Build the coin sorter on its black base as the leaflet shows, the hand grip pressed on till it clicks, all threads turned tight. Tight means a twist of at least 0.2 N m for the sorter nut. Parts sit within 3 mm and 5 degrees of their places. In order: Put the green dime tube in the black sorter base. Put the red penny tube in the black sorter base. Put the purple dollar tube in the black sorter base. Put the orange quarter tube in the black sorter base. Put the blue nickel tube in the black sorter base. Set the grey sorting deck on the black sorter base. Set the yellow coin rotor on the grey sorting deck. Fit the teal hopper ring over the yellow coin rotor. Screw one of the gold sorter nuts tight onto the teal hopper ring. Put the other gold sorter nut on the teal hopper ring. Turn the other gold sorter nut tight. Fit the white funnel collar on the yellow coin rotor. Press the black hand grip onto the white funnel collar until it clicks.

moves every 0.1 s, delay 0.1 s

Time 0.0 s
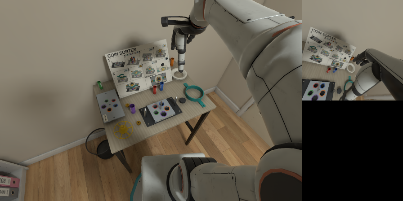C553 R531594385500600499493501600136t521485675i530648677m506649678r482650673l460647646e538530249

hold
R500502500
R500507500e500507500
R501514499e500515500
R501520499e500520500
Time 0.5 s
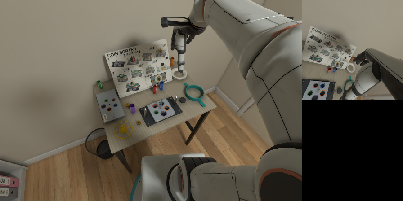C553 R531595385501600499493501600136t521485675i530648677m506649678r482650673l460647646e538529249

R500524500e500521500
R500525500e500521500
R500523499e500521500
R501519499e500520499
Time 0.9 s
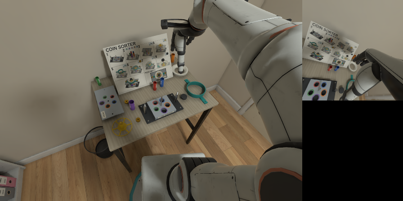C553 R531596385501600499493501600136t521485675i530648677m506649678r482650673l460647646e538529249

R501519500e500520500
R501519500e500520500
R500519500e500520500
R500518499e500520500
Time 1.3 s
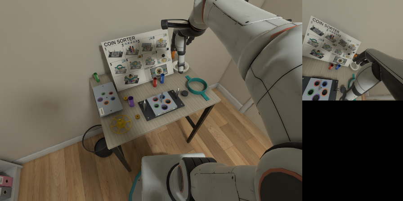C553 R531596385501600499493501600136t521485675i530648677m506649678r482650673l460647646e538529249

R500519499e500520500
R501520500e500520500
R501518500e500520500
R500511500e500519500
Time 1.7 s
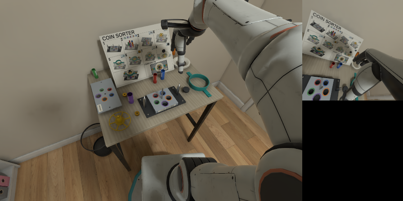C553 R531596385501600499493501600136t521485675i530648677m506649678r482650673l460647646e538529249

R500504499
hold
hold
hold
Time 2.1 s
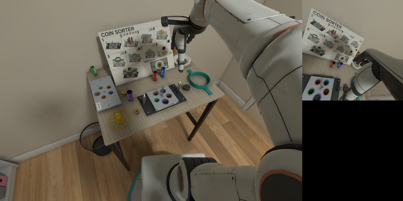C553 R531594385501600499493501600136t521485675i530648677m506649678r482650673l460647646e538530249

hold
B499501500
B493507500
B483517500
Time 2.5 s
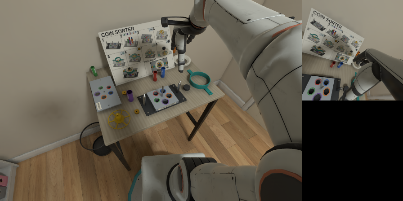C553 R531595385500600499493501600136t521485675i530648677m506649678r482650673l460647646e538530249

B474527500
B470531500
B473528500
B482519500
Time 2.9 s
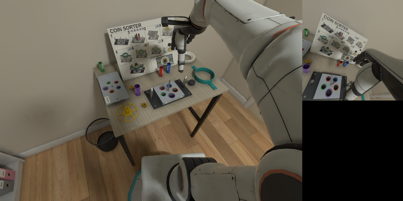C553 R531595385500600499493501600136t521484675i530648677m506649678r482650673l460647646e539530251

hold
hold
hold
hold
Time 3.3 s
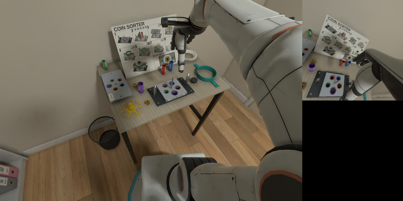C553 R531595385501600499493501600136t521484675i530648677m506649678r482650673l460647646e538530249

hold
hold
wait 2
Ri498500500m500486500r500495501
Ri495500500m500451489r500467498l502482507
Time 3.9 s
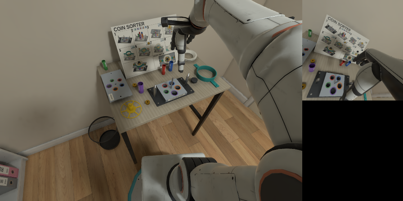C553 R531595385501600499493501600136t521484675i530648677m506648678r482650673l460647646e538530249

Ri493500499m502424457r502420471l506440504
Ri494500499m503436437r503420436l510414471
Rm504469450r502454431l507436435
Rm501493478r501491459l503475442
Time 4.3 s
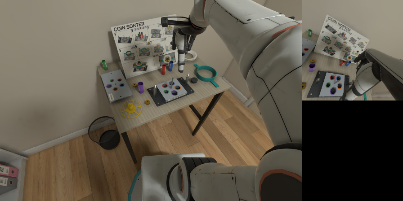C553 R531595385500600499493501600101t521484675i522648676m508565623r484560623l469564632e538530249

Rm500498491r501499485l500500474
Rm500500493r501500494l501500495
Rm500500495l501500497
Rr500500498
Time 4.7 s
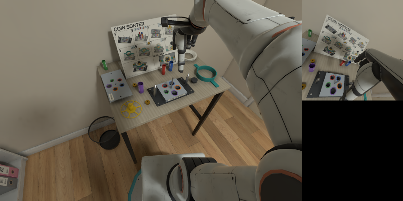C553 R531595385501600499493501600099t521484675i521648676m509562607r486557596l470555589e538530249

hold
Rl500501498
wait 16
R492498501501502501500t500504501i500489502
R483497503501505501500t500509501i500483502
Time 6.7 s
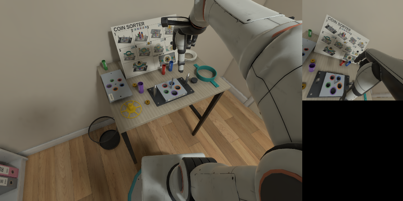C553 R531595385501600499493501600100t521484675i521648676m509562606r486557594l470555585e538530249

R474502505502507501500t500511501i500483501
R466508507502508502500t500513500i500487500
R463511507502508502500t500512500i500487500
R462511507503509502500t500512500i500487500
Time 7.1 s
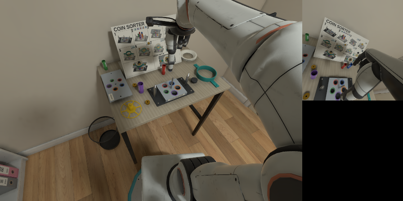C553 R518597388498600502505498600072t522500677i522625678m509562606r486557594l470555585e541530252

R463511507503509503500t500513500i500487500
R463511507503508503500t500512500i500488500
R463511508503508503500t500511500i500488500
R462511507502509504500t500511500i500488500
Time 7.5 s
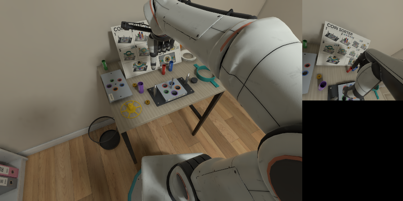C553 R501602392496600506518494598048t522516677i522608678m509562605r486557594l470555585e541529259

R463511507502509504500t500510500i500489500
R463511507502509503500t500510500i500495500
R463511507502508503500t500510500i500495500
R464511507502508503500t500511500
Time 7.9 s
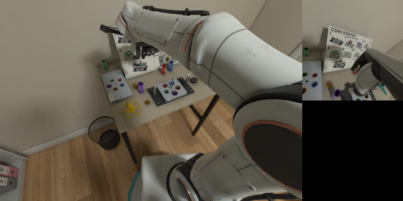C553 R486606395494599510531493595031t522527677i522597678m509562605r486557594l470555585e537529267

R464510507502508504500t500503499i500494499r500500499
R464510507502508504500t501514497i502483496m500500497r500501497l501500497
R463511507502508504500t499503500i499500500m500500501r500500501l501500500
R464511507501508504500t500508499i500495499m500500499r500500499l500500499
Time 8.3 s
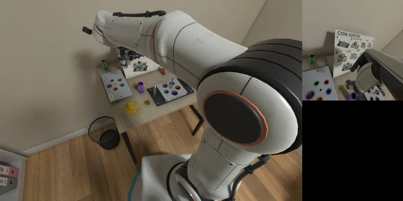C553 R468611399490599514545492589011t522541675i523585676m509562604r486558592l470556583e526531280

R464511508501509504500t499496502i498509502m500500502r500500502l500500501
R464511510502509504500t500497501i499506501r500500501l500500501
R465511512502508504500m500500501
R466510513501508504500
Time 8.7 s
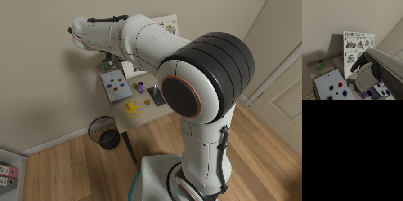C553 R453616402488598517556492583016t521540677i522592678m509562606r486557594l470555584e517534288

R467510516501508504500
R469510519502508504500
R472510523502508504500
R475510526502508504500
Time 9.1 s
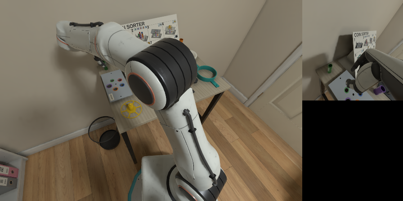C553 R438621410485597521566494574018t521539677i522594678m509562606r486557594l470555585e504542298

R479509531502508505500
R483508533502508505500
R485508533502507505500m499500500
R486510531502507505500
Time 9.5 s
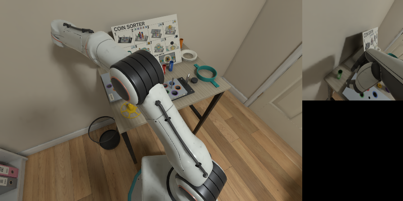C553 R428626423483595525576497565018t521539677i522594678m509562606r486557594l470555585e492556310

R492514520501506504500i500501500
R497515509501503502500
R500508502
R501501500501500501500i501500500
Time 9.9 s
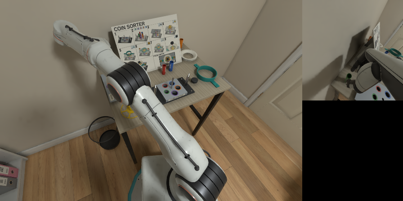C553 R423632433481594527581500558018t521539677i522594678m508562606r486557594l470555585e485570318

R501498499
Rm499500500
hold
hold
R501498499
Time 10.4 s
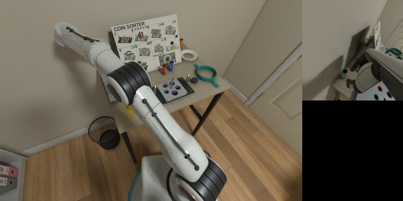C553 R423633433480594527581500558018t521539677i523594678m507562606r486557594l470555585e485569318

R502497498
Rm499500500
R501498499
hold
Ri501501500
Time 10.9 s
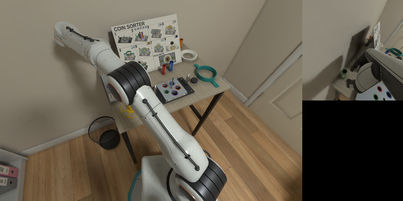C553 R423632433480594527581500558018t521539677i523594678m507562606r486557594l470555585e486569318

R501496501502502501500
R501493505505505502500
R499493510507508504500i501501500m499500499
R498497516509510505500
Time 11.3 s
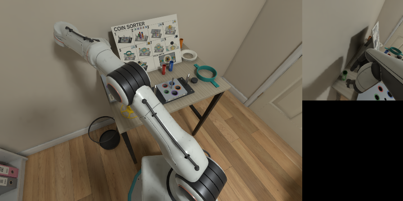C553 R423630435479592533584500554018t521539677i525594678m507562606r486557594l470555585e484571319

R499503516508510505500
R500509509506507504500
R501508503
R501503499
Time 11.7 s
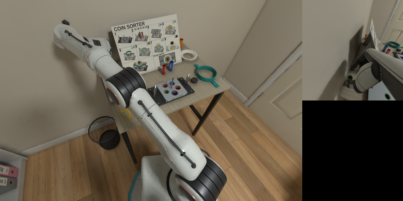C553 R423633441479587544590500543018t521539677i526595678m506562605r486557594l470555585e482577321

hold
hold
hold
R501507499
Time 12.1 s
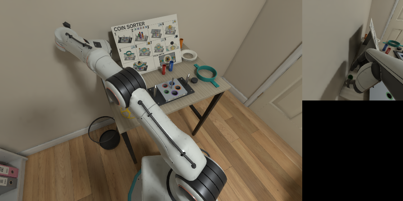C553 R422633441478587545590500543018t521539677i526595678m506562605r486557594l470555585e482576321

R501515499501501500500t500503500i499501500
R500517499t500505500i499499500
R500511499
R501505499t500504500m499500500
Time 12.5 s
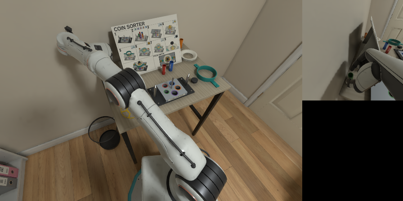C553 R422639441479586546591500542015t522542677i525594678m506562605r486557594l470555585e481577321

Rt500504500i500498500
Rt500504500
Rt500504500
Rt499504500i500498500m499500501
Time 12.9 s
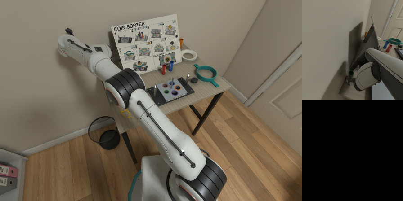C553 R422640441479586546591500542009t522547677i526593678m505562605r486557594l470555585e481577321

Rt499504500
Rt500504500
Rt500499500i499498500
Rt501502499i499498499m501500499r500500499
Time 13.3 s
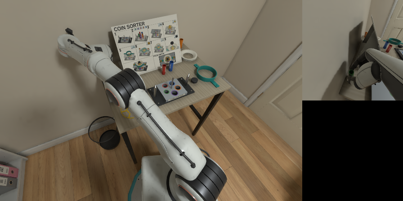C553 R422640441479586546591500542005t521551677i526593678m505562605r486557594l470555585e481577321

Rt501508497i499493497m502500496r500500496l501501497
Rt501514495i499488496m502499495l501501496
Rt501513496m502500495r500500496
Ri500488497m501500495r500500496l501501496
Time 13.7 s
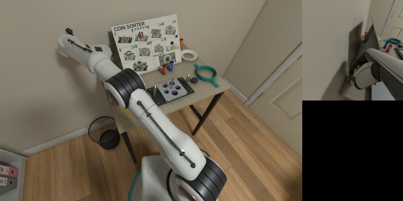C553 R422640441479586546591500542003t521552676i525591677m507561602r486557591l470556582e481577321

Rm501500496r500500496
R502497499i500488497m501500496r500501496l500501497
R502489498m501500496r500501496l500501497
R502480495500501500500m500500496r500501496l500501497
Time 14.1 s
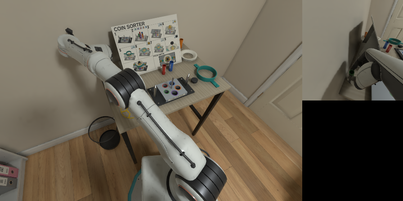C553 R422640441479586546591500542002t520552676i524591677m508561596r486557586l470557578e482577321

R506474483500502500500i500489497m501501496r499501496l500501497
R511475469500504500500
R517481460500505500500m500502498r499502498l500501498
R523490457499505500500
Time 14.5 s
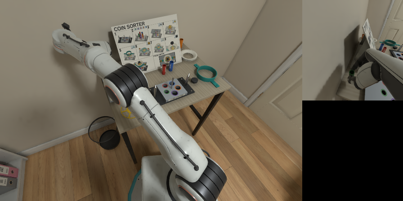C553 R425631434480586547592500540003t520552676i522591677m509562591r486559581l469559574e484568316

R531494459499505500500
R537493464499505500500t501512496i502488497m500501499r500502499
R542494468499505499500
R544493472499505499500
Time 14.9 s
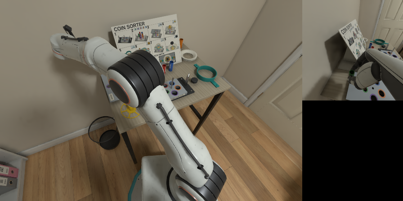C553 R437627417482586548594500533004t520552676i522591677m509564589r486560580l469560573e495550304

R544494475498506499500
R546494476498506499500
R547494477499505499500
R547493478499505499500
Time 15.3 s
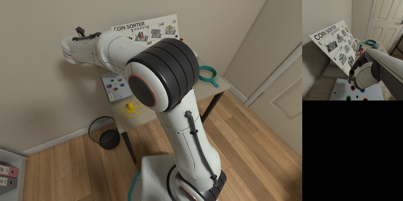C553 R459624405486586549597501526004t520553676i523591677m509564589r486561580l469560573e511537292

R547493479499506499500
R548493479499506499500
R548494480499506499500t500512496
R548494479499506499500
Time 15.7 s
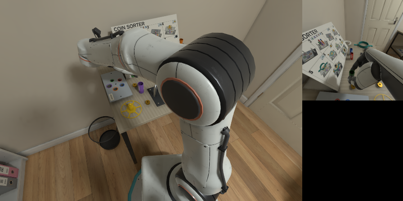C553 R477621397489586550598501520004t520553676i523591677m509564589r486561580l469560573e520533284

R547494479499506499500
R548493479499506499500
R548493480499506499500
R547495480499506499500
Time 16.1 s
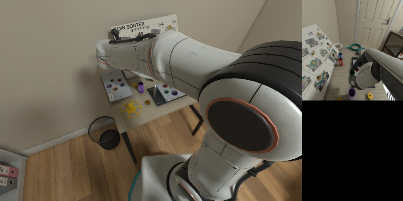C553 R500618387493586550599501512004t518553675i523591677m509564589r486561580l469560573e535529270

R547500480500506499500
R545507481500506499500
R534519486499505499500
R522530491499505499500
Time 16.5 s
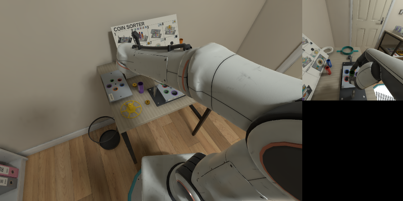C553 R517619380496586551600501506004t518553675i523591677m509564589r486561580l469560573e541529261

R511529496
R504521498500502499500
R501510499
hold
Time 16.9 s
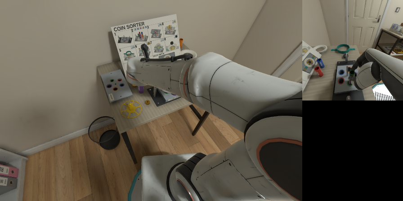C553 R523630377499586550600500501004t518553675i523591677m509564589r486561580l469560573e540529263

hold
hold
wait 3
R501501500
hold
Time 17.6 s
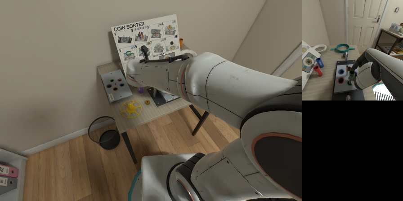C553 R523631377500586550600500501004t518553675i523591677m509564589r486561580l469560573e539529264

R500500500
hold
hold
R500500500
R498500500501500500500
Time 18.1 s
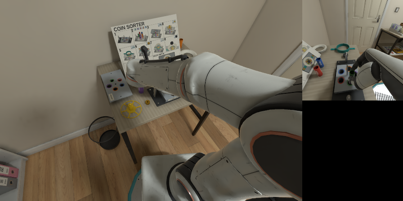C553 R523632378500586550600500501004t518553675i523591677m509564589r486561580l469560573e539529264

R497501501502500499500
R497501501502500499500
R497501501502500499500
R497501500
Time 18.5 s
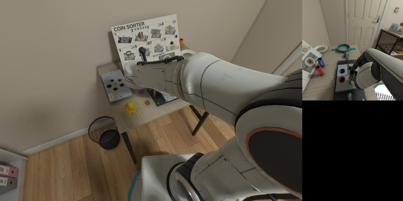C553 R522632378501585552600498501004t518553675i523591677m509564589r486561580l469560573e538529265

R497502500
R499503500
R501504500t503511497
R501505500
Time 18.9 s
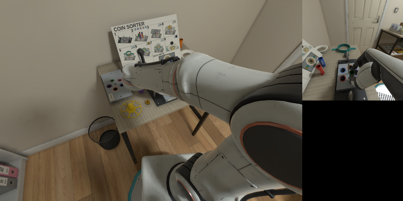C553 R521633378501585553600498501004t518553675i523591677m509564589r486561580l469560573e537529267

R501505500
R501500500
hold
hold
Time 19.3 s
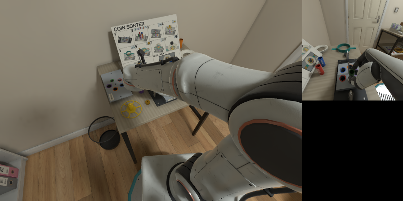C553 R521634379501585553600498501004t519552676i523591677m509564589r486561580l469560573e537529267

hold
hold
R500499499
hold
hold
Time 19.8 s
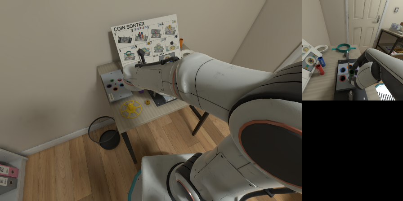C553 R521634378501585553600498501004t519552676i523591677m509564589r486561580l469560573e537529267

hold
R501501500
R501503500
R501504500
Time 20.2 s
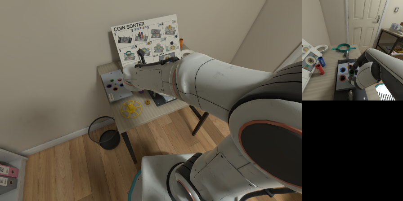C553 R521634378501585553600498501004t519553676i523591677m509564589r486561580l469560573e537529267

R501504500
R501504499
R500505499t500512496
R500505499
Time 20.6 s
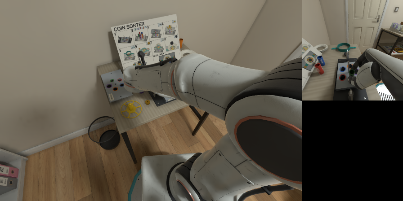C553 R521636378501585553600498501004t519553676i523591677m509564589r486561580l469560573e536529268

R501505500
R501503500
hold
hold
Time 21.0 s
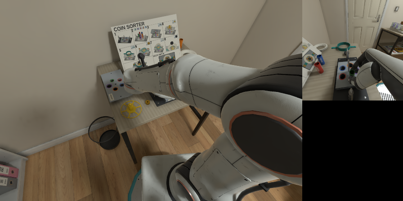C553 R521638378501585553600498501004t517553675i523591677m509564589r486561580l469560573e536529269

Rt502508498i501491498
Rt500502499i500497499
Rt500499500i500501500
Rt500499500i500501500
Rt500499500i500502500
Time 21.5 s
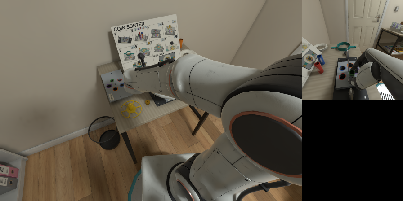C553 R521638378501585553600498501006t517551676i522592677m509564589r486561580l469560573e536529269

Rt500498500i500502500
Rt501491500i500507500m500499503r500499502l500499502
Rt503486500i500507500m500498509r500497505l501497504
Rt503488501i499505501m500497511r500495506l501497508
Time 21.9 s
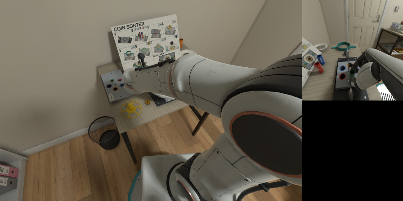C553 R521638378501585553600498501011t517547676i522596677m509564590r486561580l469559573e536529269

Rt503494501i499500501m500499510r500498508l500499505
R500497500t502495501i499498500m500500507l500500503
R500489500i500497500m500500503r500501505l501500502
R499479500t502499501i500496500m500500503r500500505l501499505
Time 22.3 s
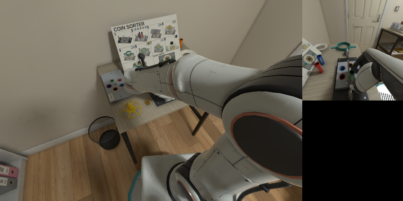C553 R521637378501585553600498501021t520538676i522599678m509561603r486557590l469557580e537529268

R498471502497500499500t501503500i500497500m500501501r500500503l501499503
R497469509493499499500t501510498i501493498m500501498r500500499l501500500
R490476525489499500500t500501500i500498500m500500501r500500501l501500501
R485486540486498500500t500497500r500500501l500500501
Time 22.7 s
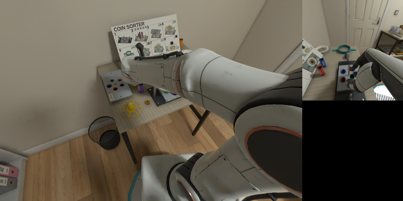C553 R520627380501587549600497502016t521541676i522595678m509562604r486557593l470556584e538529266

R489497551484498499500
R498503554484498499500t500498500i499500500
R505506554485498500500
R510505554486497500500
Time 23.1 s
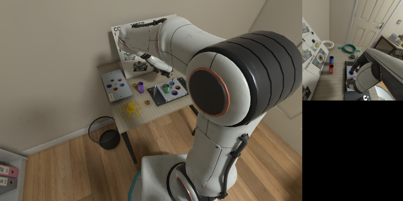C553 R516625398501597526600497505019t521538676i522595678m509561605r486557594l469556585e527532287

R512505551487497501500
R512506544489498501500
R508510530493498500500
R504512515497499500500
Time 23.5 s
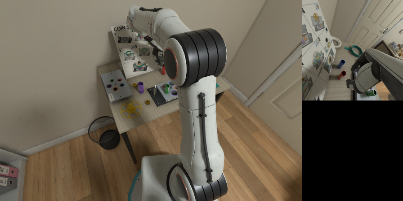C553 R520628419500600503600500508019t521538676i521595678m509561605r486557594l469556585e521544313

R502507504500500500500
hold
hold
hold
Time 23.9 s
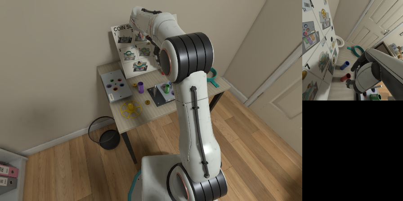C553 R521632423500600500600500509019t521538676i521595678m509561605r486557594l469556585e520548318

hold
hold
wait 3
R501508499
R502516499t500502501i500496500
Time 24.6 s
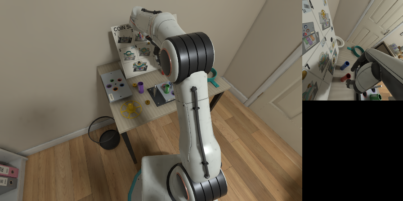C553 R521631423500600500600500509019t521538676i521595678m509561605r486557594l469556585e520548318

R502518499t500504501i500494500
R501512499500500500500t500505500i500494500
R501506499t500506500i501494500
Rt500506500i501494500
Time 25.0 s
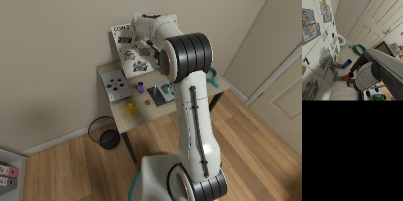C553 R521639423500600500600500509012t521542677i522590678m509561605r486557594l469556585e520549319

Rt500505500i501494500
Rt500503499i500496499
R500500499t501509497i501491497m500500497r500500497l501500498
Rt501515495i502486495m500499495r500500496l501501496
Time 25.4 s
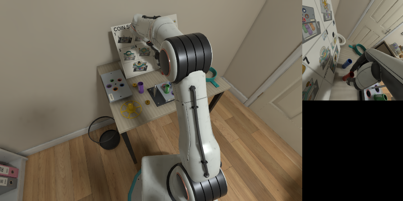C553 R521639423500600500600500509008t521545677i522587679m509561606r486557594l469556585e520549319

Rt501516495i502485495r500500496
R501499499t501516495i502484495m500500495r500500496l501501496
R501493498500499500500m500500495r500500496l501501497
R501484497500497500500m500500495r500500496l501501497
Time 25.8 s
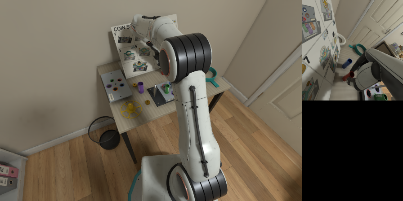C553 R521639423500600500600500509006t522546676i522585678m509561599r486557588l470557579e520549319

R501478487500493500500m500500496r500501496l500501497
R501479469500488500500m500500496r500501496l500500497
R501483455500484500500m500500496r499501496l500501497
R501488449500483500500m500501496r499501496l500501497
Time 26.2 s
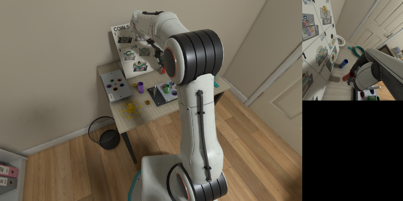C553 R521632416500600500598500520006t522546676i522586678m510561594r486558584l470558576e522542309

R501492450500484500500
R501493452500484500500m499502498r500502498
R501498464499488500500
R501507479499493500500
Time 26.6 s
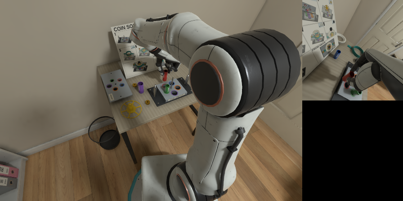C553 R521628396500600501590499544007t522546676i522586678m509563590r486559580l469559573e530531284

R501511492499497500500
hold
hold
hold
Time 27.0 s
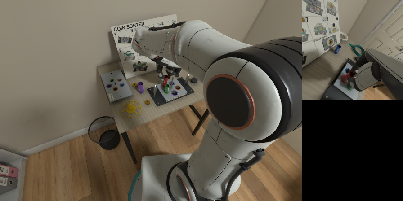C553 R521631390500600500586499551007t522546676i522586678m509564590r486560580l469559573e533530278

hold
R501501500
R501503500501500498500
R500505500
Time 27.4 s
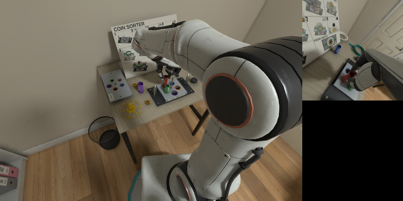C553 R521631390501600500586499550007t522546676i522586678m509564590r486560580l469559573e532530279

R500505499
R501504499
R501504499
R501504499
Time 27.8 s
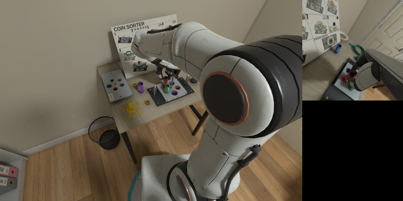C553 R521633390502600501586498551007t522546676i522586678m509564590r486560580l469559573e532530280

R500504499
R500504500
R501504500
R501505499
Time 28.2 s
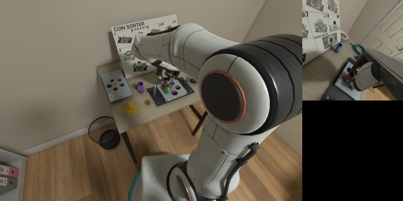C553 R521636390502600501586498551007t522546676i522586678m509564590r486560580l469559573e531530281

R501505499
hold
R501501499
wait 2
Rt500508498i501492498
Rt500499500i500499500
Ri500501500
Rt500499500i500502500
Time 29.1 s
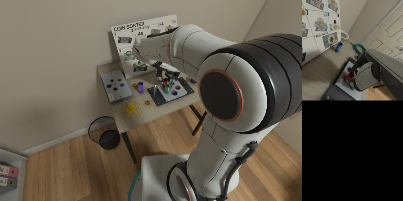C553 R522637390502600501586498551008t521545676i522586679m509564590r486560580l469559573e531530281

Rt500499500i500502500
Rt500498500i499502500
Rt500495500i499505499m500498504r500500504l500499502
Rt500496500m500496506r500498505l501497508
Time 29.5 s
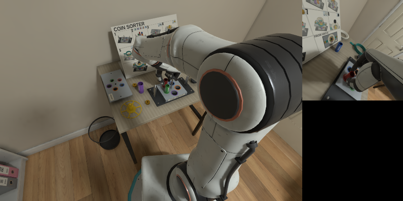C553 R522637390502600501586498551012t521543677i522589679m509564590r486560580l469559573e531530281

Rt500498500i500503500m500499510r500496506l500499506
Rm500500506r500498507l500499503
R500495500m500500504r500500506l500500502
R500486500m500500503r500501505l501500502
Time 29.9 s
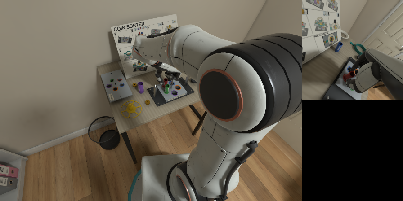C553 R522637390502600501586498551016t521540677i522594678m509561599r486557587l469557579e531530281

R497479499t500495500i500505500m500500503r500500503l501500502
R492478498m500500503r500500503l500500502
R480483496m500500503l500500502
R465493493m500501503l500500502
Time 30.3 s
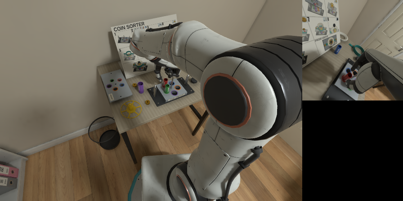C553 R520630390502600501586498551022t521536677i522598678m509561602r486557593l469556582e532530279

R455499491499500501500
R452500491l501499501
R453500492l501499501
R455500492499500502500
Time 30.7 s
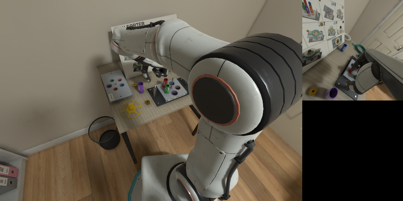C553 R502628386502600501586498550024t521535676i522599678m509561605r486557594l469556584e528531282

R466504493
R481510496
R493511499
R499505500
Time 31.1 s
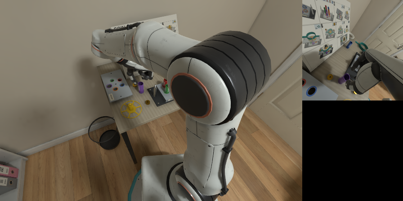C553 R487630384501600501587499550024t521535677i522599678m509561605r486557594l470555584e522533286

hold
R501499499
hold
R501504499
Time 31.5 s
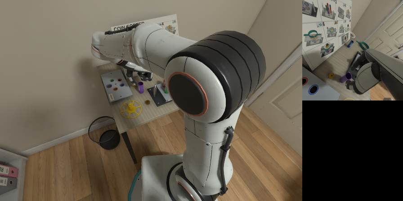C553 R486632384501600500586499550024t521535677i522599678m509561605r486557594l470555584e521533286

R501512500
R501516500499499501500t500505500i499494499
R501515500
R501509500i500494500
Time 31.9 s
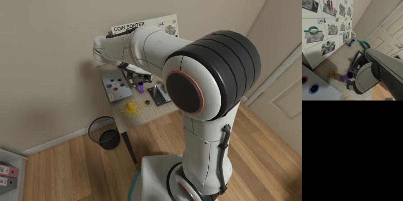C553 R486637384500600499586501551020t521537677i521596678m509561605r486557594l470555584e520533288

R501503499t500504500i500496500
Rt500504500i500495500
Rt500504500i500495500
Rt500502499i500497499r500500499
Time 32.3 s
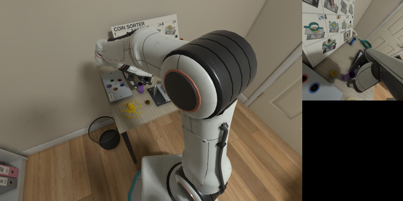C553 R486639384500600499586501551014t521541677i521592678m509561605r486557594l470555584e520534288

Rt501508498i502492498m500500497r500500496l500500497
Rt501513496i502487496m500499495l501500496
R501494500t501514496i502486496m500500495r500500496l501501496
R501484500t501515496i502485496m500500495r500500496l501501496
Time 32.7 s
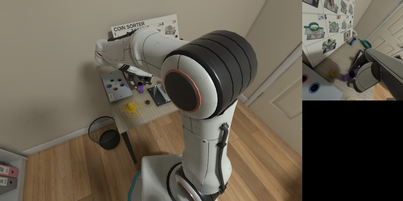C553 R486639384500600499586501551012t522542676i522590678m509561602r486557591l470556582e520534288

R501472499m500500495r500500496
R502461499t501514497m500500496r500501496l500501497
R507455499m500500496r499501496l500501497
R515453497m500500496r499501496l500501497
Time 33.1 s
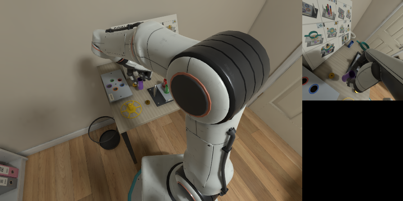C553 R486628384499600499586501551012t522543676i522590678m510561596r486557586l470557577e522532285

R527461495m500500496r500501496l500501497
R539473493m500501497r500501497l500501497
R547485492
R550494492m499502498r499502498l500501499
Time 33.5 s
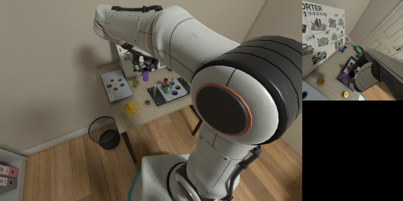C553 R496611382499600499586501551012t522543676i522590678m510562591r486559581l469559573e530530277

R551500492
R550504491
R548511491
R544521492
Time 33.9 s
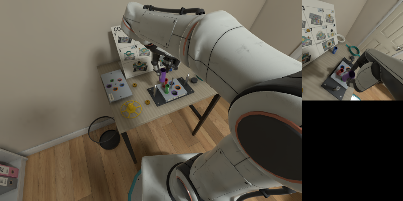C553 R521611378498600499586502551013t522543676i522590678m509564589r485560580l469560572e539529263

R534530494
R523536496
R512535498
R505527499
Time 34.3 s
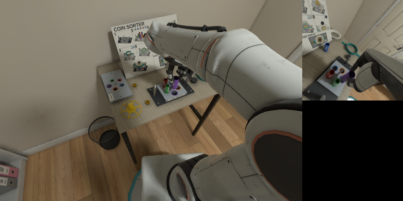C553 R533623376498600499586502551013t522543676i522590678m509564589r485560580l469560572e539529261

R502516499
hold
hold
R500500500
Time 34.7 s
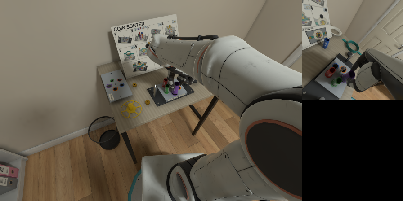C553 R535631376499600499586501551013t522543676i522590678m509564589r485560580l469560572e539529263

hold
hold
R500501500
R500503500
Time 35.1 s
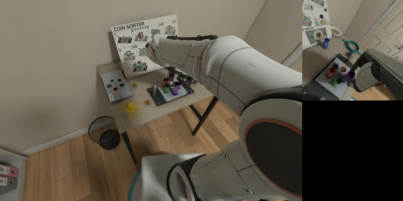C553 R534631376499600499586501551013t522543676i522590678m509564589r485560580l469560572e539529263

R500503500500500499500
R500503499
R500503499
R501504500
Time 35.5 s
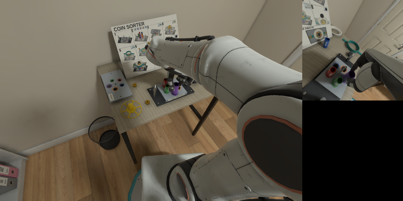C553 R534633376500600499586500551013t522543676i522590678m509564589r485560580l469560572e538529264

R501504500
R501505500
R500504500
R500504499
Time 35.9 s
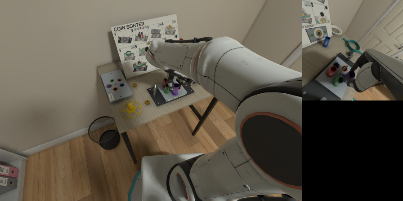C553 R534635376500600499586500551013t522543676i522590678m509564589r485560580l469560572e538529265

R501505499
R501505500
R500505500
R500503499
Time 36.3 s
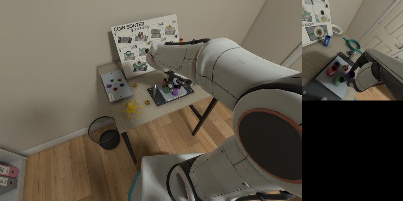C553 R534637376500600499586500551013t522543676i522590678m509564589r485560580l469560572e538529266

hold
hold
R500500500
hold
hold
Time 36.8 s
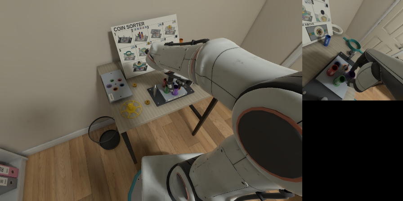C553 R534637376500600499586500551013t522543676i522590678m509564589r485560580l469560572e538529266

R501500499
R500500500
R500500500
hold
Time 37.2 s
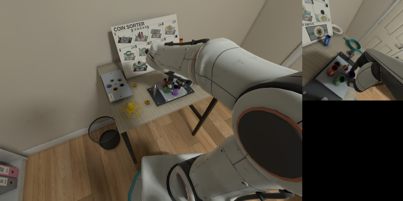C553 R534637376500600499586500551013t522543676i522590678m509564589r485560580l469560572e538529266

hold
Rt501513496i502486496r500501500
Rt501506498i501493498
Rt500499500i499500500r501500500l499500500
Ri500501500
Rt500499500i500502500
Rt500498500i500502500
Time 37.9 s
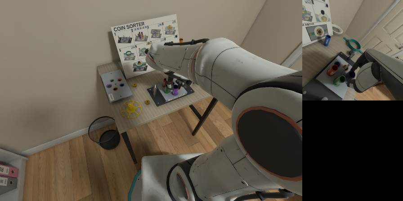C553 R534637376500600499586500551016t522541676i522592678m509564589r487560580l468560572e538529266

Rt500497500i500503500r499500500l501500500
Rt500496500i500504500m500501505r499498505l502498505
Rm500500507l501499505
Rm500499506r500496506l501499504
Rm500498509r500499508l501497505
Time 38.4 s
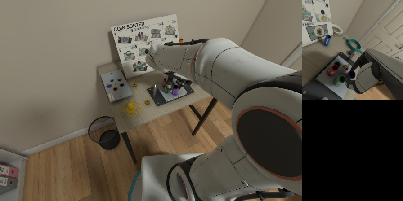C553 R534637376500600499586500551022t521537676i522597678m509564594r486558584l469558576e538529266

R501494499m500499508l501497505
R501486499t500499500m500499507r500501505l501499505
R502477500501500501500m500500503r500500503
R503471502502500501500m500500502l501500502
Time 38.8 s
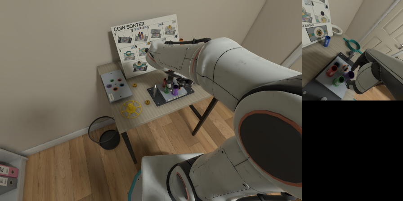C553 R534634376500600499586500551022t521536676i522597678m509562603r486557592l469555582e538529265

R509471513503500502500
R516476527504500503500i499500500l500500501
R523485538505500503500
R526495542506500503500
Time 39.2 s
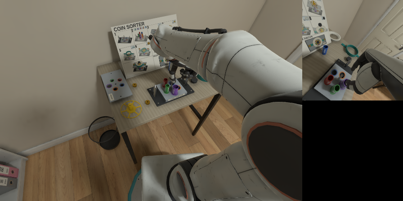C553 R538623383497600504586501551022t521536676i522597678m509562605r486557594l470555584e539529263

R527501544507501503500
R526502544508501503500
R526502543508500503500
R526502543508500503500
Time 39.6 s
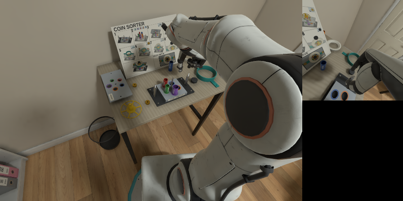C553 R550622405491599513586501551023t521536676i521598678m509562605r486557594l470555584e537530277

R526502544508501503500
R527502544508501503500
R526503544508500503500
R525502544508500503500
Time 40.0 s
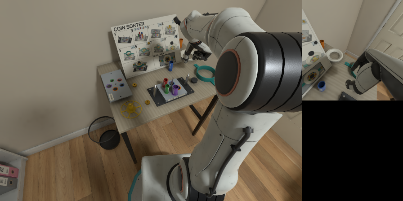C553 R560623422486597521586502551023t521536676i521598678m509562605r486557594l470555584e539532288

R524502545508501503500
R521502545508501503500
R516502548508501503500
R510502549508501503500
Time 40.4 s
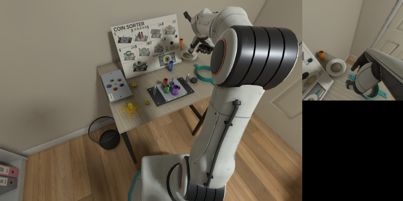C553 R570624445480593530586502551023t521536676i521598678m509562605r486557594l470555585e544539307

R504503550508501503500
R498503550508501503500
R491502549508501503500
R485502548508500503500
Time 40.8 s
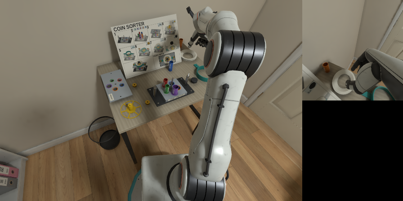C553 R571626465476590538586502551023t521536676i521598678m509562605r486557594l470555585e545548320

R482502547508500503500
R480502546508501503500
R479505544508501503500
R480509541508501504500
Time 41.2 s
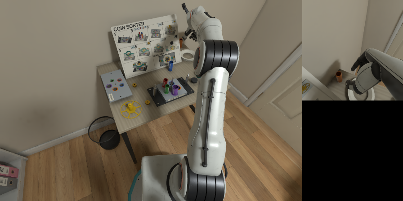C553 R564626486472585546586501551023t521536676i521598678m509562605r486557594l470555585e545561334

R485514530507500503500
R493516514505500502500
R498512504
R499505500
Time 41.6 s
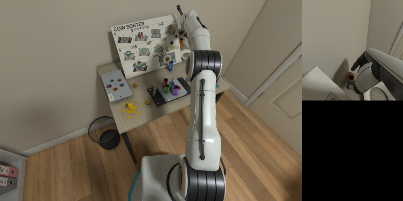C553 R558632499469580552586501551023t521536676i521598678m509562605r486557594l470555585e543574342

R499501499
hold
hold
hold
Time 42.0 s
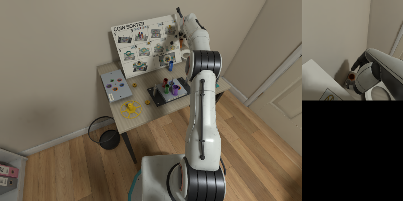C553 R558634500469579553586500550023t521536676i521598678m509562605r486557594l470555585e543574342

R501506498
R503513496t500502501i500496500
R503514497t500504501i500494500
R501510498t500505500i500494500
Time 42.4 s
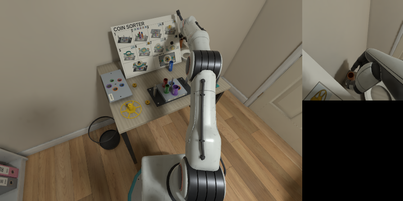C553 R559638499469579553586501550019t521537677i521594678m509562605r486557594l470555585e544574342

Rt500506500i500493500
R500501499t500506500i501493500
Rt500505500i501493500
Rt500504498i501495498
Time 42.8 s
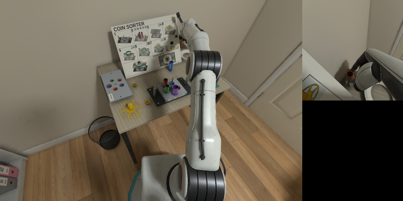C553 R559640499469579553586500550012t522542678i522589679m509562605r486557594l470555585e544574343

Rt500509497i501490496m500500497r500501496l501501497
Rt501515495i502485495m500499495r500500496l501501496
R500497499t502516496m500500495r500500496
R500489498m500500495r500500496l501501496
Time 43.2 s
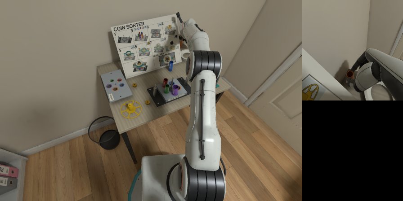C553 R559640499469579553586501550011t521543676i522588678m509562601r486557590l470556581e544574343

R502480494m500500496r500500496
R507477479501502499500t501515496m500500496r500501496l500501497
R511482464500504500500m500500496r500501496l500501497
R512487455500509500500m500500496r500501496l500501497
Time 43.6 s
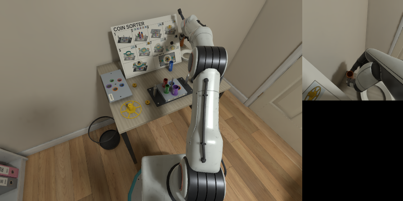C553 R561632493470579554587499548011t522543676i522588678m509562596r486558585l470558577e544568338

R512493452499514500500m500500496r500501496l500501497
R507496449499517500500m500500496l500501497
R504496449499518500500m500501497r499502498
R498496448499518500500
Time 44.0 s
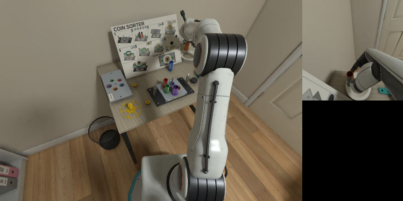C553 R566629472482578560596500529011t522543676i522588678m510562591r486559581l469559573e541551324

R493496448498518500500m500502499r499502499
R488496447498518500500
R485496448498518500500
R483496450499518501500
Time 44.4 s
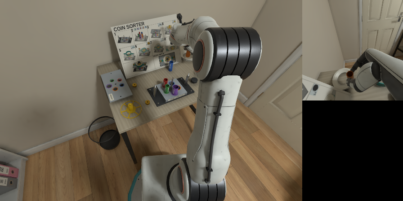C553 R563626447501578563600500499012t521543676i522588678m510564589r485561580l469559572e535539308

R482496450499519501500
R480496451498519500500
R479496453498518500500
R478496452498518501500
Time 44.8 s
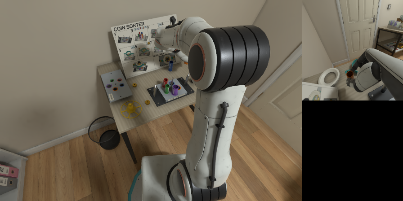C553 R556625428516578561597500475012t521543676i522588678m510564589r485561580l469559572e532536301

R478496453498518501500
R478496452499518501500
R478496453499518500500
R479496454498518500500
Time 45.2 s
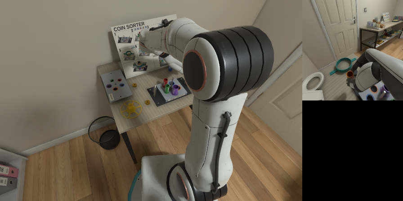C553 R547622405532578554585501448012t521543676i522588678m510564589r485561580l469559572e528534294

R478499453498519501500
R482510461499518501500
R486522470499516501500
R492525483499512500500
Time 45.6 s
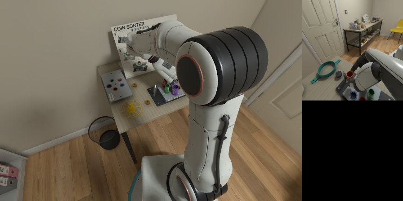C553 R540626387544578544569501428012t521543676i522588678m510564589r485561580l469559572e524535295

R496521493499507500500
R498513498
hold
hold
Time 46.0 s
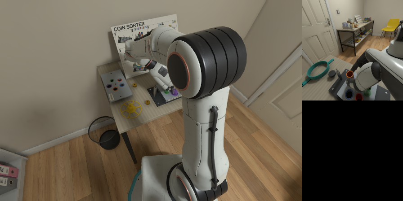C553 R539632385548578541565500424012t521543676i522588678m510564589r485561580l469559572e522537299

hold
R501499500500500501500
R501500499
R500500498501500501500t502515496r500501499
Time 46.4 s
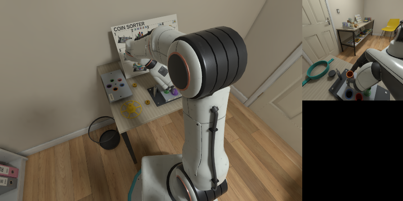C553 R539632385547578541565501424012t521543676i522588678m510564589r485561580l469559572e523537299

R500502498
R500503499
R500505500
R500504500
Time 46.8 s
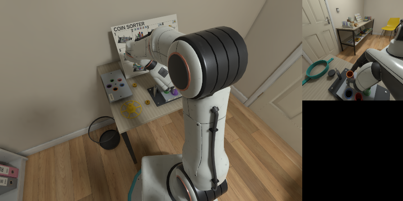C553 R538633385546578541565502424012t522543676i522588678m510564589r486561580l469559572e523536298

R501504499
R501504499
R501505499
R501505499
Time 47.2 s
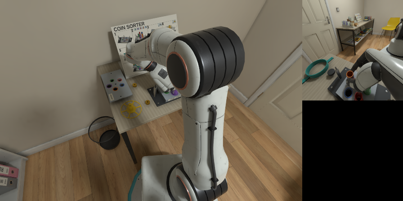C553 R538635385546578541565502424012t522543676i522588678m510564589r486561580l469559572e522537299

R501504499
R501504499
hold
R500501499
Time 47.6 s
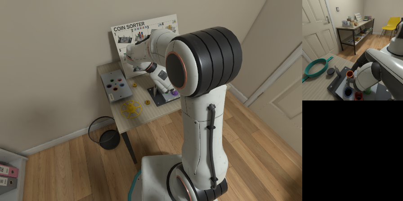C553 R538637385547578541565502424012t522543676i522588678m510564589r486561580l469559572e522537300

hold
hold
R501499499
hold
hold
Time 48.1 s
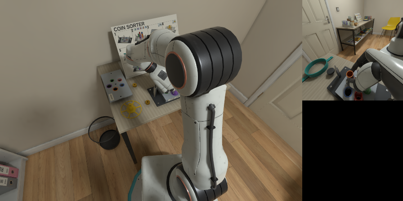C553 R538637385546578541565502424012t522543676i522588678m510564589r486561580l469559572e522537300

hold
Rt502513496i502487496
Rt501506499i501494499
Rt500499500i500501500
hold
Rt500499500i500502500
Rt500498500i500502500
Rt500496500i499504500r501500500l499500500
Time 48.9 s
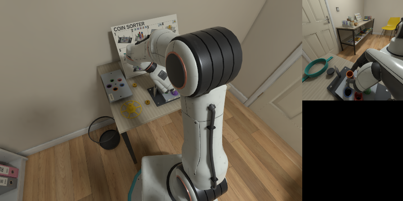C553 R538637385546578541565502424015t522541677i522590678m510564589r486561580l469559572e522537300

Rt499495500i499505500m500497505r501497504l500498505
Rt499498500m500499505r501496506l500498504
Rm499499510r499497509l501498508
Rm499500506r499499507l501500505
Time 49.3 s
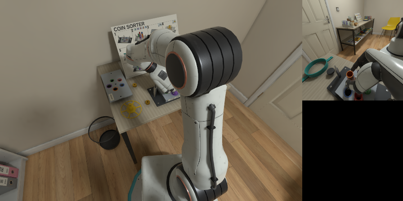C553 R538637385546578541565502424021t521537677i521596679m510563594r487558585l469557576e522537300

R501493500r499500506l500501504
R501484500m500500503r500500503l500500502
R501479505497497500500r500500503
R500479514493493501500m500500503l501499501
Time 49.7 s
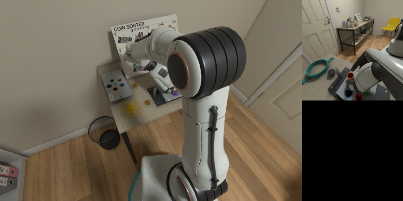C553 R538633385546579541565501424021t521537677i521596679m509562600r486557592l469557582e522537299

R499485527489488503500m500500503l501499501
R499493541485483504500m500500503l501499501
R499498548484481505500m500500503l501499501
R498498548484482507500l501499501
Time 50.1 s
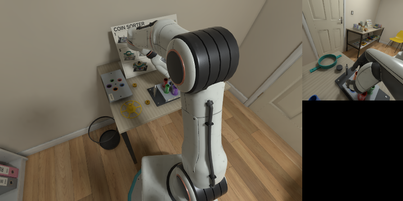C553 R537628399534588532579492440021t521537677i521596679m509561604r486557594l470556583e522538303

R498497548484482509500
R498498548485481510500l500500501
R498499546487482510500
R499498543488485510500
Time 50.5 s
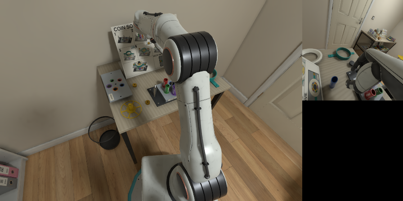C553 R534629421512599512595492469021t521537677i521596679m509561605r486557594l470555585e522550321

R500502535490488510500
R500509523494491508500
R500510511497494504500
R500505504500497502500
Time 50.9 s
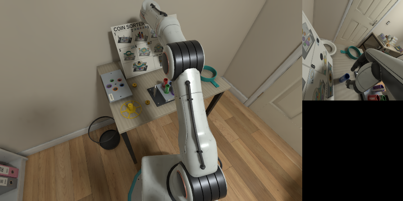C553 R533631431501600500598499481021t521537677i521596679m509561605r486557594l470555585e522560331

hold
hold
hold
R501508499
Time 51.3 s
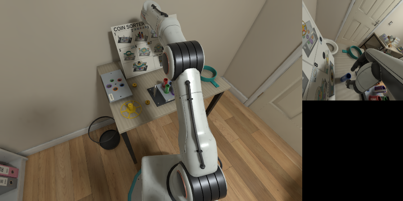C553 R533632432500600500598500483021t521537677i521596679m509561605r486557594l470555585e523560332

R502516499t500503500i500495499
R502516499t500505500i500493500
R501511499t500505500i500494500
R501506498t500505500i500494500
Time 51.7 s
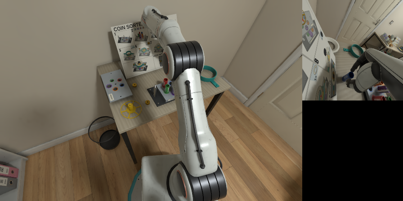C553 R533638432500600500598500483014t521541677i522591678m509561605r486557594l470555585e523561332

Rt500504500i501493500
Rt500501500i501494500
R500499499t500505498i501495498m500500499r500500499l500500499
Rt501511497i501490496m500500496r500500496l501500496
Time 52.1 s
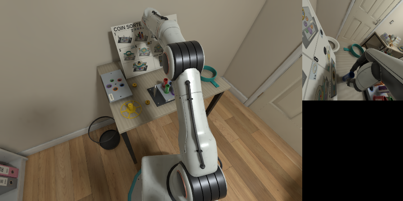C553 R533639432500600500598500483010t521542677i522586679m509561605r486557594l470555585e523560332

Rt502517495i502487495m500499495l501501496
R501498499m500500495r500500496l501501496
R501490499i502487496m500500495r500500496l501501496
R500482496i502486496m500500496r500500496
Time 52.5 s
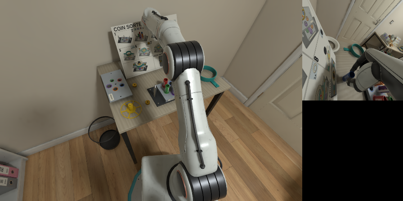C553 R533639432500600500599500483008t521544676i522586678m509562600r486557589l470556580e523560332

R500479483m500500496r500501496l500501497
R499481469m500500496r500501496l500501497
R499486459m500500496r500501496l500501497
R499491454m500500496r499501496l500501497
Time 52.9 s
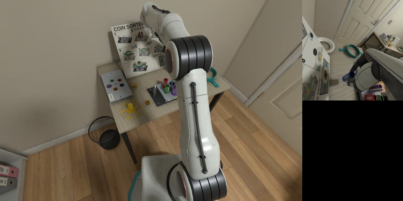C553 R533631423499600501599501483008t521544676i522586678m509562594r486558583l470558575e523553325

R498494453
R498494454m500501497r499502498l500501498
R499495457
R499498463m500502498r500502499
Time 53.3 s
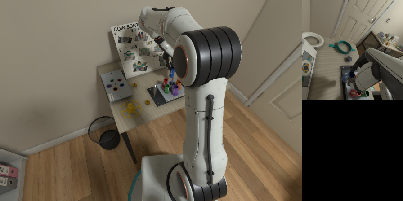C553 R532628403499600502599501483009t521544676i522586678m510563590r486559580l469559572e526540307

R499505477
R500511489
R501509497
hold
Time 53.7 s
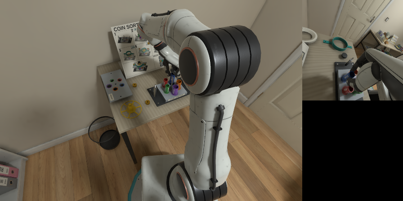C553 R532631395500600501599500483009t521544676i522586678m510564589r486560580l469559572e527536299

hold
hold
R501501500499500498500
R501503500499500497500
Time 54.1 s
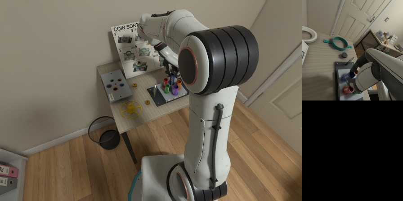C553 R532631395500600500598500483009t521544676i522586678m510564589r486560580l469559572e527536300

R500505499499500498500
R500505498
R501505499
R501504499
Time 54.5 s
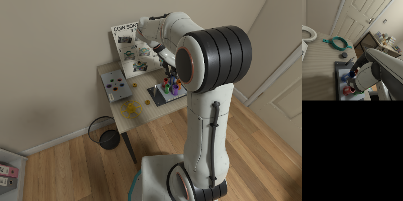C553 R532633395503600499598497483009t521544676i522586678m510564589r486560580l469559572e526537302

R501504499
R500504499
R500504499
R501504499
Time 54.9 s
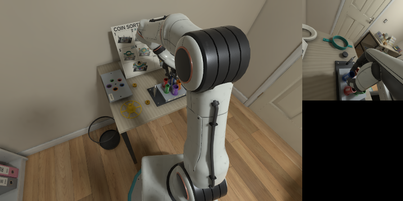C553 R532636395503600499598497483009t521544676i522586678m510564589r486560580l469559572e526538303

R501504499
R501504499
hold
hold
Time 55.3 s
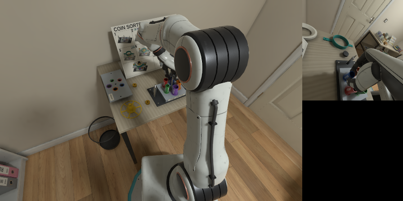C553 R532637395503600499598497483009t521545676i522586678m510564589r486560580l469559572e526538303

Rt502510498i501489497
Rt501504499i501496499
Rt500499500i500501500
Rt500499500i500501500
Rt500498500i500502500
Rt500498500i500502500
Rt500496500i499506500m500499502r500499502l500499502
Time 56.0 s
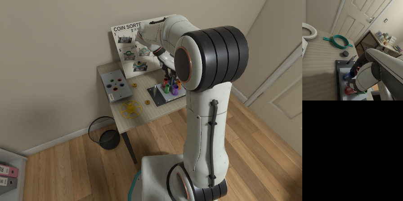C553 R532638395503600499598497483013t521542676i522589678m510564589r486560580l469559572e526538303

Rm500500503r500496504
Rt500499500m499498510r500498508l501497507
Rm499499506r500499506l501498505
R500498499m499499509r500500504l502497505
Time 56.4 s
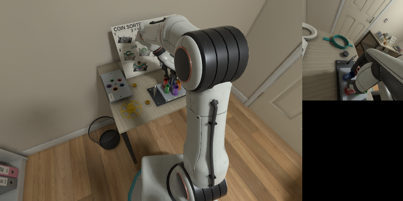C553 R532638395503600499598497483018t521539676i521595679m509562596r486557586l469556577e526538303

R500489499m500500508r500500503l501498504
R500480499m500500507r500500503
R495474499500498500500r500500503l500500502
R486475499500495500500r500500503l500501502
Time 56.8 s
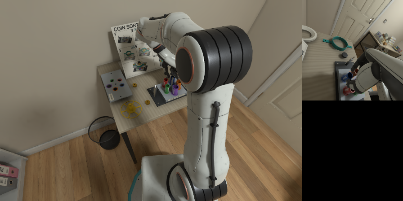C553 R532632395503600499599497483018t521539676i521595679m509561604r486557590l470554582e526537302

R469485500500492500500t500499500r500500503
R454498500500491501500l501501502
R447506500500490501500m500500501
R446508500500490501500l500500501
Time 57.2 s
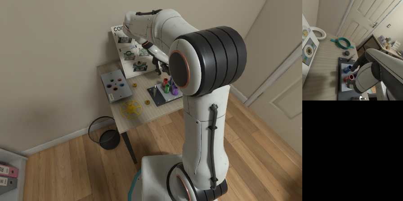C553 R516627395502600499600498495018t521539676i521595679m509561605r486557594l470555584e523537300

R446508500500489501500
R448507500500489501500
R447507499500489502500
R448507500500490502500
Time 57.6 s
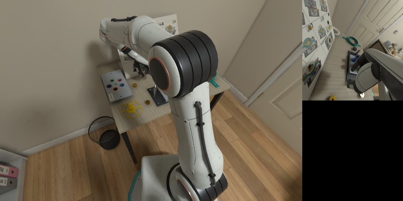C553 R493631395503600499599497511018t521538676i521595679m509561605r486557594l469555585e515540303

R447507500501489502500
R447507500501489502500
R447507500500489502500
R447507500500489502500
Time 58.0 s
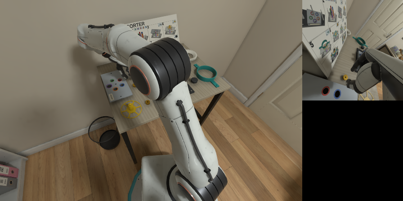C553 R469634395502600500596498527018t521538676i521595679m509561605r486557594l469555585e505545305

R449506500501490502500
R454507500501491502500
R469511500501493502500
R485513500500495502500
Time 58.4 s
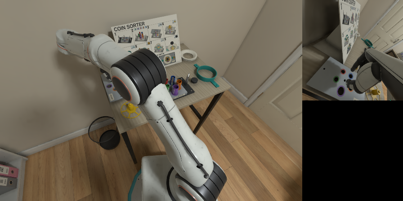C553 R448638396502600500592498540018t521538676i521595679m509561605r486557594l469555585e494553308

R496509500
hold
hold
hold
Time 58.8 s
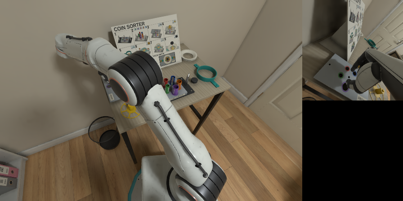C553 R446641396501600500590500543018t521538676i521595679m509561605r486557594l469555585e492555308

Rt500499501i500502500m500500501
Rt500488503i500515503m499502516r500498507l501500501
Rt500469503i501529502m498514544r499501534l502496518
Rt501458499i505539499m496554564r495538570l499513553
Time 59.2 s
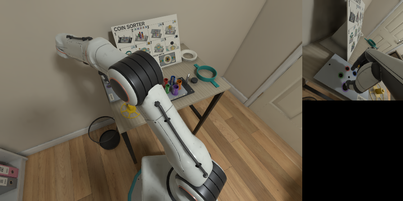C553 R446641396500600500590500543032t521530679i522606681m508561617r486555600l470555586e492554308

Rt501464497i506535496m498581550r495579566l490558565
Rt500476496i503521496m499568522r498579536l488587538
Ri504509498r501546506l492571504
Rm500510499r501519498l500530493
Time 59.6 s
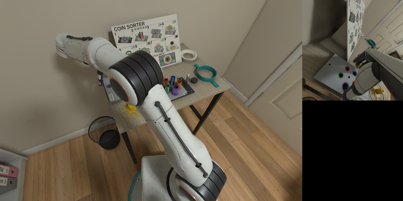C553 R446641396500600500590500543136t521486676i527646677m506644678r482635675l460627654e492554308

Rr500511498l501511495
R501502499m500501500l500505497
R501508500
R501514500501500501500r500501500
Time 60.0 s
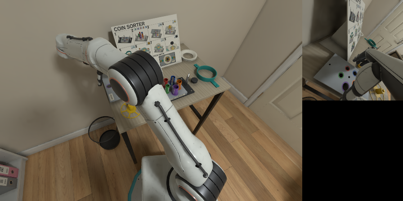C553 R446642396500600500590500543136t521484675i530649677m506649678r482649672l461644647e492554308

R501515500
R502513500t500509501i500496501m500495500r500494500l500495503
R501510500
R501506500t500508501i500494501m500495500r500494500l500495503
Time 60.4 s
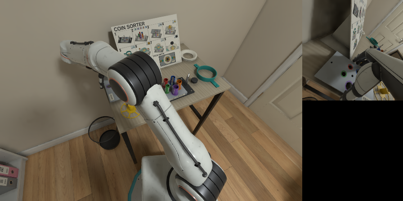C553 R446649396500600500590500543134t521490676i530646678m506646678r482646672l461639650e492555309

Rt500501500m500495500r500494500l500495502
Ri500499500m500495500r500494500
R501499499t500503501i500499500m500500501r500499501l500503499
Rt500509502i500497501m500501500r500498501
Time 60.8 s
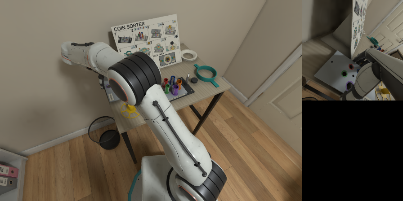C553 R446650396499600500590500543130t522491676i530643678m506643678r482641673l461637651e491556309

Rt500515502i500495501m500499500
Rt499516502i500493502m500496500r500499500
hold
Ri500492502r500498500
R501494499500499500500
R501484499500497500500
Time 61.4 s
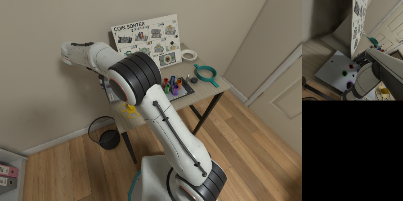C553 R446650396500600500590500543128t522494676i530643678m506642678r482642672l461638651e491556309

R501470499500492500500r501497501
R502458499500485500500
R507452498500480500500
R516452496500479500500
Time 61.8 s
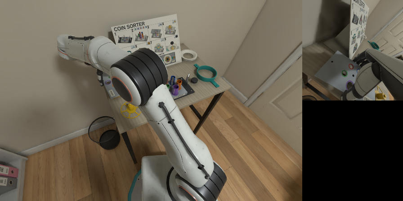C553 R446639396500600500584500554128t521493676i530643678m506642678r482642673l461638651e496550305

R528460495500479500500
R540470494501478500500
R547481492501478500500
R550489491500478500500r500498500
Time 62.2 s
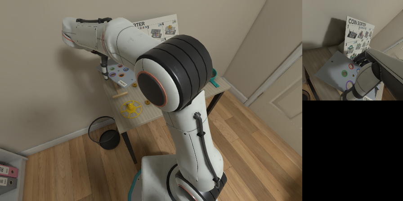C553 R457622395500600500561500579128t521493676i530643678m506642678r483642673l461638651e512537292

R552495491500479500500
R552498492501479500500
R553499492501479500500
R552499491500479500500
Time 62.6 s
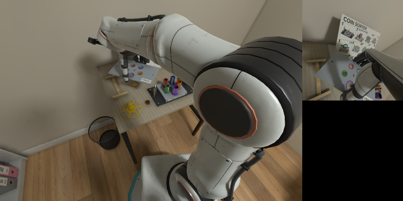C553 R482620391499600500526500597128t521493676i530643678m506642678r482642672l461638651e535529271

R548499492500481500500
R542498494501484499500
R537499494501485499500
R534499494500486499500
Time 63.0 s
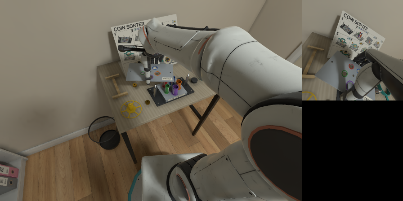C553 R499620389499600500500500600128t521493676i530643678m506642678r482642672l461638651e539529261

R533499495500487499500
R533499496500487500500
R532500496500487500500
R532500495500487499500
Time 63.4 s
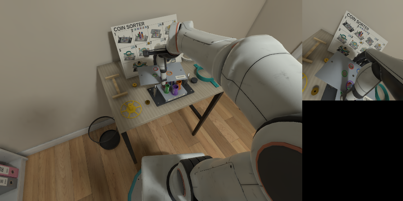C553 R514620386499600500478500598128t521493676i530643678m506642678r482642672l461638651e539529256

R532501494500487499500
R525505496500489499500
R513512499500493500500
R504511499
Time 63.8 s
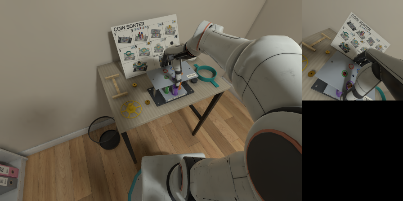C553 R527621385499600500460499592128t521493676i530643678m506642678r482642672l461638651e537529257

R501505499
R501499499500500499500
hold
hold
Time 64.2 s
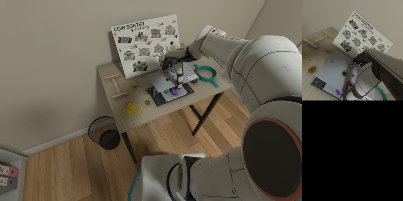C553 R528624385499600500457500590128t521493676i530643678m506642678r482642672l461638651e537529258

R500500500499500500500
R501501500498499501500
R502502500498499501500
R502503500
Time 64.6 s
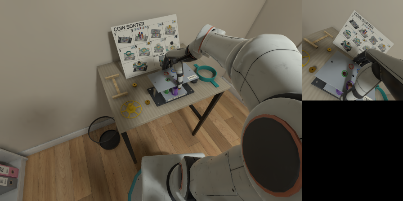C553 R528625384499600498457501590128t521493676i530643678m506642678r482642672l461638651e537529259

R500504500
R500505499
R500504499
R501504500
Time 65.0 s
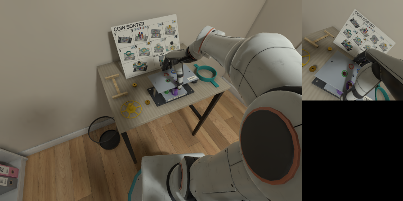C553 R528627384499600498456502590128t521493676i530643678m506642678r482642672l461638651e537529261

R501504500
R500504499
R500504499
R500504499
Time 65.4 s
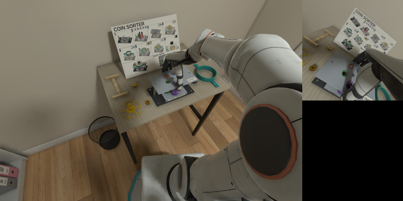C553 R528629385499600498456502590128t521493676i530643678m506642678r482642672l461638651e537529262

R501504500
R501504500
R500504499
R500504499
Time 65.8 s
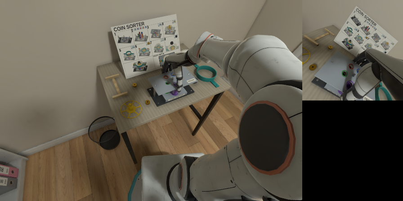C553 R528631385499600498456502590128t521493676i530643678m506642678r482642672l461638651e537529263

R500504500
R501504500
R501502499
hold
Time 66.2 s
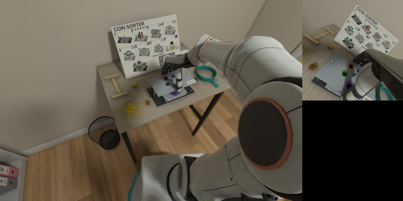C553 R528633385499600498456502590128t521493676i530643678m506642678r482642672l461638651e537529263

R500500499
hold
Rt500512502i499494501
Rt500505501i500497501m500498500r500499500
Rt500499500i500501500m500501500r500501500
Rl500501500
Rt500499500i500501500m500502500r500502500l500502499
Rt500498500i500502500m500503500r500503500l500502499
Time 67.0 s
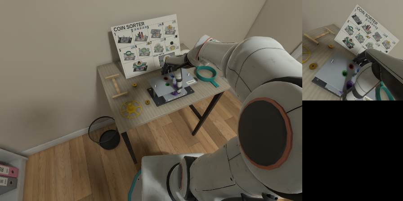C553 R528634385499600498456501590132t521491676i530645678m506644678r482643672l461638650e537529263

Rt500497500i500502499m500503500r500504500l500504498
Rm500501500
Rr500501500
R501493499i500503499m500499500
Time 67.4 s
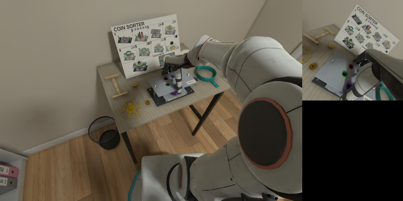C553 R528634385499600498456501590136t521488676i530644678m506646678r482647672l461640649e538529263

R501484499i500504499
R501479499
R500478500t500499500i500503499l499504498
R500485500i500498501
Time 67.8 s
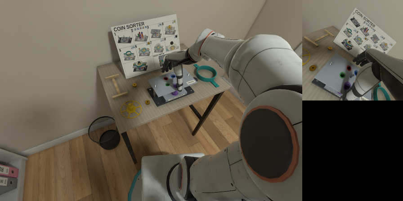C553 R528626384499600498456501590136t521488676i530648677m506645678r482647672l461641649e537529260

hold
Rr500499500
hold
hold
hold
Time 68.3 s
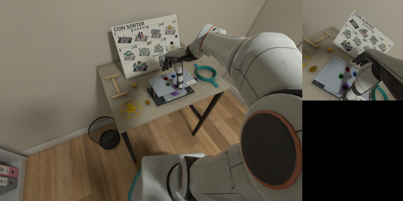C553 R528625385499600498456501590136t521487676i530643679m506645678r482646672l461644648e537529260

Rl500501499
hold
R500500500
Rl499504498
hold
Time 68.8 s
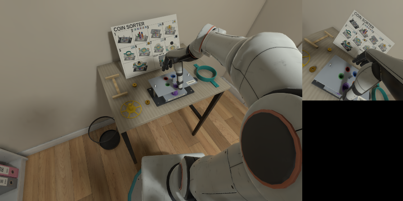C553 R528625385499600498456501590136t521487676i530643679m506645678r482646672l461641649e537529260

hold
hold
Ri501503499m500501500r500495501
Rt501499500i502504499m501502500r500465498l501484506
Rt501498500i503505499m503503500r501428473l506441502
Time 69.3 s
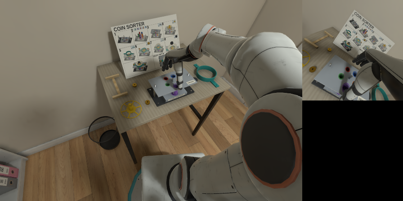C553 R528625385499600498456501590136t521487676i530643679m506646678r482645673l461643648e537529260

Rt500498500i503505499m503503500r503425437l510417468
Rr503454433l507438433
Rt500499500r502487456l502480443
Rr501499484l499501471
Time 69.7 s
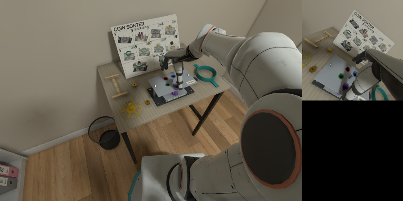C553 R528625385499600498457501590136t521485675i533649677m509649678r485558612l470554615e537529260

Rr500502495l500502493
R499498498500501501500t500505502i500496501m500496500r500500497l501500496
R493495495500503500500t500511502i500490501m500491500r500500498
R487494492500506500500t500513501i500490500m500488500
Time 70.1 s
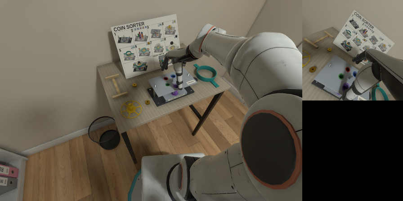C553 R528624384498600498457501590136t522486676i533645678m509648678r486557595l469555587e537529260

R482496489500508500500t500511500i500493499m500488500
R479499487500508500500t499509499i500492499m500488500
R477500486500508500500t500510500i500490500m500488500
R478501486500508500500t500511500i500489500m500488500
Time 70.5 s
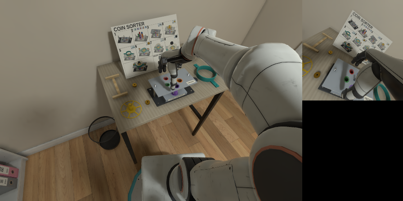C553 R519623379498600498469502595105t521504677i533630678m509630678r486557594l470555585e538530250

R478501486500508500500t500511500i500489500m500488500
R478501486500508500500t500510500i500489500m500488500
R478501487500508500500t500509500i500489500m500488500
R478501487500508500500t500509500i500488500m500488500
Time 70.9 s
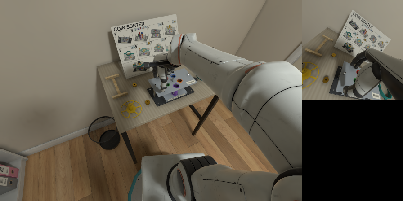C553 R511624374499600498479502598079t521516677i533617678m509616678r486557594l470555585e542531246

R477501486500508500500t500509500i500488500m500488500
R477501486500508500500t500509500i500488500m500488500
R479501487499508501500t500510500i500488500m500494500
R479501487499508501500t500510500i500494500m500495500
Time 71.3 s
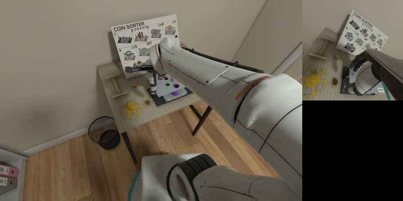C553 R500624368499600499494501600049t521529677i533600678m509598678r486557594l470555585e548532244

R478502487500508500500t500500499m500498500
R478502487500508500500t500503499i500496499m500494499r500500498l500500498
R478502487499508500500t500503500i500498500m500498500r501500500l500500499
R479501487499508500500r500500501
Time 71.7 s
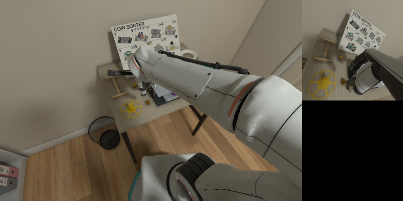C553 R490625362499600500507500600037t521535676i533593678m508593678r486557593l469555584e551532248

R478501487499508500500t500504500
R478502487499508500500t500502500i500501500
R479505487499508500500
R480509488499508500500
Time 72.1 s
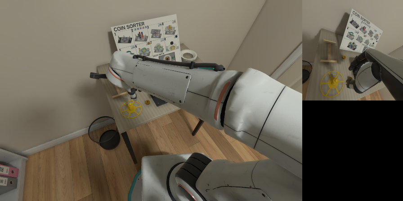C553 R481626357500600500518500598033t522539676i533593678m508593678r486557594l469555584e551531253

R485515491499507500500
R490520493499507500500
R494521496499506501500i500499500
R498517498500504501500
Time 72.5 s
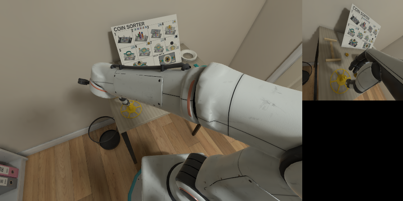C553 R474633352500600500531500595034t522539677i533594678m508593678r486557594l469555584e544529261

R500509499
hold
hold
hold
hold
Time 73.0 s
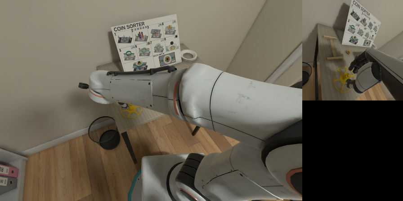C553 R473636352500600500533500594033t522539677i533593678m508593678r486557594l469555584e543529262

R501499500
R502499500
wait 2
R500506502
R500512503
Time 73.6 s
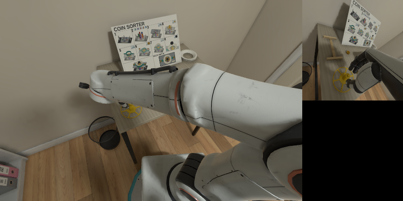C553 R474637352500600500533500594033t522539677i533593678m508593678r486557594l469555584e543529262

R500516502
R501515500500500500500t500502500i500496500m500497500
R501513500t500505500i500494500m500495500
R501509500i500494500m500495500
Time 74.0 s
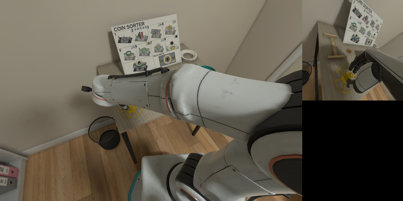C553 R474643353500600500533500594030t522540677i533591678m508592678r486557594l469555584e539529265

R501504500t499504500i500494500m500495500
Rt499504500i500494500m500495500
Rt500504500i500494500m500495500
Rt500499500i500498500m500495500
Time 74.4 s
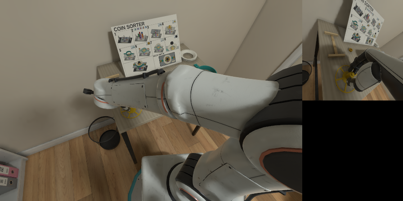C553 R473645353500600500533500594018t521545677i533584679m508585678r486557594l469555584e539529265

Rt500501499i500497499m500499499
Rt501508498i499495498m500498498r500500498l501500499
Rt501514497i499494498m500497498r500500496l501501496
Rr500500496
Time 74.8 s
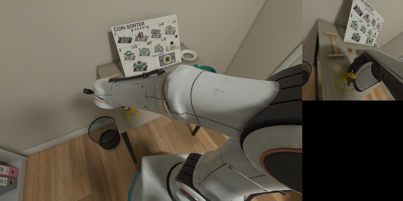C553 R473645353500600500533500594016t521545676i534582678m508583678r486557594l470555584e539529265

R501498500i499494498m500496498r500500496l501501496
R501489500t502511497m500495498r500500496l501501497
R501476500i499493498r500500496l501501497
R505462502500499500500t502512497r500501496l500501497
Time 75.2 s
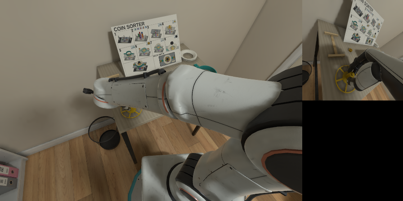C553 R474642353500600500533500594015t521546677i534582678m509583678r486557587l470557578e541529263

R510455505t502513496m500494498r500501496l500501497
R519455510500499500500t502515496i498492497r500501496l500501497
R529461516500498500500r499501496l500501497
R538469521r499501497
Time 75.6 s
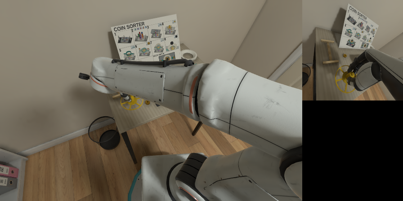C553 R479624356499600500531500595014t521547676i534582678m509583678r486558582l470558574e549530255

R543475525500499499500r499502498
R545482525500499499500
R547485526501499499500
R547486527501499499500r500502499
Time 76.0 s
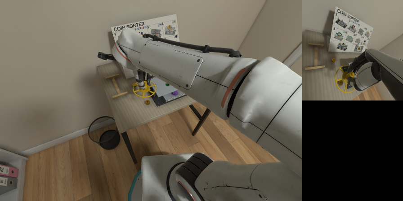C553 R498614367499600499529502596014t521547676i534582678m509583678r486560580l469559573e549531248

R546487526
R547488527501499499500
R546490526
R540501523
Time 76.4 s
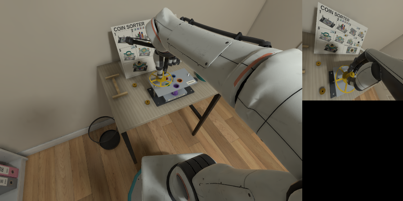C553 R515609377499600498527502596014t521547676i534582678m509583678r486561579l469559573e544531247

R533513519502500499500
R521519512
R508519504501500499500
R501513500
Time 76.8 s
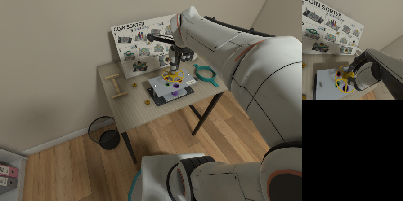C553 R530613386499600499526501596014t521547676i534582678m509583678r486561579l469559573e539530252

R500505499501500499500
R500500499
hold
hold
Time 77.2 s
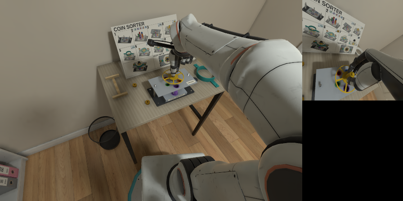C553 R530616386500600500526500597014t521547676i534582678m509583678r486561579l469559573e540530252

hold
R501500500500501500500
R501501500500502499500
R501502500500503499500
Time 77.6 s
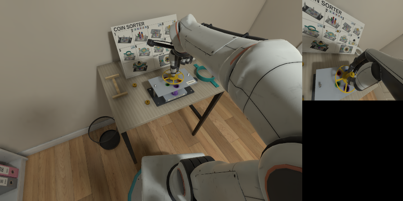C553 R530616386500600500527500596014t521547676i534582678m509583678r486561579l469559573e540530252

R500502500
R500503500500502500500
R500504499
R501504499
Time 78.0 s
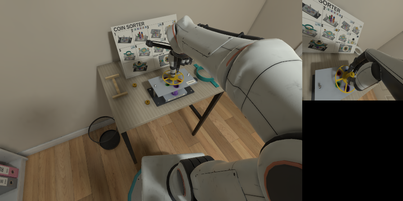C553 R530617386501600500531500595014t521547676i534582678m509583678r486561579l469559573e540530253

R501503500
R500504500
R500505499
R501504499
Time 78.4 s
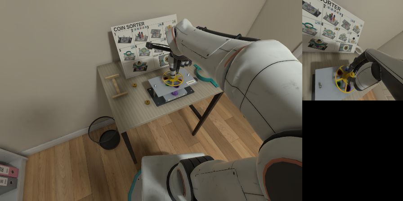C553 R530619386501600500531500595014t521547676i534582678m509583678r486561579l469559573e540530253

R501504500
R500505500
R500505499
R501504499
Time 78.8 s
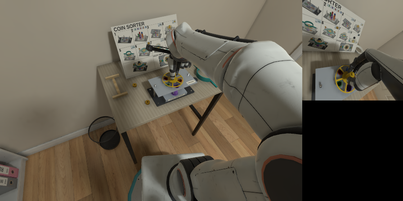C553 R530622385501600500531500595014t521547676i534582678m509583678r486561579l469559573e540530254

R501504500t503514496i498491497
R501504500
R500504499
R500503499
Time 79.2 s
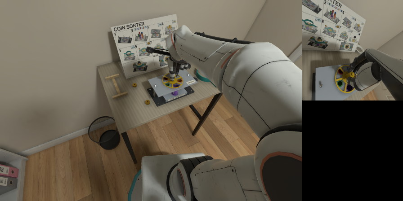C553 R530623386501600500531500595014t522547676i534582678m509583678r486561579l469559573e540530254

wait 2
R501501500t501507498i499496499m500497499
Rt500499500i500499500m500499500
Ri500501500m500501500
Rt500499500i500502500m500502500
Rt500499500i500502500m500503500
Rt500498500i500503500m500503500
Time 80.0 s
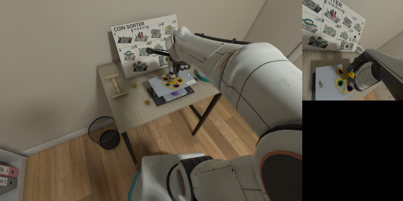C553 R530624386501600500531500595018t522545677i534584679m509584678r486561579l469559573e540530255

Rt500494500i500508500m500506500r500498505l500500503
Rt500496500i499507500l500499505
Rt500499500i499504500r500496506l501496506
Rt500502500r500498507l501498506
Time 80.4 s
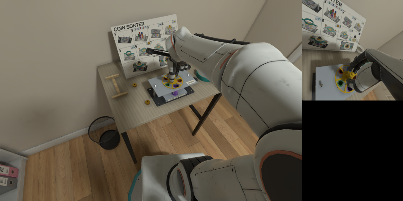C553 R530624386501600500531500595029t521540677i534591679m509590678r486559583l469558576e540530255

R500494499r500499506l500501504
R500486499r500501505l500501504
R501479500t500495500i500505500m500505500r500500503l501499503
R503477502t500489500i500510500m500511500r500500503
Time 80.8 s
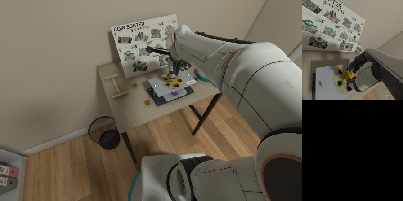C553 R530622385501600500531500595028t522542677i533592679m509591678r486557591l469557582e540530253

R509484504t500485500i500515500m500515500
R516495509499499500500t500484500i500516500m500516500l500500501
R521504512t500483500i500517500m500517500
R522506513t500483500i500516499m500517500
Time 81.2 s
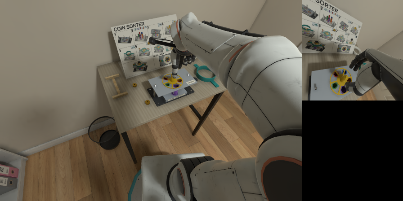C553 R534615388501600499530501595060t521526677i533608679m509608678r486557594l470556584e539530254

R522507511501500500500t500483500i500516500m500517500
R522507512t500483500i500516500m500516500
R521507512501499500500t500483500i500517500m500516500
R521506512t500483499i500516499m500516500
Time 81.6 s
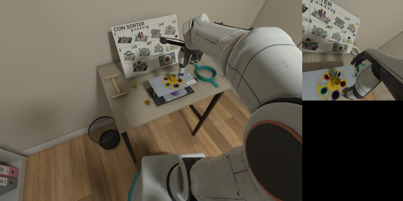C553 R543619393500600499529501596105t521504677i533630679m509630678r486557594l469556585e538529260

R522506511t500488499i500508500m500512500
R522506511501500499500i500504500
R522507511i500502500
R522507512
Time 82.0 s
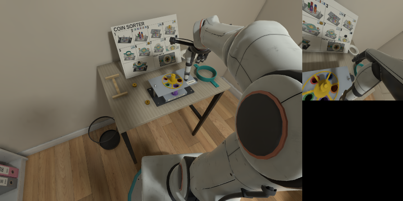C553 R552622398500600499528501596136t521486676i534646678m509647678r486557594l469556585e538529266

R522506512
R521506512
R521507512501499500500
R522507511
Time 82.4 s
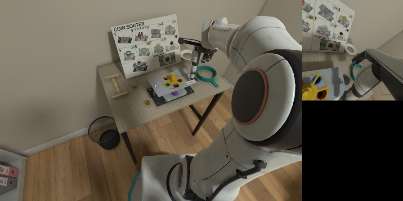C553 R563625405500600499528501596136t521486675i534647677m509647678r486557594l469556585e540529276

R522506511
R521506511
R521506512
R521507512501499499500
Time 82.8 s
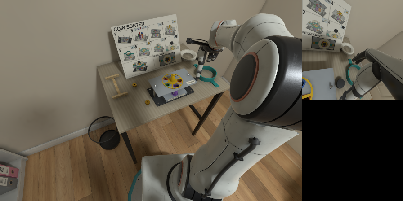C553 R572628410500600499527501596136t521486675i534647677m509647678r486557594l469556585e543531283

R522506512
R521506511
R521506511
R521506511
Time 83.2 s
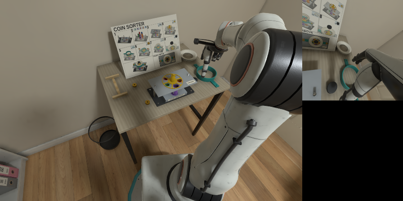C553 R581632416500600499526501597136t521486675i534647677m509647678r486557594l469556585e546533291

R520508510500499500500
R517513509
R513516507
R507517503
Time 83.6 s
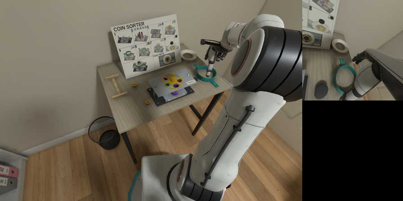C553 R589636420499600499525501597136t521486675i534647677m509647678r486557594l469556585e550535297

R502513500
R500506499
hold
hold
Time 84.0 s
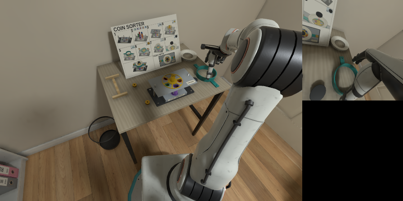C553 R591642421500600499525501597136t521486675i534647677m509647678r486557594l469556585e551537299

hold
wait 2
R499499499
hold
hold
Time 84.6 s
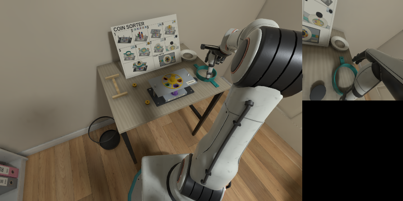C553 R590641421500600499525501597136t521486675i534647677m509647678r486557594l469556585e551537299

hold
R499506497501500500500
R499513496t500507501i500495500m500498499
R499515497t500509501i500493500m500496499
R500511499t500508501i500494501m500495500
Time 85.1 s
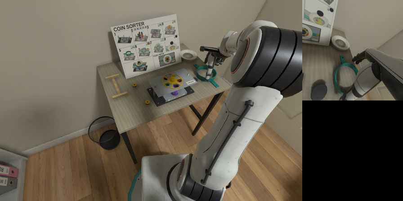C553 R590644420500600500525500597136t521488676i534645678m509647678r486557594l469556585e551537300

R500506499t500506500i500493500m500494500
Rt500505500i500494500m500494500
Rt499500500i500501500m500495500
Rm500494500
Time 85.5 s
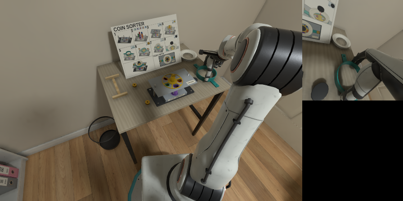C553 R590648420500600500525500597122t522495676i534638677m509639678r486557594l469556585e552537301

Rt500505501i500496501m500499501
Rt501510501i500493500m500498500r500500498l501500498
Rt501514501i500492500m500497500r500500496l501501496
Rt501514501m500495500r500500496
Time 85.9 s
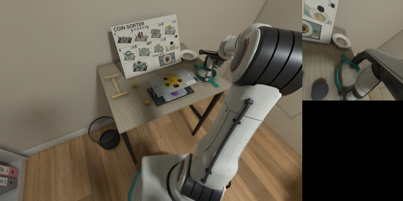C553 R590648420500600500525500597120t521496676i534637677m509638678r486557592l470556583e552537301

R500497499i499492501r500500496l501501496
R500489499r500500496l501501497
R499478498500498500500r500500496l501501497
R495467496500491500500r500501496l500501497
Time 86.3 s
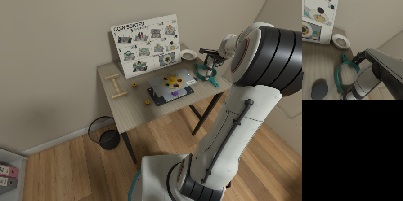C553 R590645420500600500525500597119t522497676i534637677m509638678r486557587l470557579e552537300

R490460493500483500500
R481460488500478500500r500501496l500501497
R472462484500475500500
R465467480500474500500t500512501r499501497l500501497
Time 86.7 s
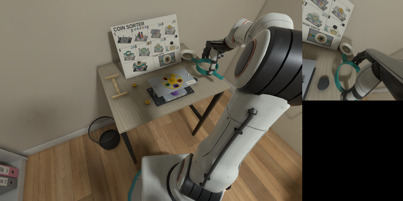C553 R584629416501600500498500600119t522497676i534637677m509638678r486558583l470559575e550534293

R462473477499474501500
R458478475499473502500r499502498
R457481475499474502500
R457484475498474501500
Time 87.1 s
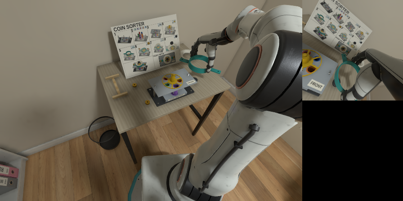C553 R567618407501600501459499591119t522497676i534637677m509638678r486560580l469560573e546531285

R457484474498474501500
R456484474498474502500
R457485475498474502500
R457487475498474502500
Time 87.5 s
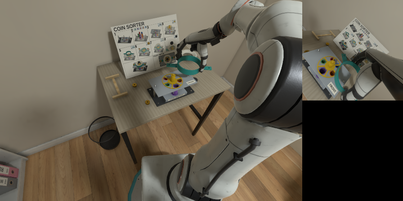C553 R549611396501600501428500569119t522497676i534637677m509638678r486560580l469560573e543530280

R457492474498474501500
R464508478498475501500
R475524485498478501500
R487529492498483502500
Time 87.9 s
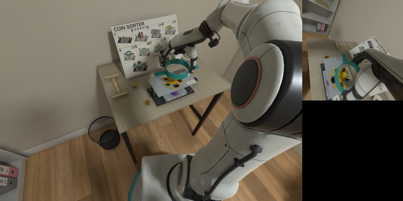C553 R532611386502600501407501537119t522497676i534637677m509638678r486560580l469560573e541530278

R494523496498490502500
R499513499
hold
hold
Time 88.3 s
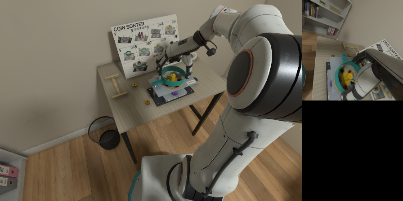C553 R530620385500600500403500525119t522497676i534637677m509638678r486560580l469560573e542531283

R500499499
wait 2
R500500499501500500500
R501502500502500500500
R502503500502499500500
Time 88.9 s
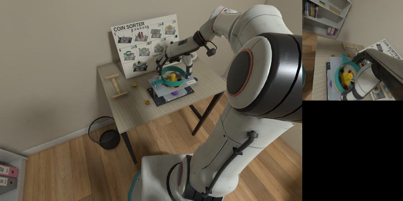C553 R530620385500600500403500525119t522497676i534637677m509638678r486560580l469560573e542531283

hold
R500501499
R499502499
R500503499
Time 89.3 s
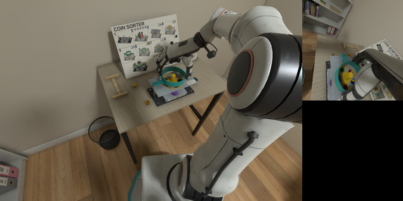C553 R530621385500600502403499524119t522497676i534637677m509638678r486560580l469560573e542531283

R500504499
R500504500
R500505499
R501505499
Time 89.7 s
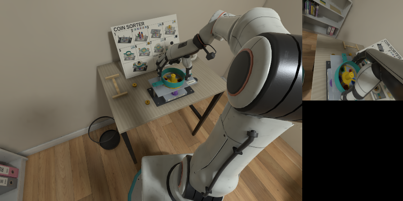C553 R530623385500600502403499524119t522497676i534637677m509638678r486560580l469560573e542531284

R501504499
R500504499
R500504499
R500503499
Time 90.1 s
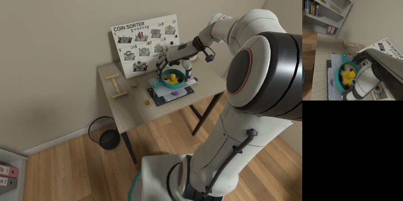C553 R530625385500600502403499524119t522497676i534637677m509638678r486560580l469560573e542531284

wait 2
R500501500t500507501i500495501m500497500
Rt500501500i500499500m500499500
Rt500499500i500501500m500501500
Rt500499500i500502500m500502500
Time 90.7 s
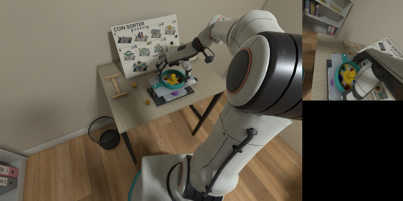C553 R530626385500600502403499524121t522495676i534638677m509638678r486560580l469560573e542531285

R501500499t500499500i500502500m500503500
Rt500498500i500502500m500503500
Rt500493500i500506500m500507500r500499502l501498503
Rt500493500i499501501m500507500r501496505l500498504
Ri499502501m500503500r500498508l501497508
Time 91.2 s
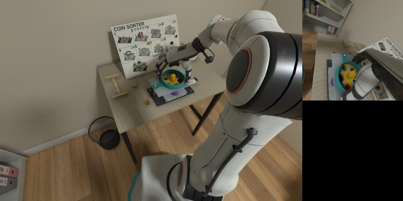C553 R530627385500600502403499524134t521489676i534644677m509645678r486559582l469558574e542531285

Ri500502500l500499505
Rt500501500i500502500r500500503l500500504
Rm500499500r500500503l500500502
R500496499r500500503l501500502
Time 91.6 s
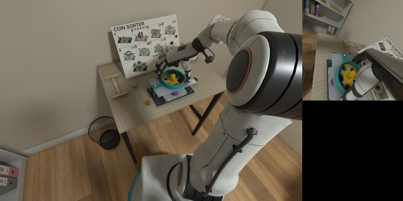C553 R530627385500600502403499524136t521487676i534646678m509646678r486557589l469557581e542531285

R500488499r500500503l501500502
R499480499t500508501i500495500m500495500r500500503l501499503
R497477496500501500500t500513501i500490500m500490500
R493480493500501499500t500514500i500489499m500488500
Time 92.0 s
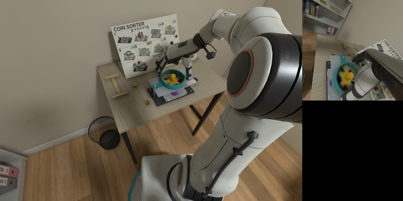C553 R530621385500600502403499524128t522493676i533641678m509642678r486557593l470556584e542531283

R486487488500501499500t500512500i500489500m500488500
R482493484500501499500t500512500i500488500m500488500
R481497483501501499500t500514500i500487500m500488500
R481500483t500512500i500488500m500488500
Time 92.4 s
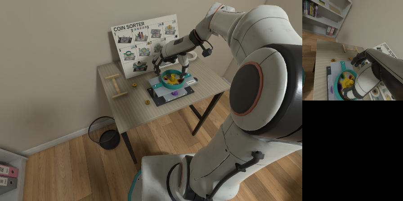C553 R523616380502600502403501526094t522510677i533625678m509626678r486557594l470555585e540529276

R480500483500501500500t500510500i500488500m500488500
R481500484t500509500i500488500m500488500
R481500484500501499500t500509500i500488500m500488500
R480500483t500509500i500488500m500488500
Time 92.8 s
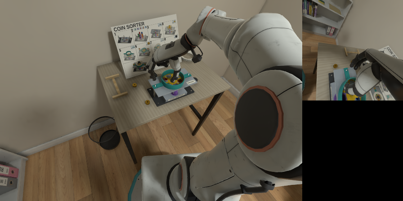C553 R515616373503600503404502528064t522524677i533609678m509610678r486557594l470555585e538529267

R480499483500501500500t500509500i500488500m500488500
R481500485501501500500t500509500i500495500m500490500
R480500485501501500500t500508500i500495500m500495500
R479501486500501500500t500503500m500497500
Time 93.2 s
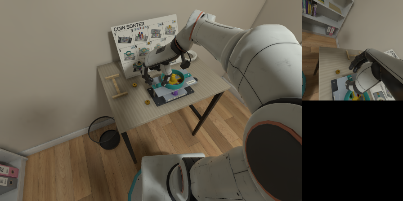C553 R506617366505600503404504529039t522535677i533597678m509595678r486557594l470555585e538529259

R479504490500501500500t500499500i500499500m500499500
R482509494t500503499i500498499m500497499r500500499l500500499
R489517497500501500500t500501500i500499500m501500500r500500501
R495522499501501500500t500504500i500498500m500499500r500500499
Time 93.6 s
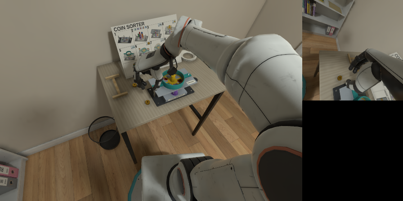C553 R497620362506600503405505531033t522538676i533594678m509593677r486557593l470556584e539529255

R498525499501501500500t500507499i500497500m500497500r500501496l501501496
R499525499501501500500t499500500i500501500m500501500r500500501l501500500
R499525499501501499500t500498500i500502500r500500502
R499525500
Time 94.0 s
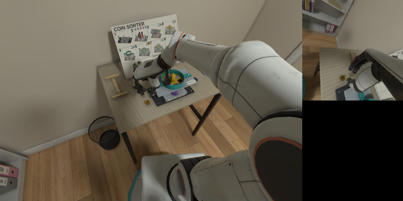C553 R496631362507600504406506532030t521542676i533593678m509592678r486557593l470556583e539529257

R500525500501501500500l500500501
R500524499501501500500
R500521499
R501515500
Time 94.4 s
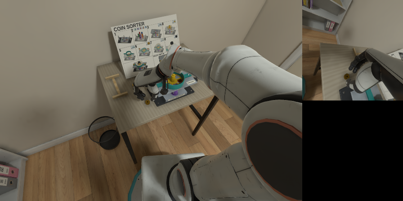C553 R496642362509600504406507533033t522540676i533594678m509594678r486557594l470556585e539529261

R501507500
hold
R500500499500500499500
hold
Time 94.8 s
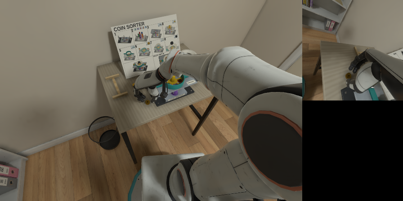C553 R496645362509600504406507534033t522540676i533594678m509594678r486557594l470556585e538529263

hold
R499505500
R498511499t500502500i500498500m500498500
R498512499t500504500i500496500m500495500
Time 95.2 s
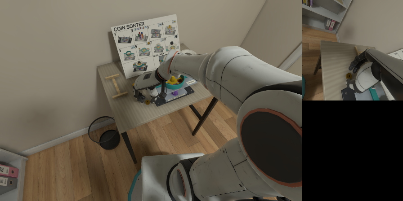C553 R495647362509599504406508533033t522540676i533594678m509594678r486557594l470556585e538529264

R499509500
R501504500501500501500t500503500i500496500m500495500
Rt500499500i500496500m500495500
Rt499497500i500496500m500495500
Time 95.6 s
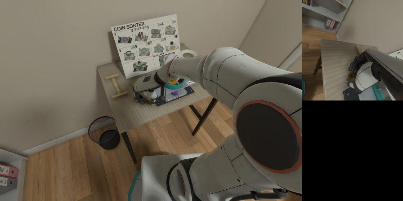C553 R495650362509600505406507533023t522543676i533588678m509587678r486557594l470556585e538529266

Ri500496500m500501500
Ri500496500
Ri500496500
Ri500496500
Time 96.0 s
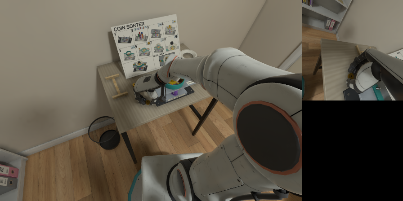C553 R495650362509600505406507534024t521541676i533583678m509588678r486557594l470556585e538529266

Ri500495500
Ri500495500
Ri500495500
Rt500502500i500499500m500499500
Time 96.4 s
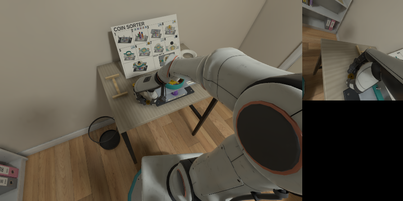C553 R495650362509600505406507534021t521540676i534578678m509588678r486557594l470556585e538529266

R501500500t501507499i499499499m499496499r500500498l500500498
Rr500500496l501500496
Ri500498499m500497499r500500496
Rt500505499m500497499r500500496l501501496
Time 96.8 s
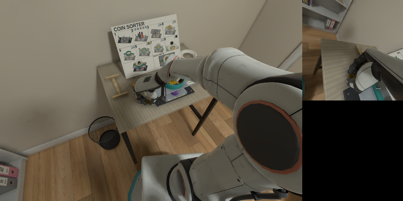C553 R495650362509600505406507534017t522544676i533577677m508587678r486557591l470556582e538529266

Rt500506499m500496499r500500496l501501496
R500495500i499498500r500500496
R500485500500501500500t500507498i499497499m500495498r500501496l500501497
R502472501500502500500m500495498r500501496l500501497
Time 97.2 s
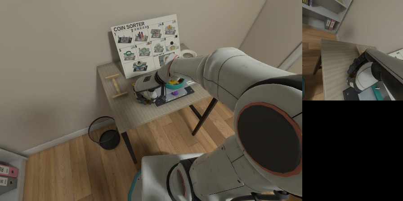C553 R495648362509600505406507534011t522548676i533575677m509584677r486557586l470557577e538529266

R504461503500502500500t500503500i500498500r499501496l500501497
R508455508500503500500t500503500i500499500r499501497l500501498
R510464510t499498502i501500501m500499502r500499511l500498510
R507482507499501500500t499500502i501501501r500499512
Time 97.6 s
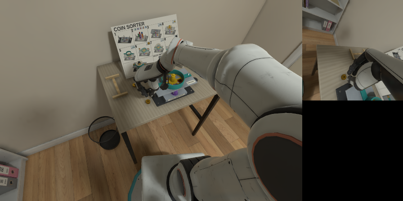C553 R498630365508600505407506537003t522552675i533572677m509581677r486557585l470557577e539529258

Rt500501501m500497501
Rt500505500m500495500
Rt500505500m500495500
Rt500500501i500504500m500502500
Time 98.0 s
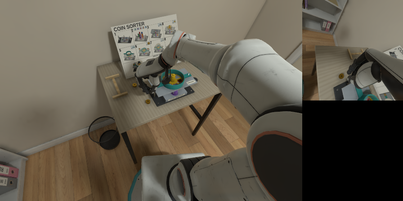C553 R498630365509600504408507538000t521554676i534573678m509577678r486557594l470556585e539529258

R501494500t500493500i500512500m500509500
R501487500t500487500i500516500m500515500
R500480499t500487499i500515500m500513500
R500477499t500491500m500508500
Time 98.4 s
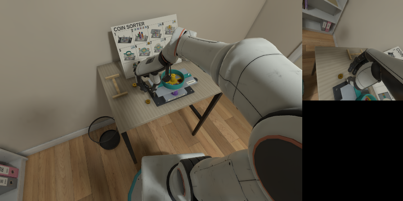C553 R498626365509600504408506538021t521546677i534587678m509588678r486557594l470556585e539529257

R501478499
R501482500
R500489500
hold
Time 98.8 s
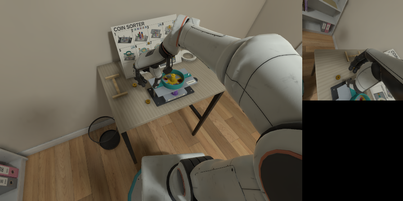C553 R498617365509600505408506538033t521539677i534593678m509593678r486557594l470556585e539530254

hold
hold
hold
B500502500
B498512500
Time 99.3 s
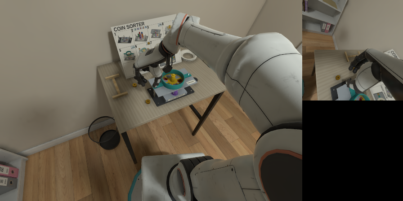C553 R498617365509600504408507538033t521539677i534593678m509593678r486557594l470556585e539530255

B495527500
B493541500
B492547500
B493544500
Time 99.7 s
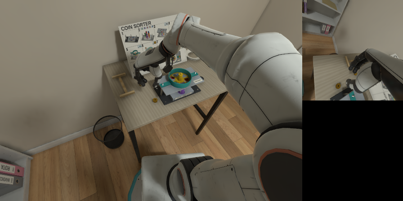C553 R498617365508600504408506538033t521539677i534593678m509593678r486557594l470556585e542530255

B495534500
B497519500
hold
hold
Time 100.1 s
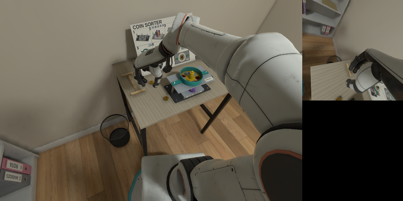C553 R499617365509599504408507538033t521539677i534593678m509593678r486557594l470556585e540529255

hold
hold
hold
hold
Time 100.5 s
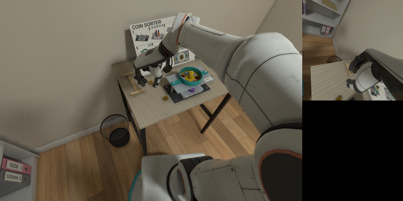C553 R498617365509600504408507538033t521539677i534593678m509593678r486557594l470556585e539530255

R502500500
R507502501
R514506502500499500500
R522517504
R529527506500499500500
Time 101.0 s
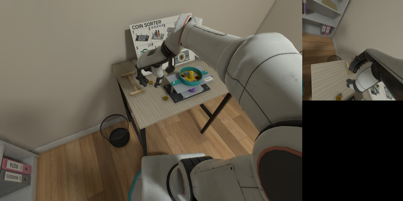C553 R501618366509600504407506537033t521539677i534593678m509593678r486557594l470556585e539529255

R533532508500498500500
R533533507
R529534506500499499500
R524534505
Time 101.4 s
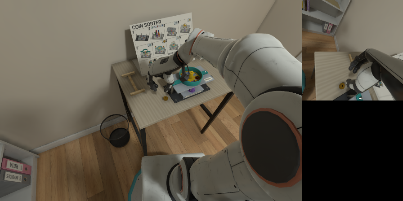C553 R514632369508600504406506535033t521539677i534593678m509593678r486557594l470556585e538529263

R514528503500499499500
R506519501
R502510499
hold
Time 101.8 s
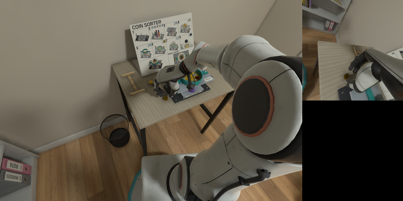C553 R521645370508600504406507534031t522541677i534593678m509593678r486557594l470556585e538529271

hold
hold
Rt498498500
R500502499
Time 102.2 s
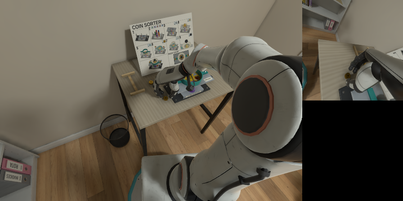C553 R521645370509599504406507534031t522541676i534593678m509593678r486557594l470556585e538529271

R498508497500499500500t498497500
R498511497t499504500i500497500m500495500
R498510498t500505500
R499506499t501505500i500496500m500495500
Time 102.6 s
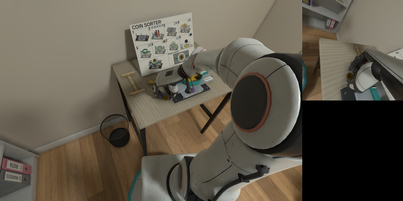C553 R520649369509599504406507533028t521541676i534592678m509591678r486557594l470556585e538529272

R500502499t501504500i500496500m500495500
Rt500498500m500495500
Ri500496500m501500500
Ri500496501m500501500
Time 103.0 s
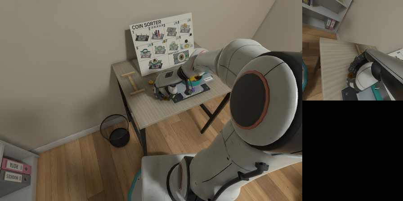C553 R520650369509600504406507533022t521543677i534587678m509586678r486557594l470556585e538529273

Ri500496500
Ri500495500
Ri500494500
Rt500501500i500499500m500499500
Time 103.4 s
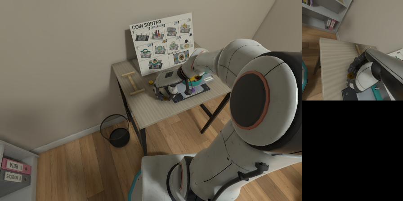C553 R520650369509600504406507533021t521541677i534581679m509587678r486557594l470556585e538529273

Rt501506499i499499499m500497499r500500499l501500499
Rt501511498i499498498m500495498r500500496l501500496
Rt501512497i499496498m500495498
Ri499495498r500500496l501501496
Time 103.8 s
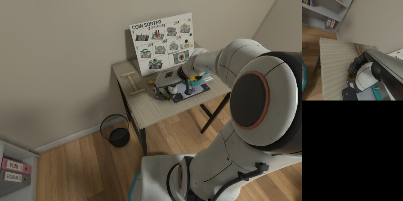C553 R520650369509599504406507533018t521544676i533582678m509585677r486557591l470556582e538529273

Ri499494498m500495498r500500496l501501496
Rr500501496
Rr500501496l500501497
R500494500r500501496l500501497
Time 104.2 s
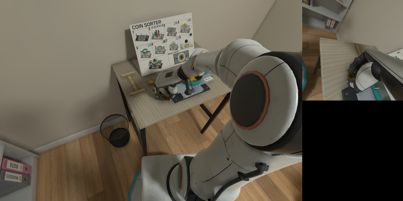C553 R520650369509599504406507533017t521545676i534582678m509585677r486557586l470557577e538529273

R500485500500501500500
R501473501r499501497l500501497
R503462502500502500500t500503500i500499500
R508456506500503500500t499493503i501504502m500502502r500499512l500497510
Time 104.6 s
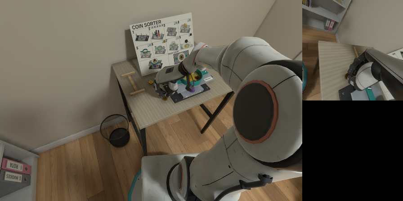C553 R520641370509599505406507534003t522554674i533576676m509580676r486558582l470558574e538529269

R510464508500503500500t499496503i501501502m500499502
R506483505499502500500t500500502i501499502
Rt500505500i500496500m500496500
R500500500t500506500i500495500m500496500
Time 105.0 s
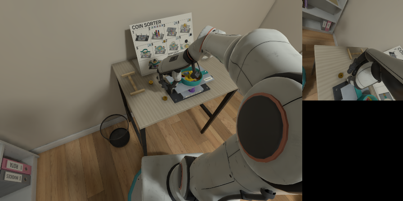C553 R523629372509600504408507538006t521551677i534577679m509579678r486557594l469555584e538529265

Rt500505500m500496500
R500498499t500496500i500508500m500505500
R500491499t500489500i500513500m500512500
R500483499t500484500i500517501m500517500
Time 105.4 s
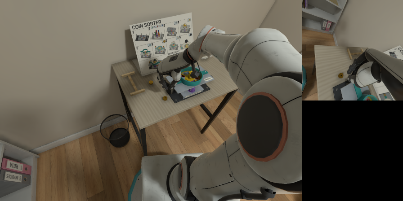C553 R523629372509599504408507537004t521553677i534578678m509579677r486557594l469555584e538529265

R501478500i500512500
R501477500
R500479500
R500484499
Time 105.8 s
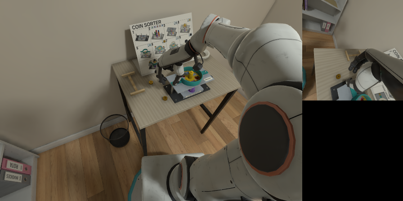C553 R523620372509599504408507538032t521540677i534593678m509594678r486557594l469555584e537529262

R500492499
R501498500
hold
hold
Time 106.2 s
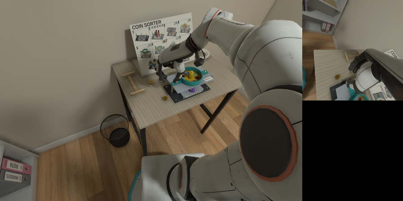C553 R523617372509599504408507537033t521539677i534593678m509594678r486557594l469555584e537529261

Ri500501500
Rt500492502i499512503m499492495
Rt499474503i496530503m498475476
Rt500460501i492542500m499472453
Rt501460497i493536496m501480443
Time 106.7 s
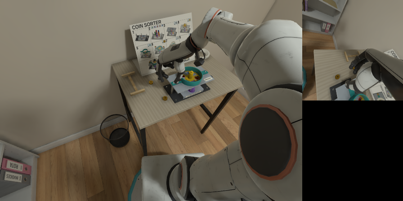C553 R523617372509599504408507537045t521528679i532609681m507581668r486557594l469555584e537529261

Rt501471496i492523495m502494458
Rm501500481
Rm500500493
hold
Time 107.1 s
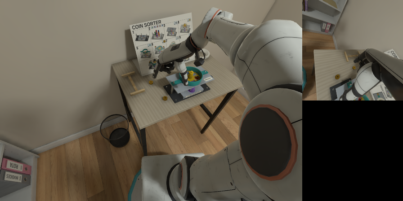C553 R523617372509599504408507538098t522486676i522648677m509562608r486557594l469555584e537529261

R499500498501500500500t500509501i500497501
R496503495503501500500t500515502i500491502
R493508493504501499500t500515501i500490502
R494516494505501499500t500512500i500489500
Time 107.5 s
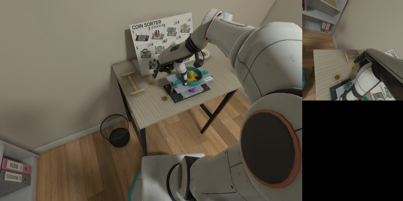C553 R522617371509599506408506538088t522494677i522644678m508562605r486557594l469555584e537529259

R497522496506502499500t500510500i500489500
R499524496507502500500t500512500i500490500
R499524497507501500500t500513500i500488500
R500524497507501499500t500510500i500489500
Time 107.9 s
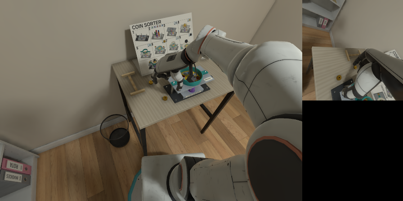C553 R521626370511598514409505541064t522509677i522628678m508562605r486557594l469555584e537530254

R499525498507501499500t500509500i500490500
R499525498507501499500t500509500i500489500
R500528498506501500500i500489500
R501535499505500502500t502511500i500488499
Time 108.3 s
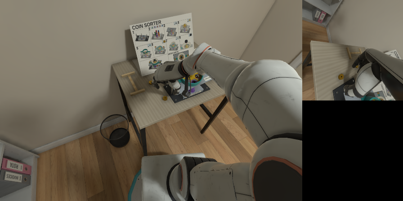C553 R520634370516596524411504544048t518517676i522611678m508562605r486557594l469555584e537531249

R502539500502499504500i500487500
R502502503498501501500t501507501i499506500
Rt499513501
R504504497t499506500
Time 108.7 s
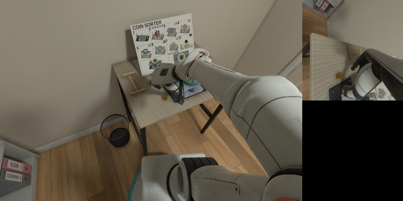C553 R520632372527591532410511543042t522521677i521607678m509561605r486557594l469555584e539531246

Rt501503501
hold
R501506500t504501501
R501505500t505500501
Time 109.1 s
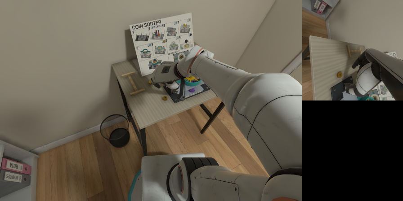C553 R520633371522593529411508544041t518524677i521612678m508561605r486557594l470555584e538531245

R500504500t505499501
R500503499t506498501
Rt500498500
hold
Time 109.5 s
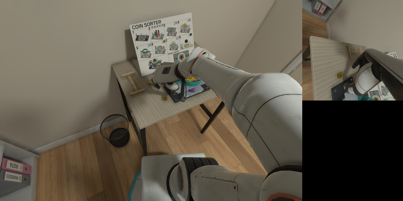C553 R520633370520594529410506543043t523523678i521612678m508561605r486557594l470555584e537531245

Rt498498499
hold
hold
R499499499t499506500i500495500
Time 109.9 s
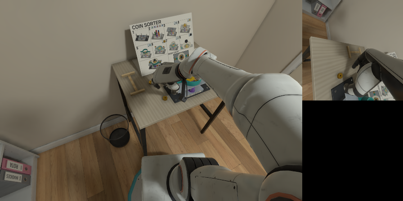C553 R520633370519594529410505543044t522521677i521612678m508561605r486557594l470555584e537531245

R497498499t499512500i500490500
Rt500512500i501487500
R500501500t500511500i500487500
R501508499499500502500t500502499i500496499r500500499
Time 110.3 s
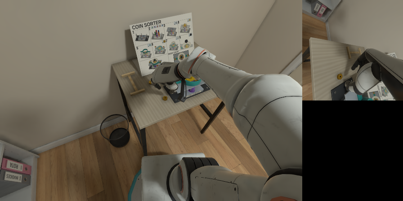C553 R519633370519594529410505543027t521533677i522601678m509561605r486557594l470555584e538531245

R502514499499500503500t501506499i501493499m500501497r500501497l501501498
R503518500499500504500t500502500i500498500m500501501r499500500l501500500
R503519500499500504500t500500501m500500501r500500501
R502519499499500504500t500504499i500494499m500500498r500500498l500500499
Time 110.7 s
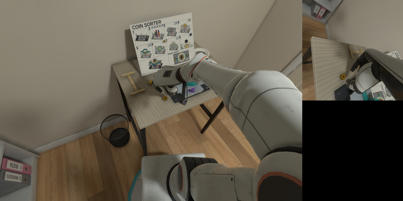C553 R520640369514595527410501543020t521537676i522595678m509562605r486557593l470555584e537530250

R502517499500500503500t500501500i500499500m500500501r500500501l500500501
R502509500500500502500t500505499i500496499m500500499r500500499l500500499
Rt500499501i499503501m500500502r500500502l500500501
Rr500500501
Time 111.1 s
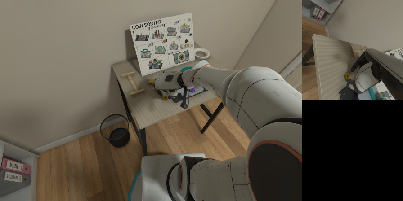C553 R520645369511596527410498543015t522541676i522592677m509562604r486557593l470555584e537530254

R500500499
R500501499t500499500
R500506499501500499500
R500512500501501498500t500504500i500495500
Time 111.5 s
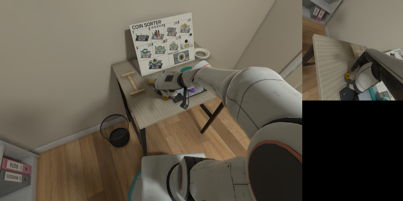C553 R520645369511596527410498543019t521538677i522595679m509561605r486557594l469555584e537530254

R500513500501501498500t500505500i500493500
R500509500t500505500i500493499
R500504499t500504500i501492500
R501501499t500501500
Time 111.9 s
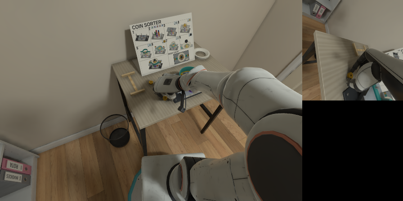C553 R520650369514595528410500544011t521543677i522589678m509562605r486557594l469555584e537529256

Rt500502499i500497499
Rt501506498i501494497m500500498r500500498l501500498
Rt501510497i501491496m500500495r500500496l501501496
Rr500500496
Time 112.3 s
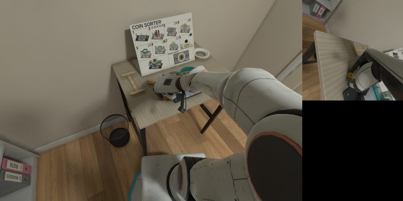C553 R520650369514595528410500544009t521543676i522586678m509562603r486557592l470556582e537529256

Rt501510498i501491498m500500495r500500496l501501496
Rm500500496r500500496l501501497
R499499500m500500496r500501496l501501497
R494494499m500500496r500501496l500501497
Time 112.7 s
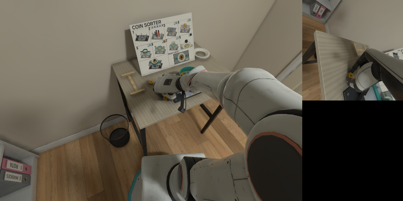C553 R520650369514595528410500544009t521544676i522586678m509562598r486557587l470557578e537529256

R487488497t501509498i501493498m500500496r500501496l500501497
R473490494t501505499i501496499m500500496r499501496l500501497
R463497493t501504499i501497499m500501497r499502498
R470506494i500496499m500501500l500500501
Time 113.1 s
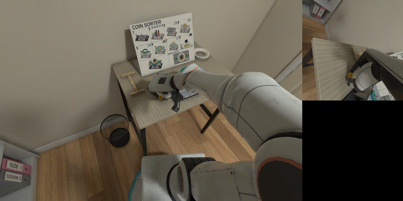C553 R511647368514595528410500544010t522544677i522587678m509563593r486558582l470559574e538530252

R484511496t500506498i500494498
R494508498t500507498i501493498m500500499l501500500
Ri501492497m500500498r500501498l500500498
Rt500509498i501492498m500500497
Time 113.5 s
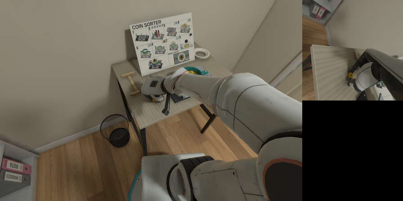C553 R504650366514595528410500544010t522544676i522586678m509563592r486560582l469559574e540530253

Rt501508498i501493498r500501498l500501498
R501501500t501505499i501496499
Rt500502500i500499500m500500501r500500501l500500501
Rt500499500i500501500
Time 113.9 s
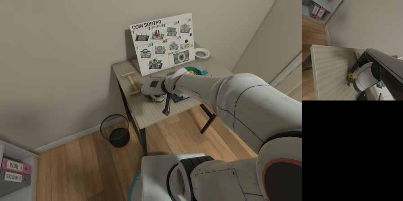C553 R505650366514595528410500544010t521543676i522587678m509563590r486560580l469559573e540530253

Rt500498500
Rt500498500i499502500
Rt500497500i499503500
Rt500495500i499505500
hold
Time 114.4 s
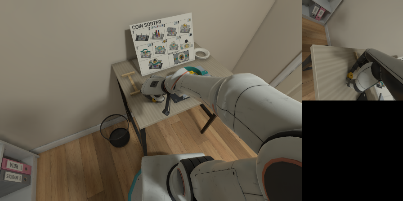C553 R505650366514595528410500544013t521542676i522589678m510563591r486560581l468559574e540530253

Rt501495500i500504500
hold
R500499500
R500495500499500501500
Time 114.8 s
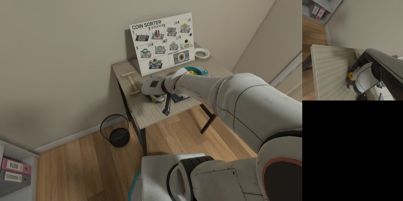C553 R505650366514595528410500544020t521537676i522593678m510563591r486560581l468559574e540530253

R500490501497500502500t500500501m499498515r500497512l502497511
R502488502491499504500t500505499i500496499m499498513r500497511l502497509
R503489504485498507500t500502500i500501500m499500511r500498509l501498508
R504490505482498508500t500502500i500499500m500501503l500500502
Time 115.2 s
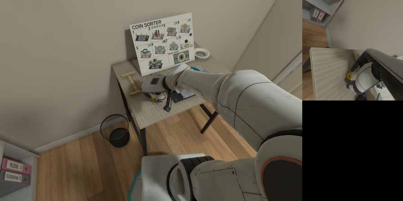C553 R504647366511597522410500543019t522537676i522593678m509561602r486557591l470556582e539530254

R504491504483499508500t500504499i500496499m500501498r500500498l500500499
R503494503489500505500t501508498i501491498m500500495r500500496l501500496
R502498501t499499501i499502501m500500501r500500501l500500501
R500500499499500500500
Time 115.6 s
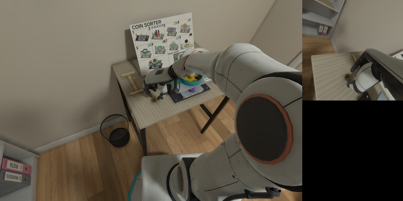C553 R505644367500600500409500542010t522544675i523588676m509562601r486557590l470556582e538529267

hold
hold
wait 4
Rt500498500i500503500m500500502
Rt500487502i500515502m499500514
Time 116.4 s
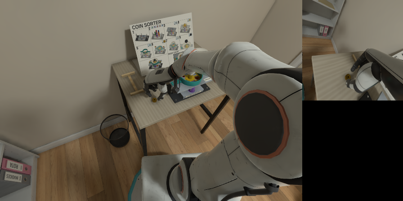C553 R505644366500600500409500542018t521539677i521595678m509561605r486557594l469556585e538529267

Rt500474503i504531503m497518547
Rt501459500i509540500m498557565
Rt501461496i510533497m499574552
Ri508519496m503559520
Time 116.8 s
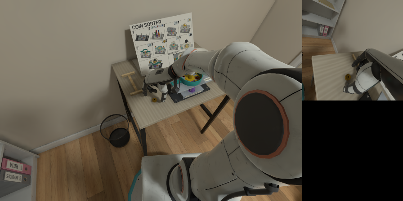C553 R505644366500600500409500542073t521511680i526628681m506583658r486557594l469556585e538529267

Rt500488497i504509497m503532502
Rm502515499
hold
Rm500503500
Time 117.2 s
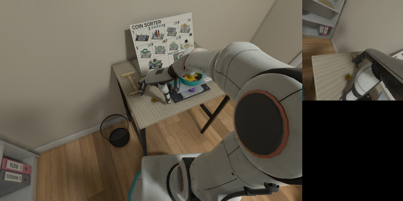C553 R505644366500600500409500542136t522484675i533642679m509646678r486557594l469556585e538529267

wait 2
Rt500503501i500504499
Rt500512502i500499499m500494500
Rt500517501i500492499m500488500
Ri500490499m500488500
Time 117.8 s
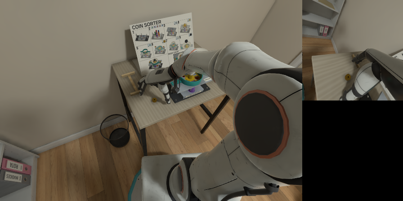C553 R505644366500600500409500542129t522493677i533641679m509645678r486557594l469556585e538529267

Rt500510500i500490500m500488500
Rt500511500i500489500m500488500
Rt500514500i500488500m500488500
Rt500512500i500489500m500488500
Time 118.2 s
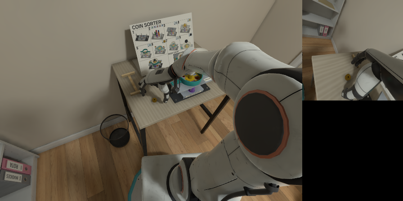C553 R505644366500600500409500542101t522507677i533628678m509630678r486557594l469556585e538529267

Rt500510500i500488500m500488500
Rt500509500i500488500m500488500
Rt500509500i500488500m500488500
Rt500509500i500488500m500488500
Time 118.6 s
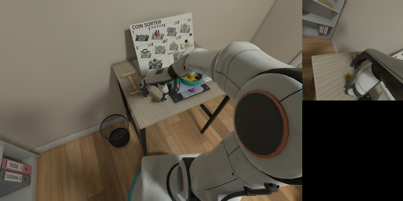C553 R505644366500600500409500542070t522521677i533612678m509614678r486557594l469556585e538529267

Rt500509500i500488500m500488500
Rt500509500i500489500m500488500
Rt500509500i500495500m500495500
Rt500503500i500497500m500496500
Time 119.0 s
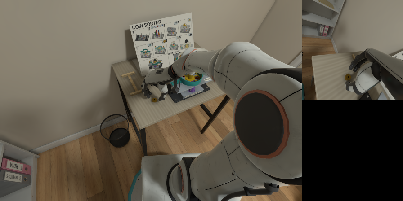C553 R505644366500600500409500542043t522533677i533596678m509598678r486557594l469556585e538529267

Rt500504500
Rt500502499i500497499m500497499r500500499l501500499
Rt500506499i500496499m500496499r500501497l501500497
Rt500501500i500501500m500499500r500500501l501500500
Rm500501501r500500502l500500501
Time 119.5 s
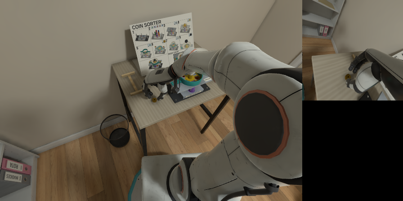C553 R505644366500600500409500542029t522541676i533591677m509592677r486557592l470556583e538529267

R500501500r500500502
R500504500m500501500
R500504499
hold
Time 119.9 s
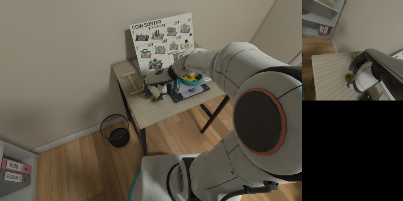C553 R505645366500600500409500542032t522540676i533594678m509594678r486557594l470556584e538529268

hold
R501501500
R501506500
R501511500t500503500i500498500m500497500
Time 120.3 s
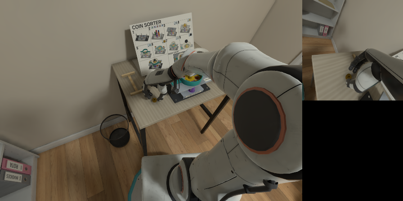C553 R505646366500600500409500542033t522540677i533594678m509594678r486557594l470556584e538529269

R501512499t500505500i500496500m500495500
R501510499i500496500m500495500
Rt500504500i500495500m500495500
Rt500504500i500495500m500495500
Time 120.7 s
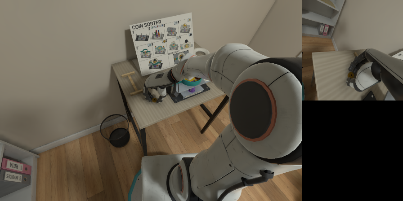C553 R505650366500600500409500542024t522544677i533590678m509588678r486557594l470556584e538529271

R500500500t499500500i500495500m500499500
Rt499499500i500495500
Rt499501500i501500500m500499500
Rt500506499i500499500m500496499r500500499l500500499
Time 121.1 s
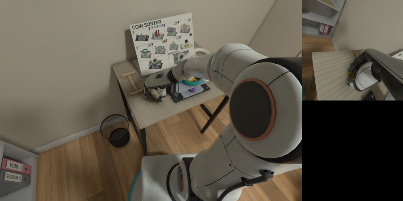C553 R505650366500600500409500542021t522544677i534585678m509587678r486557594l470556584e538529271

Rt501511498i499498499m500494498r500500496l501500496
Rt501513496i499495498m500494497r500500496
R501499500r500500496l501501496
R501491500t501512497i499494499m499493498r500500496l501501496
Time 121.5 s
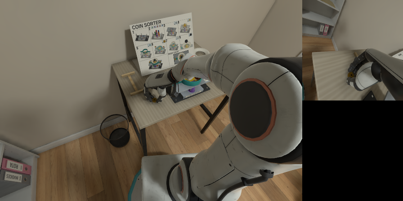C553 R505650366500600500409500542018t522547676i534585678m509586678r486557590l470556580e538529271

R502480500i499494498r500500496
R506469502t500511497r500501496l500501497
R512462506t500512497m500493497r499501496l500501497
R521462512
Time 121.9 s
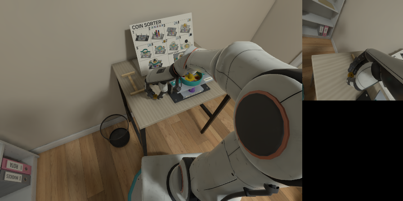C553 R507640367500600501409499542017t522546677i534584678m508586679r486557585l470557576e538529267

R529465516i499495499r500501496l500501497
R534470518
R536475519
R535479519r499502499l500501499
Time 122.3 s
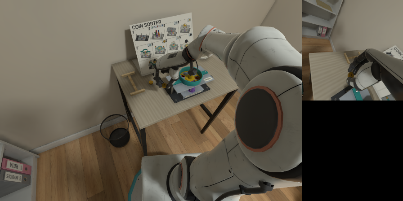C553 R522625375499600501409499542017t522546677i534584678m509586678r486558581l469559573e538529269

R531483517
R520495511
R510507505r500502499
R503508501
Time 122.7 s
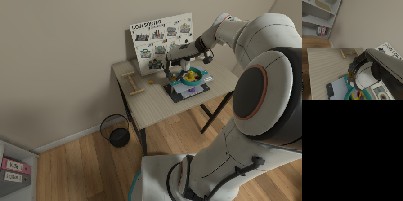C553 R530622380499600500409499542017t522546677i534584678m509586678r486560580l469560572e540529275

R501503500
hold
hold
R501500499
R501502499501500499500
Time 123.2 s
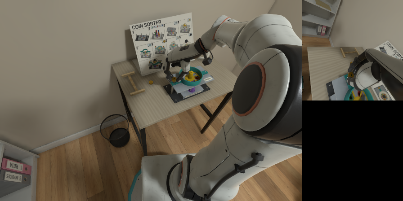C553 R531623380500600500409500542017t522546677i534584678m509586678r486561579l469560572e540529275

R501502499
R501501499
R501501499
R500502499
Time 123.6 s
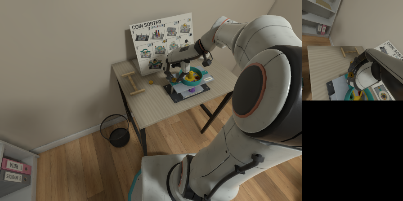C553 R531624380501600501409500542017t522546677i534584678m509586678r486561579l469560572e540529275

R500503499
R501504500
R501505500
R500505499
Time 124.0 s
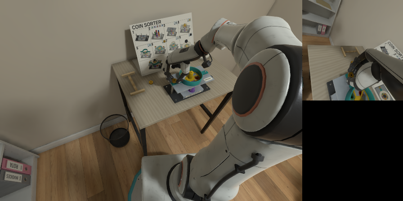C553 R531626380500600501409500542017t522546677i534584678m509585678r486561579l469560572e540529275

R500503500
R500499500
hold
hold
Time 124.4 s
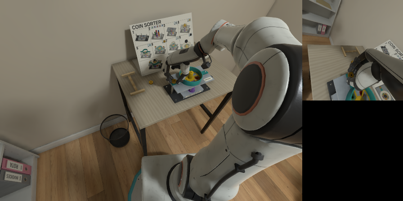C553 R531626380500600501409500542017t522546677i534584678m509585678r486561579l469560572e540529275

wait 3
R500499499500508500500
R500499499500516501500
R500500500501518501500
R500499500501519500500
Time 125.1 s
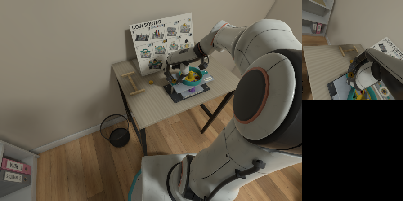C553 R531626380500600500417500555017t521546677i534584678m509585678r486561579l469560572e539529270

R500499499500518499500
R500500499500518500500
R501500499501518500500
R501499499501518500500
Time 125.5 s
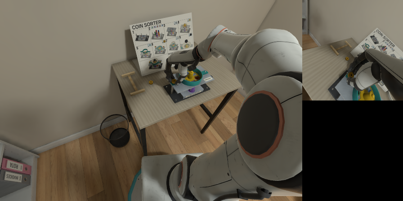C553 R531626380500600500433500574017t521546677i534584678m509585678r486561579l469560572e537529263

R500499499501518499500
R500500499501516499500t501509498i499496499m500495499
R500500500501509500500t500503499i500499499m500498499
Rt500499500i500501500m500501500
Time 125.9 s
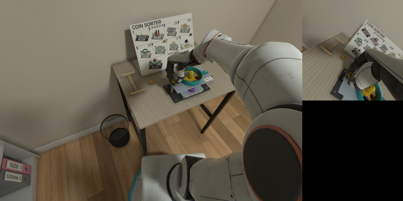C553 R531626380500600500457500590018t521546677i534584678m509586679r486561579l469560572e536529255

R500500501t500499500
R499500502t500499500i500502500m500502500
R499500503t500498500i500503500m500503500
R497500504t500497500i500506500m500504500r500499502l500499502
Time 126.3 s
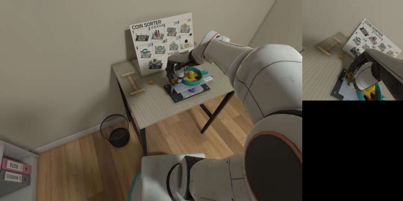C553 R531627381500600501457499590022t521543677i534586678m509587678r486561579l469560572e536529255

R490499505t500498499
R483498506t501501499r500497508l501497507
R483499511500500500500t502505498r500498505l501498504
R488499517t502509498r500496506l501498507
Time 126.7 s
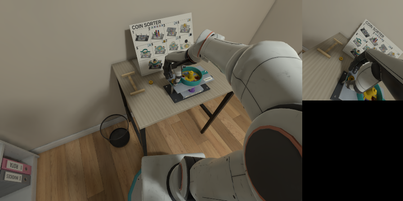C553 R526626383500600500457500590037t522533678i534591678m509591678r486558585l469557577e537529258

R500500520t499511498r500498505l501499506
R510500518t496510498
R518500510t493505499r500500503
R522499501t492501500r500501502l500500501
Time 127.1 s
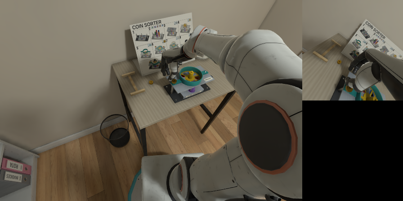C553 R525627390500600500457500590025t527545675i534592678m509591678r486556591l470556583e538529264

R518499490t495497501i500499500r500501502
R510500483t498494502
R500500480t500493502
R491502481t503491503
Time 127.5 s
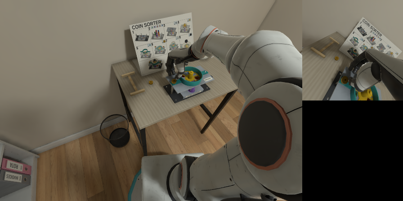C553 R532626387500600501457499590021t516549674i534591678m509591678r486557593l470556584e537529262

R483501488t508492502
R479500497t512497501
R481499508t511505500
R488499517t507509499
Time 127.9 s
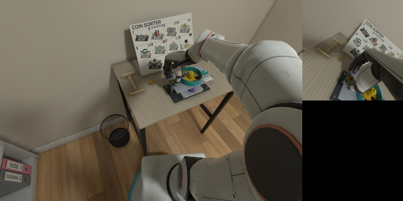C553 R527627383500600501457500590038t519531678i534591678m509591678r486557593l470556584e537529257

R500500520t502510499
R510500517t498508498
R517500510t494505499
R520499501t492500500
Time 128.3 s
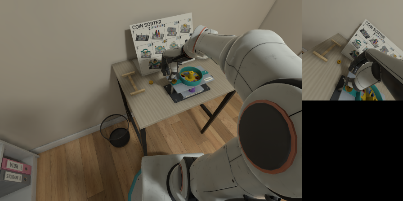C553 R525627390500600500457500590025t530545676i534591678m509591678r486557593l470556584e538529264

R517500490t493495501
R512501482t494491502
R502501479t497486503
R491502480t501484503
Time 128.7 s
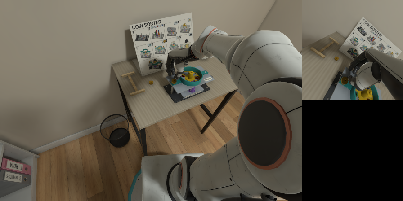C553 R532626387500600501457499590018t517551674i534591678m509591678r486557593l470556584e537529260

R482501487t506487503
R478500497t510495501
R482499508t509503500
R489499516t505507499
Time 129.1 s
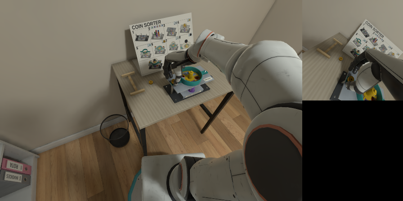C553 R525626383500600501457500590038t521531678i534591678m509591678r486557593l470556584e537529258

R500500519t501509499
R509500518t498509499
R518500511t494508499
R522499502t490505499
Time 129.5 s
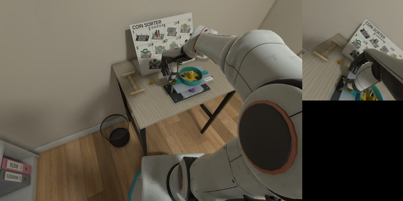C553 R525627389500600499458500591031t532539677i534591678m509591678r486557593l470556584e538529264

R519499491t488497500
R512501482t491492501
R502501479t494487503
R491502481t500486503
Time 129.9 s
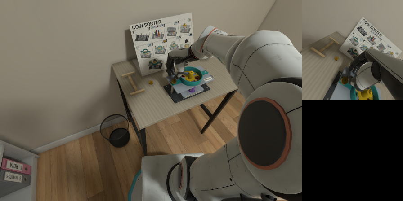C553 R532626387500600501457499590018t517552674i534591678m509591678r486557593l470556584e537529262

R483501488t505488503
R479500497t509494502
R482500508t511502501
R488500516t508508500
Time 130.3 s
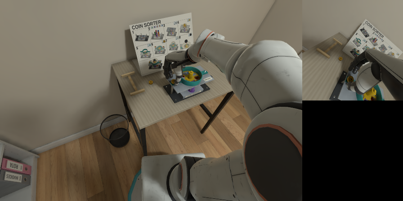C553 R527626383500600501457500590040t515530678i534591678m509591678r486557593l470556584e537529257

R499500519t504512499
R509500518t499514498
R517499511t495511498
R522499504t490508498
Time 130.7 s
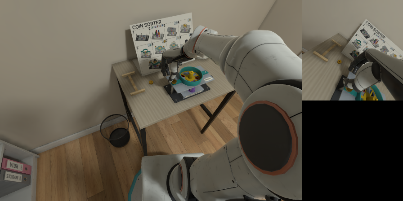C553 R525627389500600499458500591031t533538678i534591678m509591678r486557593l470556584e538529264

R521499496t488500500
R516501492t491494501
R509502494t495492501
R504503498t498494501
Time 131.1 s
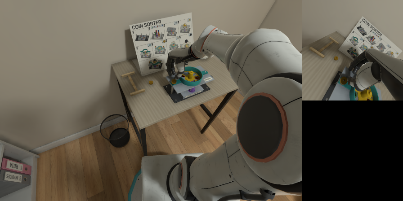C553 R533627389500600501457499590023t519546676i534591678m509591678r486557593l470556584e537529264

Rt502497501
Rt503499501
Rt503498501
Rt503498500
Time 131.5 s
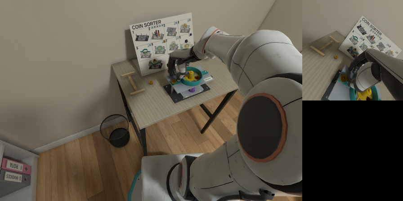C553 R534627389500600501457500590027t519543677i534591678m509591678r486557593l470556584e537529264

R500501499t503498500
R498500495
R495498490
R491498485
R487499483t505498501
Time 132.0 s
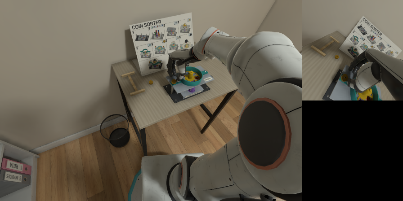C553 R533627387500600501457500590027t519542676i534591678m509591678r486557593l470556584e537529262

R482499489t508501501
R479498499t509505500
R481498510t506509499
R487498518t502510498
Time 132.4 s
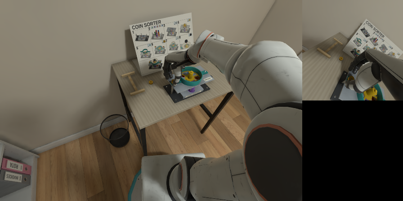C553 R525627383500600501457500590033t525537678i534591678m509591678r486557593l470556584e537529259

R499500521t499507498
R509501519t497502499
R517500509t496498500
R521499498
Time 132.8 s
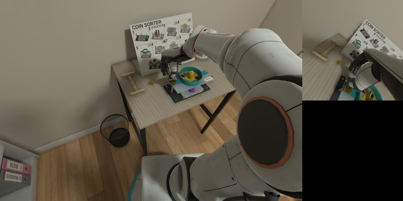C553 R526627391500600500457500590025t524545676i534591678m509591678r486557593l470556584e538529266

R518499488t497496501
R511500481t498492502
R500500478t500490503
R491502479t503489503
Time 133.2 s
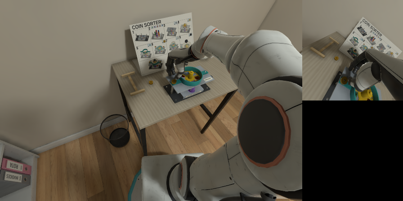C553 R532626388500600501457499590021t518549675i534591678m509591678r486557593l470556584e537529262

R481502486t507491502
R476501496t510497501
R478499509t509504500
R485499520t504506499
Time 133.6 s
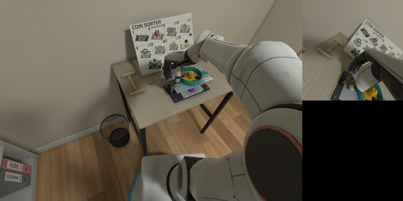C553 R526627383500600501457500590036t521533678i534591678m509591678r486557593l470556584e537529257

R498500524t501506499
R511500522t498505499
R520499511t496503499
R524499497
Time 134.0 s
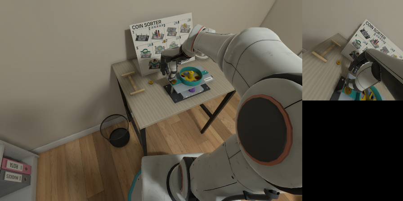C553 R525627392501600500457500590029t525540677i534591678m509591678r486557593l470556584e538529266

R519499486
R510500478t499497501
R499502477
R490502480t504493502
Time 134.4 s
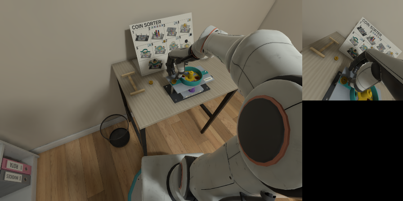C553 R532626388500600501457499590023t518547675i534591678m509591678r486557593l470556584e537529262

R481502487t508494502
R475501495499499500500t511499501
R475500506499493500500t510506500
R480499516500487500500t505508499
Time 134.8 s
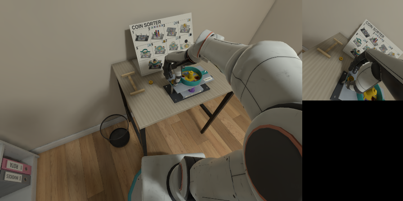C553 R525627383501600501455500589034t523536678i534591678m509591678r486557593l470556584e537529259

R492500520500484501500t500505499
R503500519500483501500t497502499
R512500511500483501500t496500500
R518500501500483501500
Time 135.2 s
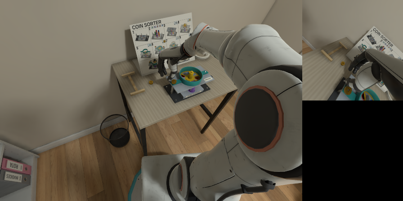C553 R523627391501600500434500576027t523542677i534591678m509591678r486557593l470556584e538529272

R518500490500483500500t499500500
R514500483500483500500
R506501478499484500500t501496501
R502502477498484500500t504494502
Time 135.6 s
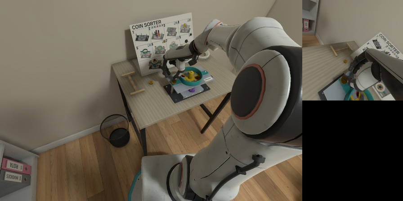C553 R529626387500600502419499559023t518547675i534591678m509591678r486557593l470556584e539529275

R504503481499484502500t507493502
R507505488499483503500t510495501
R506503496499483502500t506500500
R503501499498485501500t500502500
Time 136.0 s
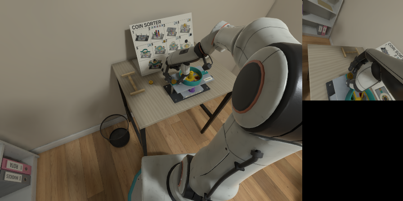C553 R531627381498600503407497536030t522539677i534591678m509591678r486557593l470556584e541530277

R500500500498491500500t498503500
R500500500499497500500
hold
R500500499t499504500i500497500m500496500
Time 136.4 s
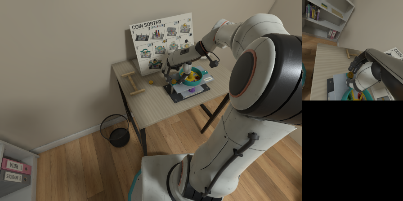C553 R531627380497600502402496522028t522541677i534591678m509591678r486557593l470556584e542531283

Rt499506500i500491500m500494500
Rt499502499i500495500m500494499
Rt499504499i500499500m500498499
Rt500513496i499496498m500495497r500500499l501500499
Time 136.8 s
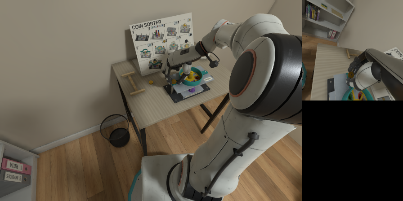C553 R531628380497600501403496522022t522543677i534586679m509587679r486557593l470556584e542531283

Rt501527492i498490496m499489495r500500496l501500496
Rt502538485i497483493m499483492r500500496
Rt501538484i496482493m499481491r500500496l501501496
Rt500537485r500500496l501501496
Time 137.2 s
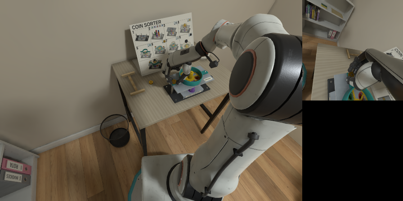C553 R531628380497600501403497522015t525549676i534584677m508586677r486557590l470556581e542531283

Rt499536485r500500496
Rr500501496l500501497
Ri497483494r499501496l500501497
hold
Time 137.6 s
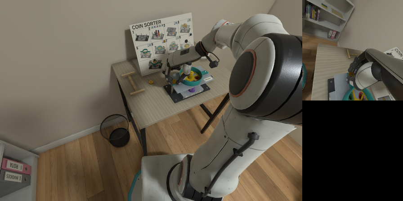C553 R531628380497600501403497522015t525549676i533584677m508586677r487557584l470557576e542531283

R500498501500501500500t498536485r499501497l500501497
R500498501501508500500
R500498501501515500500
R500498501501518500500r500502499l500501499
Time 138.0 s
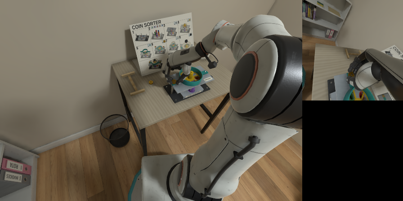C553 R531628380497600501405497530014t523549676i534584677m508586677r486558581l469559573e542530281

R500498501501519500500
R500498502501519500500
R500498502501519500500r500502499
R500498502502519500500
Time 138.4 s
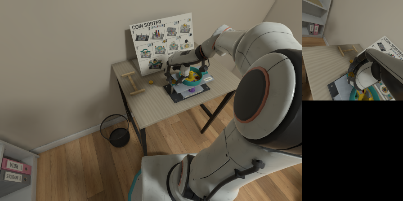C553 R531628380497600501417497555015t522549676i534583677m508586677r486560580l469559572e539529273

R500498502502519500500
R501498502501519500500
R501498503501519499500
R501498503502519499500
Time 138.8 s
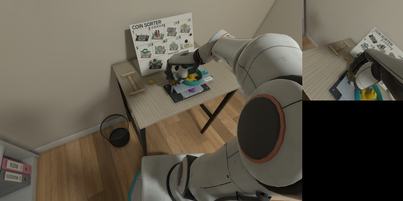C553 R531628380497600502435497576015t521549676i534583677m508586678r486561579l469560572e537529263

R501498503502520499500
R502498503501520500500
R502498503501519500500
R502498503501519499500
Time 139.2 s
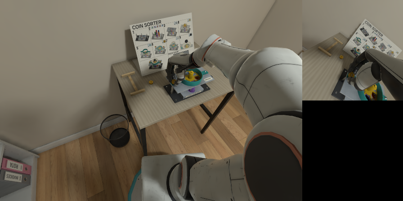C553 R531628380498600502463497593015t518548676i534582677m508587678r486561579l469560572e536530253

R503498503501519499500t507537485i497487495m499480491
R503498503502518499500
R503498503502518499500
R501500500500500500500t511537485m499477489
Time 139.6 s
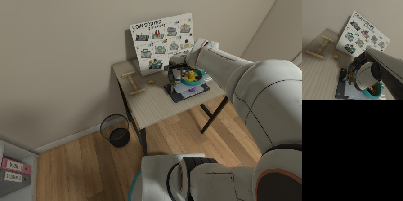C553 R530628380499600503489497599015t514548676i533581677m509589679r486561579l469560572e538531248

hold
Rt513537485
hold
hold
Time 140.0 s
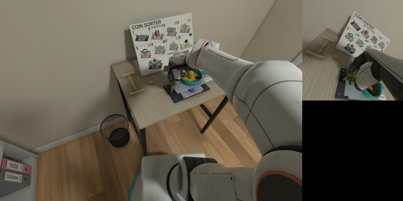C553 R530628380499600503482497598015t516548676i534582677m510588679r486561579l469560572e537531249

Rt512535487m498478490
Rt506518495i499494498m499489496
Rt499500500i500501500m501500500
Rt500499500m500501500
Rt500499500i500502500m500502500
Rt501499500i500502500m500502500
Rt501498500i500503500m500503500
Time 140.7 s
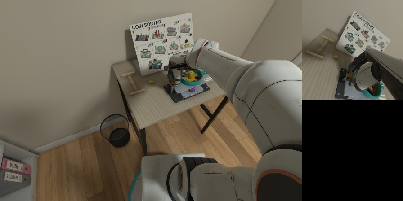C553 R530628380499600503482497598021t516545676i534584677m510590679r486561579l469560572e537530249

Rt503495499i500506500m500503499r500499502l500500503
Rt504496500m499500499r500497509l501497507
Rt503498500r500498506l500498505
Rt502500501i500501501r500496506l501498506
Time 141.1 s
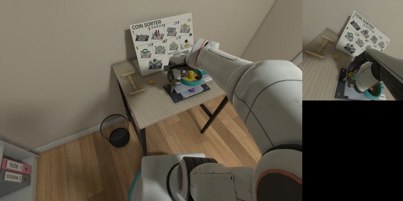C553 R530628380499600503482497598029t519541676i534590677m509592678r486559585l469557577e537530249

Rr500498505l501499506
Rt501501500r500498504l501498504
Rr500500503l500500502
Rr500501502l500500501
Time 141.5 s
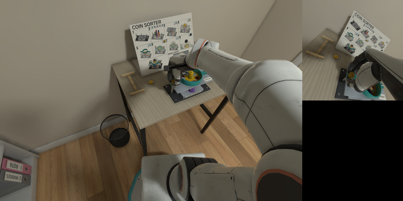C553 R530628380499600503482497598028t521542676i534591678m509591678r486556592l469556584e537531249

Rt501499500i500501500
R502498500500496500500m500501500r500501502
R504497501500489500500
R504497501500484500500
R502499501500483500500
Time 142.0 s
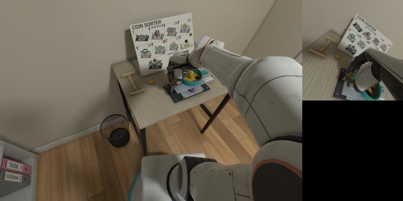C553 R531627380499600503472497596030t522541677i534592678m509592678r486557594l469556584e536530250

R501499500500483500500
R501500500500483500500
R501499500500483501500
R501500500500484501500
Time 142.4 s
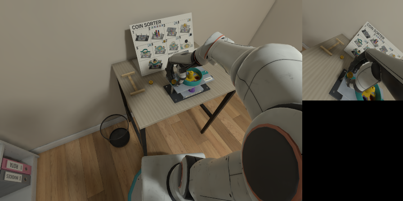C553 R532627380499600503447497585030t522541677i534592678m509592678r486557594l469556584e536529256

R501500500500484500500
R501500500499484500500
R500500500499484501500
R501500501499484501500
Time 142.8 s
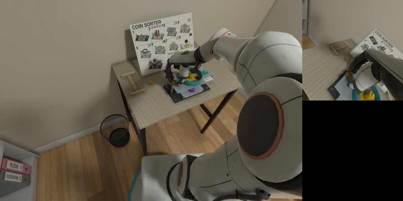C553 R532627380498600503426496567030t522541677i534592678m509592678r486557594l469556584e538529266

R501500500499483500500
R500500500499483500500
R500500500499483500500
R501500500499483500500
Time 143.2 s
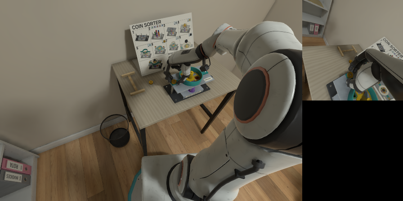C553 R532627381497600502412497548030t522541677i534592678m509592678r486557594l469556584e539529272

R501500500499484500500
R500500500499484500500
R500500500499488501500
hold
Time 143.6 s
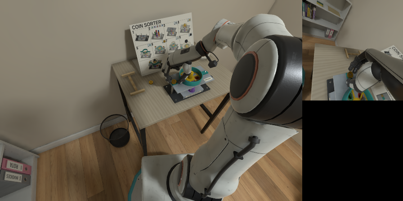C553 R532627381496600501403496524030t522541677i534592678m509592678r486557594l469556584e542531282

hold
hold
R500500499500500499500t500501500i499499500m500499500
R499500498t500503500i500497500m500497500
Rt500508500i500491500m500492500
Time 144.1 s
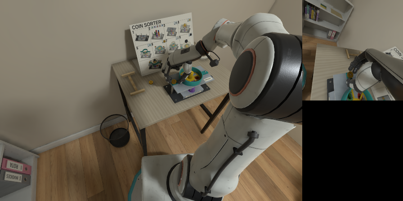C553 R532627381497600500403497523029t522541677i534592678m509592678r486557594l469556584e542531283

Rt500505500i500495500m500496500
Rt500510497i499495498m500495498r500500498l501500499
Rt502523492i498490496m499490495r500500496l501501497
Rt504536486i497483494m499484492r500500496l501501496
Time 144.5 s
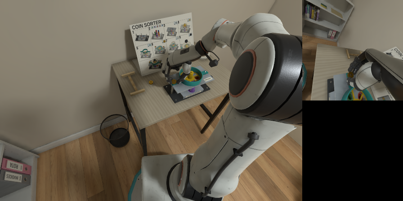C553 R531627380497600500403497523018t521547676i534586678m509587678r486557593l470556583e542531283

Rt504536485i497482493m499483492r500500496l501501496
Rt504536485i497482493m499483492r500500496l501501497
Rr499500496l500501497
Rr499501496l500501497
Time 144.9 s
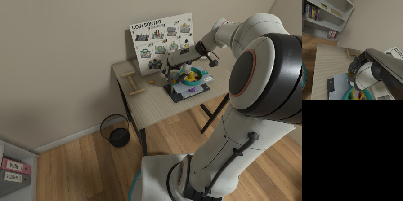C553 R532627380497600500403497523015t521549676i534585677m508586677r486557587l470558578e542531283

Rr500501496l500501497
R499499500501501500500
R499499499501507500500i496482493m500484493r500501496l500501497
R499499499500514500500
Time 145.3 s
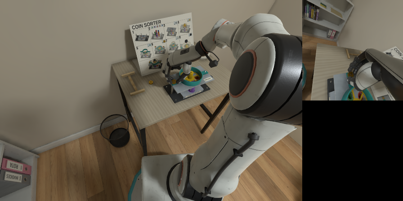C553 R531627380497600501404497527014t521549676i535585677m508584676r486558582l469559574e542530281

R499499499500518501500
R499499499501519500500t506536485r499502499l500500499
R499499499501519500500
R500500500501519500500
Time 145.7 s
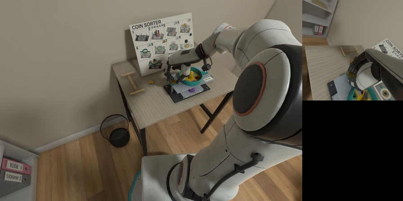C553 R531627380497600501414497552014t517549675i535584677m508585677r486560580l469559573e539529273

R500500500501519500500t511536486r500502499
R500500500501518500500
R500500501501513500500
R501499501501509499500
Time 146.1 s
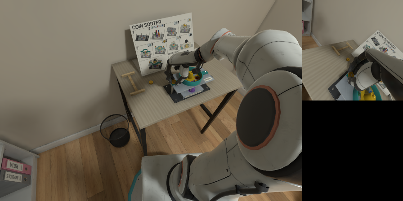C553 R531627380497600502428497569014t519549676i535583677m508586677r486561579l469559572e538529266

R501499501501508499500
R501500502501507500500
R501500500500498500500t510536485m499482492
hold
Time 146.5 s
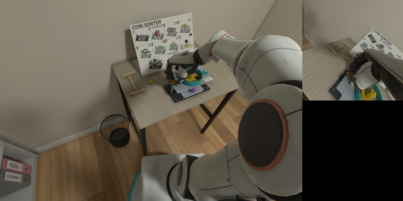C553 R531627380498600503434496575014t519549676i535582677m508587677r486561579l469559572e537529262

hold
hold
hold
R501499501500508500500
R500499500500515500500
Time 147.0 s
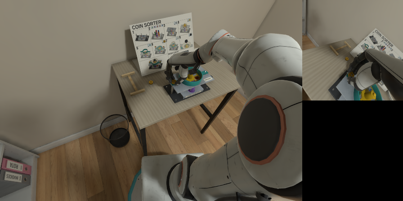C553 R531628380498600502432497573014t520549676i535582677m507586677r486561579l469559572e537529263

R500499500500517500500
R501499501500516500500
R501499501501510500500t510536485m501481491
hold
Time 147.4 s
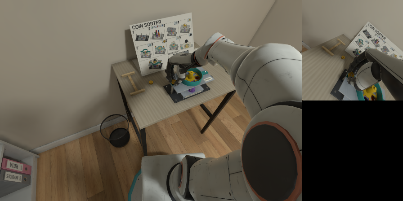C553 R531627380498600502450497587014t520549676i534582677m507587678r486561579l469559572e536529257

hold
Rt508528490i497488496m499485494
Rt502510497i499496499m499495498
Rt499500500i500501500m499500500
R501500500t500499500m500501500
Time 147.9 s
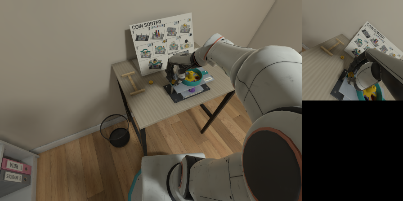C553 R531627380498600503451496587017t519547676i535584677m509588678r486561579l469559572e536529255

Rt500499500i500501500m500502500
Rt500499500i500502500m500502500
Rt500497499i500503499m500504499
Rt501497499m500502499
Rt501498500m500499500
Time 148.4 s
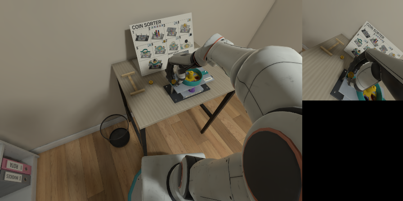C553 R531627380498600503451496587023t519545676i535587677m509591678r486561579l469559572e536529255

Rt501498501i499501501m500499501r500500504l500499502
Rt501499501i499502502r500496508l501497507
Ri499502501r500498505l501498505
Rr500498508l502497505
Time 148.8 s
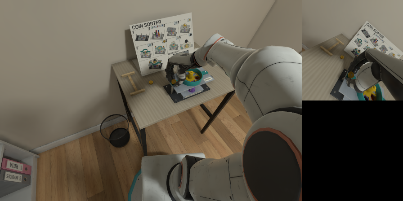C553 R531627380498600503451496587027t520542676i534589678m509591678r486560584l469558575e536529255

Rr500499507l501498504
Ri500501500r500499506l501498504
R500498500
R500491499l500501502
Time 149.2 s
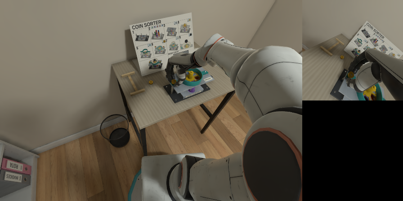C553 R531627380498600503451496587028t521542676i534590678m509591678r486557592l470554582e536529255

R499483500t501497500i500503500m500503500r500500501
R492481505499499500500l500501502
R483485513499498499500
R473498520499498499500
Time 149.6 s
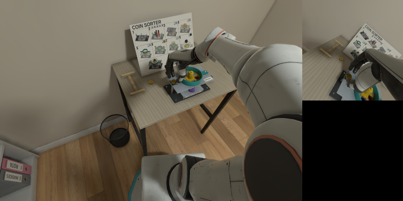C553 R530622381498600503451497587032t521540676i534593678m509593678r486557594l470555584e536530254

R466510524499498500500
R464516525500497500500
R463517526500497500500
R466520524501497501500
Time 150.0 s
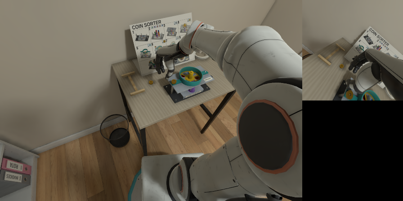C553 R514625392500600500447500585034t522539676i534594678m509594678r486557594l470555585e538529270

R469525522501497501500
R476531516501498501500
R484535510501498501500
R493529504
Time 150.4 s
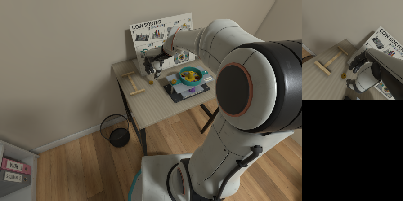C553 R503636400501600499444501583034t522539676i534594678m509594678r486557594l470555585e536530281

R498520501
R501510499501500501500
hold
hold
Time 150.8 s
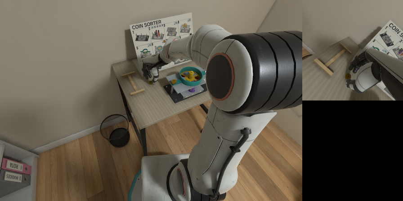C553 R500645401500600499443500582034t522539676i534594678m509594678r486557594l470555585e535531287

hold
hold
hold
R501499500
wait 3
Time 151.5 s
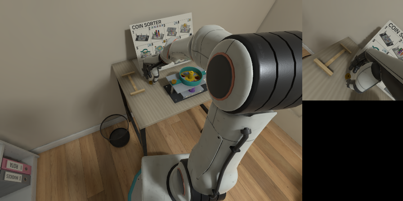C553 R501645401500600500443500582034t522539676i534594678m509594678r486557594l470555585e535531287

R500505498500499499500
R499511497t500503500i500498500m500497500
R499512497t500505500i500496500m500495500
R500509498t500505500i500496500m500495500
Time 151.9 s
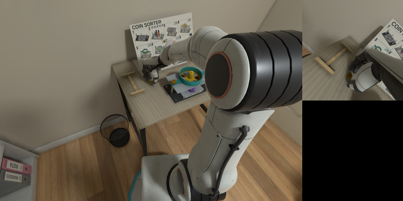C553 R500648401501600500442501582031t522541676i534593678m509592678r486557594l470555585e535532288

Rt500504500i500496500m500495500
R501501499t500504500i500496500m500495500
R501499499i500496500m500494500
Rt499499500i500495500m500500499
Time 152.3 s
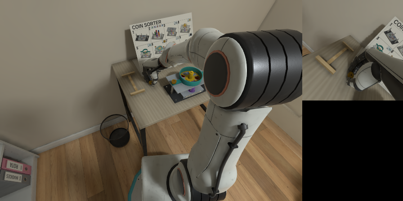C553 R500650400501600500442501582020t522545677i534587678m509586679r486557594l470555585e535532289

Ri500495500
Rt500503499i499500500m500497499
Rt501509498i499500499m500494499r500500498l501500498
Rr500500496l501501496
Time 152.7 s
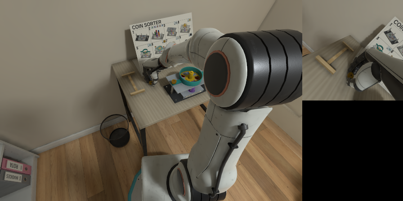C553 R500650400501600500442501582020t521544677i534585678m509586678r486557594l470555585e535532289

R500498500t501509498i499497499r500500496
R500490499501499500500m500495498r500500496l501501496
R501479499r500500496l501501497
R503466499500497500500t500509498i500496499m500494498r500500496l501501497
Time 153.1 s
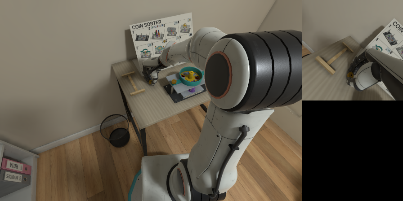C553 R500648400501600500442500581018t522546677i533585678m509585678r486557589l470557580e535532288

R507458499499496500500t500510498r500501496l500501497
R517456500499495500500t501511497m500493497r500501496l500500497
R528459500500495500500t501512497i499496499r499501496l500501497
R537468500499495500500r499501496l500501497
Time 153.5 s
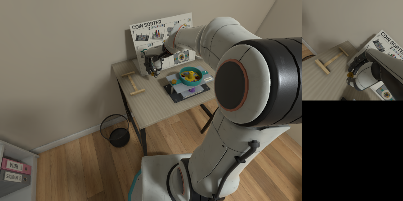C553 R507628401501600501436500577018t522546677i534585678m509585678r486558583l470558575e537530280

R544475501499495500500t500511497
R549482501499495500500r500502498l500501498
R549487501499495500500
R551490501499495500500
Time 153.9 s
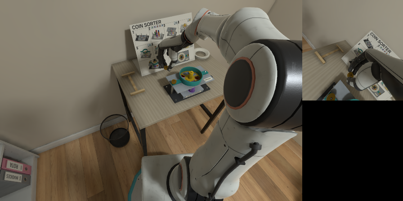C553 R524620401500600501431499572018t522546677i534585678m509585678r486560580l469559572e539530280

R550492501498495499500
R551492501498495499500
R551492501499495499500
R552491500499496499500
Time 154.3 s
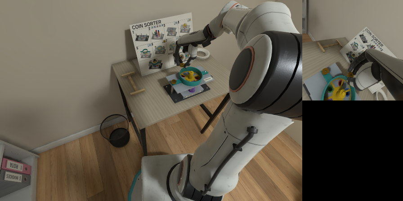C553 R546616402500600501426500567018t522546677i534585678m509585678r486560580l469559572e543531285

R550492500499496499500
R551493501499495499500
R549497501499495500500
R541509501499495500500
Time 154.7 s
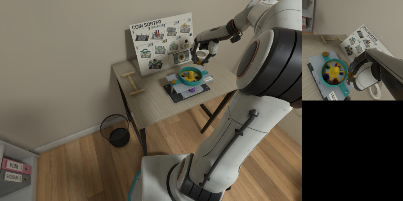C553 R570613402500600501420500561018t522546677i534585678m509585678r486560580l469559572e553535295

R529523500499496499500
R515525500
R506519499500499499500
R501509499
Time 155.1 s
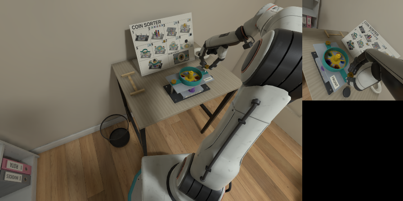C553 R578621403500600500418500558018t522546677i534585678m509585678r486560580l469559572e557538299

hold
hold
R500499499
R500500499
R500501498502500500500
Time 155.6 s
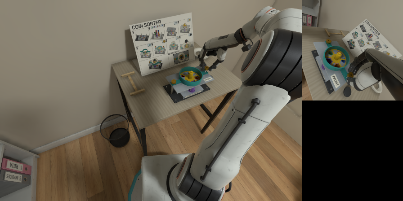C553 R579623403501600500418501557018t522546677i534585678m509585678r486560580l469559572e557538300

R500502497503500500500
R500502497
R499501499501500500500
R499502499
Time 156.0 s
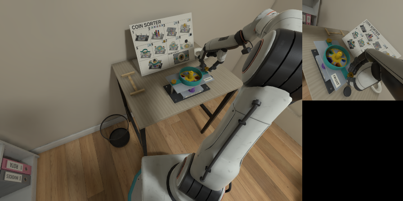C553 R579624402501600503418499557018t522546677i534585678m509585678r486560580l469559572e557537299

R500502499
R500503499m499492497r499501499
R500504499
R500505499
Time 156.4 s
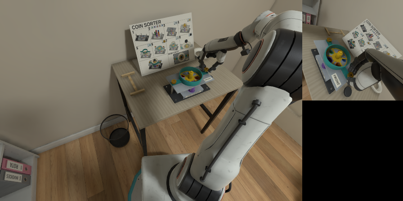C553 R579625402501600503418499557018t522546677i534585678m509585678r486560580l469559572e557537299

R500504499
R500499499
hold
hold
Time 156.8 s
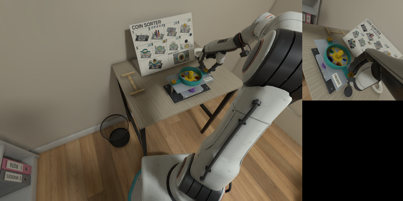C553 R579626402501600503418499557017t522546677i534585678m508584678r485561579l469559572e557538299

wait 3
R500499499500507500500
R500499500499515501500t499510497
R500499499499518501500
R500499499500518500500
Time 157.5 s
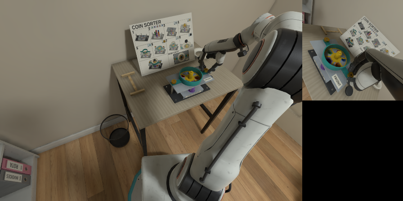C553 R579626402500600502425499566017t522546677i534585678m508584678r485561579l469559572e556536297

R499499499500517500500
R499499499500517500500
R500499499500516500500
R500499499500514500500t500508498i500498499m500494497
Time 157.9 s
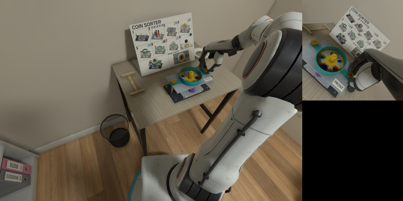C553 R578626402500600500448499585017t521546677i534585678m508584678r485561579l469559572e551533289

R500500499500508499500t500503499i500499499m500498499
Rt500499500i500501500m500501500
Ri500501500m500501500
R499500499500500500500t500498500i500502500m500502500
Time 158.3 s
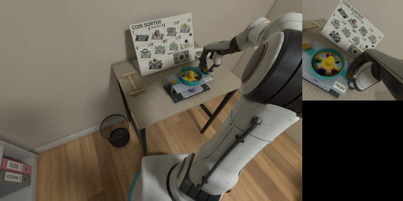C553 R579627402500600500457500590019t521545677i534586678m508586678r485561579l469559572e550532287

Rt500497500i500502500m500502500
Rt500496500i500504500m500503500
R500499500t500498500
Rm500503500r500499502l500499502
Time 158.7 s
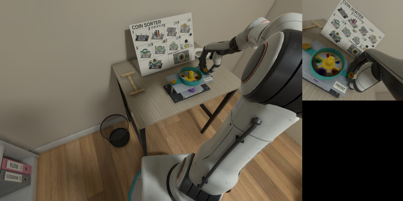C553 R578627402500600500457500590027t521541677i534590678m509589678r485561579l469559572e549532287

Rt500501500r501497509l500497508
Rr501498506l500498505
R499499500r501499504l501498508
R499499501r500500503
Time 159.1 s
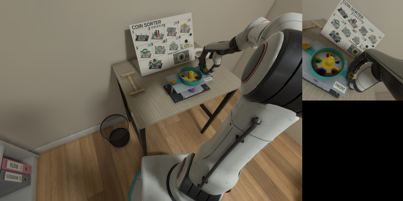C553 R578627402500600500457500590028t521542677i534591678m509591678r487558586l469556579e549532288

R499499502l502498504
R497500503r499500503l501500502
R489499504r499500503
R482498506r500500503
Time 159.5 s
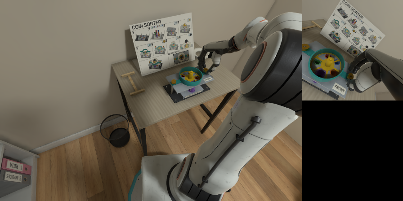C553 R576627404500600500457500590033t520537677i534591678m509591678r486558591l470555584e549533288

R482498511t502506499r500500503
R488499517t502510498r500499502
R499500520t499512498
R510500517t496510498
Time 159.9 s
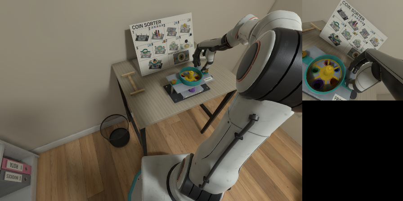C553 R571627409500600499457501590029t526540677i534591678m509591678r486557593l470556584e549533290

R518500509t493505499
R521499500t494501499
R517499490t496497500
R511500483t498494501
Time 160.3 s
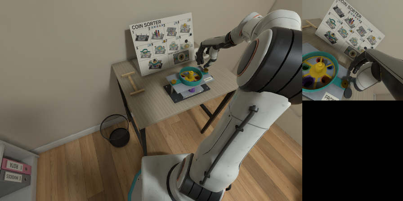C553 R578627412500600500457500590020t520550674i534591678m509591678r486557594l470556584e552535295

R500500480t500492502
R491501481t503489503
R482501488t507490503
R477500497t511495502
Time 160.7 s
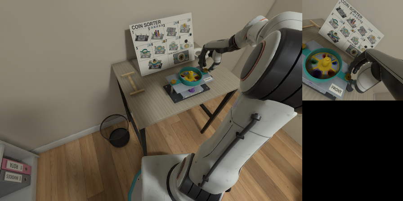C553 R578627405501600501457500590031t512539676i534591678m509591678r486557594l470556584e550533290

R480498508t511503501
R487499516t508509499
R499500519t502510499
R509500517t498509498
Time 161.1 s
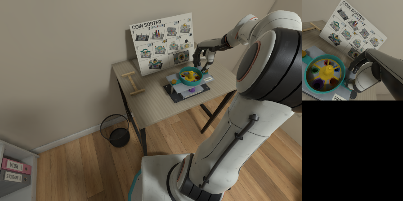C553 R571627409500600500457500590032t527538678i534591678m509591678r486557594l470556584e549533290

R517500509t494506499
R521499501t491502499
R518499490t491496501
R512500482t493492501
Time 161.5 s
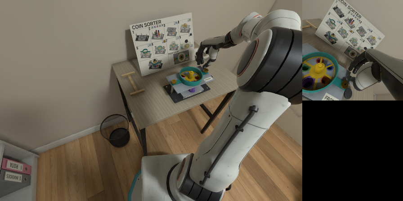C553 R578627412500600500457500590017t525552674i534591678m509591678r486557594l470556584e552535295

R501500479t496487503
R491501480t501485503
R482502487t505488503
R478501497t509494502
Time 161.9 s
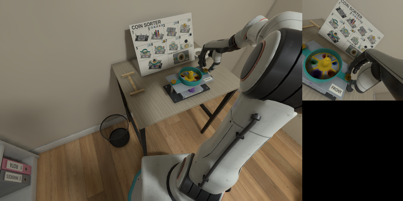C553 R578627405500600501457500590032t513538676i534591678m509591678r486557594l470556584e550533290

R481499508t509502501
R488498516t507508499
R499500519t502511498
R509500517t498513498
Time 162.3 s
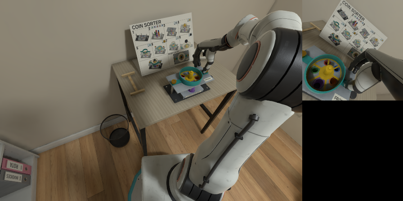C553 R571627410500600499457501590034t529535678i534591678m509591678r486557594l470556584e549533292

R517500510t494510498
R522499502t490506499
R519499491t490499500
R512500482t492493502
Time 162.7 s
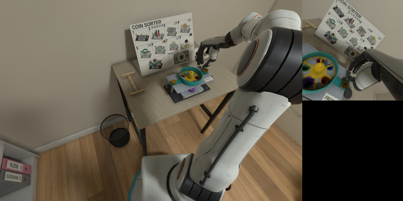C553 R578627412500600500457500590017t525553674i534591678m509591678r486557594l470556584e552535295

R501500479t495488503
R491501480t500486503
R483501487t505488503
R478501497t510493502
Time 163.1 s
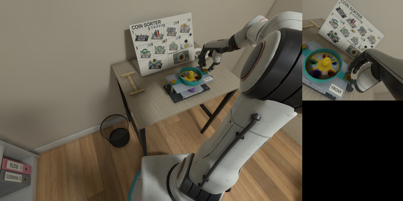C553 R577627405501600501457500590033t512536677i534591678m509591678r486557594l470556584e549533289

R480500508t511501501
R487500516t509508499
R498500519t504512498
R509500517t498513498
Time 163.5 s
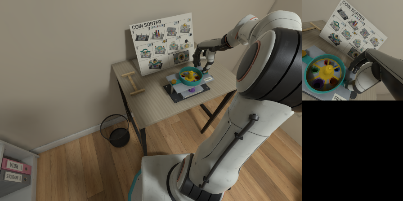C553 R571627410500600499457501590034t529536678i534591678m509591678r486557594l470556584e549533292

R517499510t494510498
R522499502t490506499
R519499491t490499500
R511500482t493494501
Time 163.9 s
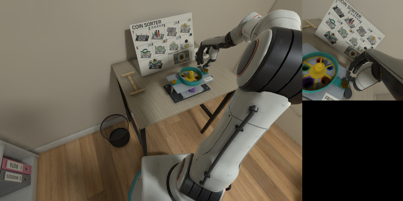C553 R578627412500600500457500590018t525552674i534591678m509591678r486557594l470556584e552535295

R501500478t495489503
R491501480t500487503
R483502487t505487504
R478502496t509491503
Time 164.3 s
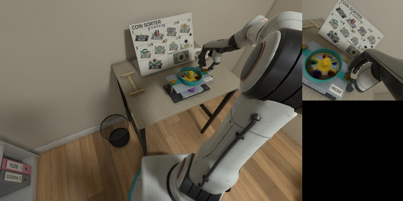C553 R577626405501600501457500590031t511538676i534591678m509591678r486557594l470556584e549533289

R480502501t512498502
R485503503t510506500
R492503502t505508499
R496504500t502506498
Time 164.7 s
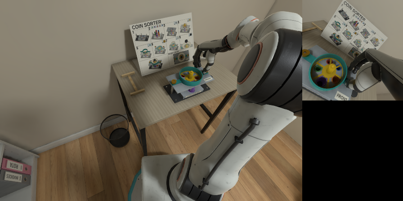C553 R570627406500600500457500590032t524538678i534591678m509591678r486557594l470556584e548532288

Rt498504499
Rt497504499
hold
Rt497503499
R500501500
R500499506
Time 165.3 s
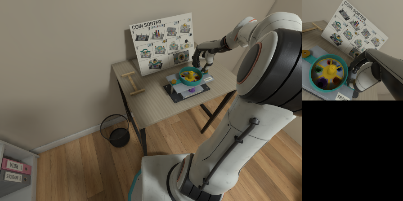C553 R570628406500600500457500590028t522542677i534591678m509591678r486557594l470556584e548532288

R501496514
R506497519t499500500
R512499518
R518500508
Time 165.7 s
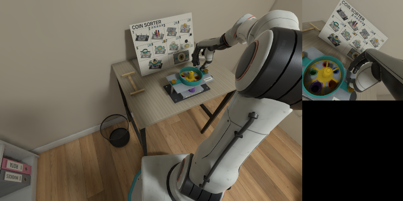C553 R571627411500600500457500590026t523544676i534591678m509591678r486557594l470556584e549534292

R521499497t500498500
R518498487t500497501
R510499481t500494502
R499500479t502493502
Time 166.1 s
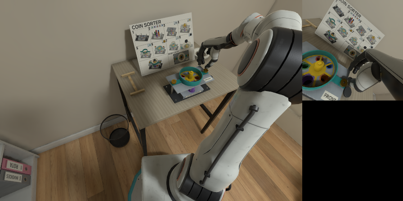C553 R579627411500600500457500590023t519547675i534591678m509591678r486557594l470556584e552535294

R490502480t504492502
R481501486t507493502
R475500496t509499501
R476499509t508504500
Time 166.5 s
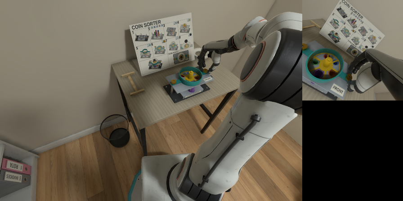C553 R576627405500600500457500590035t517535678i534591678m509591678r486557594l470556584e549533289

R484499520t504507499
R498499523t501506499
R510500521t497504499
R519500510
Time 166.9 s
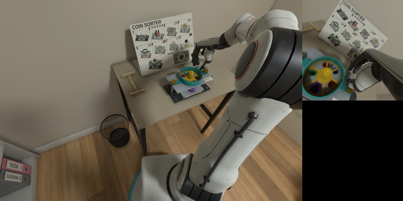C553 R571627411501600499457501590030t525540677i534591678m509591678r486557594l470556584e549534292

R523500497
R519499485t499500500
R510499478t499497500
R499500477t501494501
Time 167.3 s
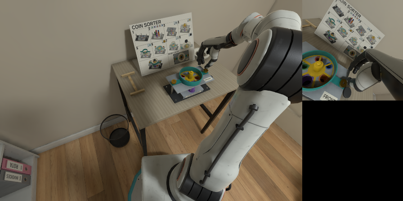C553 R579627411500600500457500590023t519547675i534591678m509591678r486557594l470556584e552534293

R489501479t503492502
R481501486t507493502
R475501496t509498501
R477500510t508504500
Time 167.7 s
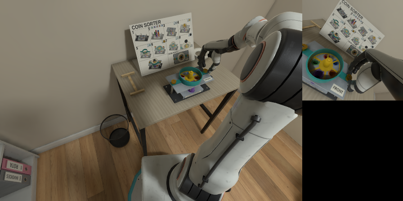C553 R576627404500600501457500590034t517535677i534591678m509591678r486557594l470556584e549533288

R484499520t504507499
R497500523t501506499
R510500520500499500500t498503499
R517500510501493501500t497501500
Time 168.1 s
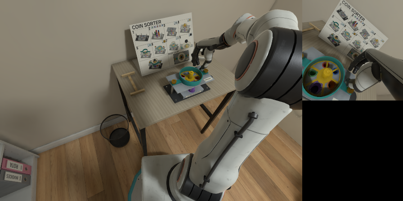C553 R570627411501600499457501590029t525541677i534591678m509591678r486557594l470556584e549534292

R519499498501486501500t497500500
R515499486501483500500t498500500
R509500479500483500500
R500500476500483500500t501497501
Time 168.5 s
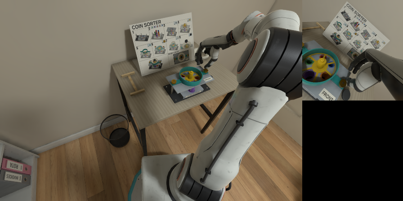C553 R578627411500600501439500579024t519546675i534591678m509591678r486557594l470556584e555537298

R496502477499483500500t504494502
R498503482500483502500t507495501
R504503488500483504500t508498501
R505501495500483503500t505501500
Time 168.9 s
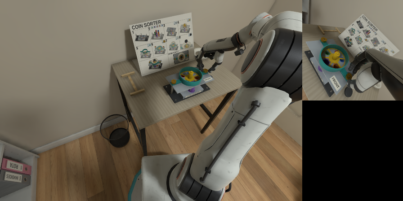C553 R578627403500600502422499563031t520539677i534591678m509591678r486557594l470556584e556537298

R502501498499484501500t500502500
R500501499498490500500t498502499
hold
hold
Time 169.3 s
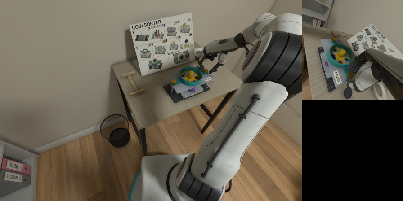C553 R579628402497600502411497545029t523541677i534591678m509591678r486557594l470556584e561541304

Rt499502500i500498500m500496499
Rt499508500i500492500m500491499
Rt500511500i500490500m500493500
Rt500503500i499500500m501500500
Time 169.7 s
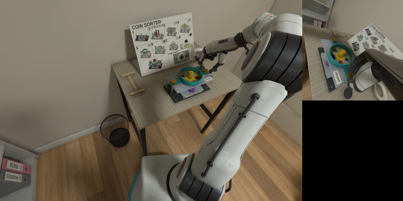C553 R579628402497600501411497545020t521546677i534587678m509586678r486557594l470556584e561541305

Rt501511496i498495498m500495497r500500498l500500499
Rt503525490i497488495m499488494r500500496l501500496
Rr500500496l501501496
Rt502525491i498485495m500486494r500500496l501501496
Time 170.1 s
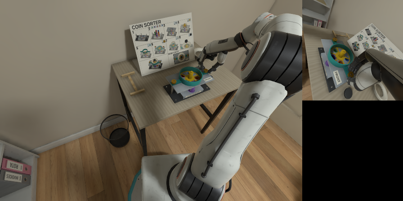C553 R579628402497600501411497545017t521548676i534587678m509586677r486557591l470556582e561541305

Rt502524492m500487495r500500496l501501497
Rr500501496l501501497
Ri497487496r500501496l500501497
hold
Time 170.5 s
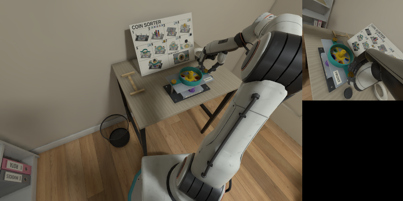C553 R579628402497600501411497545016t522548676i535585678m508585677r486557586l470557577e561541305

Rr500501496l500501497
R499498499
Rr499501497l500501497
hold
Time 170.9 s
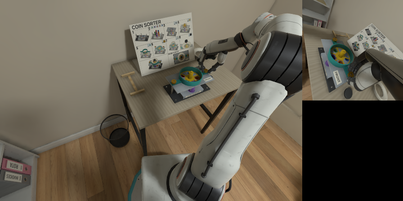C553 R579628402497600501411497545016t521548676i535585678m508585677r486558581l469559574e561541304

Rt502525491r499502499l500501499
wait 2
R499498499501508500500r500502499
R499498499501515500500
R499498499501518500500t503527490i497486495m500487494
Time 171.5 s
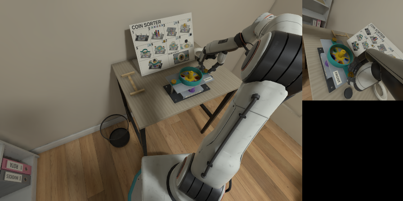C553 R579628402497600501413497549016t521548676i535585678m508585677r486560580l469560572e560540303

R499498499500518500500t504531488i496485494m500485493
R499498499501518500500t504530489
R499498499501518500500t505531489
R500498499501518500500t506526491i498489496m499487494
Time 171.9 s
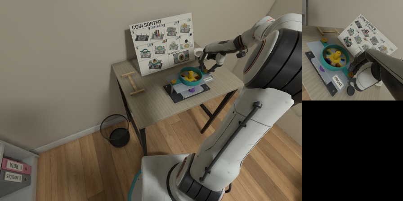C553 R579628402497600502429497570016t519548676i534584677m509585678r486561579l469560572e556536296

R500498499501518499500t507530489i498487495m498485493
R499498499501518499500t508531488i498486495m498484493
R499498499501518499500
R499498499501518500500t508535486i496484494m500483492
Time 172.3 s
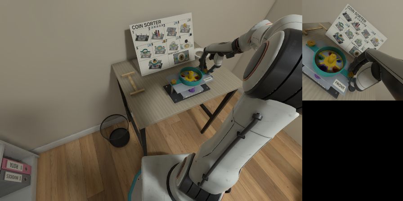C553 R579628402498600503451497587015t519548676i534584677m508584677r486561579l469560572e551533289

R498498499501518500500t509536485i496482493
R498498499500518499500
R498498499500518499500i496482493
R498498499500518500500
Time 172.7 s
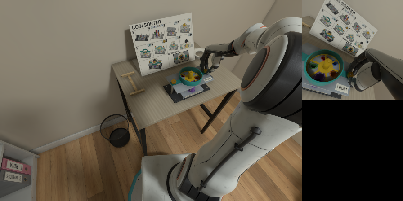C553 R579628402499600503477497597014t518549675i535584677m508583677r486561579l469560572e546531282

R498498499500517500500
R498498500500518499500
R498498500500518499500t512536485
R498498500500518499500
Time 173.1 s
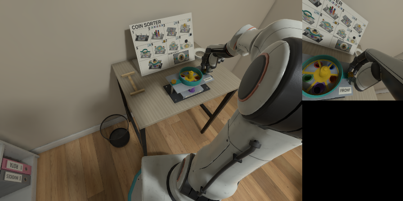C553 R579628402499600503504497600013t517549675i535584677m509583677r486561579l469560572e543530277

R498498500500518499500
R498498500500518499500
R499498500500517500500t514536485i495482493
R499498500500510499500
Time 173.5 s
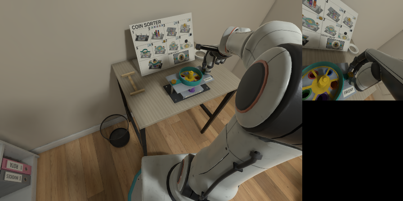C553 R578628402501600503534497594013t516549675i535584677m509584677r486561579l469560572e540529274

R499498500500504499500
Rt516536485
R500499499500500500500
hold
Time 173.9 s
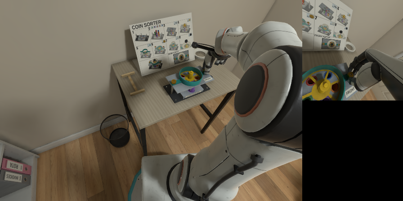C553 R578628402501600504540496592014t516549675i535584677m509584677r486561579l469560572e540529274

hold
hold
Rt517536485i495481493
Rt514529489i496484494m499487493
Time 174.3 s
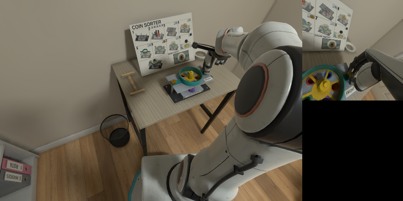C553 R579628402501600504539496592014t517549675i535584678m509583677r486561579l469560572e540529274

Rt505512497i498494498m500495498
Rt499500500i500500499m500501500
Rt499499500i500501500
Rt500499500i500501500m500501500
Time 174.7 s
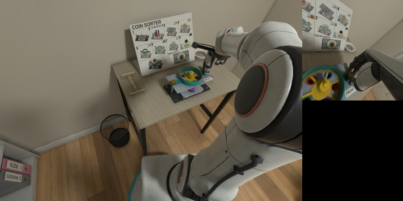C553 R579628402501600504539496592018t517547676i535586678m508585678r486561579l469560572e540529274

Rt500499500i500502500m500502500
Rt501496500i500504500m500504500r500499501l500499501
Rt503495500i499505500m501505500r500496504l501497504
Rt504497500i499502500r500496506l502496506
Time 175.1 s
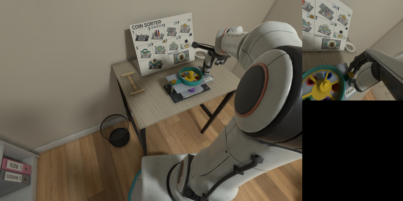C553 R578628402501600504540496592024t517544676i535590678m508589678r486560580l469559573e540529274

Rr500498508l501498507
hold
Rr500500503l500500502
Rr500500503l500500502
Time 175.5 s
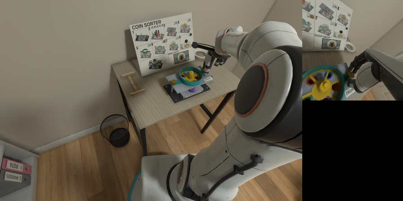C553 R578628402501600504540496592028t521542676i534591678m509591678r486557589l469556581e540529274

Rr500500503l501500502
Rr500500503l501500502
Rr500500503l501500502
Ri499500500r500500502l500500502
R500495500
R500486500
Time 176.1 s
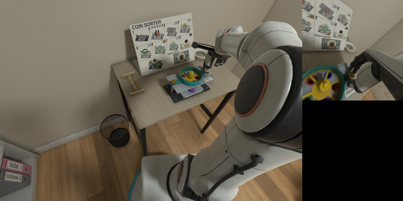C553 R579628402501600504540496592028t521542676i534591678m509591678r486557594l470556584e540529274

R500480503t501494500i500507500m500506500
R502480508t501488500i500512500m500512500
R504485516499499500500t500484500i500516500m500516500
R505495522t500483500i500517500m500517500
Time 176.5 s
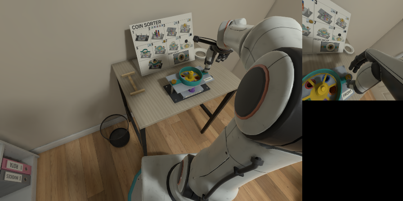C553 R579621404501600504540496592041t521536676i533598678m509598678r486557594l470556585e540529273

R505503525t500483500i500517500m500517500
R505505526t500483500i500517500m500516500
R505504525501499500500t500483500i500516500m500516500
R505504525t500483500i500516500m500516500
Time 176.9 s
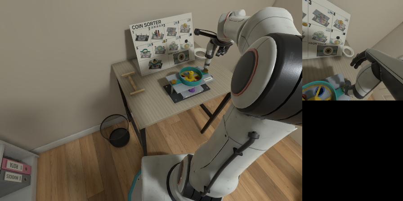C553 R581621416501600502539498592091t521511676i533623678m509623678r486557594l470556585e544532287

R506504525t500483501i500511501m500517500
R505505525500500500500t500485500i500515500m500517500
R505505526t500489498i500511499
R505505525501499500500i500507499
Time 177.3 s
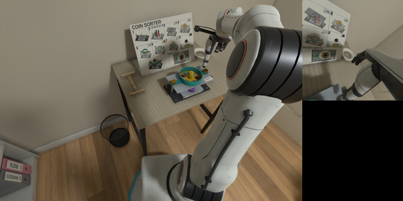C553 R583623426501600501538499593131t521490677i534641679m509643678r486557594l470556585e546534295

R505504524
R506504525t500499500
R505504525
R505504525501499500500
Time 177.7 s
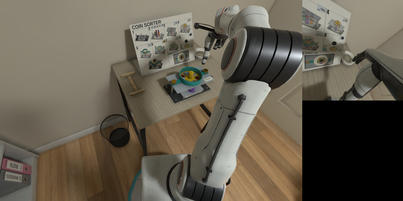C553 R586626437500600501537499593136t521484675i534648677m509648678r486557594l470556585e549540306

R505504525
R506505525
R505505525500500499500
R505504525
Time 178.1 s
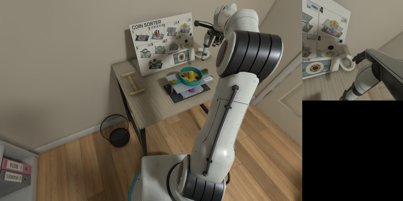C553 R588628448500600501536499593136t521485675i534648677m509648678r486557594l470556585e552546317

R505504525501499500500
R506504525
R506504526
R505504525501500500500
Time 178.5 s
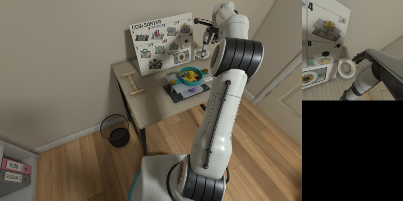C553 R590631460500600500535500594136t521485675i534648677m509648678r486557594l470556585e555557328

R505505525
R505508524501499500500
R505513521
R504518516
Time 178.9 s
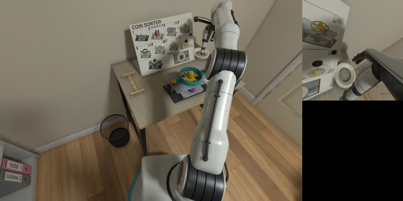C553 R593634471500600500535501594136t521485675i534648677m509648678r486557594l470556585e558571339

R503520512500500500500
R501520507
R500516502
R500506500
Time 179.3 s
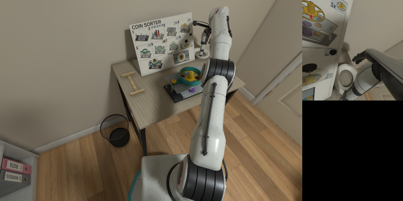C553 R594644477499600499534502594136t521485675i534648677m509648678r486557594l470556585e560584344

hold
hold
hold
R500505498
R500512498501499499500t500502501i500494501m500497500
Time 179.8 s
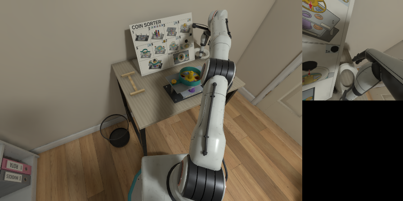C553 R594645477500600499534501594136t521485675i534648677m509648678r486557594l470556585e560584344

R500513498t500505501i500492501m500495500
R500509498t500504501i500493500m500495500
R500504498t500507501i500495500m500495500
Rt500506500i500495500m500495500
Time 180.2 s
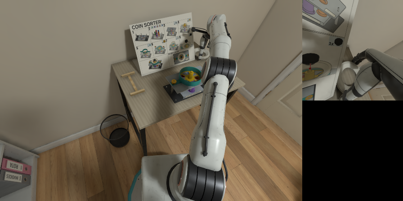C553 R594650476500600500533500594131t521489676i534640678m509644678r486557594l470556585e559582344

Ri500500501m500495500
Rt500498500i500501500m500495500
Rt500501501i500499500m499500500
Rt500507501i500497500m500499500r500500499l501500499
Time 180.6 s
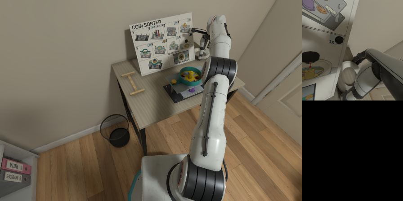C553 R594650476500600500533500594126t521491676i534638678m509638678r486557594l470556585e559581343

Rt500513501i500495500m500498500r500500496l501500496
Rt500513501i500494501m500495500
R500497499r500500496l501501496
R500489499i499493502r500500496l501501496
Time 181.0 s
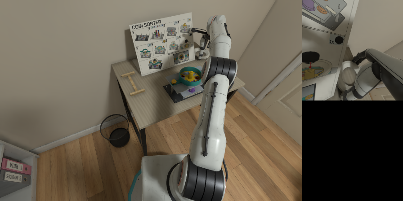C553 R594650476500600500533500594122t521495676i534638678m509639678r486557591l470556581e559581343

R499479499r500500496
R499465499r500501496l500501497
R499457498500499500500r500501496l500501497
R499457496
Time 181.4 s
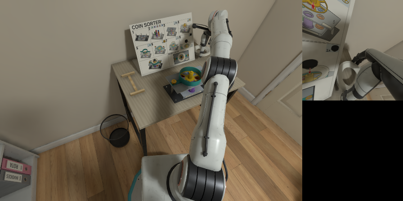C553 R594639477501600500533499594122t521495676i534638678m509638678r486557585l470558576e559582344

R499461494r499501496l500501497
R499468492499499501500
R498478489
R497489486r500502499l500501499
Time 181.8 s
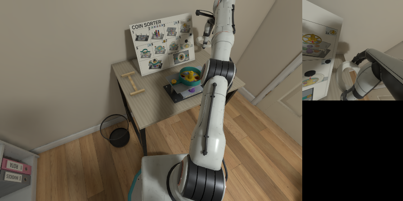C553 R594625475500600501532499595122t521495676i534638678m509638678r486558581l469559573e560586345

R496491485
R497491486
R497491487t501510502r499502499
R497491486500499500500
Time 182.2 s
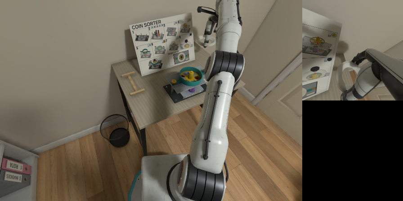C553 R593620469500600500532500595122t521495676i534638678m509638678r486560580l469560572e558569337

R494492480
R490494472
R486494467
R483494462500499500500
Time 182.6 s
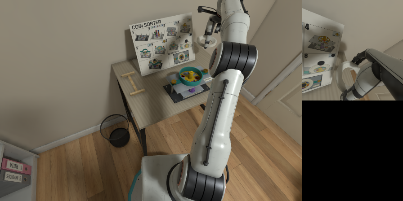C553 R590618462500600500531500595122t521495677i534638678m509638678r485561580l469560572e556558328

R480494457
R478494453499499500500
R477494454
R477494454498499500500
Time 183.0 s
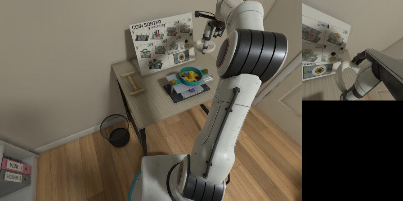C553 R582616444500600502530498595122t521495677i534638678m509638678r485561580l469560572e550542310

R477494454498498500500
R476494454
R476494455498499501500
R477494455498499501500
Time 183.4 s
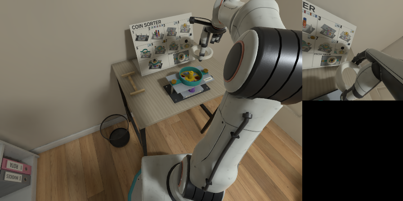C553 R572613424501600502528498596122t521494677i534638678m509638678r485561580l469560572e543532290

R477494455t499511501
R476493455498499500500
R477494455498498500500
R480504461
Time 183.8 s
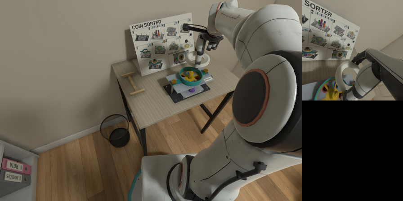C553 R562611405501600502527498596122t521495676i534638678m509638678r485561580l469560572e538529270

R486517471
R491522483497499501500
R496518493
R500510499
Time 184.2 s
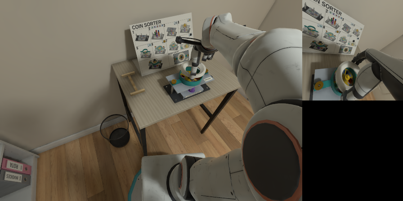C553 R555616392501600501525499597122t520495676i534638678m509638678r485561580l469560572e536529257

R500504500
Rt501511502m501495501
hold
hold
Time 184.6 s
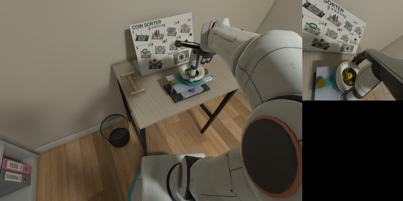C553 R555619391501600500525500597122t520495676i534638678m509638678r485561579l469560572e537529258

hold
R501499500
R502500500
hold
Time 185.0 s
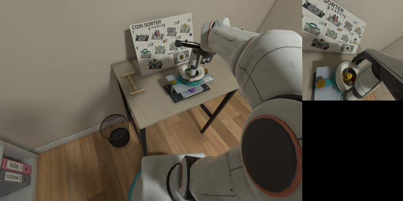C553 R555619391500600500525500597122t521495677i534638678m509638678r485561580l469560572e537529259

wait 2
R500499500501500500500
R499500500
R499501500
R500503499
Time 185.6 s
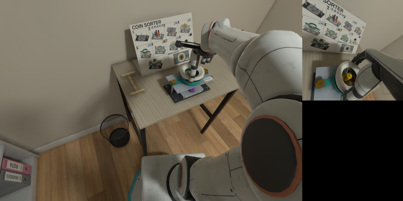C553 R555619391500600500525499597122t521495677i534638678m509638678r485561579l469560572e537529258

R500504499
R500504500t502511502m500495500
R500504500
R501504499
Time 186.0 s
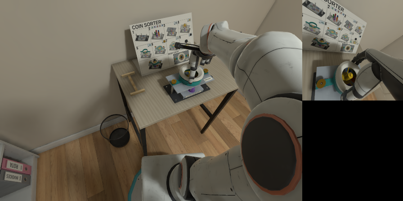C553 R555621391500600500525500597122t521495677i534638678m509638678r485561579l469560572e537529259

R500503499501500500500
hold
hold
hold
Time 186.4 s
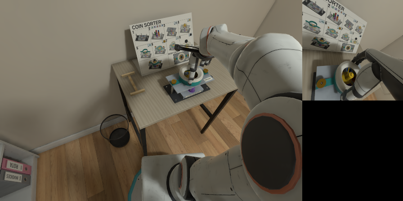C553 R555623391500600501525499597124t522493676i534639678m509639678r485561580l469560572e537529259

Rt500507501i499496500m500497500
Rt500501500i500499500m500499500
Rt500499500i500501500m500501500
Rt500499500i500502500m500502500
Rt500498500i500502500m500502500
R501500500t500498500i500502500m500503500
Rt500496500i500505500m500506500r500498503l501498503
Rt500496500i500503501r501496505l500498504
Ri500503500r500497509l501497508
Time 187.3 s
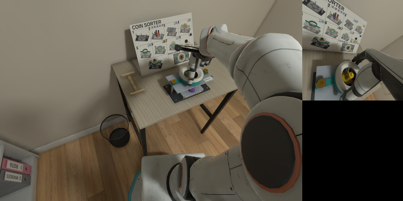C553 R555623391500600501525499597135t522488676i534645678m509644678r486559582l469558574e537529259

Rr500499506l500499505
R500496499r500500503l500500504
R500487499r500500503l501500502
R501479500500499500500t500505500i500497500m500497499r500500505l501499504
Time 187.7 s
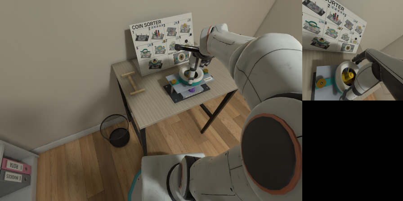C553 R555621391500600501525499597136t522487676i534646678m509646678r486557589l469557581e537529258

R504475501500497500500t500511500i500491500m500491499
R509479504499495500500t500513500i500489500m500488500
R516486508499494500500t500512500i500490499m500487500r500500501
R522495510500494500500t499513500i500489500m500487500
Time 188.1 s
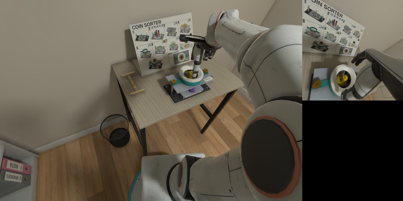C553 R558612393501600501520499598113t522500677i534634678m509635678r486557593l469556584e536529258

R524502511500494500500t499514500i500489500m500488500
R523507510500494500500t500513500i500487500m500488500
R523509510500494500500t500511500i500488500m500488500
R523509510501494500500t500510500i500488500m500488500
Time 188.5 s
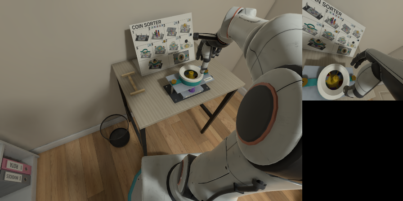C553 R568614398500600500510500600080t521517677i534619678m509618678r486557594l469556584e538529266

R523508510501494500500t500509500i500488500m500488500
R523508510500494500500t500509500i500489500m500490500
R523510510500494500500t500502500i500495500m500495500
R522511510501494500500t500502500i500497500m500498500
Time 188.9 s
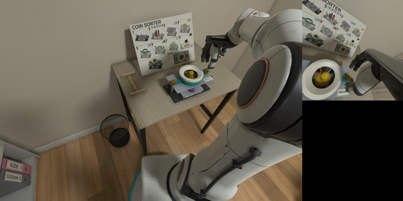C553 R579618403500600500499500600053t521529677i534603678m509603678r486557594l469556584e543530278

R521513510501493500500t500499500
R519515509500494500500t500504500i500497500m500498500r500500498l501500499
R517518507500494500500t500502500i500499500m500499500r500500501l501500500
R515519506501494499500t500504500i500499500m500498500r500500499
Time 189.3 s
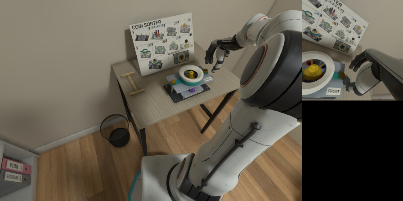C553 R586624407500600500490500599050t521530677i534601678m509602678r486557593l470556584e548532285

R513521505501494499500t500501500i500501500m500501500r500500501
R509523504500494500500
R507525503500494500500t500499500
R505524502501494500500
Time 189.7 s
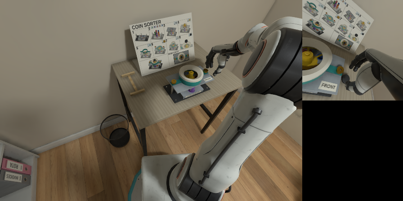C553 R591634409500600499480501598049t521532677i534602678m509602678r486557594l470556584e553535293

R503522500501496500500
R501517499500497500500
R500507499
hold
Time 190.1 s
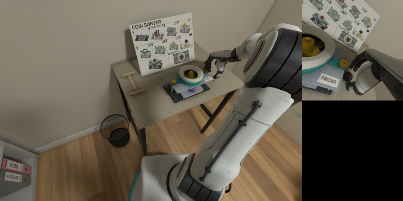C553 R593643409500600499474500596050t521531677i534602678m509603678r486557594l470556584e557537298

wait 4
R499499499
hold
hold
R499506499
R499513499t500503500i500497500m500498500
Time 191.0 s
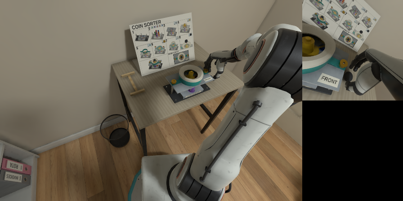C553 R593643410500600500474500597050t521531677i534602678m509603678r486557594l470556584e557537298

R500515499t500505500i500495500m500495500
R500511499t500505500i500495500
R500505499t500504500i500495500m500495500
Rt500504500i500495500m500495500
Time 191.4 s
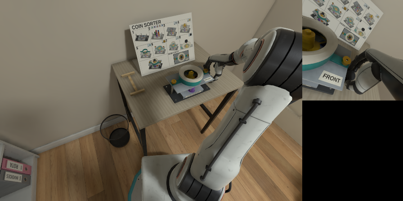C553 R592649409500600500474500597041t521535677i534597678m509598678r486557594l470556584e558538300

Rt500504500i500495500m500495500
Rt500499500i500494500m500499500
Rt500505499i500498499m500498499r500500499
Rt501516496i499495498m500494498r500500496l500500497
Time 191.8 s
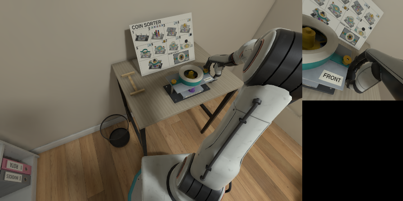C553 R592649409500600500474500597035t521537677i534592679m509594678r486557594l470556584e558538300

Rt502520495i499494497m500493497l501500496
Rt502517496i499492498r500500496
R499497499t501517496i499491498m499491497r500500496l501501496
R499489499r500500496
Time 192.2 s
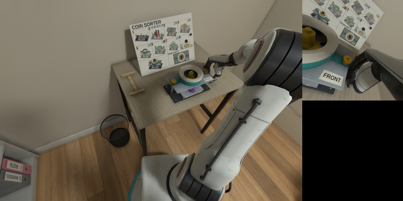C553 R592649409500600500474500597033t522539676i534592678m509594677r486557589l470556580e558538300

R500479500t501518496r500501496l500501497
R500466500t502519495i498491498m500491497r500501496l500501497
R498458498t502520495r500501496l500501497
R494453496t502521494i498490497m500490496r499501496l500501497
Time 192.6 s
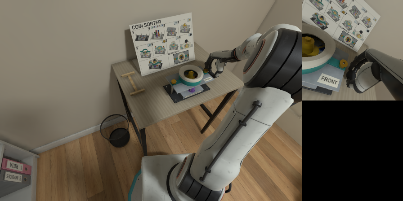C553 R592641410500600500474500597032t521539676i534592678m508594678r486558584l470557576e556537297

R487453493t502523493i498488496m500489496r499501497l500501497
R478459489t502524493m500488496r499502498l500501498
R469466484
R462475481r500502499
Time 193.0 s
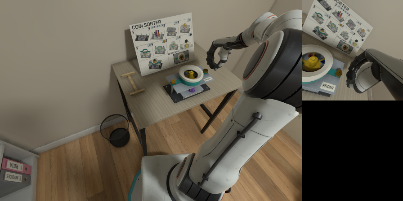C553 R587622407500600500474500597032t521540676i534592678m509594677r486559580l469559573e550533288

R458481479
R456487478
R457490479
R460492480
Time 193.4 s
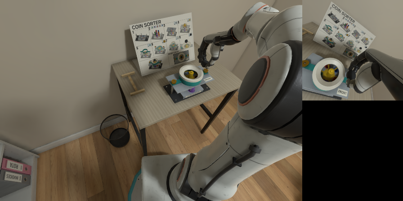C553 R570613398501600500474500597032t521540676i534592678m509594678r486560580l469559572e541529274

R465494482
R478502489
R491510495
R497510499
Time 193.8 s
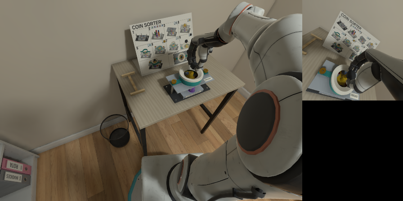C553 R555611391501600500474500597032t521540676i534592678m509594678r486560580l469559572e537529263

hold
hold
hold
R500500499500500499500
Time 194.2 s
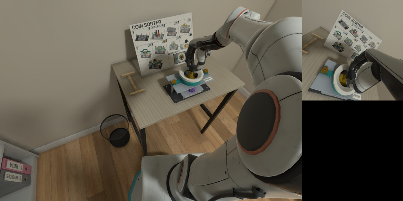C553 R554614391500600500474500597032t521540676i534592678m509594678r486560580l469559572e537529264

R500501499500500497500
R499503500500500497500
R500504500
R500505499
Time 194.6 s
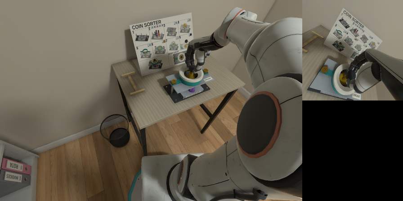C553 R554615391503600500474501597032t521540676i534592678m509594678r486560580l469559572e537529263

R500505499
R500505499
R500505499
R500505499
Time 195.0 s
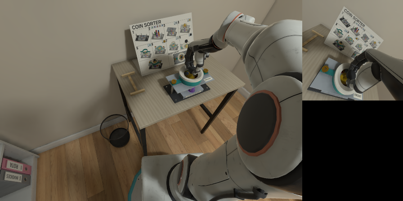C553 R554617391503600500474501597032t521540676i534592678m509594678r486560580l469559572e537529264

R500507499
R500509499500500499500
R500511499
R501513499
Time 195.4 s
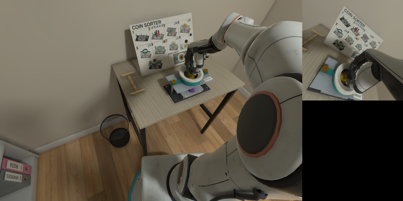C553 R554617391504600501474500597032t521540676i534591677m509593677r486560580l469559572e537529264

R501515499
R501517499
R500500500500500500500
R501499500499500500500
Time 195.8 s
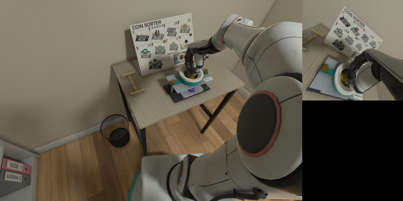C553 R554617391504600501474500597032t521539676i534591677m509593677r486560580l469559572e537529263

R501501500
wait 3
R500501499t502519495i499491498m500492497
R500501499499500500500t501506498i500497499m500497499
Rt500499500i500501500m500501500
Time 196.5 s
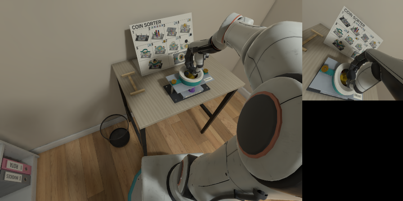C553 R554617391504600501474500597032t521539676i534591677m509593677r486560580l469559572e537529263

Rt500499500m500501500
Rt500499500i499502500m500502500
Rt500498500i500502500m500502500
Rt500496500i500505500m500504500r500499502l500499502
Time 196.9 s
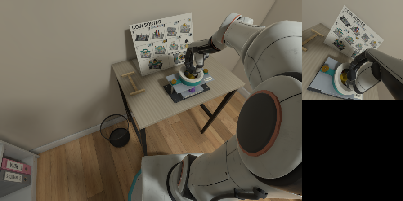C553 R554618391504600500474501597037t521537676i534594677m509596677r486560580l469559572e537529264

Ri500506500m500505500r500496504
Rm500503500r500498508l501497507
Rr500499506l501498505
R501497499r500500504
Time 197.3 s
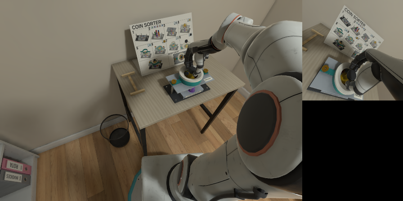C553 R554618391504600500474501597046t521533676i534600677m509600677r486558587l469556578e537529264

R501489499r500500503l500500502
R500479498t500496500i500503500m500503500r500500503l501500502
R499470493t500492500i500508500m500508500r500500503l501500502
R498464487r500500503l501500502
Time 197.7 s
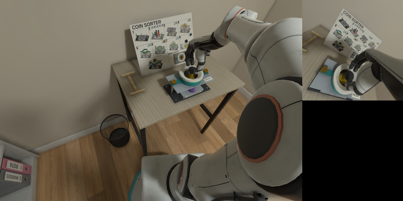C553 R554612390504600500474501597050t521531676i534602678m509602677r486557590l469556581e537529262

R498459481r500500503l500500503
R498459477
R498465480l500500502
R499477486
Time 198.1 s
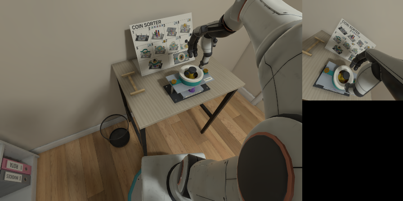C553 R553594382504600501474500597062t521525676i534608678m509608677r486557594l469556584e534530253

R500489493
hold
R500500500
hold
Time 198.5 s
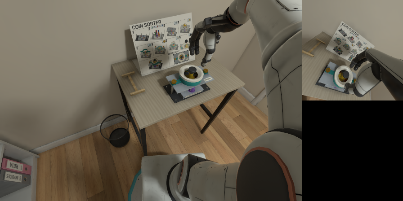C553 R553590380504600500474501597062t521525676i534608678m509608677r486557594l469556584e533530250

hold
hold
hold
hold
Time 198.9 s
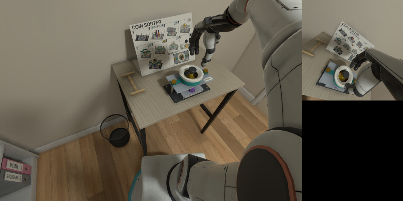C553 R553590380504600500474501597062t521525676i534608678m509608677r486557594l469556584e533530250

hold
hold
hold
hold
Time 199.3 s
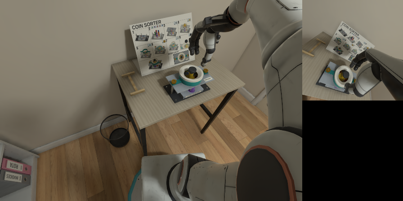C553 R553590380504600500474501597062t521525676i534608678m509608677r486557594l469556584e533530250

done
